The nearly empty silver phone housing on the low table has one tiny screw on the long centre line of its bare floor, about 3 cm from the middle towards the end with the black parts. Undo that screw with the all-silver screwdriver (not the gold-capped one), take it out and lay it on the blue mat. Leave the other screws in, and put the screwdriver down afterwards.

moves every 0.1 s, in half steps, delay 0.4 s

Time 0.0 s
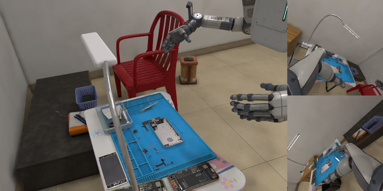C532 R534591501490523403405525516096t515488623i521606624m504606625r487607622l472604602e627580526 L568584377451528583586499551096t515512623i521394624m504394625r487393622l472396602e661586392

hold
R500506500 L500506500
R500520500e500518500 L500520500e500518500
R500536500e500536500 L500536500e500536500
R500546500e501544498 L500546500e499544502
R500550500e499544497 L500550500e499542504
R500546500e499542497 L500546500e499542502
R500534500e501540503 L500536500e501540498
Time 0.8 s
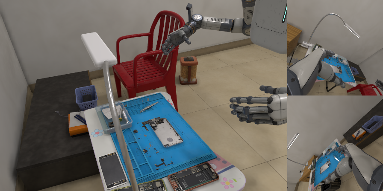C532 R534594501490523403405525516096t515488623i521606624m504606625r487607622l472604602e627581525 L567587377451528583586498551096t515512623i521394624m504394625r487393622l472396602e661588392

R500522500e502534505 L500522500e502534494
L500506500
R500500500
hold
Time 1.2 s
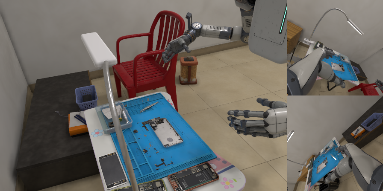C532 R534604501490523403405525516096t515488623i521606624m504606625r487607622l472604602e627591525 L568597377451528583586498551096t515512623i521394624m504394625r487393622l472396602e660597393

hold
hold
Rm500499500
Ri498500500m500485500r500492501l500499501
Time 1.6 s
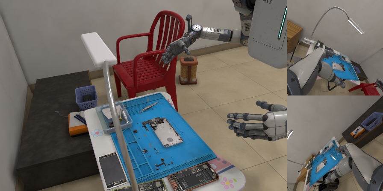C532 R534606501490523403405525516096t515488623i521606624m504606625r487607622l472604602e627595526 L568599377451528583586499551096t515512623i521394624m504394625r487393622l472396602e661601392

Ri496500500m500453485r500462496l502480507
Ri495500500m501445465r502437471l505448498
Rm502459453r502447450l507438471
Ri498500500m502483465r502475452l505460452
Rl502487464
Rm501499495r501500492l500500483
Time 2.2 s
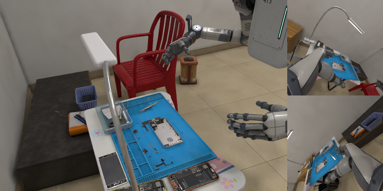C532 R534606501490523403405525516086t515488623i518605624m504572618r487580621l473591608e627595526 L568599377451528583586499551096t515512623i521394624m504394625r487393622l472396602e661601392

Rr501500498
R495500492505498504500t500511501i500489501m500500499r500500498l500501497
R487498478512496509500
R479496466520494514500t500514501i500487501
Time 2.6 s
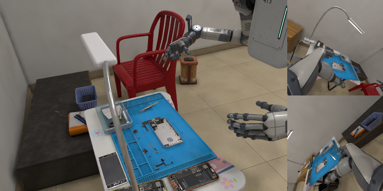C532 R534606501490523403405525516072t515488623i516605624m506544576r489540569l478538565e627595526 L567599377451528583586499551096t515512623i521394624m504394625r487393622l472396602e661601392

R472496457526494516500t500512500i500487500
R469496452529494520500t500513500i500487500l501500500
R470496450531492520500t500513500i500488500
R470496450531492520500t500512500i500488500
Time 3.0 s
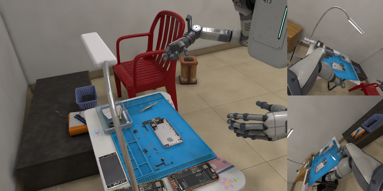C532 R532606498491528405403520516056t515498624i516595625m506544574r490540566l478539560e625596525 L567599377451528583586499551096t515512623i521394624m504394625r487393622l472396602e661601392

R470496450529492520500t500510500i500488500
R470496450529492520500t500509500i500490500
R471498448529492520500t500508500i500495500
R471498448529494520500t500501499i500497499
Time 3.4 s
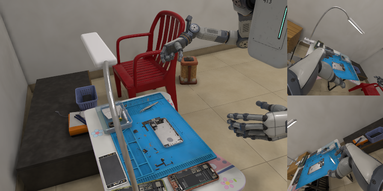C532 R526606489491545411401505513036t515512624i515581625m506544574r490540566l479539560e621597526 L568599377451528583586499551096t515512623i521394624m504394625r487393622l472396602e661601392

R471496448529494520500t501511497i501486496m500500498r500500498l500500498
R470496450529492520500t500503499i500497499m499500500r501500500l500500499
R470498450529492520500t501511498i501491498m500500498r500500498l500500498
R471500448529492520500t499497501i499507502m500500501r500500501l500500501
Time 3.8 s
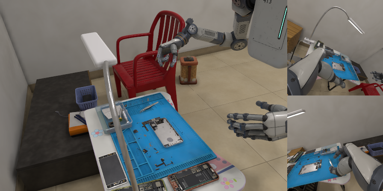C532 R520606478488562422401488505018t515523625i516568625m506544574r490540566l479539560e613600525 L567599377451528583586499551096t515512623i521394624m504394625r487393622l472396602e661601392

R472500449529492520500t500502500i500498500m501500500r499500500l501500500
R472498449529492520500t499495502i499507502m500500502r500500502l500500501
R471498448529492520500r500500501
R471500448529494520500
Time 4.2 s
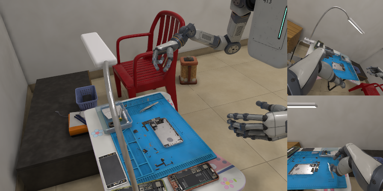C532 R513606467482575437404473495007t516530623i516561623m506544573r490540565l479539558e603603521 L567599377451528583586499551096t515512623i521394624m504394625r487393622l472396602e661601392

R472500449529492520500
R472500449529492520500
R472500449529492520500
R462508447527496513500
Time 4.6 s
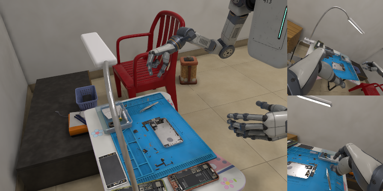C532 R506606456474584453409462482011t515528624i516565625m506544574r490540566l478539559e593605515 L567599377451528583586499551096t515512623i521394624m504394625r487393622l472396602e661601392

R446520445526504499500e437488440
R435530447520510486500e418474445
R431538456513516477500e412462456
R432542465510520474500e414452456
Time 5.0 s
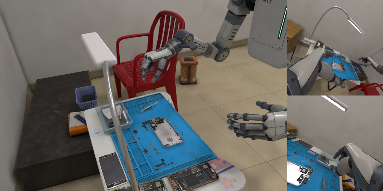C532 R500606446463588470417454467013t515527625i515566625m506544575r490540566l478539559e584606506 L567599377451528583586499551096t515512623i521394624m504394625r487393622l472396602e661601392

R432540465509520471500e418442451
R435544469508520473500e427436451
R444554472507518477500e443436448
R461558483504512484500e468454456
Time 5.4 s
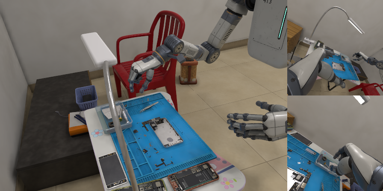C532 R487613435469594487412467466013t515527625i515566625m506544575r490540566l478539559e568600495 L567599377451528583586499551096t515512623i521394624m504394625r487393622l472396602e661601392

R484554492501506492500e490482475
R497540497
R500520500
hold
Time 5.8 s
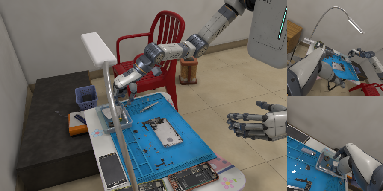C532 R474623429487599498404487477013t515527625i515566625m506544575r490540566l478539559e552587483 L567599377451528583586499551096t515512623i521394624m504394625r487393622l472396602e661601392

hold
hold
R500514500497500501500
R500528500
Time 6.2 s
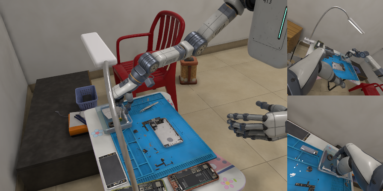C532 R472631428490600499403490479013t515527625i515566625m506544575r490540566l478539559e551584480 L567599377451528583586498551096t515512623i521394624m504394625r487393622l472396602e661601392

R500530500
R500524500
hold
hold
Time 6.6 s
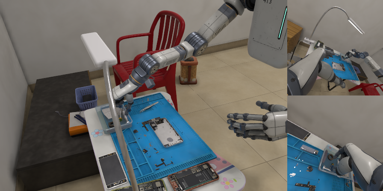C532 R472634428490599498403489480013t515527625i515566625m506544575r490540566l478539559e551585480 L567599377451528583586499551096t515512623i521394624m504394625r487393622l472396602e661601392

R500500500
hold
R500502500
R500504500
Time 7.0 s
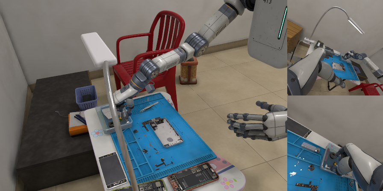C532 R472637428490599497403489480013t515527625i515566625m506544575r490540566l478539559e552585479 L568599377451528583586499551096t515512623i521394624m504394625r487393622l472396602e661601392

R500506500
R500508500
R500508500
R500508500t500499500
R502510501t500498500
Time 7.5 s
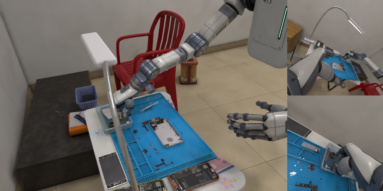C532 R472638428490599498403489480013t515527625i515566625m506544575r490540566l478539559e552585479 L567599377451528583586499551096t515512623i521394624m504394625r487393622l472396602e661601392

R500500500
Rt500496500
R500498500
hold
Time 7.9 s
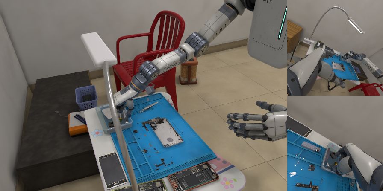C532 R471639428490599497403489480011t515529624i515566625m506544575r490540566l478539559e552585478 L568599377451528583586499551096t515512623i521394624m504394625r487393622l472396602e661601392

Rt500497501
hold
hold
R494502500
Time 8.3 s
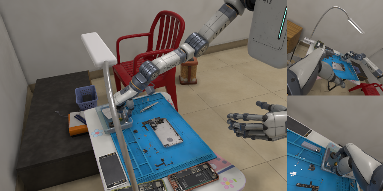C532 R471639428490599498403489480013t515527624i515566625m506544575r490540566l478539559e552585478 L568599377451528583586499551096t515512623i521394624m504394625r487393622l472396602e661601392

R485502499
R481500495t500499500
R482500495t500501500
R488500498
hold
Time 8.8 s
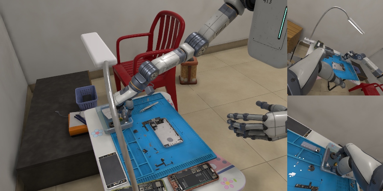C532 R471639428490599498403490480015t515525625i515566625m506544575r490540566l478539559e551585478 L568599377451528583586499551096t515512623i521394624m504394625r487393622l472396602e661601392

Rt500501500
Rt500502500
R503498499
R508488497500502496500
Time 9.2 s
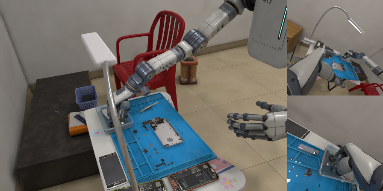C532 R467639427490599498403490480015t515525625i515566625m506544575r490540566l478539559e549580474 L568599377451528583586499551096t515512623i521394624m504394625r487393622l472396602e661601392

R514478492501506492500
R516482485502512488500
R519496479504514484500
R514500486502510488500
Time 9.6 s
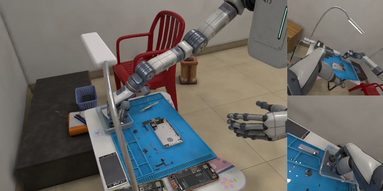C532 R468638427490599498403490480013t515527625i515566625m506544575r490540566l478539559e549581475 L567599377451528583586499551096t515512623i521394624m504394625r487393622l472396602e661601392

R506500496
hold
hold
R498510499500494500500
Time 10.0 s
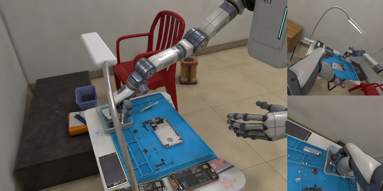C532 R472636424500600500401500488013t515527625i515566625m506544575r490540566l478539559e549577470 L567599377451528583586499551096t515512623i521394624m504394625r487393622l472396602e661601392

R497518501502488501500
R498520499
R498516499
R500510500
R500502500
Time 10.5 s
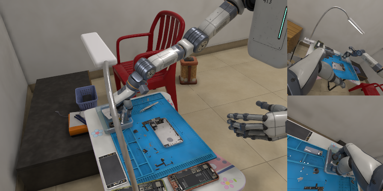C532 R472637424500600500401500487013t515527625i515566625m506544575r490540566l478539559e549577469 L568599377451528583586499551096t515512623i521394624m504394625r487393622l472396602e661601392

hold
hold
hold
R500504500
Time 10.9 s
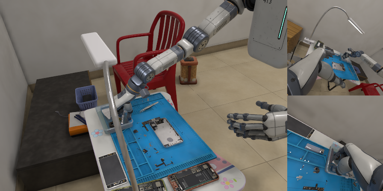C532 R472640424500600500401500483013t515527625i515566625m506544575r490540566l478539559e549576468 L567599377451528583586499551096t515512623i521394624m504394625r487393622l472396602e661601392

R500508500
R500508500e496492500
R500508500e495492502
R499510502e496494499
R500500500
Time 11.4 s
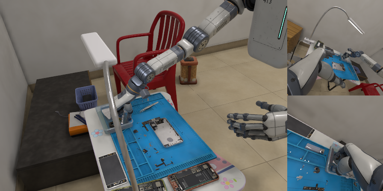C532 R472641424500600501401500484013t515527625i515566625m506544575r490540566l478539559e549576468 L568599377451528583586499551096t515512623i521394624m504394625r487393622l472396602e661601392

hold
hold
hold
hold
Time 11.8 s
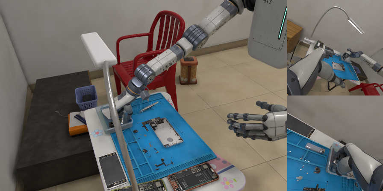C532 R472642424500600501401500484013t515527625i515566625m506544575r490540566l478539559e548574468 L568599377451528583586499551096t515512623i521394624m504394625r487393622l472396602e661601392

Rt500500499
hold
R500502500
R500504500t500499500
R500506500
R500510500
R500500500
hold
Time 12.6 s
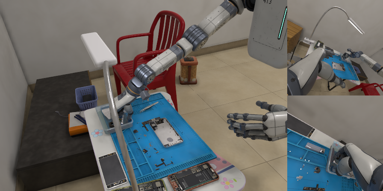C532 R472642424500600500401500484012t515527624i515566625m506544575r490540566l478539559e548574468 L568599377451528583586499551096t515512623i521394624m504394625r487393622l472396602e661601392

Ri499501500
hold
hold
hold
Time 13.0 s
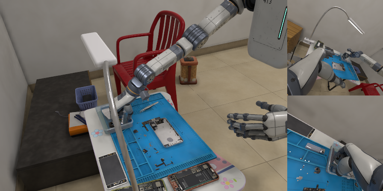C532 R472642424500600500401500484014t515526624i515566625m506544575r490540566l478539559e547574468 L567599377451528583586499551096t515512623i521394624m504394625r487393622l472396602e661601392

R502502501i500501500
R502504501
R500508500
R501510498
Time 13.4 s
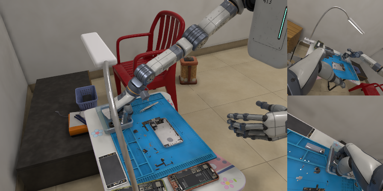C532 R472642424500600501401500484014t515527624i515566625m506544575r490540566l478539559e548574468 L568599377451528583586499551096t515512623i521394624m504394625r487393622l472396602e661601392

R502500501
Rt501504500i500497500m500500499r500500499
Rt501508498i501492498m500500497r500500497l501500497
Ri501492498
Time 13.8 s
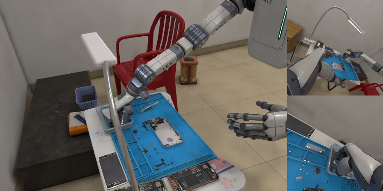C532 R471642424500600500401500483014t514526624i515567625m506544575r490540566l478539559e548574467 L568599377451528583586499551096t515512623i521394624m504394625r487393622l472396602e661601392

Rt501506499m500500497r500500497
Rt500503500i500496500m500500497r500500497l501501498
Rt500496501i500504501m500500497l501501498
Rt500497501i500502501m500500497r500501498l500501499
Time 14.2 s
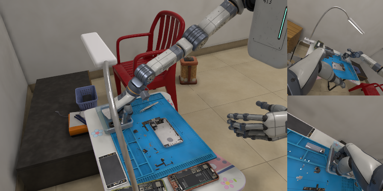C532 R472642424500600501401500484005t515532623i516561624m506544572r490540564l479539557e548574468 L567599377451528583586499551096t515512623i521394624m504394625r487393622l472396602e661601392

Rt500501500i500499500
Rt500504499i500496499r500501499l500500499
Rt500505499i500495499m500500499
Rr500501499
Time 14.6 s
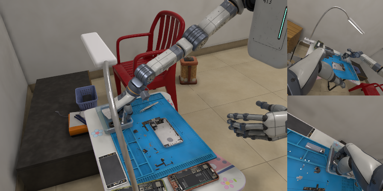C532 R472642424500600501401500484007t515531624i516563625m507544569r490540561l479540555e548574468 L568599377451528583586499551096t515512623i521394624m504394625r487393622l472396602e661601392

R500498500
hold
hold
hold
hold
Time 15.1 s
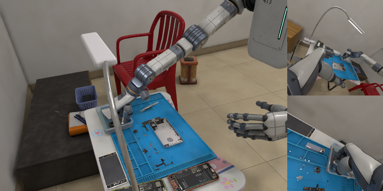C532 R472642424500600501401500484005t515532623i516561625m507544567r490541560l479540554e548574468 L567599377451528583586499551096t515512623i521394624m504394625r487393622l472396602e661601392

R500498500
hold
R500498500
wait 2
R500496500
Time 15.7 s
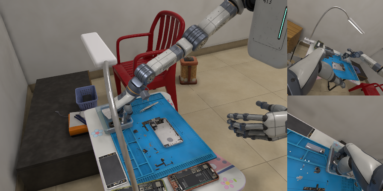C532 R472641424500600501401500484005t515532624i516561625m507544567r490542560l479540554e548575468 L567599377451528583586499551096t515512623i521394624m504394625r487393622l472396602e661601392

R499480502
R500464506
R499458508
R500458511
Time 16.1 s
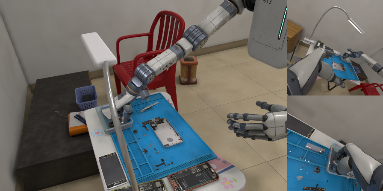C532 R472641424500600501401500484005t515532624i516561625m507544567r490542560l479540554e548575469 L567599377451528583586499551096t515512623i521394624m504394625r487393622l472396602e661601392

R499458515
R499460519
R498462523
R497464525t500504499
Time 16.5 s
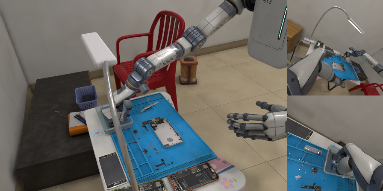C532 R472635425500600500401500484005t515532624i516561625m507544567r490542560l479540554e547577473 L568599377451528583586499551096t515512623i521394624m504394625r487393622l472396602e661601392

R497466529
R497468531
R495470535i501496499
R497474535
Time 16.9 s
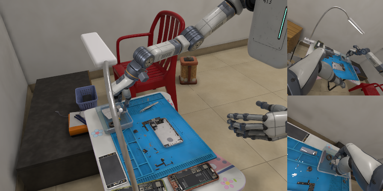C532 R471626429500600500401500484005t515532624i516561625m507544567r490542559l479540554e546578479 L568599377451528583586499551096t515512623i521394624m504394625r487393622l472396602e661601392

R498480540
R496480539
R497474531
R498466521
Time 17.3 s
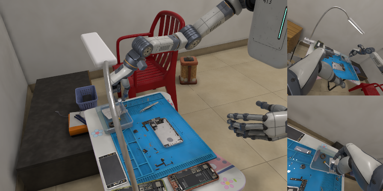C532 R470618436500600500401500484005t515533623i516561625m507544567r490542559l479540554e545579487 L567599377451528583586499551096t515512623i521394624m504394625r487393622l472396602e661601392

R498460510
R499456504
R500458500
R500462500
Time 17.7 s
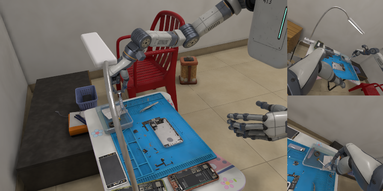C532 R470613444500600500401500484005t515533623i516561625m507544567r490542559l479540554e544578492 L567599377451528583586499551096t515512623i521394624m504394625r487393622l472396602e661601392

R500478500
Rt501503500i500497499
hold
hold
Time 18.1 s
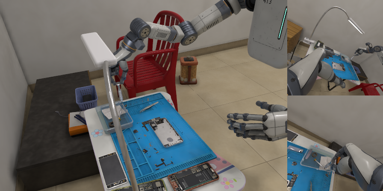C532 R470605445500600500401500484004t515533623i516560625m507544567r490542559l479540554e543576492 L567599377451528583586499551096t515512623i521394624m504394625r487393622l472396602e661601392

Rt501504499i500496499
hold
Li499500500m500507500r500502500
Li497500500m500533494r500520501l501508504
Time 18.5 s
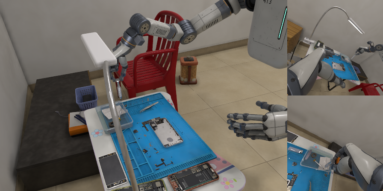C532 R470602445500600500401500484004t515533624i516560625m507544567r490542559l479540554e542575492 L567599377451528583586499551096t515512623i521394624m504394625r487393622l472396602e661601392

Li495500500m501555473r501551487l503537506
Li495500500m502550457r502562457l507561486
Lm502527461r502541448l506553460
Lr502515463l504526456
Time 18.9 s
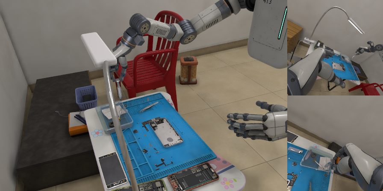C532 R470602445500600500401500484005t516533624i516561625m507544567r490542559l479540554e542575492 L567599377451528583586499551096t515512623i521394624m504399625r487395622l472396602e661601392

Lm500503492r501501487l500503474
Lm500501495l500500492
Lm500500496r500499496l501500495
R503498497500498500500 L498500499t500496501i500508501
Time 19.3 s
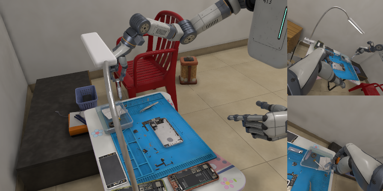C532 R470602445500600500401500484005t516533624i516561625m507544567r490542559l479540554e542575492 L568599377451528583586499551072t515512623i515395624m506455585r489459583l478457589e661601392

R518500481498496499500 L485508490504500501500t500488502i500517502
R537500460496494500500 L470518478507498505500t500488501i500516501
R554502442496492500500e512518492 L455526466510496508500t500487500i500513500
R565502431496490500500 L445530460512496509500t500490500i500512500
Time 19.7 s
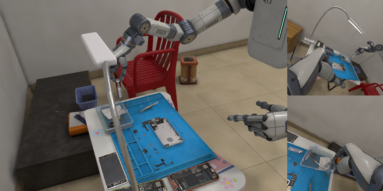C532 R470602445500600500401500484005t516533624i516561625m507544567r490542559l479540554e542575492 L568599377451528583586499551072t515512623i515395624m506457575r490460569l479462563e661601392

R569502426496488499500 L440532456512496509500t500489500i500512500
R570502424496488499500t499504499 L440534456512496509500t500488500i500512500
R569500426494488500500e509510476 L438536461512496509500t500490500i500505500
R568500428494488500500e503502480 L437536469512496507500t500490500i500505500
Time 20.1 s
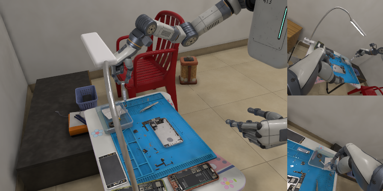C532 R477602437500600498402499479005t516533624i516561625m507544567r490542559l479540554e544578491 L561602372449522583585499552049t515499625i515413625m506457574r490460566l479461560e654603390

R568500428496488499500e506500472 L439536498509496505500t500495500i500501500
R568500428496488499500 L444536530505496504500t500495499i501509499m500500499r500500499l500499499
R568502428494488500500 L451534550t500498500i500502500m500499500r499500500l500499500
R569502426494488500500 L456530558t500493499i500507499m500500499r500500499e490508522
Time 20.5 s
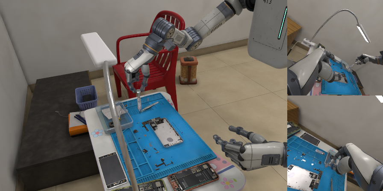C532 R492603420500600494404498471005t515533624i516561625m507544567r490542559l479540554e547581485 L548609363447510584584500554028t515485625i515427625m506457574r490460566l479461560e639605385

R563500430494490498500 L464524555t501483496i501515496m500500497r500500497l500500498e503504510
R558500437496490499500 L471522549t500498500i500501500m500500501r500500501l500501500e502502507
R547500450496492500500e506494472 L474518539t499504501i499493501r500500501e498502506
R536500462496494500500e498488484 L480514531m500500502r500500502l500500501e497500501
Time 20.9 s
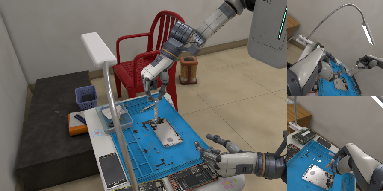C532 R507603405501600491407497463005t515533624i516561625m507544567r490542559l479540554e549582478 L536616367445504583584500555019t515478624i516432625m506457574r490460566l479461559e628606387

R519500479e494490493 L490508515t500504501
hold
hold
L500500500
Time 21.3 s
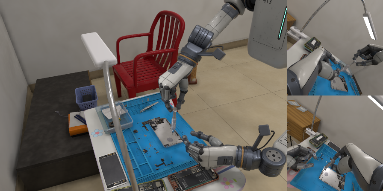C532 R520603391502599488410496456005t515533624i516561625m507544567r490542559l479540554e553582470 L528621378445505583583500555011t515472624i516435625m506456574r490460566l479461559e628606389

R500500500 L499500502t500497500i500503501
L492502514t500493499i500503500e500498500
L483504528t500497500e498498499
L480504531e495500502
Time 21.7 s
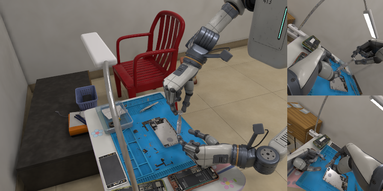C532 R522603388502599487411496455005t515533624i516561625m507544567r490542559l479540554e552581469 L527622380445505583583500555018t515476625i515430625m506456574r490460566l478461559e628606389

L483504528e495502502
L489502517t500501500
hold
hold
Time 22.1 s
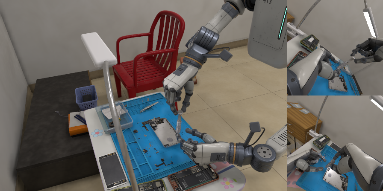C532 R522603388502599487411496455005t515533624i516561625m507544567r490542559l479540554e552581469 L525623383445505583583500555012t515472624i515433625m506457574r490460566l478461559e628606389

hold
Lt500495500i500504500
hold
Lt500495500i500504500
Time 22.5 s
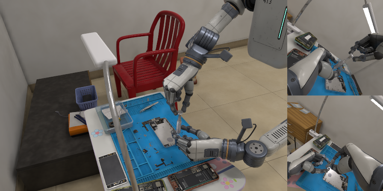C532 R522603388502599487411496455005t515533624i516561625m507544567r490542559l479540554e552581469 L523623387445505583583500556013t515473624i515433625m506457574r490460566l478461559e627606390

Lt500495500i500504500
Lt500496500i500504500
Rt501505499 Lt500496500i500504500
Lt500499500i500501500
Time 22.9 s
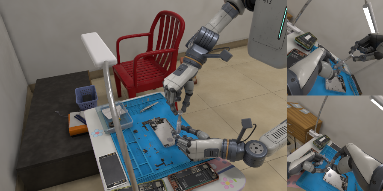C532 R522603388502599487411496455005t515533624i516561625m507544567r490542559l479540554e552581469 L523623387445505583583500556009t515470624i515436625m506457574r490460566l478461559e627606390

Lt500495499i500504499m500500499r500500499
Lt500492497i501508497m500500497r500500497l501500497
hold
Lt501491498i502508498m500500497r500500497
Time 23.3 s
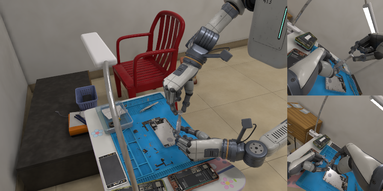C532 R522603388502599487411496455005t515533624i516561625m507544567r490542559l479540554e552581469 L523623387445505583583500555003t515466625i515439626m506457574r490460566l478461559e627606390

Lt501491498i501508498m500500497r500500497l501500498
Lm500500497l501500498
Lm500500497r500500497l500500498
Lm500500497r500500497l500500498
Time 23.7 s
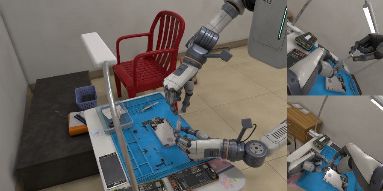C532 R522603388502599487411496455004t515533624i516561625m507544567r490542559l479540554e552581469 L523623387445505583583500556001t515465624i516440625m506456571r490460563l479461557e627606390

hold
Lm500500497r500499498l500499498
hold
hold
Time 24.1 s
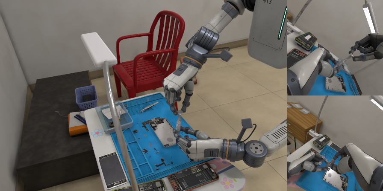C532 R522603388502599487411496455004t515533624i516561625m507544567r490542559l479540554e552581469 L523623387445505583583500555001t515464625i516440625m506456568r490460561l479461555e627606390

Rt500504499i500498500 Lm500499499r499499499l500499499
Rt500495501i500509502m500497507
Rt500482503i503521504m498507535r500500501
Rt499466501i506536500m498533553r500498503l500500502 Lr500498499
Rt500463498i507532497m498563546r500498504l500500503
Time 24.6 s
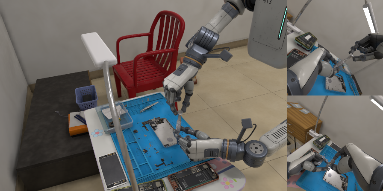C532 R522603388502599487411496455004t515533624i515561625m507544567r490542559l479540554e552581469 L523623387445505583583500555001t515464625i516440625m507456564r490459558l479460552e627606390

Ri506520496r500498504l500500503
Rt501486498i503512497m502531505r500500502l500500503
Rt500493499i502508498m502511500r500500502
hold
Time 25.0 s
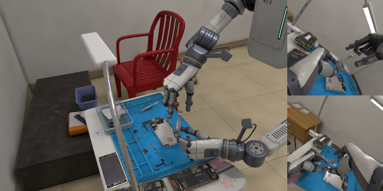C532 R522603388502599487411496455051t515509627i519590628m504560614r490540561l479540555e552581469 L523623387445505583583500555002t515464625i516440625m507455564r490458557l478459552e627606390

Ri500502499r500501501l500499501
R500502500504500501500t500511501i500489500m500490499
R501504498507500503500t500516501i500488500m500488499e494488493
R501506496511500504500t500515501i500490500m500489500e491482490
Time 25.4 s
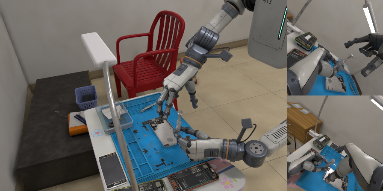C532 R522603388502599487411496455096t515488623i524604625m506605626r490539565l478540558e552581469 L523623387445505583583500555002t515464625i516440625m507455564r490457556l478459551e627606390

R503508497514500503500t500512500i500490499m500487500
R503508497514500503500t500514500i500488500m500488500e494480483
R501508496513502505500t500513500i500488500m500488500e492478486
R501506498510502506500t500511500i500488500m500488500e494480487
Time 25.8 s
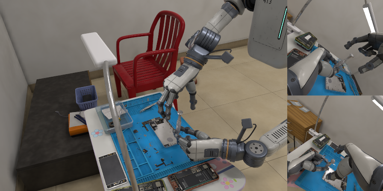C532 R522603388500600490411496455079t515500624i524593625m506596625r491540565l478539559e551580468 L523623387445505583583500555002t515464625i516440625m507455564r490457556l478459551e627606390

R503506499509500504500t500509500i500488500m500488500
R501504498507500503500t500509500i500489500m500488500e497488492
Rt500504500i500495500m500495500
R498500499500500500500t500503500i500497500m500495500
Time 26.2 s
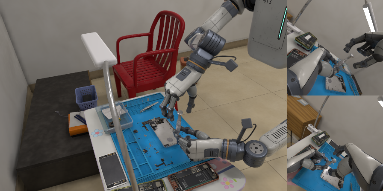C532 R523605388497600501411497455050t515516624i524579625m506581625r491540566l478539559e550576465 L523623387445505583583500556002t515464625i516440625m507455564r490457556l478459551e627606390

Rm500499500
Rt500505499i500496499m500497499r500500498l501500498
R500504500t500502500i500499500m500499500r499500500l501500500
R499514502t500505499i500498500m500497500r500500499l500500499e498500506
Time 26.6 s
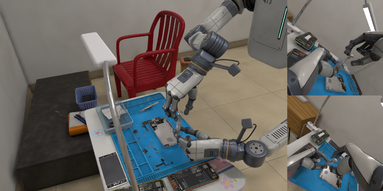C532 R523606388495600505411498455029t515524625i524568625m506569625r491540566l478539559e549573464 L523623387445505583583500556002t515464625i516440625m507455564r490457556l478459551e627606390

R499524502t500499500i500502500m500500501r500500502l500500501e495498509
R499524502i500501500l500500501e495500509
R500524500m500501500e497502507
R499522502e498500506
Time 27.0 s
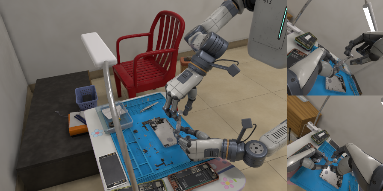C532 R523607388495600504411498455024t515528624i524566625m506567625r490540565l479539559e549574464 L523623387445505583583500555002t515464625i516440625m507455564r490457556l478459551e627606390

R499516502e498498506
R499508502
hold
hold
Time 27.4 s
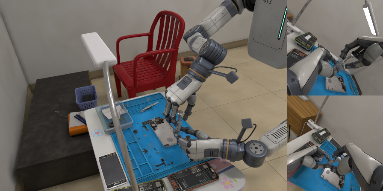C532 R522613388495600504411498455025t515527624i524567625m506567625r490540566l479539560e548573465 L523623387445505583583500555002t515464625i516440625m507455564r490457556l478459551e627606390

R499502497496500499500
R500502496e493494506
R501502496496500499500e491490507
R499500497496500500500e492492505
hold
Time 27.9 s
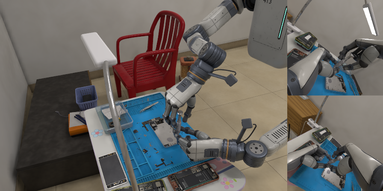C532 R522614388495600504411498455025t515527624i524567625m506567625r490540566l479539560e548574466 L523623387445505583583500555002t515464625i516440625m507455564r490457556l478459551e627606390

R500500500
hold
hold
Rt500504500i500496500m500495500
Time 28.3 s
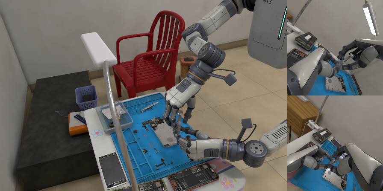C532 R522614387496600501411497455025t515527624i524567625m506567625r490540566l479539560e547572467 L523623387445505583583500556002t515464625i516440625m507455564r490457556l478459551e627606390

hold
Rt500504500i500495500m500495500
Rt500504500i500495500m500495500
Ri500495500m500495500
Rt500503500i500495500m500495500
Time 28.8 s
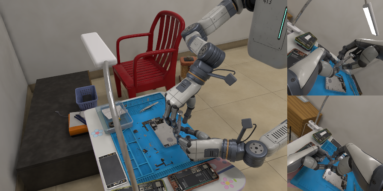C532 R522614387496600501411497455021t515528624i524565625m506564625r490540566l479539560e547572467 L523623387445505583583500555002t515464625i516440625m507455564r490457556l478459551e627606390

Rt500504500i500495500m500495500
Rt500499500i500495500m500500499
Ri500495500m500501499
Rt500503500i500499500m500497499
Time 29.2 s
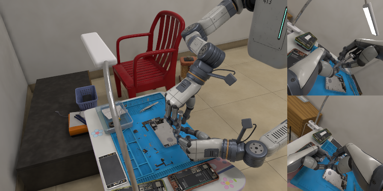C532 R522614387496600501411497455010t515533624i524558625m506558626r490540566l479539560e547572467 L523623387445505583583500555002t515464625i516440625m507455564r490457556l478459551e627606390

Rt500508499i499498499m500494499r500500498l500500499
Rt500508498r500500497l500500497
Rt500508498i499497499m500494498l501500497
Rr500500497
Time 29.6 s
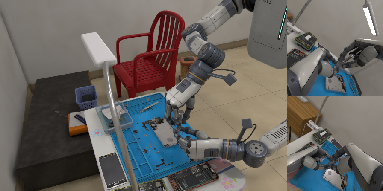C532 R522614387496600501411497455009t515532624i524553626m506558625r490540566l479539560e547572467 L523623387445505583583500555002t515464625i516440625m507455564r490457556l478459551e627606390

Rr500500497l501501498
Rl500500498 Lt503492498
Rr500501497l500500498
hold
hold
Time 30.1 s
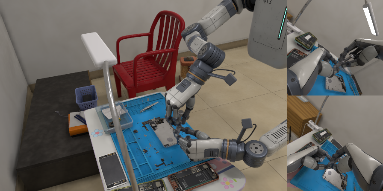C532 R522614387496600501411497455007t515534625i524553625m507557626r490540563l479539557e547572467 L523623387445505583583500555002t514464625i516440625m507455564r490457556l478459551e627606390

Rr499501499l500501499 Lt501496499i501504499
Lt499500500i500499500
Lt500502500i500498500
Lt500504500i499496500
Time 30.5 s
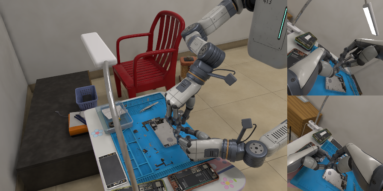C532 R522614387496600501411497455006t515534625i524553625m507557626r491541559l479540554e547572467 L523623387445505583583500555002t515465625i516440625m507455564r490457556l478459551e627606390

Lt501510500i499492500m500500502r500501502l500500502
Li499494500m500502504r500502504l500501504
Lt500505500i500497500m500501503r500501503l500501503
Lm500502505r500503504l501502503
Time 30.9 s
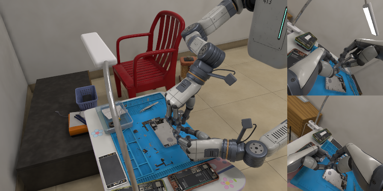C532 R522614387496600501411497455007t515534625i524553625m507557626r490542559l478541553e547572467 L523623387445505583583500555005t514467625i516439626m507455564r490457556l478459551e627606390

Ri500499499m499494497 Lm500502504r500502504l501501503
Lm500501504l501501503
R500500500 Lr500500502
Lm500499502r500500502l500500502
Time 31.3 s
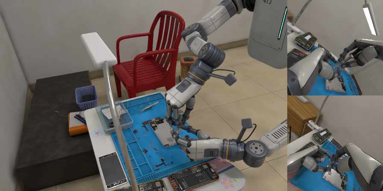C532 R522614387496600501411497455006t515534625i524553625m507557626r490542559l478541553e547572467 L523623387445505583583500556016t515475625i515432626m507457567r490459560l478460555e627606390

hold
Lr500499501
Lm499499501r500499501
Rt499508498m500493497r500501499 L508498490m499499501
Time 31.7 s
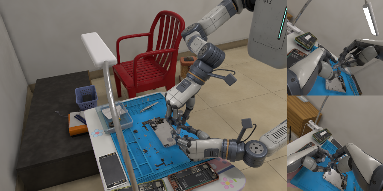C532 R522614387496600501411497455006t516534625i524553625m506556626r490542559l478541553e547572467 L523623387445505583583500555015t515475625i515432626m507458572r490461564l479461558e627606390

Rl500501499 L520498469m500499501
L523496447500506500500
Rr500500499 L515492433501516498500
Rt499509497 L498486433500522500500m500500501
L485486443500524500500
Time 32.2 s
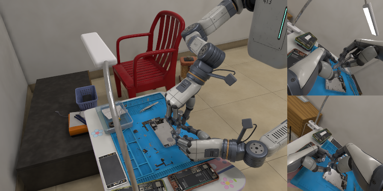C532 R522614387496600501411497455006t516534625i524553625m506556626r490542559l478541553e547572467 L523623386445505583583500555015t515475625i515432626m506457573r490460566l478461559e627606389

L480488456498522499500
L484490468499518497500
Rm499492496r500501499l500500499 L491494479501510498500
Rt499509497 L497498492500504500500
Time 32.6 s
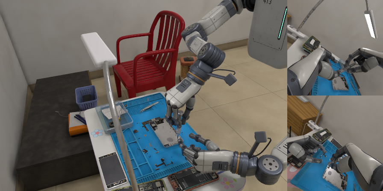C532 R522614387496600501411497455006t516534625i524553625m506556626r490542558l478542552e547572467 L527621374453505588588500547016t515475625i515432626m507457574r490460566l478461559e622602379

Ri499498499 L499500497
Rr500500499
hold
R494500515
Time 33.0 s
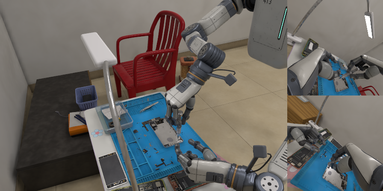C532 R522614387496600501411497455006t516534624i524554625m506556626r490543557l478542552e547572467 L524619366465504594594500535015t515475625i515432626m507457574r490460566l478461559e608592370

R485502544499500497500
R478504569500500496500
R474506580500500496500
R470506583498500495500e482502585
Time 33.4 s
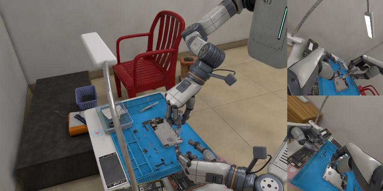C532 R522614387496600501411497455005t516535624i524554625m505556626r490543556l478541551e547572467 L524619366465505594594500535015t515475625i515432626m507457574r490460566l478461559e607591370

R470506585498500493500t498509497m500492496
R474514580
R479528567500498496500
R485540546
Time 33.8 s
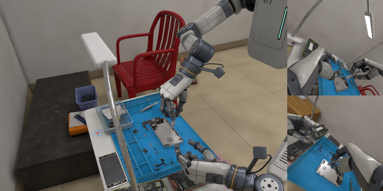C532 R518615400498600500411498455005t516535624i523554625m505556626r490543556l478541551e543574480 L524619366465505594594500535015t515475625i515432626m507457574r490460566l478461559e607591370

R492542521
R499532504
R500514500
hold
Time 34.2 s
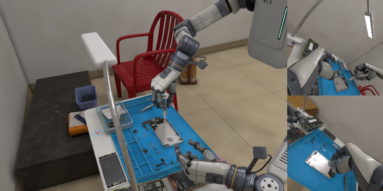C532 R513618417502600499411501455005t515534624i523554625m506556626r490543556l478541551e542575497 L524619366465505594594500535015t515475625i515432626m507457574r490460566l478461559e607591370

R500500500
Rt497509497
R500502500
R500506500
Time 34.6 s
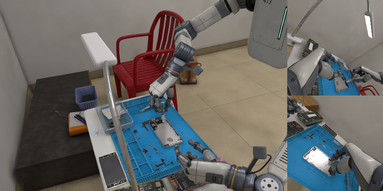C532 R512625420502600499411502454005t515534624i523554625m506556626r490543556l478541551e544577499 L524619366465505594594500535015t515475625i515432626m507457574r490460566l478461559e607591370

R500508500
R498508499
R498508499
hold
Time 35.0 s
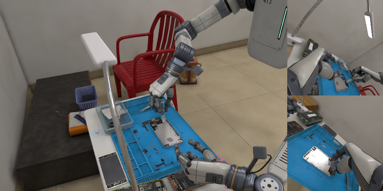C532 R512626420502600499411502455006t515534624i523553625m506556626r490543556l478541551e544578499 L524619366465505594594500535015t515475625i515432626m507457574r490460566l478461559e607591370

hold
hold
R500500500
R500504500
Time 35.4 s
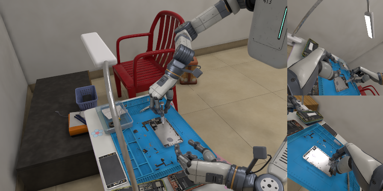C532 R511627420502600499411502455006t515534624i523553625m506556626r490543556l478541551e544578499 L524619366465505594594500535015t515475625i515432626m507457574r490460566l478461559e607591370

hold
R502504501
R500506500
R500506500
R500500500
hold
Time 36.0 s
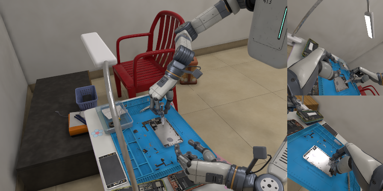C532 R511628420502600499411502455006t515534624i523553625m506556626r490543556l478541551e544578499 L524619366465505594594500535015t515475625i515432626m507457574r490460566l478461559e607591370

hold
hold
hold
hold
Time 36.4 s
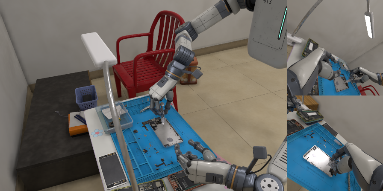C532 R511628419502600499411502455006t514534624i523553625m506556625r490543556l478541551e544579499 L524619366465505594594500535015t515475625i515432626m507457574r490460566l478461559e607591370

R501502503
R502502501500498500500
R500502500500486500500
R500504500500472500500
R499504502500466500500
R502502501500464500500
R500502500500464500500
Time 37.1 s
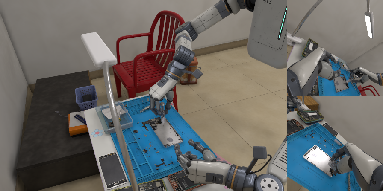C532 R512628419502600499412501453006t514534624i523553625m506556625r490543556l478541551e544579499 L524619366465505594594500535015t515475625i515432626m507457574r490460566l478461559e607591370

R500502500500464500500
R500504500500464500500
R502504501500464500500
R501502503500464500500
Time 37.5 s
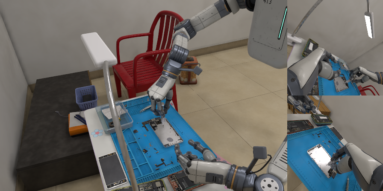C532 R512628420502600500426501432006t514534624i523553625m506556625r490543556l478541551e544577503 L524619366465505594594500535015t515475625i515432626m507457574r490460566l478461559e607591370

R501502503500464500500
R500504500500464500500
R500504500501464498500
R500502500501464498500
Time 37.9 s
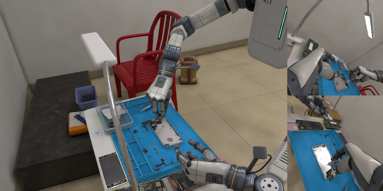C532 R512628419502600500447501415005t514534624i523553625m506556625r490543556l478541551e542574505 L524619366465505594594500535015t515475625i515432626m507457574r490460566l478461559e607591370

R500502500500464500500
R502502501500466500500
R502504501500466500500
R500504500500464500500
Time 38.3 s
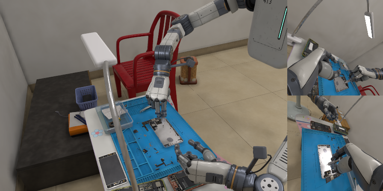C532 R512628420503600501475502403006t514534624i523553625m506556625r490543556l478541551e541571504 L524619366465505594594500535015t515475625i515432626m507457574r490460566l478461559e607591370

R502502501502464501500
R502502501502462501500
R500504500500464500500
R500504500500464500500t499510497i500498500
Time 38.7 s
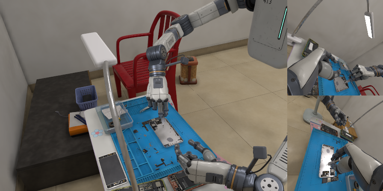C532 R512628420502600501498501400005t514534624i523553625m506556625r490543556l478541551e540571502 L524619366465505594594500535015t515475625i515432626m507457574r490460566l478461559e607591370

R502502501502464501500
R502502501502464501500
R502504501501466498500
R502502501501478498500
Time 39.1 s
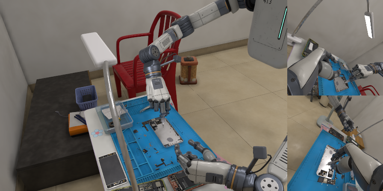C532 R512628420501600501525501403005t514534624i523553625m506556625r490543556l478541551e540571496 L524619366465505594594500535015t515475625i515432626m507457574r490460566l478461559e607591370

hold
hold
R499498502
R499494502
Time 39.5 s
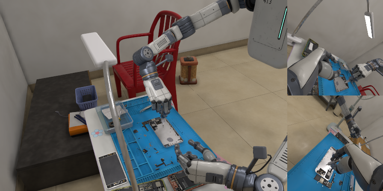C532 R512628420501600502549501413005t514534624i524553625m506556625r490543556l478541551e539569487 L524619366465505594594500535015t515475625i515432626m507457574r490460566l478461559e607591370

R500494500
R501494498e497490503
hold
hold
R500500500t500510497
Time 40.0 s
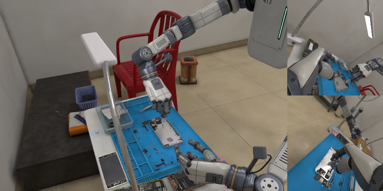C532 R512628420501600502550501413005t514534624i524553625m506556625r490543556l478541551e539569487 L524619366465505594594500535015t515475625i515432626m507457574r490460566l478461559e607591370

hold
hold
hold
R500500500500504500500
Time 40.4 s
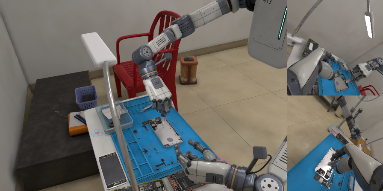C532 R512627420501600502549501413005t514534624i524553625m506556625r490543556l478541551e539568487 L524619366465505594594500535015t515475625i515432626m507457574r490460566l478461559e607591370

R500500500500510500500
R500498500500516500500
R500498500500524500500
R500500500500534500500
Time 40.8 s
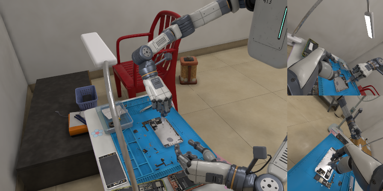C532 R512627420501600502549501413005t514534624i524553625m506556625r490543556l478541551e539568487 L524619366465505594594500535015t515475625i515432626m507457574r490460566l478461559e607591370

R500500500500548500500
R500498500500558500500
R498498499500566500500
R500500500498570499500
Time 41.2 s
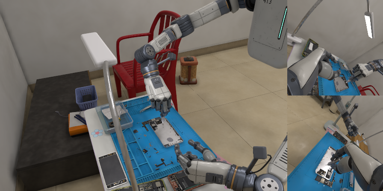C532 R512627420502600502532502405005t514534624i524553625m506556625r490543556l478541551e539569493 L524619366465505594594500535015t515475625i515432626m507457574r490460566l478461559e607591370

R500498500498572499500
R500498500499574497500
R498500499501576498500
R498500499500584500500
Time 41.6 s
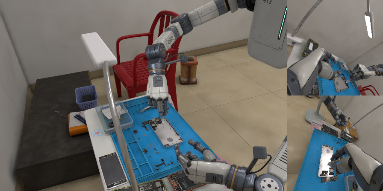C532 R512627420502600502492502400005t514534624i524553625m506556625r490543556l478541551e539569501 L524619366465505594594500535015t515475625i515432626m507457574r490460566l478461559e607590370

R498498499499592502500
R496498500500600500500
R496500500498608499500
R497502501500608500500
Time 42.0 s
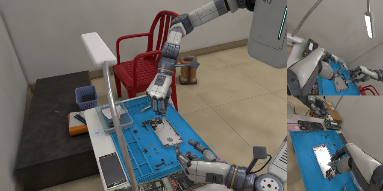C532 R512627420503600501440502420005t514534624i524553625m506556625r490543556l478541551e541571505 L524619366465505594594500535015t515475625i515432626m507457574r490460566l478461559e607590370

R499502502501604498500
R499502502501598498500
R499502502503590499500
R502502501503578499500e517490421
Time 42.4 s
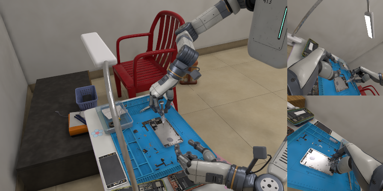C532 R511626420502600497402501483005t514534624i524553625m506556625r490543556l478541551e544578496 L524619366465505594594500535015t515475625i515432626m507457574r490460566l478461559e607590370

R502502501501570498500
R502502501500558500500e505474448
R502502501500544500500e495468462
R500500500500532500500
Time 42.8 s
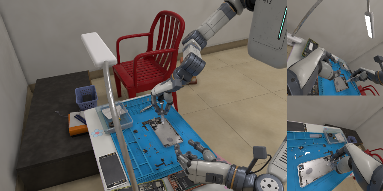C532 R511627420500600497413502550005t514534624i524553625m506556625r490543556l478541551e549582477 L524619366465505594594500535015t515475625i515432626m507457574r490460566l478461559e607591370

R502500501501522498500t501511497e500482478
R502500501501514498500
Re495490496
R498500499500502500500
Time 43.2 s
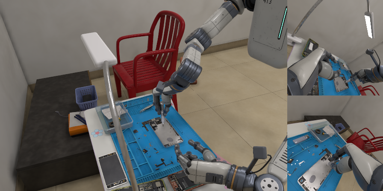C532 R511627420499600497440501580005t514534624i524553625m506556625r490543556l478541551e551577466 L524619366465505594594500535015t515475625i515432626m507457574r490460566l478461559e607591370

hold
hold
R501500503
Re495496509
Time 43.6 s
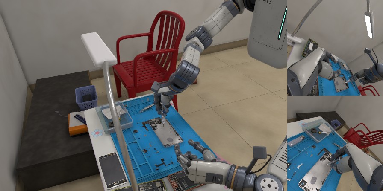C532 R511627420499600498447501585005t516535624i524554625m506556625r490543556l478541551e550574463 L524619366465505594594500535015t515475625i515432626m507457574r490460566l478461559e607591370

R499500504
hold
hold
hold
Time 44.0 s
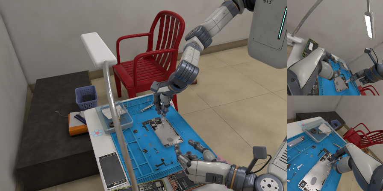C532 R511627421499600498447502585005t516535624i524554625m506556625r490543556l478541551e550574463 L524619366465505594594500535015t515475625i515432626m507457574r490460566l478461559e607591370

Rt499510497i499497499m500493497
hold
hold
R501500503e494494504
Re492490505
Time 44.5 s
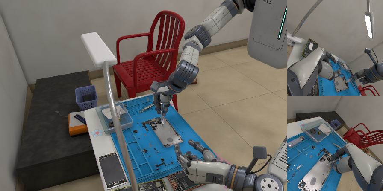C532 R511627421499600498447502585005t516535624i524554625m506556625r490543556l478541551e549573463 L524619366465505594594500535015t515475625i515432626m507457574r490460566l478461559e607591370

hold
R503500499
hold
hold
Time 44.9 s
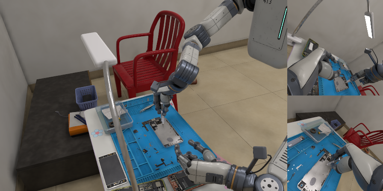C532 R511627421499600498447501585005t515535624i524554625m506556625r490543556l478541551e549573464 L524619366465505594594500535015t515475625i515432626m507457574r490460566l478461559e607591370

hold
R500502500e495492502
R502502501e493490502
Re495492502
hold
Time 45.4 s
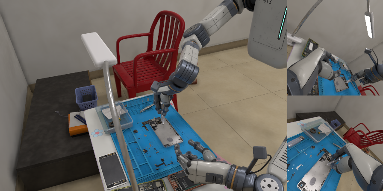C532 R511627421499600498447501585005t515535624i524554625m506556625r490543556l478541551e548572464 L524619366465505594594500535015t515475625i515432626m507457574r490460566l478461559e607591370

hold
hold
hold
R500502500
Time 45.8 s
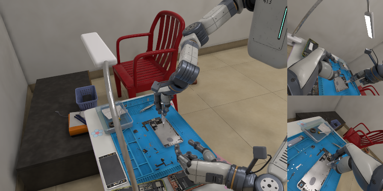C532 R512627421499600498447501585005t515535624i524554625m506556625r490543556l478541551e547570464 L524619366465505594594500535015t515475625i515432626m507457574r490460566l478461559e607591370

Rt498510497e497494501
R500504500
R497504501e496492500
R500504500e496492500
R500500500e502504501
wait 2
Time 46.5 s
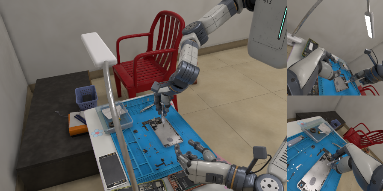C532 R511628421499600498447501585005t515535624i524553625m506556625r490543556l478541551e547570464 L524619366465505594594500535015t515475625i515432626m507457574r490460566l478461559e607591370

hold
hold
hold
R500502500
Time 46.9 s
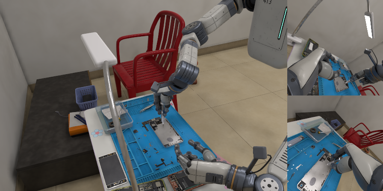C532 R511628421499600498447501585005t515534624i524553625m506556625r490543556l478541551e547570464 L524619366465505594594500535015t515475625i515432626m507457574r490460566l478461559e607591370

R500502500500496500500
R500504500500478500500e487492518
R500504500500460500500
R500504500500450500500
R499504497500448500500
R499502497500448500500
R501502498500446500500
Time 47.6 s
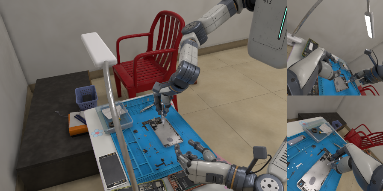C532 R511628421499600498439501579005t515535624i524553625m506556625r490543556l478541551e544569468 L524619366465505594594500535015t515475625i515432626m507457574r490460566l478461559e607590370

R501502498500446500500e483488545
R499504497500448500500
R501504498500448500500
R500502500500448500500
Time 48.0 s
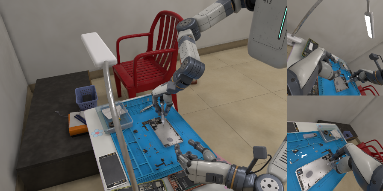C532 R511628421500600497416501554005t515534624i524553625m506556625r490543556l478541551e542568475 L524619366465505594594500535015t515475625i515432626m507457574r490460566l478461559e607590370

R500502500500448500500
R501502498500448500500
R501502498500448500500
R501502498500448500500
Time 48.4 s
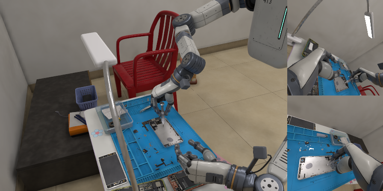C532 R511628420501600498402501518005t515534624i524553625m506556625r490543556l478541551e539566484 L524619366465505594594500535015t515475625i515432626m507457574r490460566l478461559e607590370

R501502498500448500500
R500502500498448499500
R500502500498448499500
R501502498500448500500
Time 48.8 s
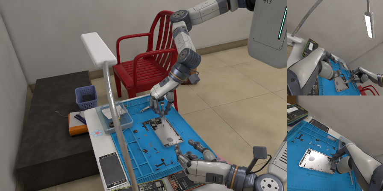C532 R511628420501600498402501479005t515534624i524553625m506556625r490543556l478541551e537564493 L524619366465505594594500535015t515475625i515432626m507457574r490460566l478461559e607590370

R501504498500450500500e495480513
R500504500500450500500
R502504501500448500500
R502504501500448500500
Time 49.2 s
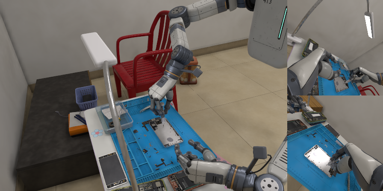C532 R511628420502600499417501444005t515534624i524553625m506556625r490543556l478541551e536562501 L524619366465505594594500535015t515475625i515432626m507457574r490460566l478461559e607590370

R499504502500450500500
R499504502500450500500
R500504500502450501500
R500504500502448501500
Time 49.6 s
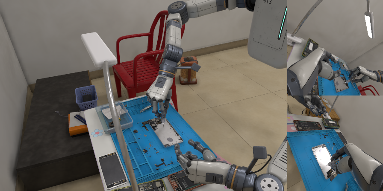C532 R512628419503600500445501416005t515534624i524553625m506556625r490543556l478541551e535557503 L524619366465505594594500535015t515475625i515432626m507457574r490460566l478461559e607591370

R502504501501448498500
R504504501501448498500
R504504501501446498500
R504504500500446500500
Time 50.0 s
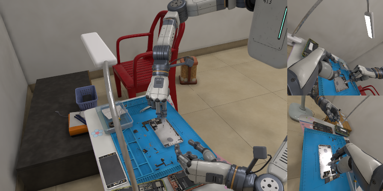C532 R511628419502600501484501401005t515534624i524553625m506556625r490543556l478541551e535557501 L524619366465505594594500535015t515475625i515432626m507457574r490460566l478461559e607591370

R504504500500448500500
R504504501503452499500
R504504501503468499500
hold
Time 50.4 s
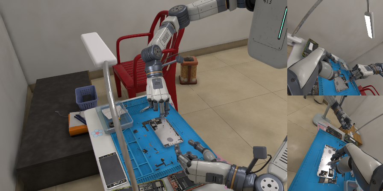C532 R512628419502600502518501402005t515534624i524553625m506556625r490543556l478541551e536561496 L524619366465505594594500535015t515475625i515432626m507457574r490460566l478461559e607591370

hold
R501502503
R502498501
R502496501
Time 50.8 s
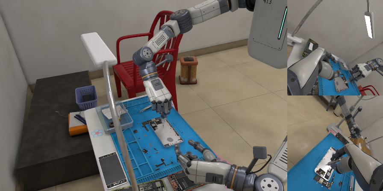C532 R512628419501600502549501413005t515534624i524553625m506556625r490543556l478541551e537562487 L524619366465505594594500535015t515475625i515432626m507457574r490460566l478461559e607591370

R502494501
hold
R500498500500504500500
R500500500500510500500e496494509
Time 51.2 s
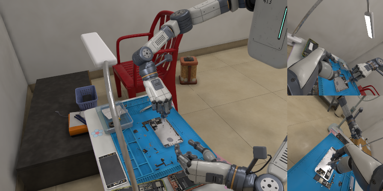C532 R512628420501600502549501413005t515534624i524553625m506556625r490543556l478541551e537562487 L524619366465505594594500535015t515475625i515432626m507457574r490460566l478461559e607591370

R500500500500516500500e494492515
R500498500498524499500
R500500500498534499500
R498500499501546498500
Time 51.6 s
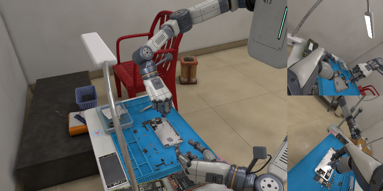C532 R512627420501600502548502412005t515534624i524553625m506556626r490543556l478541551e537562488 L524619366465505594594500535015t515475625i515432626m507457574r490460566l478461559e607591370

R499498497501556498500
R500498500500558500500e492462533
R500498500500558500500
R500498500500556500500
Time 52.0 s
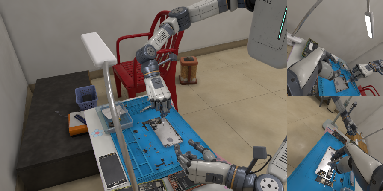C532 R512627420502600502527501404005t515534624i524553625m506556626r490543556l478541551e536560496 L524619366465505594594500535015t515475625i515432626m507457574r490460566l478461559e607591370

R500500500500552500500
R500500500499548497500e496468499
R500500500499548497500t500510497m500492496
R500498500501550498500
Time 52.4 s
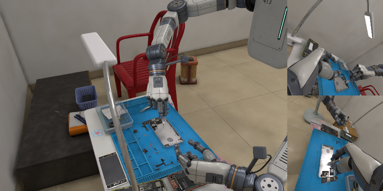C532 R512627419502600502490502401005t515534624i524553625m506556626r490543556l478541551e534554500 L524619366465505594594500535015t515475625i515432626m507457574r490460566l478461559e607591370

R500500500500560500500
R497500501500574500500
R496500500500586500500e503528471
R497498501500596500500
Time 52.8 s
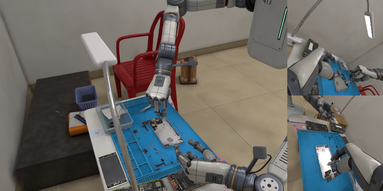C532 R512627420503600501451502413005t515534624i524553625m506556625r490543556l478541551e534549500 L524619366465505594594500535015t515475625i515432626m507457574r490460566l478461559e607591370

R499500502500606500500
R499502504502604501500e510526423
R499502504503602499500
R500502504503594499500
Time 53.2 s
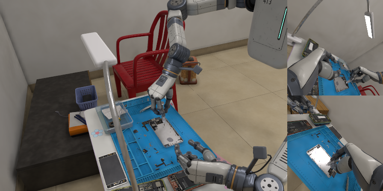C532 R511627420503600499416502445005t515534624i524553625m506556625r490543556l478541551e534553498 L524619366465505594594500535015t515475625i515432626m507457574r490460566l478461559e607591370

R502504505503586499500e523518429
R503502503500574500500
R502502501500564500500
R501502503500550500500
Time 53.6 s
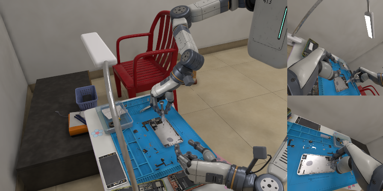C532 R511627420501600498402502519005t515534624i524553625m506556625r490543556l478541551e536559483 L524619366465505594594500535015t515475625i515432626m507457574r490460566l478461559e607591370

R501502503500540500500
R500500500502528501500
R500500500503518499500
R500500500500510500500
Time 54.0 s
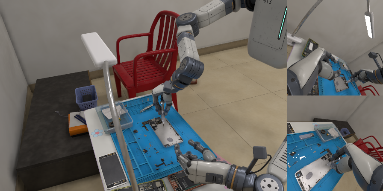C532 R511627421500600498431502572005t515534624i524553625m506556625r490543556l478541551e542564468 L524619366465505594594500535015t515475625i515432626m507457574r490460566l478461559e607591370

hold
hold
hold
hold
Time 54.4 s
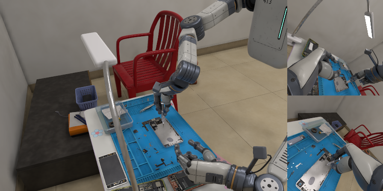C532 R511627422500600499445501584005t515534624i524553625m506556625r490543556l478541551e544564464 L524619366465505594594500535015t515475625i515432626m507457574r490460566l478461559e607591370

hold
R498498499
hold
R501498498
R501498498
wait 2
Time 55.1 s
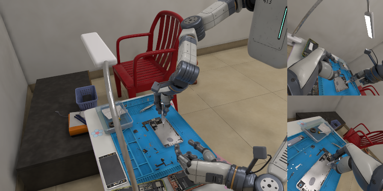C532 R511627421499600498447501585005t515534624i524553625m506556625r490543556l478541551e545564464 L524619366465505594594500535015t515475625i515432626m507457574r490460566l478461559e607591370

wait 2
R499502502
R499504502
R500506500
R500506500
R500506500
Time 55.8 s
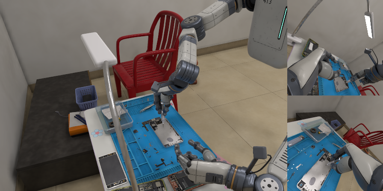C532 R511627421499600498447501585005t515534624i524553625m506556625r490543556l478541551e545564464 L524619366465505594594500535015t515475625i515432626m507457574r490460566l478461559e607591370

R500500500
hold
hold
hold
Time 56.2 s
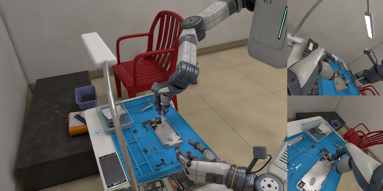C532 R511628421499600498447501585005t515534624i524553625m506556625r490543556l478541551e545564464 L524619366465505594594500535015t515475625i515432626m507457574r490460566l478461559e607591370

hold
hold
R500502500
R500502500500498500500
R500504500500480500500
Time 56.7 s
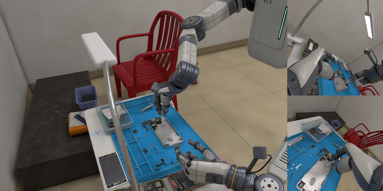C532 R511628421499600498447501585005t515534624i524553625m506556625r490543556l478541551e545564464 L524619366465505594594500535015t515475625i515432626m507457574r490460566l478461559e607591370

R500504500500460500500
R501502498500450500500
R499504497501448498500
R499504497500448500500
R501502498500446500500e482486542
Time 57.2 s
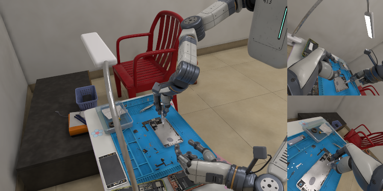C532 R511628421499600498442501581005t515534624i524553625m506556625r490543556l478541551e544564465 L524619366465505594594500535015t515475625i515432626m507457574r490460566l478461559e607591370

R501502498500446500500
R501502498500448500500
R501502498500448500500
R501502498500448500500
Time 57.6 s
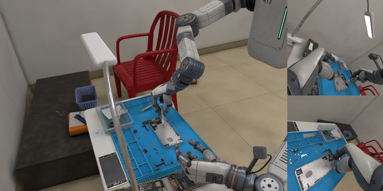C532 R511628421500600498416501554005t515534624i524553625m506556625r490543556l478541551e540564474 L524619366465505594594500535015t515475625i515432626m507457574r490460566l478461559e607591370

R501502498500448500500
R501502498500448500500e491484540
R501502498498448499500
R503502499499448497500
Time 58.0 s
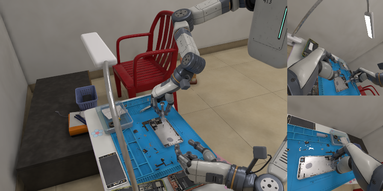C532 R511628420501600499401501513005t515534624i524553625m506556625r490543556l478541551e536560485 L524619366465505594594500535015t515475625i515432626m507457574r490460566l478461559e607590370

R502502501500448500500
R501502498500448500500e497484529
R501502498500450500500
R500502500500450500500
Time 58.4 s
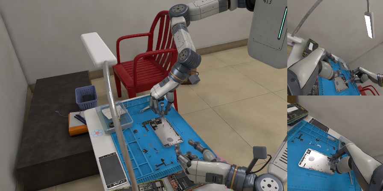C532 R511628420501600499402501479005t515534624i524553625m506556625r490543556l478541551e535558491 L524619366465505594594500535015t515475625i515432626m507457574r490460566l478461559e607591370

R500502500500448500500
R500504500498448499500e496476509
R502504501498448499500
R502504501500450500500
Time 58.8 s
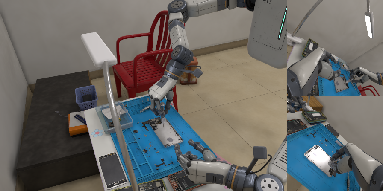C532 R511628420502600500417502444005t515534624i524553625m506556625r490543556l478541551e534555498 L524619366465505594594500535015t515475625i515432626m507457574r490460566l478461559e607590370

R502504501500454500500
R500504500500456500500
R498502499502454501500e503524499
R500504500502452501500
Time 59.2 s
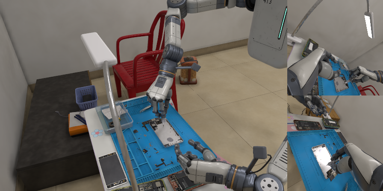C532 R512628419502600500449501414005t515534624i524553625m506556625r490543556l478541551e534548500 L524619366465505594594500535015t515475625i515432626m507457574r490460566l478461559e607591370

R501504503501450498500
R503504503501448498500
R504504501500448500500
R504504500500448500500
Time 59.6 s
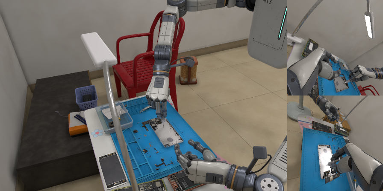C532 R512628419501600501477501403005t515534624i524553625m506556625r490543556l478541551e534549499 L524619366465505594594500535015t515475625i515432626m507457574r490460566l478461559e607590370

R504504501501448498500
R504504501501446498500
R504504501501460498500
hold
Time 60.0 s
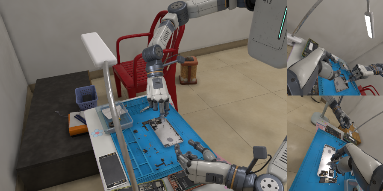C532 R512628420501600501514501401005t515534624i524553625m506556625r490543556l478541551e535557497 L524619366465505594594500535015t515475625i515432626m507457574r490460566l478461559e607590370

R504504501502496501500
hold
hold
hold
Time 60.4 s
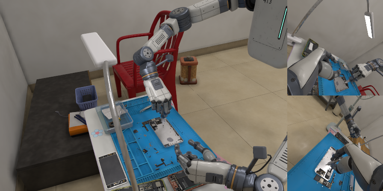C532 R512628420501600501548500412005t515534624i524553625m506556625r490543556l478541551e536561488 L524619366465505594594500535015t515475625i515432626m507457574r490460566l478461559e607590370

hold
hold
hold
Rt501511497i500498499m499493497
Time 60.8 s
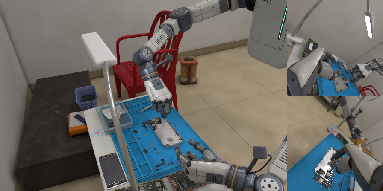C532 R512628420500600501549501413005t515534624i524553625m506556625r490543556l478541551e536561488 L524619366465505594594500535015t515475625i515432626m507457574r490460566l478461559e607590370

R501502503
R501500503
R502498501
R500494500
R500494500
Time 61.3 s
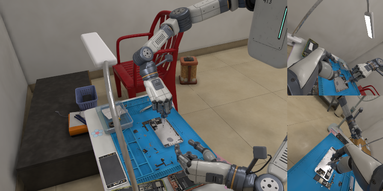C532 R512628420500600501549501413005t515535624i524553625m506556625r490543556l478541551e536561488 L524619366465505594594500535015t515475625i515432626m507457574r490460566l478461559e607590370

hold
R500498500501506498500
R500498500501512498500
R501500498500520500500t499510497i499497499
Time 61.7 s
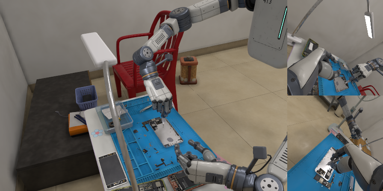C532 R512627420501600502549501413005t516535624i525554625m506556625r490543556l478541551e536560488 L524619366465505594594500535015t515475625i515432626m507457574r490460566l478461559e607590370

R501500498500530500500
R498500499500542500500e496484539
R498498499500552500500
R500498500500556500500e493466536
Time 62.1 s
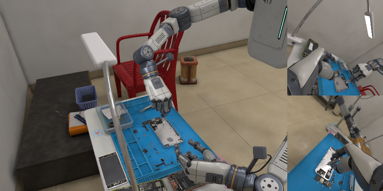C532 R512627420501600502544501410005t516535624i525554625m506556625r490543556l478541551e536560489 L524619366465505594594500535015t515475625i515432626m507457574r490460566l478461559e607590370

R500498500500554500500
R498498499500552500500
R500498500498552499500e494450500
R500500500499550497500
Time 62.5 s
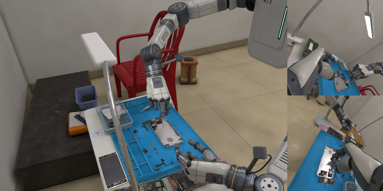C532 R512627419502600502506502400005t516535624i524554625m506556625r490543556l478541551e535555498 L524619366465505594594500535015t515475625i515432626m507457574r490460566l478461559e607591370

R502500501499546497500e498484495
R502500501501544498500t498509497e502518507
R498500499501546498500
R496500500500558500500
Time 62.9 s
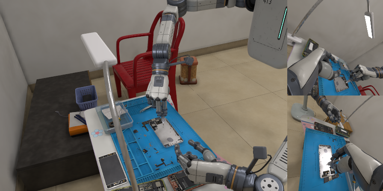C532 R512627420502600501473502404005t516535624i524554625m506556625r490543556l478541551e534548500 L524619366465505594594500535015t515475625i515432626m507457574r490460566l478461559e607591370

R497498501502574501500
R497498501500588500500
R496498500500600500500
R497500503500606500500
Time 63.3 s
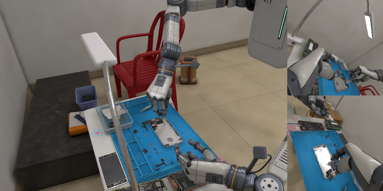C532 R512627420503600501442502418005t515535624i524554625m506556625r490543556l478541551e534548500 L524619366465505594594500535015t515475625i515432626m507457574r490460566l478461559e607590370

R499502504502606501500e510524418
R500502504502602501500
R501502503503594499500
R501502503503584499500
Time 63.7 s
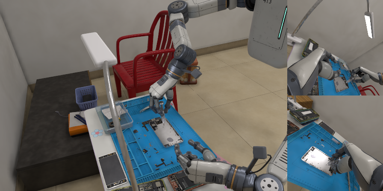C532 R511626420503600499404502473005t515535624i524554625m506556625r490543556l478541551e535556495 L524619366465505594594500535015t515475625i515432626m507457574r490460566l478461559e607590370

R501502503503572499500
R501502503500564500500e521506446
R502502501500550500500
R500500500500538500500
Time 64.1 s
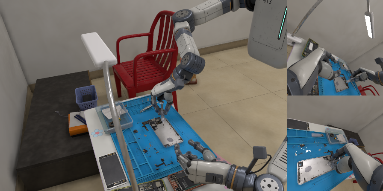C532 R511627421501600498410502544005t515535624i524554625m506556625r490543556l478541551e538561479 L524619366465505594594500535015t515475625i515432626m507457574r490460566l478461559e607591370

R502500501500526500500
R502500501502518501500
R500500500500510500500
R498500499500504500500
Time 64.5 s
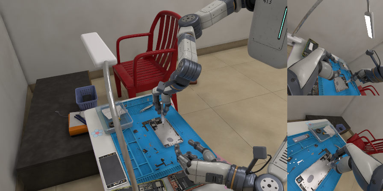C532 R511627421500600498437502578005t515535624i524554625m506556625r490543556l478541551e542563467 L524619366465505594594500535015t515475625i515432626m507457574r490460566l478461559e607591370

hold
hold
hold
hold
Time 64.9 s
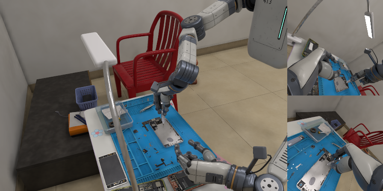C532 R511627421500600498447502585005t515535624i524554625m506556625r490543556l478541551e545564463 L524619366465505594594500535015t515475625i515432626m507457574r490460566l478461559e607591370

R500498500
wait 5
R501500498
hold
hold
hold
hold
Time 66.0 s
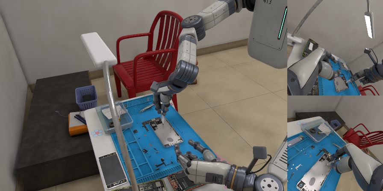C532 R511627421500600499447501585005t515535624i524554625m506556625r490543556l478541551e545564463 L524619366465505594594500535015t515475625i515432626m507457574r490460566l478461559e607591370

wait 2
R501502498
hold
R500504500
R500506500
R500506500
R500500500
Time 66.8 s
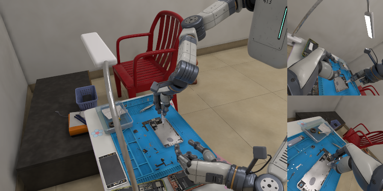C532 R511627421500600499447501585005t515535624i524554625m506556625r490543556l478541551e545564463 L524619366465505594594500535015t515475625i515432626m507457574r490460566l478461559e607591370

hold
hold
hold
hold
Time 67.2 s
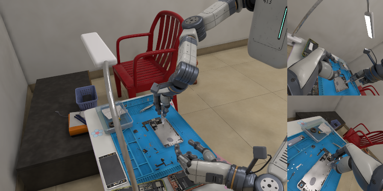C532 R511628421500600499447501585005t515535624i524554625m506556625r490543556l478541551e545564463 L524619366465505594594500535015t515475625i515432626m507457574r490460566l478461559e607591370

hold
R500502500
R500502500500496500500
R501504498500478500500
R499504497500460500500
R500502500500450500500
R500502500500448500500
R501502498500448500500
R499502497500448500500
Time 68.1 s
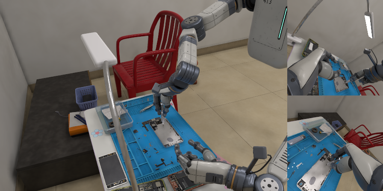C532 R511628421500600499441501581005t515535624i524554625m506556625r490543556l478541551e544564464 L524619366465505594594500535015t515475625i515432626m507457574r490460566l478461559e607591370

R499502497500446500500e482484540
R501502498500446500500
R503502499500448500500
R501502498500450500500
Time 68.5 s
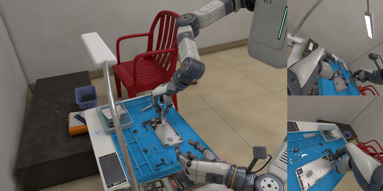C532 R511628420500600499413501550005t515535624i524554625m506556625r490543556l478541551e539563475 L524619366465505594594500535015t515475625i515432626m507457574r490460566l478461559e607591370

R501502498500448500500
R500502500500448500500e491484540
R500502500500450500500
R501502498500450500500
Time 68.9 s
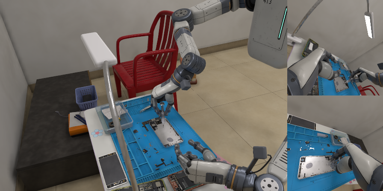C532 R511628420501600499402501517005t515535624i524554625m506556625r490543556l478541551e537561482 L524619366465505594594500535015t515475625i515432626m507457574r490460566l478461559e607591370

R501502498500448500500
R501502498500448500500
R502502501498448499500e497480531
R502502501498448499500
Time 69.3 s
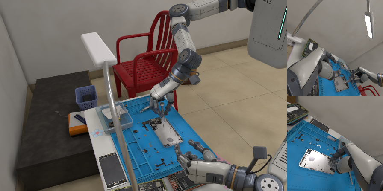C532 R511628419501600500403501475005t515535624i524553625m506556625r490543556l478541551e535557492 L524619366465505594594500535015t515475625i515432626m507457574r490460566l478461559e607591370

R500502500500450500500
R500502500500450500500
R502502501501448498500
R502504501500448500500
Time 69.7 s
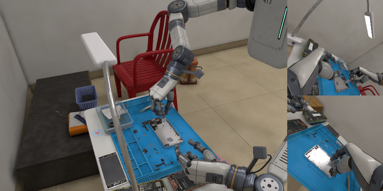C532 R512628419501600500418501443005t515535624i524554625m506556625r490543556l478541551e534554497 L524619366465505594594500535015t515475625i515432626m507457574r490460566l478461559e607591370

R500504500500452500500
R500502500500458500500
R500502500499458502500
R500502500502454501500t497509497i498496499e506538507
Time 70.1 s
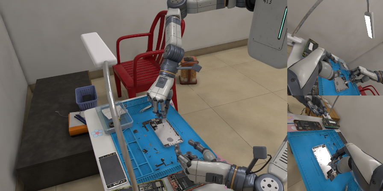C532 R512628419502600501449502414005t515535624i524554625m506556625r490543556l478541551e534549500 L524619366465505594594500535015t515475625i515432626m507457574r490460566l478461559e607591370

R499502502502450501500
R501504503500450500500
R504504501500448500500
R504502501500446500500
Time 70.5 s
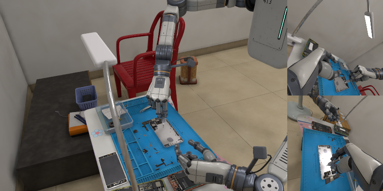C532 R512628419501600501480501402005t515535624i524554625m506556625r490543556l478541551e534551499 L524619366465505594594500535015t515475625i515432626m507457574r490460566l478461559e607591370

R501502503500446500500t500510497i500498499
R501504503502448501500
R504504501502458501500
R502502501500476500500
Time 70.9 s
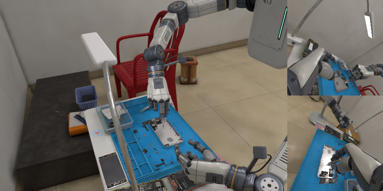C532 R512628419501600501512501401005t513534624i523553625m506556625r490543556l478541551e535557497 L524619366465505594594500535015t515475625i515432626m507457574r490460566l478461559e607591370

hold
hold
R501500503
R501498503
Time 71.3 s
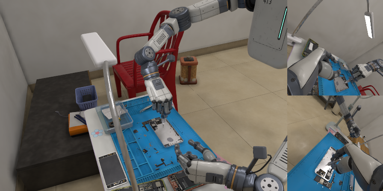C532 R513628419500600501548501412005t514535624i524553625m506556625r490543556l478541551e536561488 L524619366465505594594500535015t515475625i515432626m507457574r490460566l478461559e607591370

R500496500
R501494498
R501494498500502500500
R500496500500504500500
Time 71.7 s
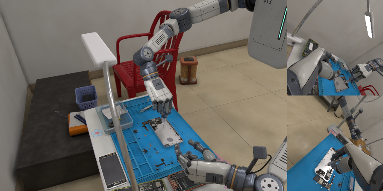C532 R513628419500600501550500413005t514534624i524553625m506556625r490543556l478541551e536561488 L524619366465505594594500535015t515475625i515432626m507457574r490460566l478461559e607591370

R499498502500508500500e495490507
R500500500500514500500
R498500499500526500500t501510497
R498500499501536498500
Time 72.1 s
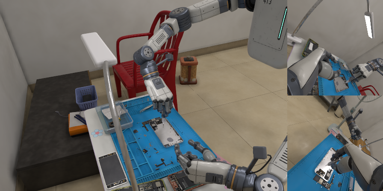C532 R513627419500600501549501413005t514534624i524553625m506556625r490543556l478541551e536560489 L524619366465505594594500535015t515475625i515432626m507457574r490460566l478461559e607591370

R498498499501548498500
R498498499500556500500
R500498500500554500500e494460528
R500498500498550499500
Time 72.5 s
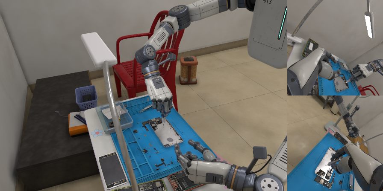C532 R513627419500600501539501408005t514534624i524553625m506556625r490543556l478541551e535559492 L524619366465505594594500535015t515475625i515432626m507457574r490460566l478461559e607591370

R498498499498548499500
R500500500501548498500
R503500499501546498500e497472492
R502498501499544497500
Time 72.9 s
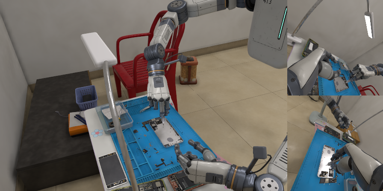C532 R512627419501600501497501400005t514535624i524553625m506556625r490543556l478541551e534551500 L524619366465505594594500535015t515475625i515432626m507457574r490460566l478461559e607591370

R499498502498544499500
R498498499500548500500
R498500499501562498500
R496500500500580500500
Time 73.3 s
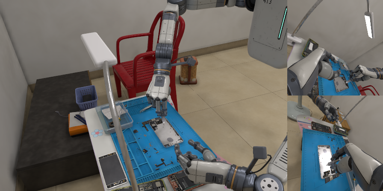C532 R512627419501600501467501406005t514535624i524553625m506556625r490543556l478541551e533546499 L524619366465505594594500535015t515475625i515432626m507457574r490460566l478461559e607591370

R496500500500594500500e502532460
R497498501500604500500
R497500503500608500500e507526426
R499502504500606500500
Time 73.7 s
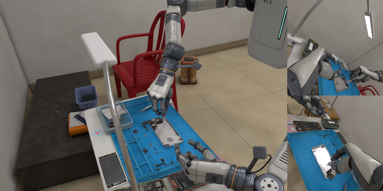C532 R512627419502600500434502424005t514535624i524553625m506556625r490543556l478541551e534549500 L524619366465505594594500535015t515475625i515432626m507457574r490460566l478461559e607591370

R500502504502598501500
R503502503503590499500e522520425
R501502503501580498500
R502500501500570500500
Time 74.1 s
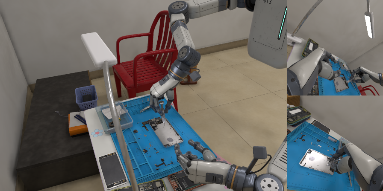C532 R511626420501600498401501489005t515535624i524553625m506556625r490543556l478541551e535556489 L524619366465505594594500535015t515475625i515432626m507457574r490460566l478461559e607591370

R501502503502558501500
R500502500502548501500
R502502501501534498500
R502500501500524500500
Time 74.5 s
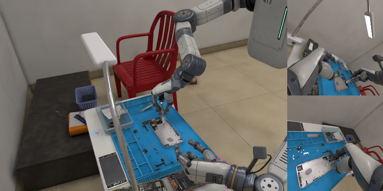C532 R511626421500600498420501560005t515535624i524553625m506556625r490543556l478541551e540562471 L524619366465505594594500535015t515475625i515432626m507457574r490460566l478461559e607591370

R500498500500514500500
R498500499500506500500
R498500499500502500500
R500500500
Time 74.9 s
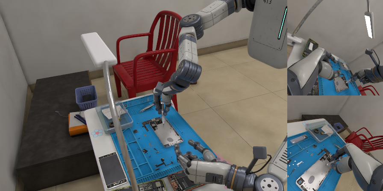C532 R512627421500600499443500582005t515535624i524553625m506556625r490543556l478541551e544563464 L524619366465505594594500535015t515475625i515432626m507457574r490460566l478461559e607591370

hold
hold
hold
hold
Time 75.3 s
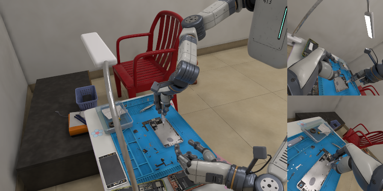C532 R511627421499600499447500585005t515535624i524553625m506556625r490543556l478541551e545563463 L524619366465505594594500535015t515475625i515432626m507457574r490460566l478461559e607591370

hold
R497502501
hold
hold
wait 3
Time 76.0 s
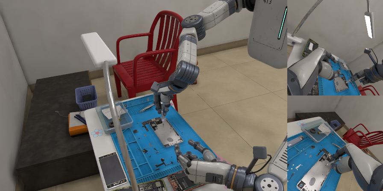C532 R511627421499600499447500585005t515535624i524553625m506556625r490543556l478541551e545563463 L524619366465505594594500535015t515475625i515432626m507457574r490460566l478461559e607591370

R501502498
R501504498
R500506500
R500506500
R500506500
R500500500
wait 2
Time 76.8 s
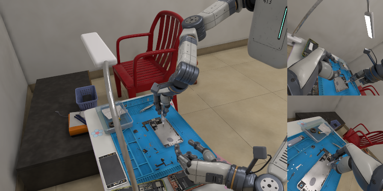C532 R511628421499600499447500585005t515535624i524553625m506556625r490543556l478541551e545564462 L524619366465505594594500535015t515475625i515432626m507457574r490460566l478461559e607591370

hold
hold
hold
R502502501
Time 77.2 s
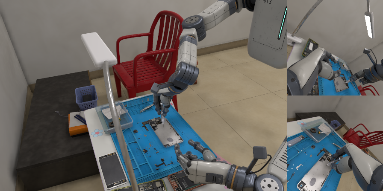C532 R511628421499600499447500585005t515535624i524553625m506556625r490543556l478541551e545564462 L524619366465505594594500535015t515475625i515432626m507457574r490460566l478461559e607591370

R502504501500498500500
R500504500500480500500
R501504498500458500500
R501504498500450500500
R501504498500448500500
R501504498500448500500
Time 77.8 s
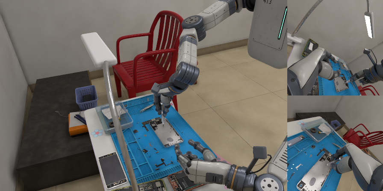C532 R511628421499600499445500584005t515535624i524553625m506556625r490543556l478541551e545564463 L524619366465505594594500535015t515475625i515432626m507457574r490460566l478461559e607591370

R501504498500448500500e482486542
R501504498500448500500
R500504500501448498500
R501502498500448500500
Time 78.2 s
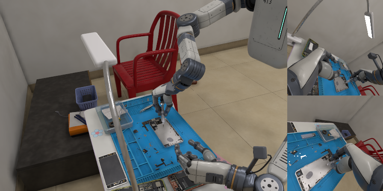C532 R511628421499600499416500554005t515535624i524553625m506556625r490543556l478541551e540563473 L524619366465505594594500535015t515475625i515432626m507457574r490460566l478461559e607591370

R501502498500448500500
R501504498500448500500e490484543
R501504498500448500500
R503502499500448500500
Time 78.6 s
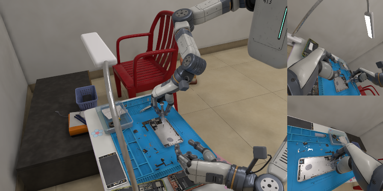C532 R511628420500600499402500519005t515535624i524553625m506556625r490543556l478541551e537560482 L524619366465505594594500535015t515475625i515432626m507457574r490460566l478461559e607591370

R502502501500448500500
R500502500500446500500
R500502500500448500500e497482531
R503502499500448500500
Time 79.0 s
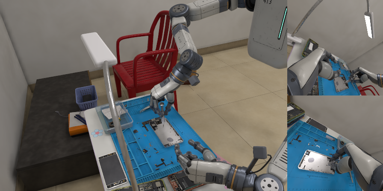C532 R511628420500600499402500481005t515535624i524553625m506556625r490543556l478541551e535557490 L524619366465505594594500535015t515475625i515432626m507457574r490460566l478461559e607591370

R503502499500448500500
R500504500500448500500
R500504500500450500500
R502504501501450498500e497470503
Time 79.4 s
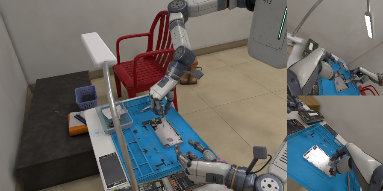C532 R512628419500600499417500444005t515535624i524553625m506556625r490543556l478541551e534554497 L524619366465505594594500535015t515475625i515432626m507457574r490460566l478461559e607590370

R501504503501450498500
R499504502500454500500
R499504502500460500500
R498504499500462500500
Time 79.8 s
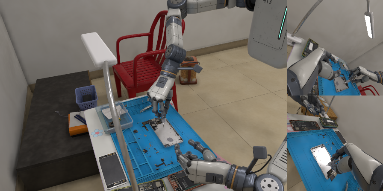C532 R512628419501600500441500420005t515535624i524553625m506556625r490543556l478541551e534551500 L524619366465505594594500535015t515475625i515432626m507457574r490460566l478461559e607590370

R498504499500458500500
R501504503500454500500
R503504503500452500500
R502504501500450500500
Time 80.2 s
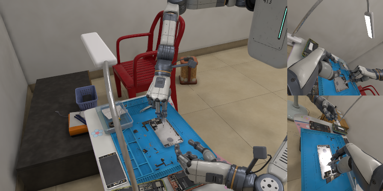C532 R512628419501600500470500405005t515535624i524553625m506556625r490543556l478541551e533545498 L524619366465505594594500535015t515475625i515432626m507457574r490460566l478461559e607590370

R502504501501448498500
R504504501503446499500
R504504501502448501500
R504504501500452500500
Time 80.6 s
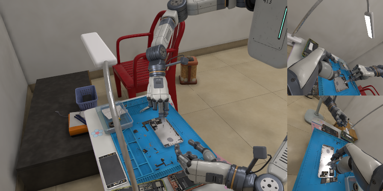C532 R512628419500600500508500400005t515535624i524553625m506556625r490543556l478541551e535555498 L524619366465505594594500535015t515475625i515432626m507457574r490460566l478461559e607590370

R504504501501468498500
hold
hold
hold
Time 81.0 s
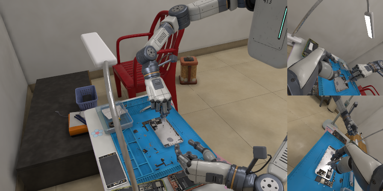C532 R512628419500600500544500410005t515535624i524553625m506556625r490543556l478541551e536560490 L524619366465505594594500535015t515475625i515432626m507457574r490460566l478461559e607590370

R502500501
R502498501
R499496502
R500494500
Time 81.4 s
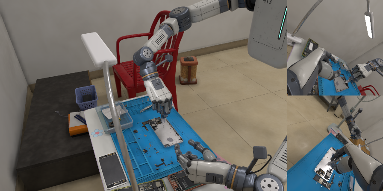C532 R512628419500600500549500413005t515535624i524553625m506556625r490543556l478541551e536560488 L524619366465505594594500535015t515475625i515432626m507457574r490460566l478461559e607590370

hold
R502498501500502500500
R500500500500508500500
R501500498498516499500
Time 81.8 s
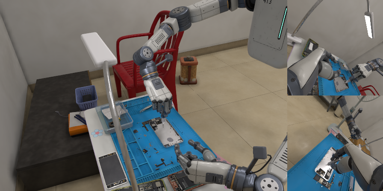C532 R512628420500600501549500413005t515535624i524553625m506556625r490543556l478541551e536560488 L524619366465505594594500535015t515475625i515432626m507457574r490460566l478461559e607590370

R500498500498526499500e496492528
R500500500501536498500
R498498499501548498500
R498498499500556500500e495472536
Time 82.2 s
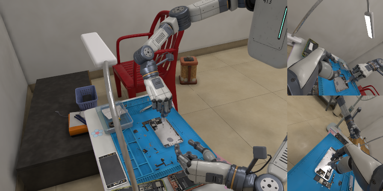C532 R512627419501600500543500410005t515535624i524553625m506556625r490543556l478541551e536560490 L524619366465505594594500535015t515475625i515432626m507457574r490460566l478461559e607590370

R500498500500554500500e493456525
R500498500500548500500
R500498500498546499500
R500498500499546497500
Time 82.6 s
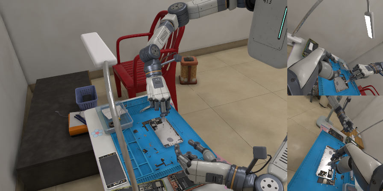C532 R512627419501600500516500401005t515535624i524553625m506556625r490543556l478541551e535557496 L524619366465505594594500535015t515475625i515432626m507457574r490460566l478461559e607590370

R501500498499542497500
R501500498501538498500e500482494
R502500501501538498500e501516509
R500500500501540498500e504536523
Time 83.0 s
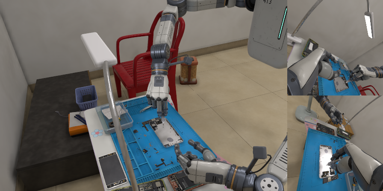C532 R512627420501600500480500402005t515535624i524553625m506556625r490543556l478541551e534548499 L524619366465505594594500535015t515475625i515432626m507457574r490460566l478461559e607591370

R496498500500544500500
R496500500500562500500
R497500501500582500500
R497498501500596500500
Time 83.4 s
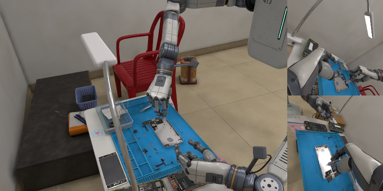C532 R512627419502600500453501412005t515535624i524553625m506556625r490543556l478541551e533544498 L524619366465505594594500535015t515475625i515432626m507457574r490460566l478461559e607591370

R497498501500604500500
R499500504500608500500e508526424
R499502504500604500500
R499502502503596499500
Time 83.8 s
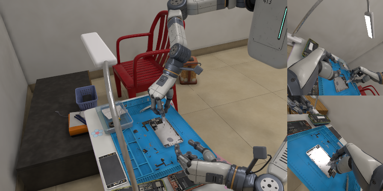C532 R511627420502600499416501446005t515535624i524553625m506556625r490543556l478541551e534552499 L524619366465505594594500535015t515475625i515432626m507457574r490460566l478461559e607591370

R503502503501588498500
R503502503501578498500e523514434
R501502503503568499500
R500502500502556501500
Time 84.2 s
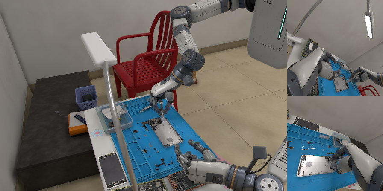C532 R511626420500600498402500521005t515535624i524553625m506556625r490543556l478541551e536559485 L524619366465505594594500535015t515475625i515432626m507457574r490460566l478461559e607591370

R502502501500546500500
R502500501500532500500
R500500500500520500500
R500500500500512500500
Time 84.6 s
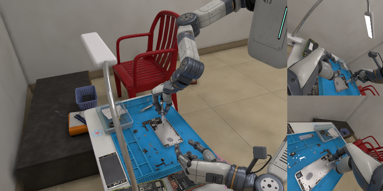C532 R511627421500600499428501570005t515535624i524553625m506556625r490543556l478541551e541563470 L524619366465505594594500535015t515475625i515432626m507457574r490460566l478461559e607590370

R500500500500506500500
hold
hold
hold
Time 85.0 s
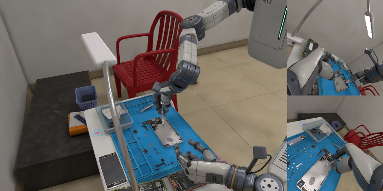C532 R511627421499600499446501584005t515535624i524553625m506556625r490543556l478541551e545564463 L524619366465505594594500535015t515475625i515432626m507457574r490460566l478461559e607591370

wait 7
R497498501
hold
hold
hold
hold
hold
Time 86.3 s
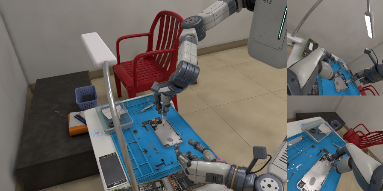C532 R511627421499600499447501585005t515535624i524553625m506556625r490543556l478541551e545564463 L524619366465505594594500535015t515475625i515432626m507457574r490460566l478461559e607590370

hold
R502502501
hold
R500504500
R500504500
R500504500t499509498i499497499
R500504500
R500504500
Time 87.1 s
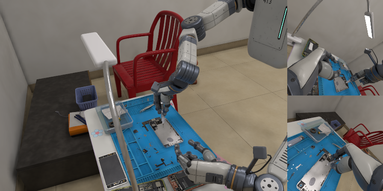C532 R511627421499600499447501585005t515535624i524553625m506556625r490543556l478541551e545564463 L524619366465505594594500535015t515475625i515432626m507457574r490460566l478461559e607590370

R500500500
hold
hold
hold
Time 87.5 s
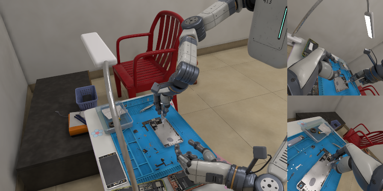C532 R511628421499600499447501585005t515535624i524553625m506556625r490543556l478541551e545564463 L524619366465505594594500535015t515475625i515432626m507457574r490460566l478461559e607590370

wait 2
R500502500
R500502500500498500500
R500504500500480500500
R500504500500460500500
R501504498500448500500
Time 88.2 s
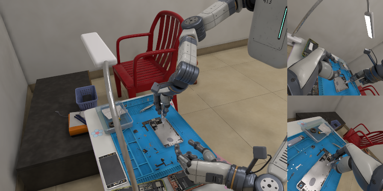C532 R511628421499600499447501585005t515535625i524553625m506556625r490543556l478541551e545564463 L524619366465505594594500535015t515475625i515432626m507457574r490460566l478461559e607590370

R501502498500446500500
R501502498501448498500
R501504498500448500500e483488539
R501502498500448500500
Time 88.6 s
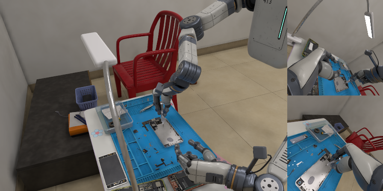C532 R511628421499600499435501576005t515535625i524553625m506556625r490543556l478541551e543565467 L524619366465505594594500535015t515475625i515432626m507457574r490460566l478461559e607590370

R501502498500448500500
R501504498500448500500
R501502498500448500500
R501502498500450500500e489484539
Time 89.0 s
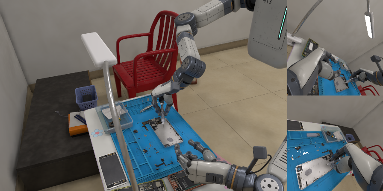C532 R511628421500600498411501545005t515534625i524553625m506556625r490543556l478541551e539563476 L524619366465505594594500535015t515475625i515432626m507457574r490460566l478461559e607590370

R501502498500448500500
R503502499501448498500
R503502499500448500500
R501502498500448500500
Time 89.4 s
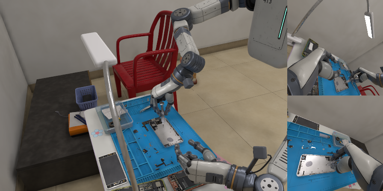C532 R511628420500600499400500508005t515534625i524553625m506556625r490543556l478541551e536561485 L524619366465505594594500535015t515475625i515432626m507457574r490460566l478461559e607590370

R500502500500450500500e497482531
R500502500498448499500
R501502498498450499500
R501504498500450500500
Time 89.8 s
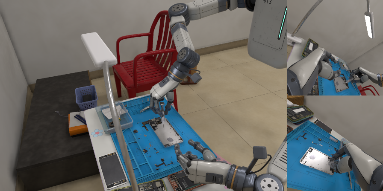C532 R511628420501600499406501465005t515534625i524553625m506556625r490543556l478541551e535557495 L524619366465505594594500535015t515475625i515432626m507457574r490460566l478461559e607591370

R503504499501450498500
R501504503501450498500e496470500
R502504501500448500500
R500504500500452500500
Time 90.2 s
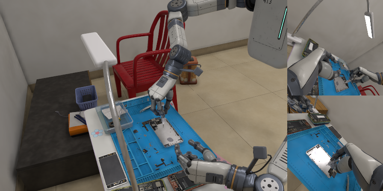C532 R511628420501600499423501436005t514534625i524553625m506556625r490543556l478541551e534554499 L524619366465505594594500535015t515475625i515432626m507457574r490460566l478461559e607591370

R500504500500456500500
R500502500500456500500
R500502500500454500500e506546507
R500504500500450500500
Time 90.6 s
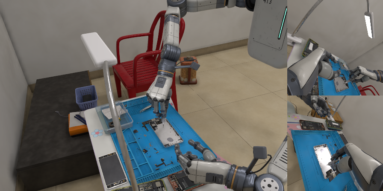C532 R512628419502600500453501412005t515534625i524553625m506556625r490543556l478541551e534548500 L524619366465505594594500535015t515475625i515432626m507457574r490460566l478461559e607590370

R502504501500448500500
R504504501500448500500
R504504501503448499500
R502504501503448499500
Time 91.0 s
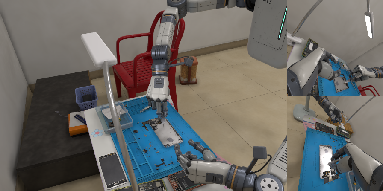C532 R512628419501600501485501401005t514534625i524553625m506556625r490543556l478541551e534551500 L524619366465505594594500535015t515475625i515432626m507457574r490460566l478461559e607590370

R502504501500448500500
R504504501500458500500
R504504501501478498500
hold
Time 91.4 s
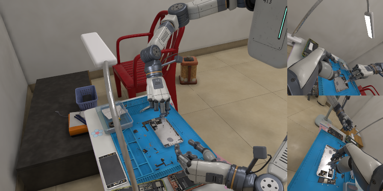C532 R512628419501600501523501403005t514534625i524553625m506556625r490543556l478541551e535559495 L524619366465505594594500535015t515475625i515432626m507457574r490460566l478461559e607590370

hold
Rt500510497
hold
hold
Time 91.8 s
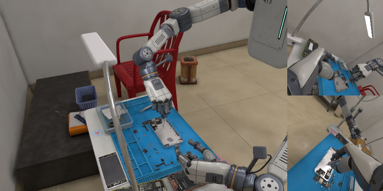C532 R512628419501600501549500413005t514534625i524553625m506556625r490543556l478541551e536561487 L524619366465505594594500535015t515475625i515432626m507457574r490460566l478461559e607590370

R502500501
R502498501
R500496500
R500494500
hold
R500498500500504500500
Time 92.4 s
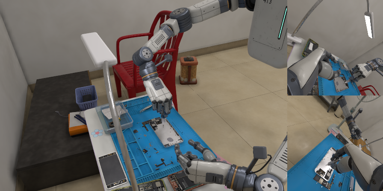C532 R512628419501600501550500413005t515535625i524553625m506556625r490543556l478541551e536561487 L524619366465505594594500535015t515475625i515432626m507457574r490460566l478461559e607590370

R500498500500510500500
R500498500500516500500
R500498500500524500500e494488526
R498500499500534500500
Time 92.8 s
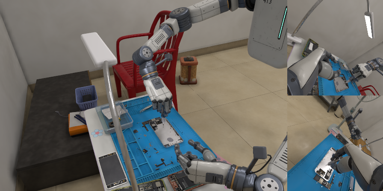C532 R512627420501600501549501413005t515535625i524553625m506556625r490543556l478541551e536560488 L524619366465505594594500535015t515475625i515432626m507457574r490460566l478461559e607590370

R498500499500548500500
R499498497500556500500
R498498499500556500500e494460528
R500498500500552500500
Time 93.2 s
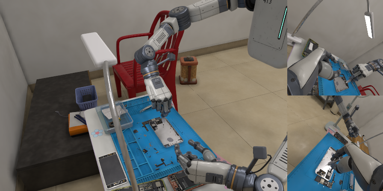C532 R512627420501600501539501408005t515535625i524553625m506556625r490543556l478541551e536559492 L524619366465505594594500535015t515475625i515432626m507457574r490460566l478461559e607590370

R500498500500550500500
R502500501498548499500
R502500501499546497500e497478497
R501498498499544497500e500508504
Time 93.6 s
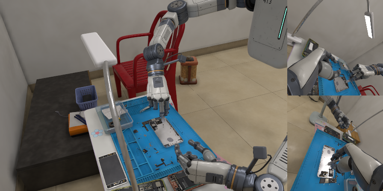C532 R512627419501600501501501400005t515535625i524553625m506556625r490543556l478541551e534554499 L524619366465505594594500535015t515475625i515432626m507457574r490460566l478461559e607590370

R498498499500544500500
R497500501500548500500
R497500501500562500500
R497500501500578500500
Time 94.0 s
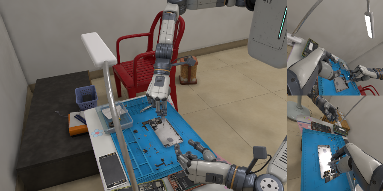C532 R512627419502600500463501407005t515535625i524553625m506556625r490543556l478541551e533547500 L524619366465505594594500535015t515475625i515432626m507457574r490460566l478461559e607590370

R498498499500592500500
R497500501500602500500e504530444
R497500503500608500500
R499500504502606501500
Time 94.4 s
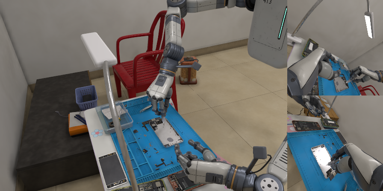C532 R512627420502600500428501431005t515535625i524553625m506556625r490543556l478541551e534553499 L524619366465505594594500535015t515475625i515432626m507457574r490460566l478461559e607590370

R501502503502598501500e518522419
R501502503502590501500
R501502503500582500500
R501502503501572498500
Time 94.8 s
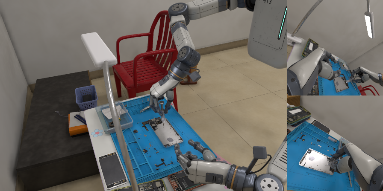C532 R511626420501600498400501499005t515535625i524553625m506556625r490543556l478541551e536560485 L524619366465505594594500535015t515475625i515432626m507457574r490460566l478461559e607591370

R502502501501560498500
R502500501500546500500
R502502501500534500500
R500500500502524501500
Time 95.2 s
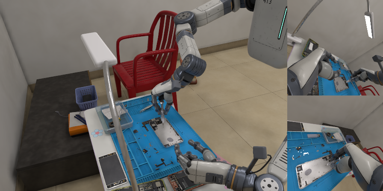C532 R511626421499600498416500554005t515535625i524553625m506556625r490543556l478541551e540563474 L524619366465505594594500535015t515475625i515432626m507457574r490460566l478461559e607591370

R500500500502514501500
R500500500500506500500
R498500499
hold
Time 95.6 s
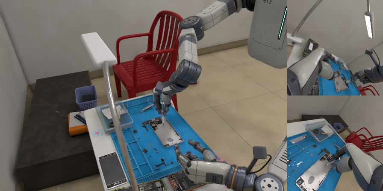C532 R511627421499600499441500581005t515535625i524553625m506556625r490543556l478541551e544565465 L524619366465505594594500535015t515475625i515432626m507457574r490460566l478461559e607591370

R500500500499500502500
R500500500
hold
hold
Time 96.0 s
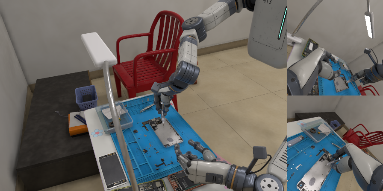C532 R511627421499600500447500585005t515535625i524553625m506556625r490543556l478541551e545565463 L524619366465505594594500535015t515475625i515432626m507457574r490460566l478461559e607591370

hold
hold
R501498498
hold
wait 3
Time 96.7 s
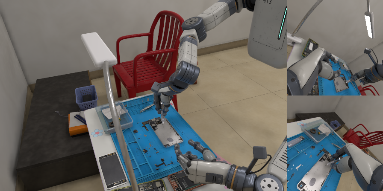C532 R511627421498600499447500585005t515535625i524553625m506556625r490543556l478541551e545565463 L524619366465505594594500535015t515475625i515432626m507457574r490460566l478461559e607591370

hold
R500502500
Re499494497
R502504501
R500504500
R500506500
R500504500
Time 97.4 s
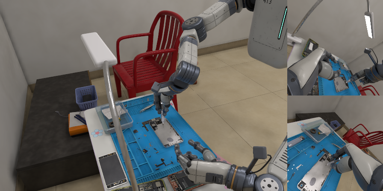C532 R511627421498600499447500585005t515535625i524553625m506556625r490543556l478541551e545564462 L524619366465505594594500535015t515475625i515432626m507457574r490460566l478461559e607590370

R500504500
R500500500
hold
hold
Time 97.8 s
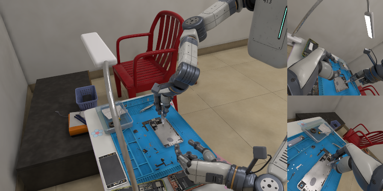C532 R511628421498600499447500585005t515535625i524553625m506556625r490543556l478541551e546564462 L524619366465505594594500535015t515475625i515432626m507457574r490460566l478461559e607590370

hold
hold
hold
R500502500
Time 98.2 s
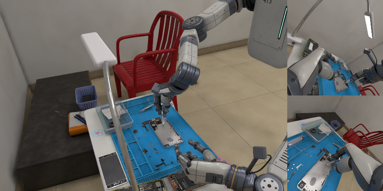C532 R511628421498600499447500585005t515535625i524553625m506556625r490543556l478541551e546564462 L524619366465505594594500535015t515475625i515432626m507457574r490460566l478461559e607590370

R500502500500498500500
R500504500500480500500
R500504500500458500500
R501502498501448498500
R501502498501448498500
R501504498500448500500
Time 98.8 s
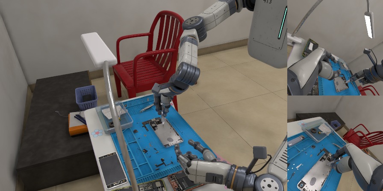C532 R511628421498600499445500584005t515535625i524553625m506556625r490543556l478541551e546565462 L524619366465505594594500535015t515475625i515432626m507457574r490460566l478461559e607590370

R500504500500448500500e481488544
R502502501500448500500
R503502499498448499500
R501502498500448500500
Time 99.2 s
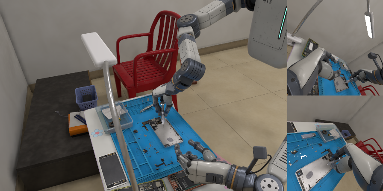C532 R511628420499600499418500558005t515535625i524553625m506556625r490543556l478541551e541564471 L524619366465505594594500535015t515475625i515432626m507457574r490460566l478461559e607590370

R501502498500448500500
R501502498500448500500e490484543
R501502498500448500500
R502502501500448500500
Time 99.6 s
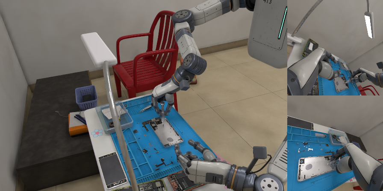C532 R511628420500600498403500523005t515535625i524553625m506556625r490543556l478541551e538562480 L524619366465505594594500535015t515475625i515432626m507457574r490460566l478461559e607590370

R502502501498448499500
R501502498498448499500e495482535
R501502498500448500500
R500502500500448500500
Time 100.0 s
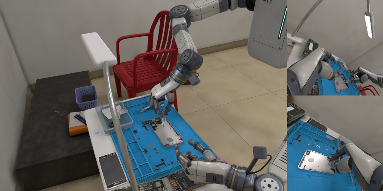C532 R511628420500600499401500484005t515535625i524553625m506556625r490543556l478541551e536559489 L524619366465505594594500535015t515475625i515432626m507457574r490460566l478461559e607590370

R500502500500450500500
R500502500500450500500
R502504501501450498500
R502504501500450500500e496470500
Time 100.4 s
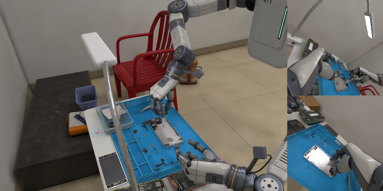C532 R512628419501600499415500447005t515535625i524553625m506556625r490543556l478541551e535555497 L524619366465505594594500535015t515475625i515432626m507457574r490460566l478461559e607590370

R502504501498450499500
R500504500500454500500
R497502501500458500500e498494493
R498502499500458500500
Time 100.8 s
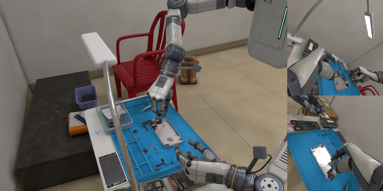C532 R512628419502600499441501419005t515535625i524553625m506556625r490543556l478541551e534552501 L524619366465505594594500535015t515475625i515432626m507457574r490460566l478461559e607590370

R500504500500454500500
R502504501500452500500
R501504503500450500500
R502504501501448498500
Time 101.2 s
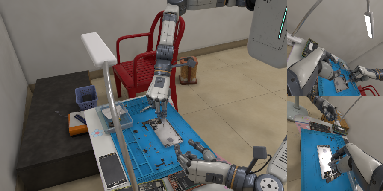C532 R512628419502600499471500404005t515535625i524553625m506556625r490543556l478541551e533546499 L524619366465505594594500535015t515475625i515432626m507457574r490460566l478461559e607590370

R504504501503446499500
R504504501500446500500
R504504501500448500500
R504504501501456498500
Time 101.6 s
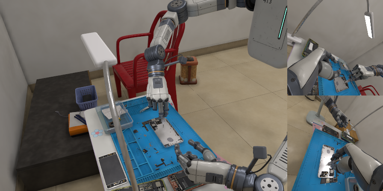C532 R512628419502600499506499400005t515535625i524553625m506556625r490543556l478541551e535555499 L524619366465505594594500535015t515475625i515432626m507457574r490460566l478461559e607590370

R504504501503474499500
hold
hold
hold
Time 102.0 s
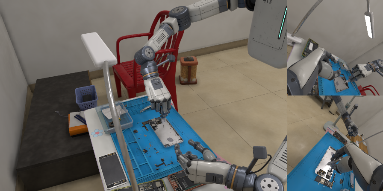C532 R512628419502600500543499410005t515535625i524553625m506556625r490543556l478541551e536560491 L524619366465505594594500535015t515475625i515432626m507457574r490460566l478461559e607590370

hold
hold
hold
hold
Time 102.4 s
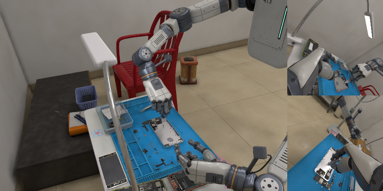C532 R512628420502600500549499413005t515535625i524553625m506556625r490543556l478541551e536561487 L524619366465505594594500535015t515475625i515432626m507457574r490460566l478461559e607590370

hold
R502500501
R502498501
R502496501
R500494500
R500494500500502500500
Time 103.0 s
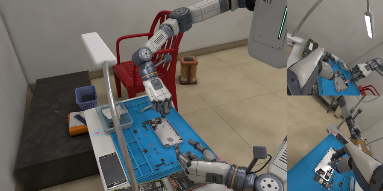C532 R512628420502600500549499413005t515535625i524553625m506556625r490543556l478541551e536561487 L524619366465505594594500535015t515475625i515432626m507457574r490460566l478461559e607590370

R500498500500504500500
R500500500500508500500
R500500500500514500500
R500498500501526498500e497490529
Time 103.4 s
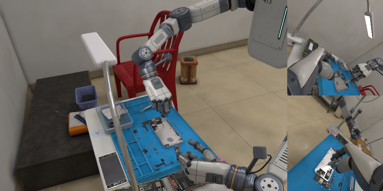C532 R512627420502600501549500413005t515535625i524553625m506556625r490543556l478541551e536560487 L524619366465505594594500535015t515475625i515432626m507457574r490460566l478461559e607590370

R500498500501536498500
R498498499500546500500
R498500499500556500500e495474541
R498498499500556500500
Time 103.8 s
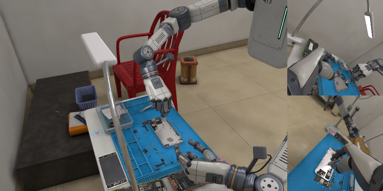C532 R512627420503600501538500408005t515535625i524553625m506556625r490543556l478541551e536559491 L524619366465505594594500535015t515475625i515432626m507457574r490460566l478461559e607590370

R500498500500552500500e492454514
R501498498499552497500
R500498500499548497500
R502500501501542498500
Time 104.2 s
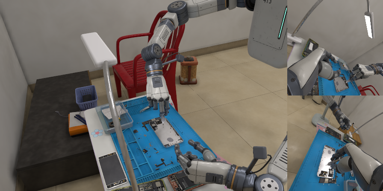C532 R512627420503600501506501400005t515535625i524553625m506556625r490543556l478541551e535556498 L524619366465505594594500535015t515475625i515432626m507457574r490460566l478461559e607590370

R502500501501540498500e498478493
R501498498499540497500e501514509
R498498499500540500500e504536519
R500500500502554501500e507554515
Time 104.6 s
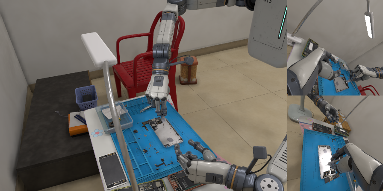C532 R512627420503600500470500405005t515535625i524553625m506556625r490543556l478541551e533546499 L524619366465505594594500535015t515475625i515432626m507457574r490460566l478461559e606589369

R497500503501580498500
R495500502500600500500
R496498500500606500500
R497500501500606500500
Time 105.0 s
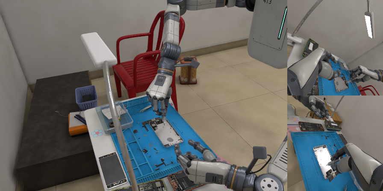C532 R512626419503600499443501418005t515535625i524553625m506556625r490543556l478541551e533547500 L524619366465505594594500535015t515475625i515432626m507457574r490460566l478461559e607591370

R499500504503606499500e512526419
R501502503503600499500
R503502503503592499500e519514422
R503502503503582499500
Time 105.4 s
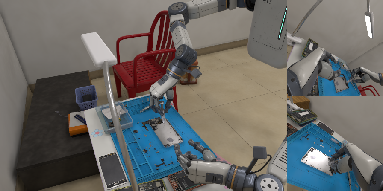C532 R511626420502600497403501477005t515535625i524553625m506556625r490543556l478541551e535557495 L524619366465505594594500535015t515475625i515432626m507457574r490460566l478461559e607590370

R502500501502572501500
R502502501502560501500e521504444
R499502502500546500500
R499500502500536500500
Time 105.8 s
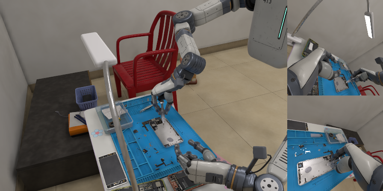C532 R511626421500600497412502547005t515535625i524553625m506556625r490543556l478541551e538562479 L524619366465505594594500535015t515475625i515432626m507457574r490460566l478461559e607590370

R502500501501524498500
R503500499500514500500
R500500500500508500500
hold
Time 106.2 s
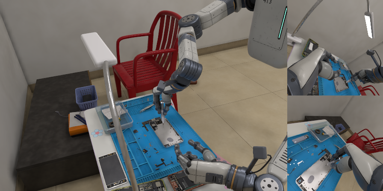C532 R511627421499600498439501579005t515535625i524553625m506556625r490543556l478541551e543564467 L524619366465505594594500535015t515475625i515432626m507457574r490460566l478461559e607590370

hold
hold
hold
R498500499
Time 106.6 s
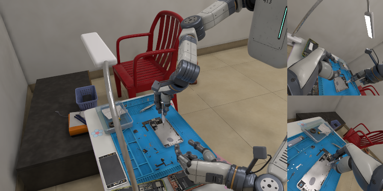C532 R511627421499600498447501585005t515535625i524553625m506556625r490543556l478541551e545564464 L524619366465505594594500535015t515475625i515432626m507457574r490460566l478461559e607590370

R498502499
hold
hold
R500500500
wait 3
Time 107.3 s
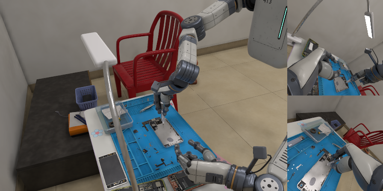C532 R511627421499600498447501585005t515535625i524553625m506556625r490543556l478541551e545564464 L524619366465505594594500535015t515475625i515432626m507457574r490460566l478461559e607590370

R500502500
R498506499
R500506500
R500504500
R500506500
R500500500
hold
R500500500
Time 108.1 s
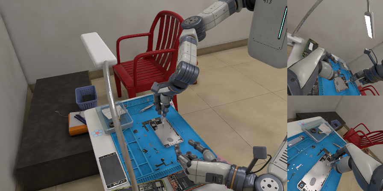C532 R511628421499600498447501585005t515535625i524553625m506556625r490543556l478541551e545564463 L524619366465505594594500535015t515475625i515432626m507457574r490460566l478461559e607590370

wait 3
R500502500
R500502500500498500500
R500504500500480500500
R499504497500460500500
R501502498500450500500
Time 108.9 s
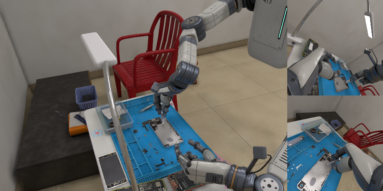C532 R511628421499600498447501585005t515535625i524553625m506556625r490543556l478541551e545565463 L524619366465505594594500535015t515475625i515432626m507457574r490460566l478461559e607590370

R501502498500448500500
R501504498500448500500
R501504498500448500500e482488542
R501502498500448500500
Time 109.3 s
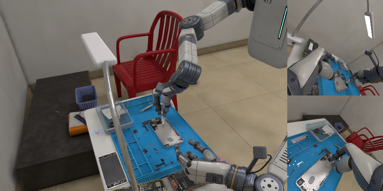C532 R511628421499600498435501576005t515535625i524553625m506556625r490543556l478541551e543565467 L524619366465505594594500535015t515475625i515432626m507457574r490460566l478461559e607590370

R501502498500448500500
R503504499500448500500
R501502498500448500500
R500502500500448500500e489480539
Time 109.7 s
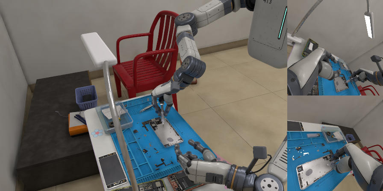C532 R511628420500600498411501546005t515535625i524553625m506556625r490543556l478541551e539563476 L524619366465505594594500535015t515475625i515432626m507457574r490460566l478461559e607590370

R501502498500448500500
R503502499500448500500
R503502499500448500500
R500502500500448500500
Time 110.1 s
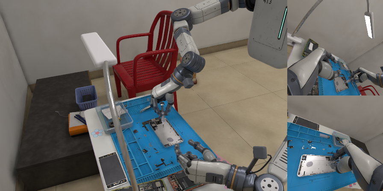C532 R511628420500600498400500509005t515535625i524553625m506556625r490543556l478541551e536561485 L524619366465505594594500535015t515475625i515432626m507457574r490460566l478461559e607591370

R500502500500450500500
R501502498500450500500
R501502498500450500500e497482518
R500502500500448500500
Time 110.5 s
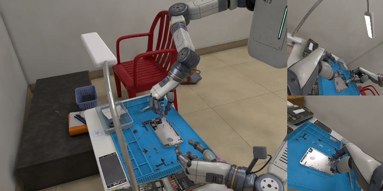C532 R511628420501600499406500465005t515535625i524553625m506556625r490543556l478541551e535557495 L524619366465505594594500535015t515475625i515432626m507457574r490460566l478461559e607590370

R502504501500448500500
R502504501500450500500
R502504501501450498500
R500504500501452498500
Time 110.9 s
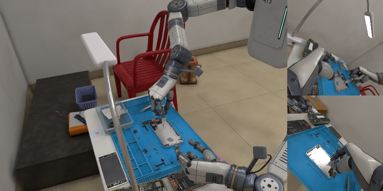C532 R512628419501600499423501436005t515535625i524553625m506556625r490543556l478541551e534554499 L524619366465505594594500535015t515475625i515432626m507457574r490460566l478461559e607590370

R497502501500456500500
R497502501501456503500
R500504500502456501500
R502504501500452500500
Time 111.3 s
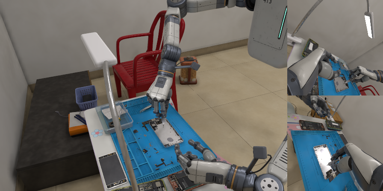C532 R512628419502600500453501412005t515535625i524553625m506556625r490543556l478541551e534549500 L524619366465505594594500535015t515475625i515432626m507457574r490460566l478461559e607590370

R504504501500448500500
R504504501500448500500
R504504501503448499500
R502504501503448499500
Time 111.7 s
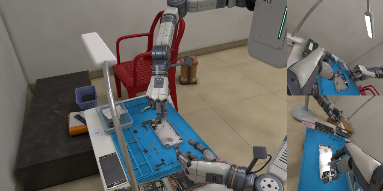C532 R511628419501600501484501401005t515535625i524553625m506556625r490543556l478541551e534550499 L524619366465505594594500535015t515475625i515432626m507457574r490460566l478461559e607590370

R504504501500448500500
R504504501500456500500
R504504501503476499500
hold
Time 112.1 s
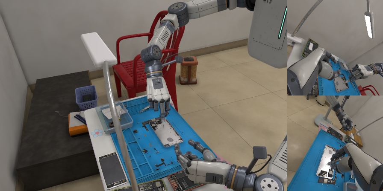C532 R512628419501600501522501402005t515535625i524553625m506556625r490543556l478541551e535558495 L524619366465505594594500535015t515475625i515432626m507457574r490460566l478461559e607590370

hold
hold
hold
R499500502
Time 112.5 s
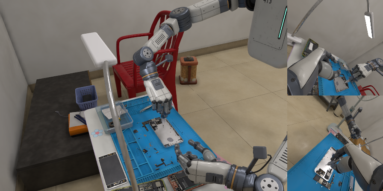C532 R512628419501600501549501413005t515535625i524553625m506556625r490543556l478541551e536560487 L524619366465505594594500535015t515475625i515432626m507457574r490460566l478461559e607590370

R499498502
R502496501500500500500
R502494501
hold
R500498500500504500500
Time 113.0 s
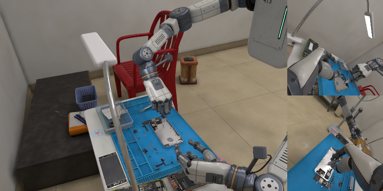C532 R512628419501600502549501413005t515535625i524553625m506556625r490543556l478541551e536560487 L524619366465505594594500535015t515475625i515432626m507457574r490460566l478461559e607590370

R500500500500510500500
R500500500500514500500
R501498498501524498500
R498498499501536498500e496486533
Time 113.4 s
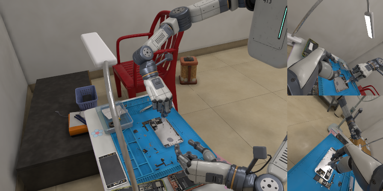C532 R512627420501600501549501413005t515535625i524553625m506556625r490543556l478541551e536560488 L524619366465505594594500535015t515475625i515432626m507457574r490460566l478461559e607590370

R498498499500548500500
R500498500498556499500
R498498499498556499500e493462529
R498500499500552500500
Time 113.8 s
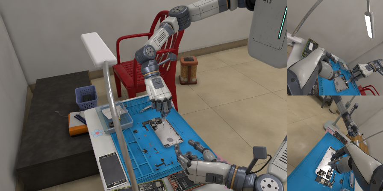C532 R512627419501600502531501405005t515535625i524553625m506556625r490543556l478541551e535559493 L524619366465505594594500535015t515475625i515432626m507457574r490460566l478461559e607590370

R500498500500550500500
R502498501499548497500
R500498500499546497500e499476502
R500500500499544497500
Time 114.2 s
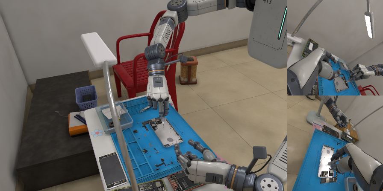C532 R512627419501600501492501400005t515535625i524553625m506556625r490543556l478541551e534551499 L524619366465505594594500535015t515475625i515432626m507457574r490460566l478461559e607591370

R500500500498544499500
R498500499500548500500
R497500501501562498500
R497500501500578500500e503534486
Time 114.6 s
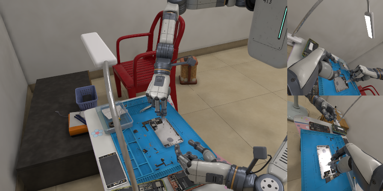C532 R512627419503600500459501409005t515535625i524553625m506556625r490543556l478541551e533546500 L524619366465505594594500535015t515475625i515432626m507457574r490460566l478461559e607590370

R497498501500592500500
R497498501498602499500e502526443
R497500503500604500500
R497500503500604500500
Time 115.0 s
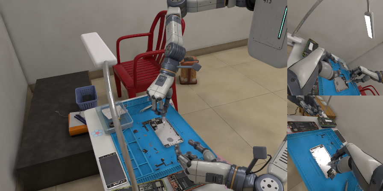C532 R512627420503600499428501430005t515535625i524553625m506556625r490543556l478541551e534550500 L524619366465505594594500535015t515475625i515432626m507457574r490460566l478461559e607590370

R500502504501600498500e517524421
R503504503501592498500
R501502503503580499500
R501502503501570498500
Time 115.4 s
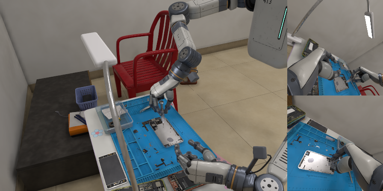C532 R511626420501600497400500498005t515535625i524553625m506556625r490543556l478541551e535556490 L524619366465505594594500535015t515475625i515432626m507457574r490460566l478461559e607591370

R502502501500558500500
R500502500500548500500
R500500500500536500500
R499500502500524500500
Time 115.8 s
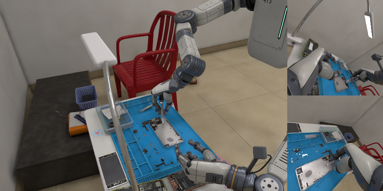C532 R511627421499600497419501559005t515535625i524553625m506556625r490543556l478541551e539561474 L524619366465505594594500535015t515475625i515432626m507457574r490460566l478461559e607590370

R502500501500514500500
R500500500500506500500
R501500498500502500500
hold
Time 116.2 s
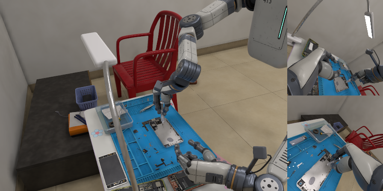C532 R511627421498600497443501582005t515535625i524553625m506556625r490543556l478541551e543563466 L524619366465505594594500535015t515475625i515432626m507457574r490460566l478461559e607590370

hold
hold
hold
hold
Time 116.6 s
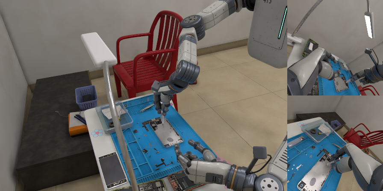C532 R511627421498600498447501585005t515535625i524553625m506556625r490543556l478541551e544564464 L524619366465505594594500535015t515475625i515432626m507457574r490460566l478461559e607590370

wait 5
R502500501
R502502501
R502506501
R500506500
R501504498
R500506500
R500500500
hold
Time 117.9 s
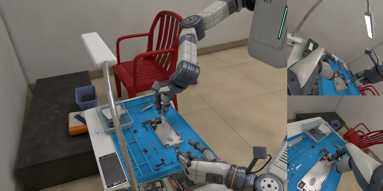C532 R511628421498600498447501585005t515535625i524553625m506556625r490543556l478541551e545564464 L524619366465505594594500535015t515475625i515432626m507457574r490460566l478461559e607590370

hold
hold
hold
hold
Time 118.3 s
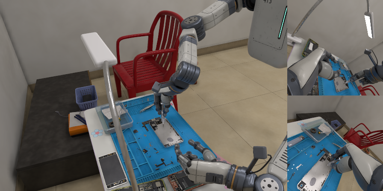C532 R511628421498600498447501585005t515535625i524553625m506556625r490543556l478541551e545564464 L524619366465505594594500535015t515475625i515432626m507457574r490460566l478461559e607590370

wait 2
R500502500500496500500
R500502500500480500500
R500502500500460500500
R500502500500450500500
R501502498500448500500
R501502498500448500500
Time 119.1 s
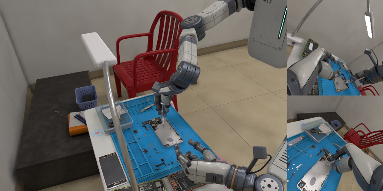C532 R511628421498600498446501584005t515535625i524553625m506556625r490543556l478541551e545564464 L524619366465505594594500535015t515475625i515432626m507457574r490460566l478461559e607590370

R499500497500448500500e483486539
R499502497500448500500
R501502498500450500500
R501500498500450500500
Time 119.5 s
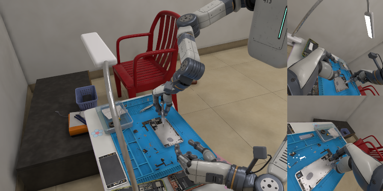C532 R511628421499600497418501558005t515535625i524553625m506556625r490543556l478541551e540563475 L524619366465505594594500535015t515475625i515432626m507457574r490460566l478461559e607590370

R501500498500450500500
R501500498500448500500e489482539
R501502498500448500500
R500500500500450500500
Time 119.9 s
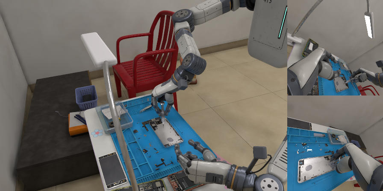C532 R511628420500600497404501528005t515535625i524553625m506556625r490543556l478541551e537561481 L524619366465505594594500535015t515475625i515432626m507457574r490460566l478461559e606590369

R500500500500450500500
R499500497500450500500
R499500497500450500500e497482531
R501502498498448499500
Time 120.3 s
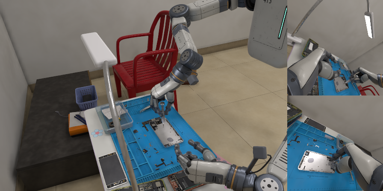C532 R511628420501600498401501489005t515535625i524553625m506556625r490543556l478541551e535558489 L524619366465505594594500535015t515475625i515432626m507457574r490460566l478461559e607590370

R501502498498448499500
R500502500501450498500
R502502501501450498500
R502502501500450500500e496470500
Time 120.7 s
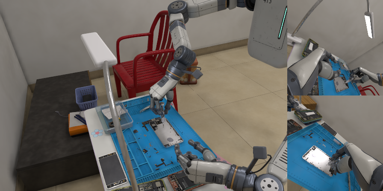C532 R511628420502600499414501449005t515535625i524553625m506556625r490543556l478541551e534554498 L524619366465505594594500535015t515475625i515432626m507457574r490460566l478461559e607590370

R502502501500450500500
R501502498500452500500
R498502499500456500500
R498502499499456502500
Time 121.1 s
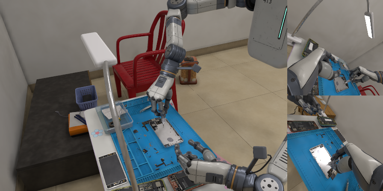C532 R512628419504600499436502423005t515535625i524553625m506556625r490543556l478541551e534551500 L524619366465505594594500535015t515475625i515432626m507457574r490460566l478461559e607590370

R501502498499452502500e506546507
R502502501500462500500
R502502501500480500500
hold
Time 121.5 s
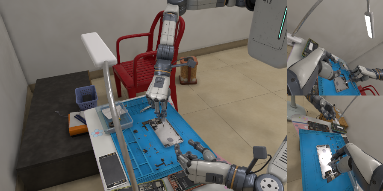C532 R512628419503600501466502406005t515535625i524553625m506556625r490543556l478541551e533546499 L524619366465505594594500535015t515475625i515432626m507457574r490460566l478461559e607590370

hold
hold
R502496501
R502492501
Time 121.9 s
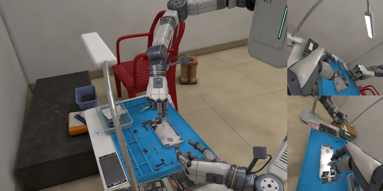C532 R512628419503600501491501400005t515535625i524553625m506556625r490543556l478541551e534553499 L524619366465505594594500535015t515475625i515432626m507457574r490460566l478461559e607590370

R500492500
R498494499
hold
hold
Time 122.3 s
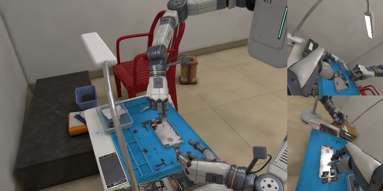C532 R512628419503600501492501400005t515535625i524553625m506556625r490543556l478541551e534553499 L524619366465505594594500535015t515475625i515432626m507457574r490460566l478461559e607590370

hold
R500470500500502500500 L503502503500498500500t500501500i500498500
R501444496500506500500 L506502507500494500500
R504450484500518500500 L510502508500492500500
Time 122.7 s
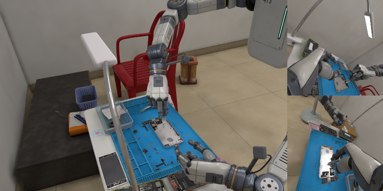C532 R512627419503600501492501400005t515535625i524553625m506556625r490543556l478541551e534552500 L524619366465505594594500535015t515475625i515432626m507457574r490460566l478461559e607590370

R507474475502528501500 L512504509500492500500
R511488470499534502500 L515506512500490500500
R511492470499536502500 L516504515500488500500
R511496470499534502500 L516504515501488503500
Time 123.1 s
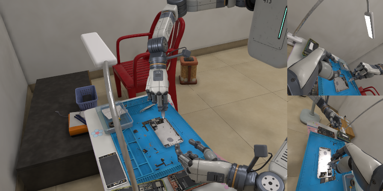C532 R512619419502600501488501401005t515535625i524553625m506556625r490543556l478541551e534549501 L525619367463505593593500537017t515476625i515431626m507457574r490460566l478461559e610592371

R510496469499536502500e500486466 L516504515501488503500
R510496469499536502500e501494464 L516504515500488500500
R510494469499536502500 L515504516500490500500
R510494469499536502500 L509506521500490500500
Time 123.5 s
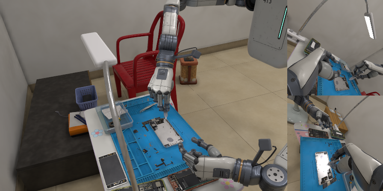C532 R514617412501600501461501408005t515535625i524553625m506556625r490543556l478541551e533540495 L528620370455505589589500545017t515476625i515430626m507457575r490460566l478461559e621600376

R510494469499536502500 L504506523500490500500
R509496471499536502500 L498506521
R510496469499536502500 L494506521502496501500
R510494469499536502500 L491504518
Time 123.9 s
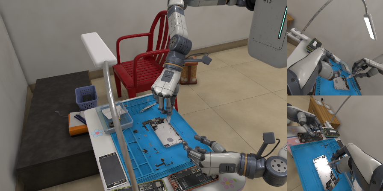C532 R516615405499600500438500421005t515535625i524553625m506556625r490543556l478541551e533540487 L530621373447505585585500553017t515476625i515430626m507457575r490460566l478461559e629603382

R510496469501534503500e514504447 L490504515
R512498462501530503500e519500439 L491502514
R515498456499522502500 L493502512
R516498459499512502500 L494502510
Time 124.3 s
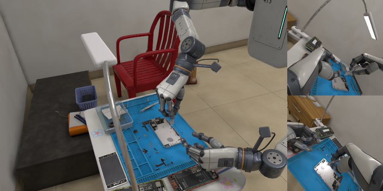C532 R518615399498600500422498438005t515535625i524553625m506556625r490543556l478541551e534542480 L529622377444505583583500556017t515476625i515430626m507457575r490460566l478461559e630605385

R514498465 L495502509
R508498479e508514484
hold
hold
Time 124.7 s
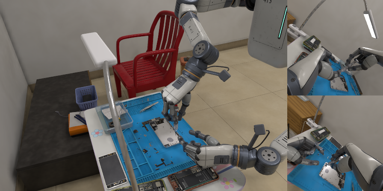C532 R521614390496600501411497455005t515535625i524553625m506556625r490543556l478541551e539544466 L527623380444505583583500556017t515476625i515430626m507457575r490460566l478461559e629605387

L500500500
L499500502t500497499i500502499
L491500514t500492499i500506499m500500499r500500499l500500499
L484500526t500498500i499500500m499500500r500500501l501500500
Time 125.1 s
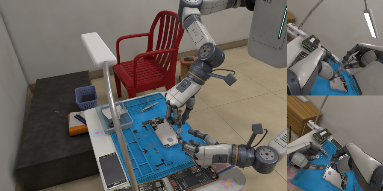C532 R522614387496600501411497455005t515535625i524553625m506556625r490543556l478541551e540545464 L527623381444505583583500556017t515476625i515430626m507457575r490460566l478461559e629605388

L483498528t500496499i500503499m500500499r500500499
L484498524t500502500i500499500m500500501r500500501l500500501
L491500514t500502500
Li500499501
L500500500
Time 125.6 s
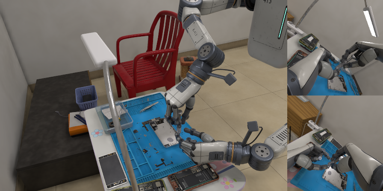C532 R522614387496600501411497455005t515535625i524553625m506556625r490543556l478541551e540545464 L524623385444505583583500556011t515471624i515433625m506457574r490460566l479461559e627606390

hold
Lt500495500i500505500
hold
Lt500495500i500505500
Lt500496500i500505500
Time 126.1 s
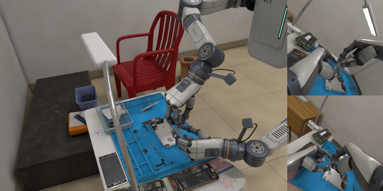C532 R522614387496600501411497455005t515535625i524553625m506556625r490543556l478541551e540545464 L523623387444505583583500556013t515473624i515433626m506457575r490460566l478461560e627606390

Lt500496500i500505500
Lt500496500i500506500
Lt500499499i500503499m500500499
R500500500 Lt501494498i501507497m500500498r500500498l501500498
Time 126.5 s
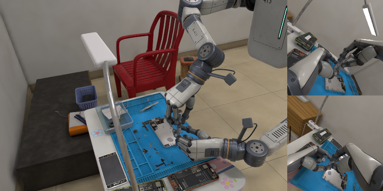C532 R522614387496600501411497455005t515535625i524553625m506556625r490543556l478541551e540545464 L523623387444505583583500556005t515468624i516438626m506457575r490460566l478461560e627606391

Lt501492497i502508497m500500497r500500497
Lm500500497r500500497l501500497
Lm500500497r500500497l501500497
Lm500500497r500500497
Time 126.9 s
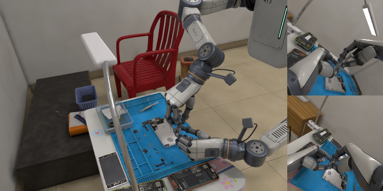C532 R522614387496600501411497455005t515535625i524553625m506556625r490543556l478541551e540545464 L523623387444505583583500556003t515467624i516441626m506457574r490460566l478461560e627606390

Lm500500497r500500497l500500498
Rt500507498i499498499m501495498r500500501 Lm500500497r500500497l500500498
Rl501500501
Rr500499502 Lm500500497r500499497l500499498
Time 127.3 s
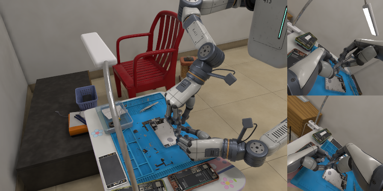C532 R522614387496600501411497455005t515535625i524553625m506556625r490543556l478541551e540545464 L523623387444505583583500556002t515466624i516441626m506456571r490460562l479461556e627606390

hold
Rt499506498i500498499m499496498
Rt500502500i500499500m500499500r500501499 Lm500499498r499499499l500499499
Rt500499500i500501500m500501500
Rt500497500i500503500m500503500
Rt500495500i500505500m500505500 Lr500498499l500499499
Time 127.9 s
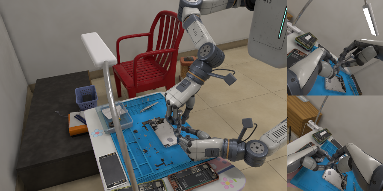C532 R522614387496600501411497455006t515534625i523554625m507556625r490542558l478541552e540545464 L523623387444505583583500556002t515466624i517441626m507456566r490459558l479460553e627606390

Rt500490499i500513500m500513499r500499502l500498502
Rt500494500m500510500r500498506l500498503
Rt500497500m500506500r500499504l500499502
Rt500501500r500500504l500500502
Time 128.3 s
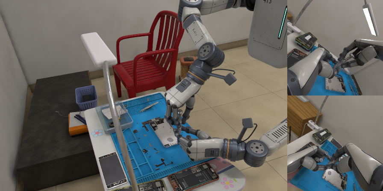C532 R522614387496600501411497455010t515532625i524555625m507558626r490543557l478541552e540545464 L523623387444505583583500556002t515466624i517441626m507455564r490459557l478459552e627606390

Rm500499500r500500502
Rl500500502
Rr500500502
Rr500500502l501500502
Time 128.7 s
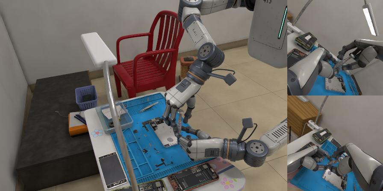C532 R522614387496600501411497455028t515525625i524568625m507569625r490541563l478540555e540545464 L523623387444505583583500556002t515466624i517441626m507455564r490457556l478458551e627606390

hold
Rr500499501l500500502 Lt502493498
R500496500
R500472500l500500501
R499446504l501499501
R492436521501498498500
R485446544501496498500
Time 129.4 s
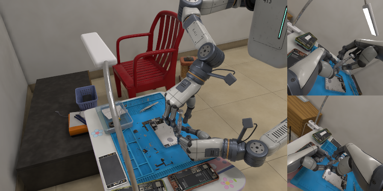C532 R522614387496600501411497455027t515526624i524568625m506568625r490541566l479540558e540545464 L523623387444505583583500556002t515466624i517441626m507455564r490457556l478458551e627606390

R476478568499492497500e475476572
R472510584500490496500e476490589 Le501500496
R472522585500492496500e482500592
R477520577500492496500
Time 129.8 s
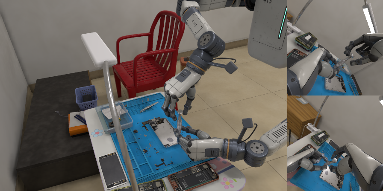C532 R521604389496600501411497455027t515526624i524568625m506568625r490540566l479539560e539540467 L523623387444505583583500556002t516466624i517441626m507455564r490457556l478458551e627606391

R480516563501494496500
R485514546501496498500
R491508524
hold
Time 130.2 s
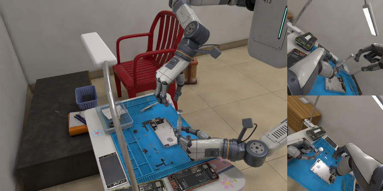C532 R516604406498600500414499450027t515526624i524568625m506568625r490540566l479539560e534538485 L523623387444505583583500556002t516466624i517441626m507455564r490457556l478458551e627606390

hold
hold
Rt500499500i500502501
Rt500491501i499511502m499492494
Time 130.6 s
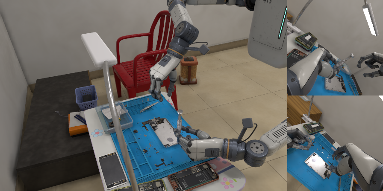C532 R513606416500600500415500447027t515526624i524568625m506568625r490540566l479539560e533539496 L523623387444505583583500556002t516466624i517441626m507455564r490457556l478458551e627606390

Rt499478502i497524502m498481478
Rt500470500i494529499m499479463
Rt500472497i495524496m502488461
Ri494514496m501495473
Rm500499488
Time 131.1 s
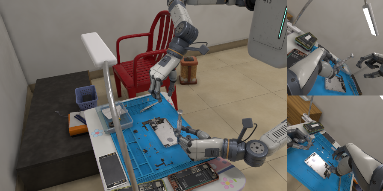C532 R513606416500600500415500447038t515516626i523581628m504557617r490540566l479539560e533539495 L523623387444505583583500556002t516466624i517441626m507455564r490457556l478458551e627606390

Rt500497499i498502499m500499495
hold
R499506502t500515501i500489502
R499516504500498500500t500517499i500482498
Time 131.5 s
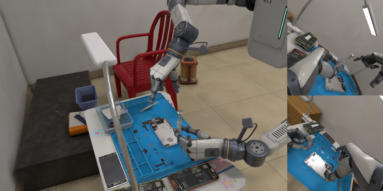C532 R513606416500600500415500447071t515489623i516606624m506544576r490540566l479539560e533539495 L523623387444505583583500556002t516466624i517441626m507455564r490457556l478458551e627606390

R498522506t500515496i500484496
R498524506t500511489i500487486
R500528506t501511485i501489485
R499528504t501511487i501490489
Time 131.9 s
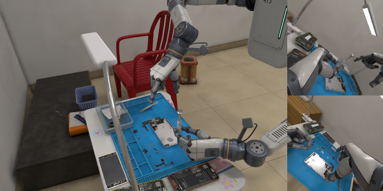C532 R513607416500600500415500447060t515496624i515599625m506544574r490540566l479539560e533539495 L523623387444505583583500556002t516466624i517441626m507455564r490457556l478458551e627606390

R499526504t501512493i501490496
R499526504t501510497i501491499e501510498
R498526506t501511499i501488500e501510498
R499526504i502488500e501514498
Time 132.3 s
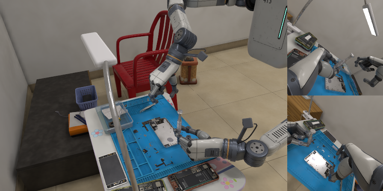C532 R512613417500600500416500446032t516514611i516578610m506544574r490540566l479539560e533542496 L523623387444505583583500556002t516466624i517441626m507455564r490457556l478458551e627606390

R499526504i501495500e501514498
R498526506t500505500i500496499
R498526506t500504500i500499499
R500526506t500496500i501495499m500500499r500500499l500500499
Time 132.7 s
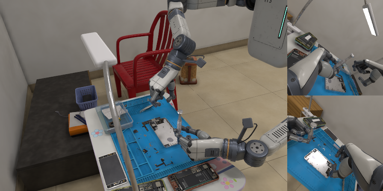C532 R512619418500600500416500446013t517527606i517565608m506544574r490540566l479539560e533545496 L523623387444505583583500556002t516466624i517441626m507455564r490457556l478458551e627606390

R500526504t500498500i500498500m500499500r499500500l500501500
R499528504i500499500m500500501
R497526503t501505499i500499499m500500499r500500499l500500499 Lt502494498i500508497
R499526504t500504500i500501500m500501500r501500500l500499500
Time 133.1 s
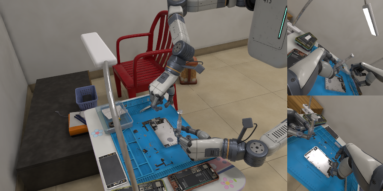C532 R511624419500600500416500446004t517533606i518560608m506544574r490540566l479539560e533548496 L523623387444505583583500556002t516466624i517441626m507455564r490457556l478458551e627606390

R499526502t500502499i500498499m500500499l500500499
R499526502t500502500i500501501m500500501r500500501l500500501
R499526502t500501500i500499500l501500500
R501528503t500503499i500497499m500500498r499500498l500500498
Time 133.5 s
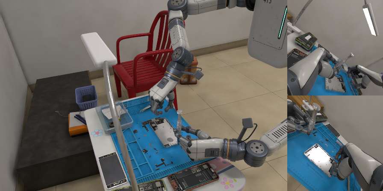C532 R511630420500600500416500446003t518533606i519558607m506543574r490540565l479539559e534552496 L523623387444505583583500556002t516466624i516442625m507455564r490457556l478458551e627606390

R500526500t500501500i500501500m500500501r499500500l501500500e502508494
R500526500t500500501m500500501r500500501l500500501
R500524500t500499501r500500501
R502524501
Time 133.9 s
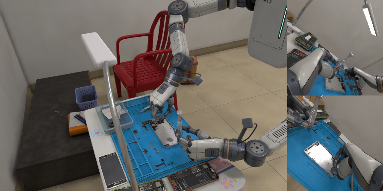C532 R511636421500600500416500446001t517535606i519558607m506543574r490540566l479539559e535555495 L523623387444505583583500556003t517466624i516442625m507455564r490457556l478458551e627606390

R500520500 Lt500492498
R500516500
R498510499
hold
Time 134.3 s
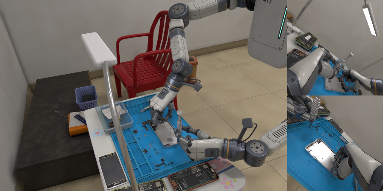C532 R511641421500600500416500446001t517535606i519559607m506543574r490540566l479539560e535558494 L523623387444505583583500556003t517466624i516442625m507455564r490457556l478458551e627606390

hold
hold
R500502500
R500504500
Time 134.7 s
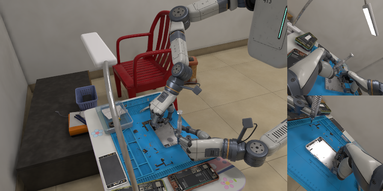C532 R511645421500600500416500446001t517535606i519559607m506543574r490540566l479539560e536561493 L523623387444505583583500556002t516466624i516442625m507455564r490457556l478458551e627606390

R500504500
R499504502
hold
hold
hold
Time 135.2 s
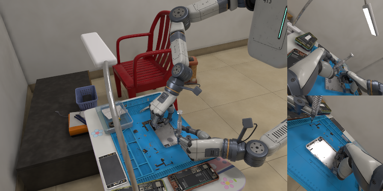C532 R511645421500600500416500446001t517535606i519559607m506543574r490540566l479539560e536561493 L523623387444505583583500556002t516466624i516442625m507455564r490457556l478458551e627606390

hold
R500504500
R500506500
R501506498
R501506498
R500506500
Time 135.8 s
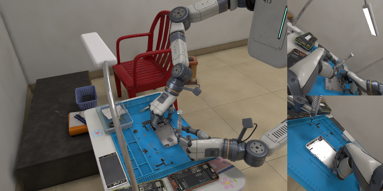C532 R511646421500600500416500446001t517535606i519559607m506543574r490540566l479539560e536562493 L523623387444505583583500556002t516466624i516442625m507455564r490457556l478458551e627606390

R500506500
R500506500
R500500500
hold
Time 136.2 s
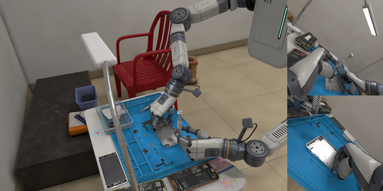C532 R511647421500600500416500446001t517535606i519559607m506543574r490540566l479539560e537563492 L523623387444505583583500556002t516466624i516442625m507455564r490457556l478458551e627606390

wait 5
R500498500 Lt499493498i501507498
hold
R500498500
R502498501
hold
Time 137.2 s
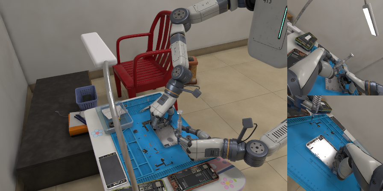C532 R511647421500600500416500446001t517535606i519559607m506543574r490540566l479539560e537563492 L523623387444505583583500556002t516466624i516442625m507455564r490457556l478458551e627606390

hold
hold
Rt500505500i500496501 Lt502493499
hold
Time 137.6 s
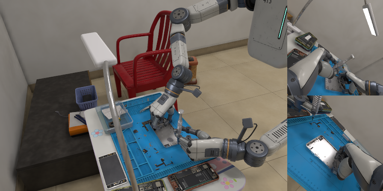C532 R511647421500600500416500446001t517535606i519559607m506543574r490540566l479539560e537563492 L523623387444505583583500556002t514466624i516442625m507455564r490457556l478458551e627606390

Ri500495500
Rt500503500i501494499
hold
Rt500503500
Rt500501499m500500499l500500499
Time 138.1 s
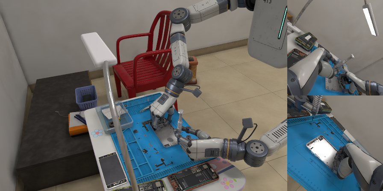C532 R511647421500600500416500446000t517538606i519556608m506543574r490540566l479539560e537563492 L523623387444505583583500556002t515466624i516442625m507455564r490457556l478458551e627606390

Rt500502498i500497498m500500497r500500497l501500498
Rl501500497
Rm500500497r500500497
Rm500500497r500501498l500501498
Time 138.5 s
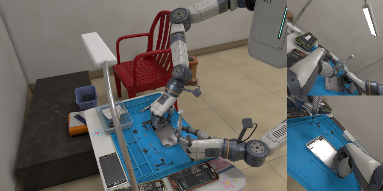C532 R511647421500600500416500446000t517540607i519552608m506543574r490540566l479539560e537563492 L523623387444505583583500556002t515466624i516442625m507455564r490457556l478458551e627606390

Rr500501498
Rm500500498l500501499
hold
hold
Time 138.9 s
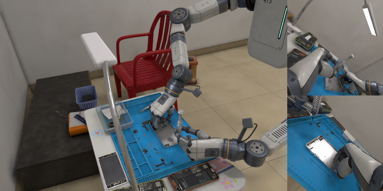C532 R511647421500600500416500446000t517540606i519552608m506543571r490540563l479539557e537563492 L523623387444505583583500556002t515466624i516442625m507455564r490457556l478458551e627606390

R500498500r500501499
R500496500
R498494499
R498492499
R499492502
R499492502
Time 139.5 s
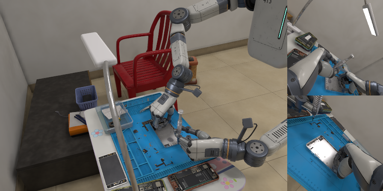C532 R511647421500600500416500446000t517540606i519552608m506544568r490541561l478540555e537563492 L523623387444505583583500556002t515466624i516442625m507455564r490457556l478458551e627606390

R500492500
R500492500
hold
hold
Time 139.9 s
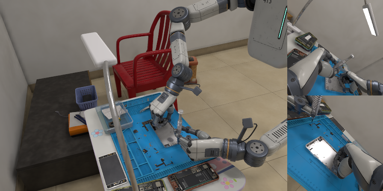C532 R511645421500600500416500446000t517540606i519552608m506544568r490542561l478540555e536562493 L523623387444505583583500556002t515466624i516442625m507455564r490457556l478458551e627606390

hold
R507478503
R521460508501498498500
R539472517498496499500
R556498526498494499500e501498530
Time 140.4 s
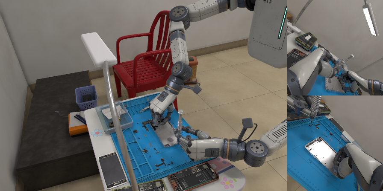C532 R511644421500600500416500446000t517540606i519552608m506544568r490542561l478540555e536561493 L523623387444505583583500556002t515466624i516442625m507455564r490457556l478458551e627606390

R561516530
R555524525501496498500
R533532515
R515532506
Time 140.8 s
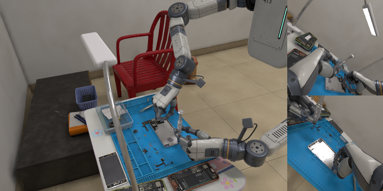C532 R517639424500600499417500444000t517540606i519552608m506544568r490542561l478540555e535558499 L523623387444505583583500556002t515466624i516442625m507455564r490457556l478458551e627606390

R504520501
hold
hold
hold
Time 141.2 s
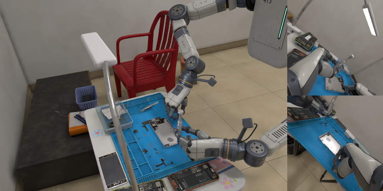C532 R526643428501600500418500442000t517540606i519552608m506544568r490542561l478540555e537562502 L523623387444505583583500556002t515466624i516442625m507455564r490457556l478458551e627606390

R500502500
R500504500
R500506500 Lt501492497i501507498
R500506500
R500506500
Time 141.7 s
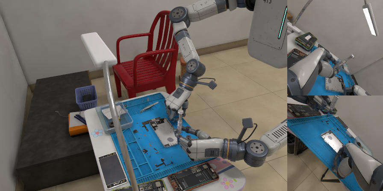C532 R527646428501600500418501442000t517540606i519552608m506544568r490542561l478540555e537563502 L523623387444505583583500556002t515466624i516442625m507455564r490457556l478458551e627606390

R500506500
R500506500
R500506500
R500500500
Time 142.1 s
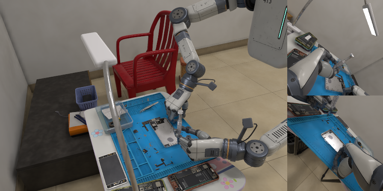C532 R527647428501600500418501442000t517540606i519552608m506544568r490542561l478540555e537564502 L523623387444505583583500556002t515465624i516441625m507455564r490457556l478458551e627606390

hold
hold
hold
hold
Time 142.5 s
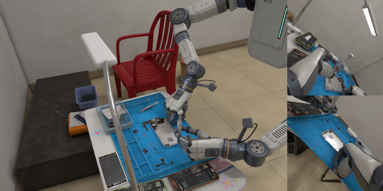C532 R527648428501600499418500442000t517540606i519551607m506544568r490542561l478540555e538565501 L523623387444505583583500556002t515465624i516441625m507455564r490457556l478458551e627606390

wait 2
Rt500501500i500499500
R500498500t500499500i500501500
Rt500496500i500504500
Rt500493501i499508500m500500501r500500501
Rt500496500m500500502r500500502l500500502
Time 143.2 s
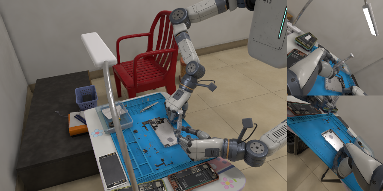C532 R527648428501600500418501442000t517540606i519551607m506543568r490542561l478540555e538565501 L523623387444505583583500556002t515465624i516441625m507455564r490457556l478458551e627606390

Rt500498500m500500502r500498503l500499503
Rm500500502r500499503
Rm500500502r500499503l501499502
Rm500500502
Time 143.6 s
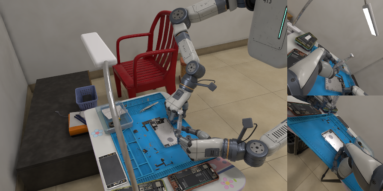C532 R527647428501600500418501442000t517537607i519555607m506543568r490542561l478540555e538564502 L523623387444505583583500556002t515465624i516441625m507455564r490457556l478458551e627606390

Rm500500502
Rm500500502
Rm500500502
hold
hold
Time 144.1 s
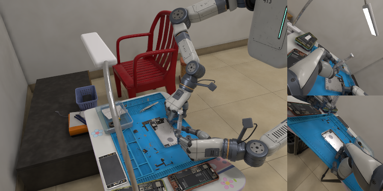C532 R527647428501600500418501442002t517534607i518559608m507543572r490540566l479539559e538564502 L523623387444505583583500556002t515465624i516441625m507455564r490457556l478458551e627606390

R500474506499500504500t501498500i500502500
R501446515497502507500
R501434537492508514500t500498500
R502436556490512520500e510480568
R501438569488514525500e518484576
R500440573486514527500e526486576
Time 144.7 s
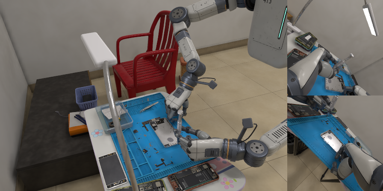C532 R527644429499600499418499443003t518534607i518560608m507543574r490540566l479539559e537564503 L523623387444505583583500556002t515465624i516441625m507455564r490457556l478458551e627606390

R501444575486516527500
R500446573487516527500
R500452566488514525500
R501456560488512521500
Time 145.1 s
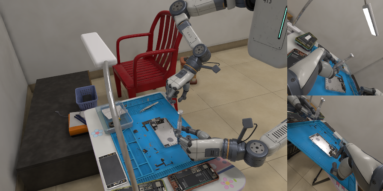C532 R526629441483598492415481451005t517532607i518561608m507543574r490540566l479539559e539559516 L523623387444505583583500556002t515465624i516441625m507455564r490457556l478458551e627606390

R500464549491510518500
R501476537495508513500
R499488519497504507500
hold
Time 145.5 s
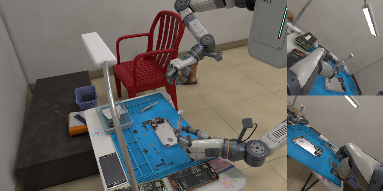C532 R525616457461591484417458464005t517532607i518561608m507543574r490540566l479539559e550557536 L523623387444505583583500556002t515465624i516441625m507455564r490457556l478458551e627606390

hold
R500500500
Lt501493498i501509497m500500499
Lt501492498e507496481
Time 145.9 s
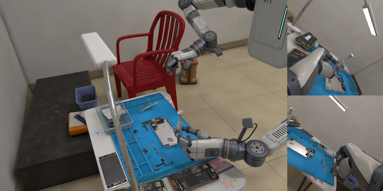C532 R525613462455588483418452468005t517532607i518561608m507543574r490540566l479539559e553556540 L523623387444505583583500556002t515465624i516441625m507455564r490457556l478458551e627606390

Le514490465
Le513488460
Le511486461
Le508486462
L500500500e505484464
Le505484465
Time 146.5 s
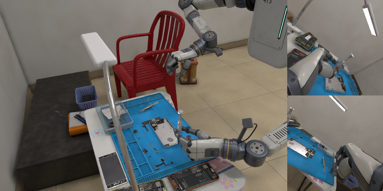C532 R525613462455588483418452468005t517532607i518561608m507543574r490540566l479539559e553556540 L523623387444505583583500556002t515465624i516442625m507455563r490457556l478458551e629605386

L504502501499498497500e510486474
L510504502493488491500e531494486
L516506502489478485500e548498497
L521504502486474482500e553492490
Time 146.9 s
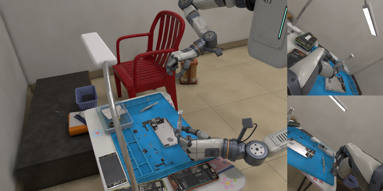C532 R525613462455588483418452468005t517532607i518561608m507543574r490540566l479539559e553556540 L523623387444505583583500556002t515465624i516442625m507455563r490457556l478458551e630602378

L521502502486472482500
L519502501486472482500
L518504503486472482500
L519506501484470479500
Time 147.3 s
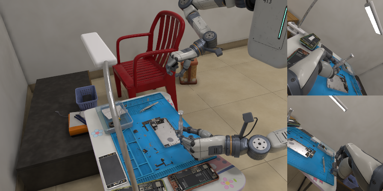C532 R525613462455588483418452468005t517532607i518561608m507543574r490540566l479539559e553556540 L525624387438512577578498563002t515465624i516442625m507455563r490457556l478458551e636600375

L519508501484470479500
L520508499484472479500
L519508501484472479500e495508509
L516506502484472479500e492518521
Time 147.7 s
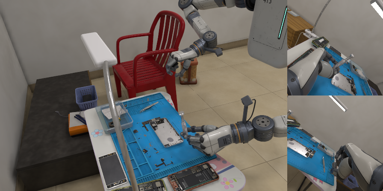C532 R525613462455588483418452468005t517532607i518561608m507543574r490540566l479539559e553556540 L529625387427530561563496578002t515465624i516442625m507455563r490457556l478458551e643594367

L514508503487474478500e489526530
L509510504488476474500
L507514503492478471500
L505514504492480469500
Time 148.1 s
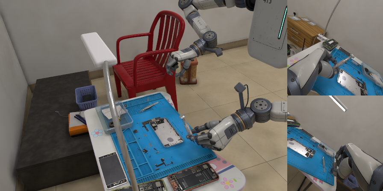C532 R525613462455588483418452468005t517532607i518561608m507543574r490540566l479539559e553556540 L533628386422550537542498591002t515465624i516442625m507455563r490457556l478458551e641593365

L504514506495482468500
L502514505495480468500
L501514503495480468500e455524549
L501516503492482469500e461526562
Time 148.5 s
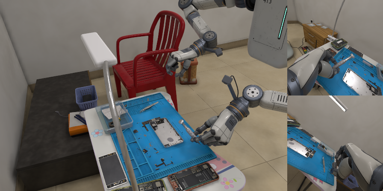C532 R525613462455588483418452468005t517532607i518561608m507543574r490540566l479539559e553556540 L535630386427565521526498596002t515465624i516442625m507455563r490457556l478458551e637597369

L502516505494482470500e460520560
L501512503495484474500e465512551
L501508503496488481500e475510542
Le489506524
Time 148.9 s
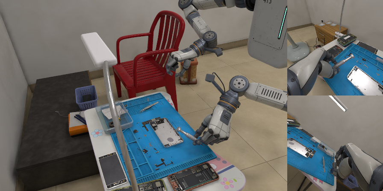C532 R525613462455588483418452468005t517532607i518561608m507543574r490540566l479539559e553556540 L537634387442581509512498599002t515465624i516442625m507455563r490457556l478458551e628601377

L500500500499498497500
hold
L500500500
L500502500
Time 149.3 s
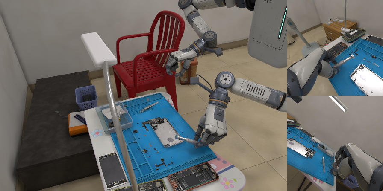C532 R525613462455588483418452468005t517532607i518561608m507543574r490540566l479539559e553556540 L538637387458591500501500600002t515465624i516442625m507455563r490457556l478458551e621605389

L500506500
L500508500e506504513
L500510500e508506518
L500510500e507506515
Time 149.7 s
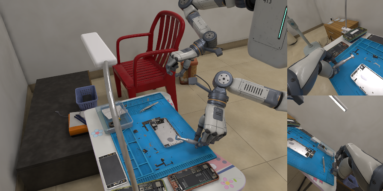C532 R525613462455588483418452468005t517532607i518561608m507543574r490540566l479539559e553556540 L538637387459591500500500600002t515465624i516442625m507455563r490457556l478458551e620605390

L500510500
L500510500
L500508500
L500508500
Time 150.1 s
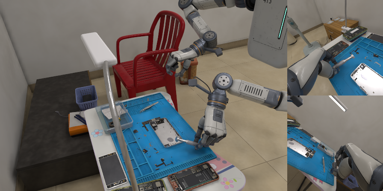C532 R525613462455588483418452468005t517532607i518561608m507543574r490540566l479539559e553556540 L538639387459591500500500600002t515465624i516442625m507455563r490457556l478458551e621606392

L500510500
L500510500
L500508500
L500508500
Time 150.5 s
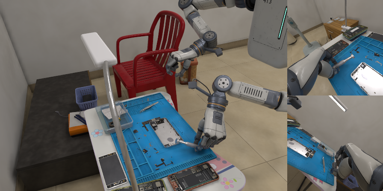C532 R525613462455588483418452468005t517532607i518561608m507543574r490540566l479539559e553556540 L538641387459591500500500600002t515465624i516442625m507455563r490457556l478458551e622606393

L500510500
L500500500
hold
hold
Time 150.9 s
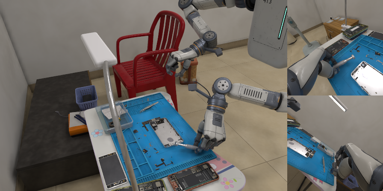C532 R525613462455588483418452468005t517532607i518561608m507543574r490540566l479539559e553556540 L538643387459591500500500600002t515465624i516442625m507455563r490457556l478458551e622606393

hold
hold
hold
L498500499501500492500
L496498500501500481500
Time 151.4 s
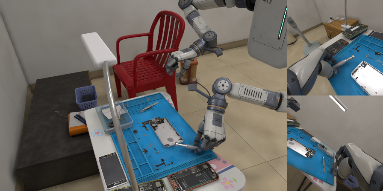C532 R525613462455588483418452468005t517532607i518561608m507543574r490540566l479539559e553556540 L538643387459591500500500600002t515465624i516442625m507455563r490457556l478458551e622606393

L496498500499498474500
L494498500498500471500
L494498500498500471500e458490516
L496496500499500474500e462492526
L497498501500500478500
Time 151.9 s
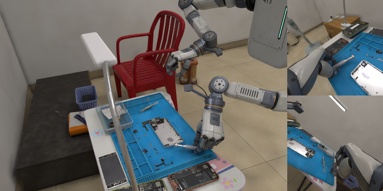C532 R525613462455588483418452468005t517532607i518561608m507543574r490540566l479539559e553556540 L538643387468595500500500600002t515465624i516442625m507455563r490457556l478458551e619606394

L498500499499500485500e478494517
hold
L500500500501500498500
L500500500
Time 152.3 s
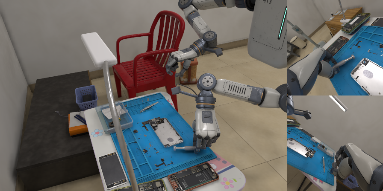C532 R525613462455588483418452468005t517532607i518561608m507543574r490540566l479539559e553556540 L537643387490599499500501600002t515465624i516442625m507455563r490457556l478458551e609603398

hold
Lt500494498i501507498
Lt500498499i500502499
Lt500501500i500499500e502502511
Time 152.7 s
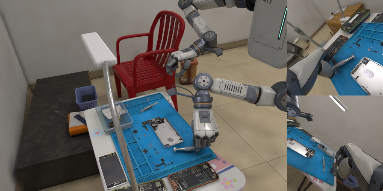C532 R525613462455588483418452468005t517532607i518561608m507543574r490540566l479539559e553556540 L537643387493600499500501600002t515465624i516442625m507455563r490457556l478458551e607603400

Lt500503500i499497500
Lt500505500i499495500
Lt500507500i499493500m500500502r500502503l501502502
Lt500504500m500501507r500501503l501503503
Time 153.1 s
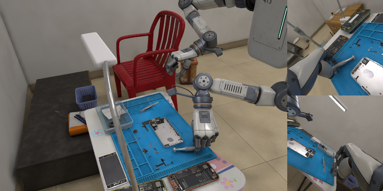C532 R525613462455588483418452468005t517532607i518561608m507543574r490540566l479539559e553556540 L537643387493600499500501600003t515466624i516441625m507455563r490457556l478458551e607603400

Li500497500m500501505r500502506l500502505
Lr500501505l500501504
Lm500501504r500500504
Lr500500502l501500502e500502511
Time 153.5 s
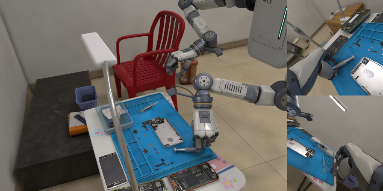C532 R525613462455588483418452468005t517532607i518561608m507543574r490540566l479539559e553556540 L537643387493600499500501600012t515472624i515435625m507455564r490458558l478460552e608603401

Lr500500502l501500502
Lm499500502
Lr500500502l500500502
Lm500499502
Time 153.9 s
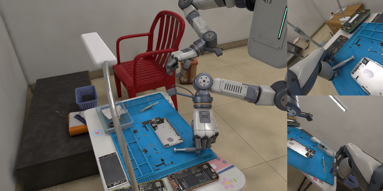C532 R525613462455588483418452468005t517532607i518561608m507543574r490540566l479539559e553556540 L537643387493600499500501600013t515473624i515433625m507457570r490459563l478461557e608603401

hold
Lm500499501
L500494500r500501500
L503470499
L507444498498502499500
L512430496497508501500e504502501
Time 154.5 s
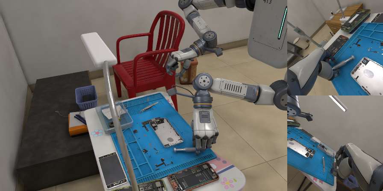C532 R525613462455588483418452468005t517532607i518561608m507543574r490540566l479539559e553556540 L537643387493600499500501600013t515473624i515433625m507457574r490459566l479461560e608604402

L515430493495516502500e515506499
L519450490492524505500
L521472489489530506500
L521484491489532506500
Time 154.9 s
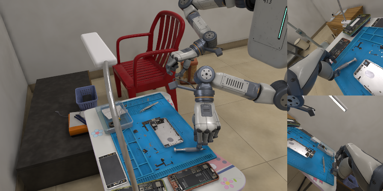C532 R525613462455588483418452468005t517532607i518561608m507543574r490540566l479539559e553556540 L538635387492600499501501600013t515473624i515433625m506457574r490460566l479461560e608603402

L520484493489534506500
L520484493489534506500
L518484492489534506500e554502471
L519486490489534506500e558502482
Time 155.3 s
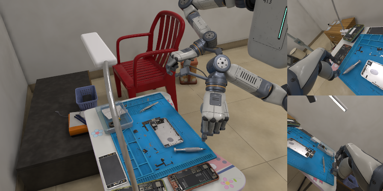C532 R525613462455588483418452468005t517532607i518561608m507543574r490540566l479539559e553556540 L542625385487599494520508598013t515473624i515433625m506457574r490460566l479461560e613605399

L521484491491534507500e563502488
L521484491491534507500e561498485
L519484490489532506500e560492472
L519484490489532506500e559482458
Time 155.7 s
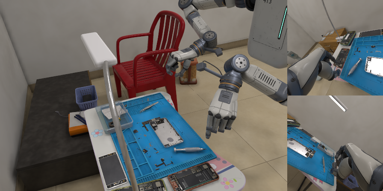C532 R525613462455588483418452468005t517532607i518561608m507543574r490540566l479539559e553556540 L546621382480597490546519587013t515473624i515433625m506457574r490460566l479461560e628606391

L519484490489532506500e560476450
L518486492491532507500e558474456
L511488498493524506500e547502529
L507494498497512503500e529518571
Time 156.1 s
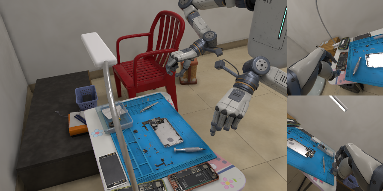C532 R525613462455588483418452468005t517532607i518561608m507543574r490540566l479539559e553556540 L550618381473596488563527573013t515473624i515433625m506457574r490460566l479461560e638606388

hold
hold
L501500498
hold
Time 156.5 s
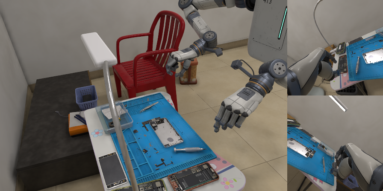C532 R525613462455588483418452468005t517532607i518561608m507543574r490540566l479539559e553556540 L553615380466594489575534557013t515473624i515433625m506457574r490460566l479461560e649602384

hold
hold
hold
hold
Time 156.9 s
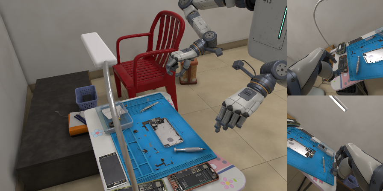C532 R525613462455588483418452468005t517532607i518561608m507543574r490540566l479539559e553556540 L553615379466593489575534557013t515473624i515433625m506457574r490460566l479461560e651604389

hold
hold
hold
hold
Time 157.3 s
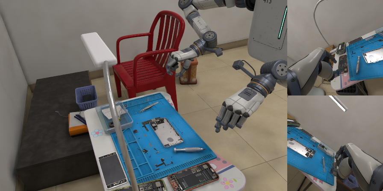C532 R525613462455588483418452468005t517532607i518561608m507543574r490540566l479539559e553556540 L553615379466593489575534557013t515473624i515433625m506457574r490460566l479461560e651604389

done
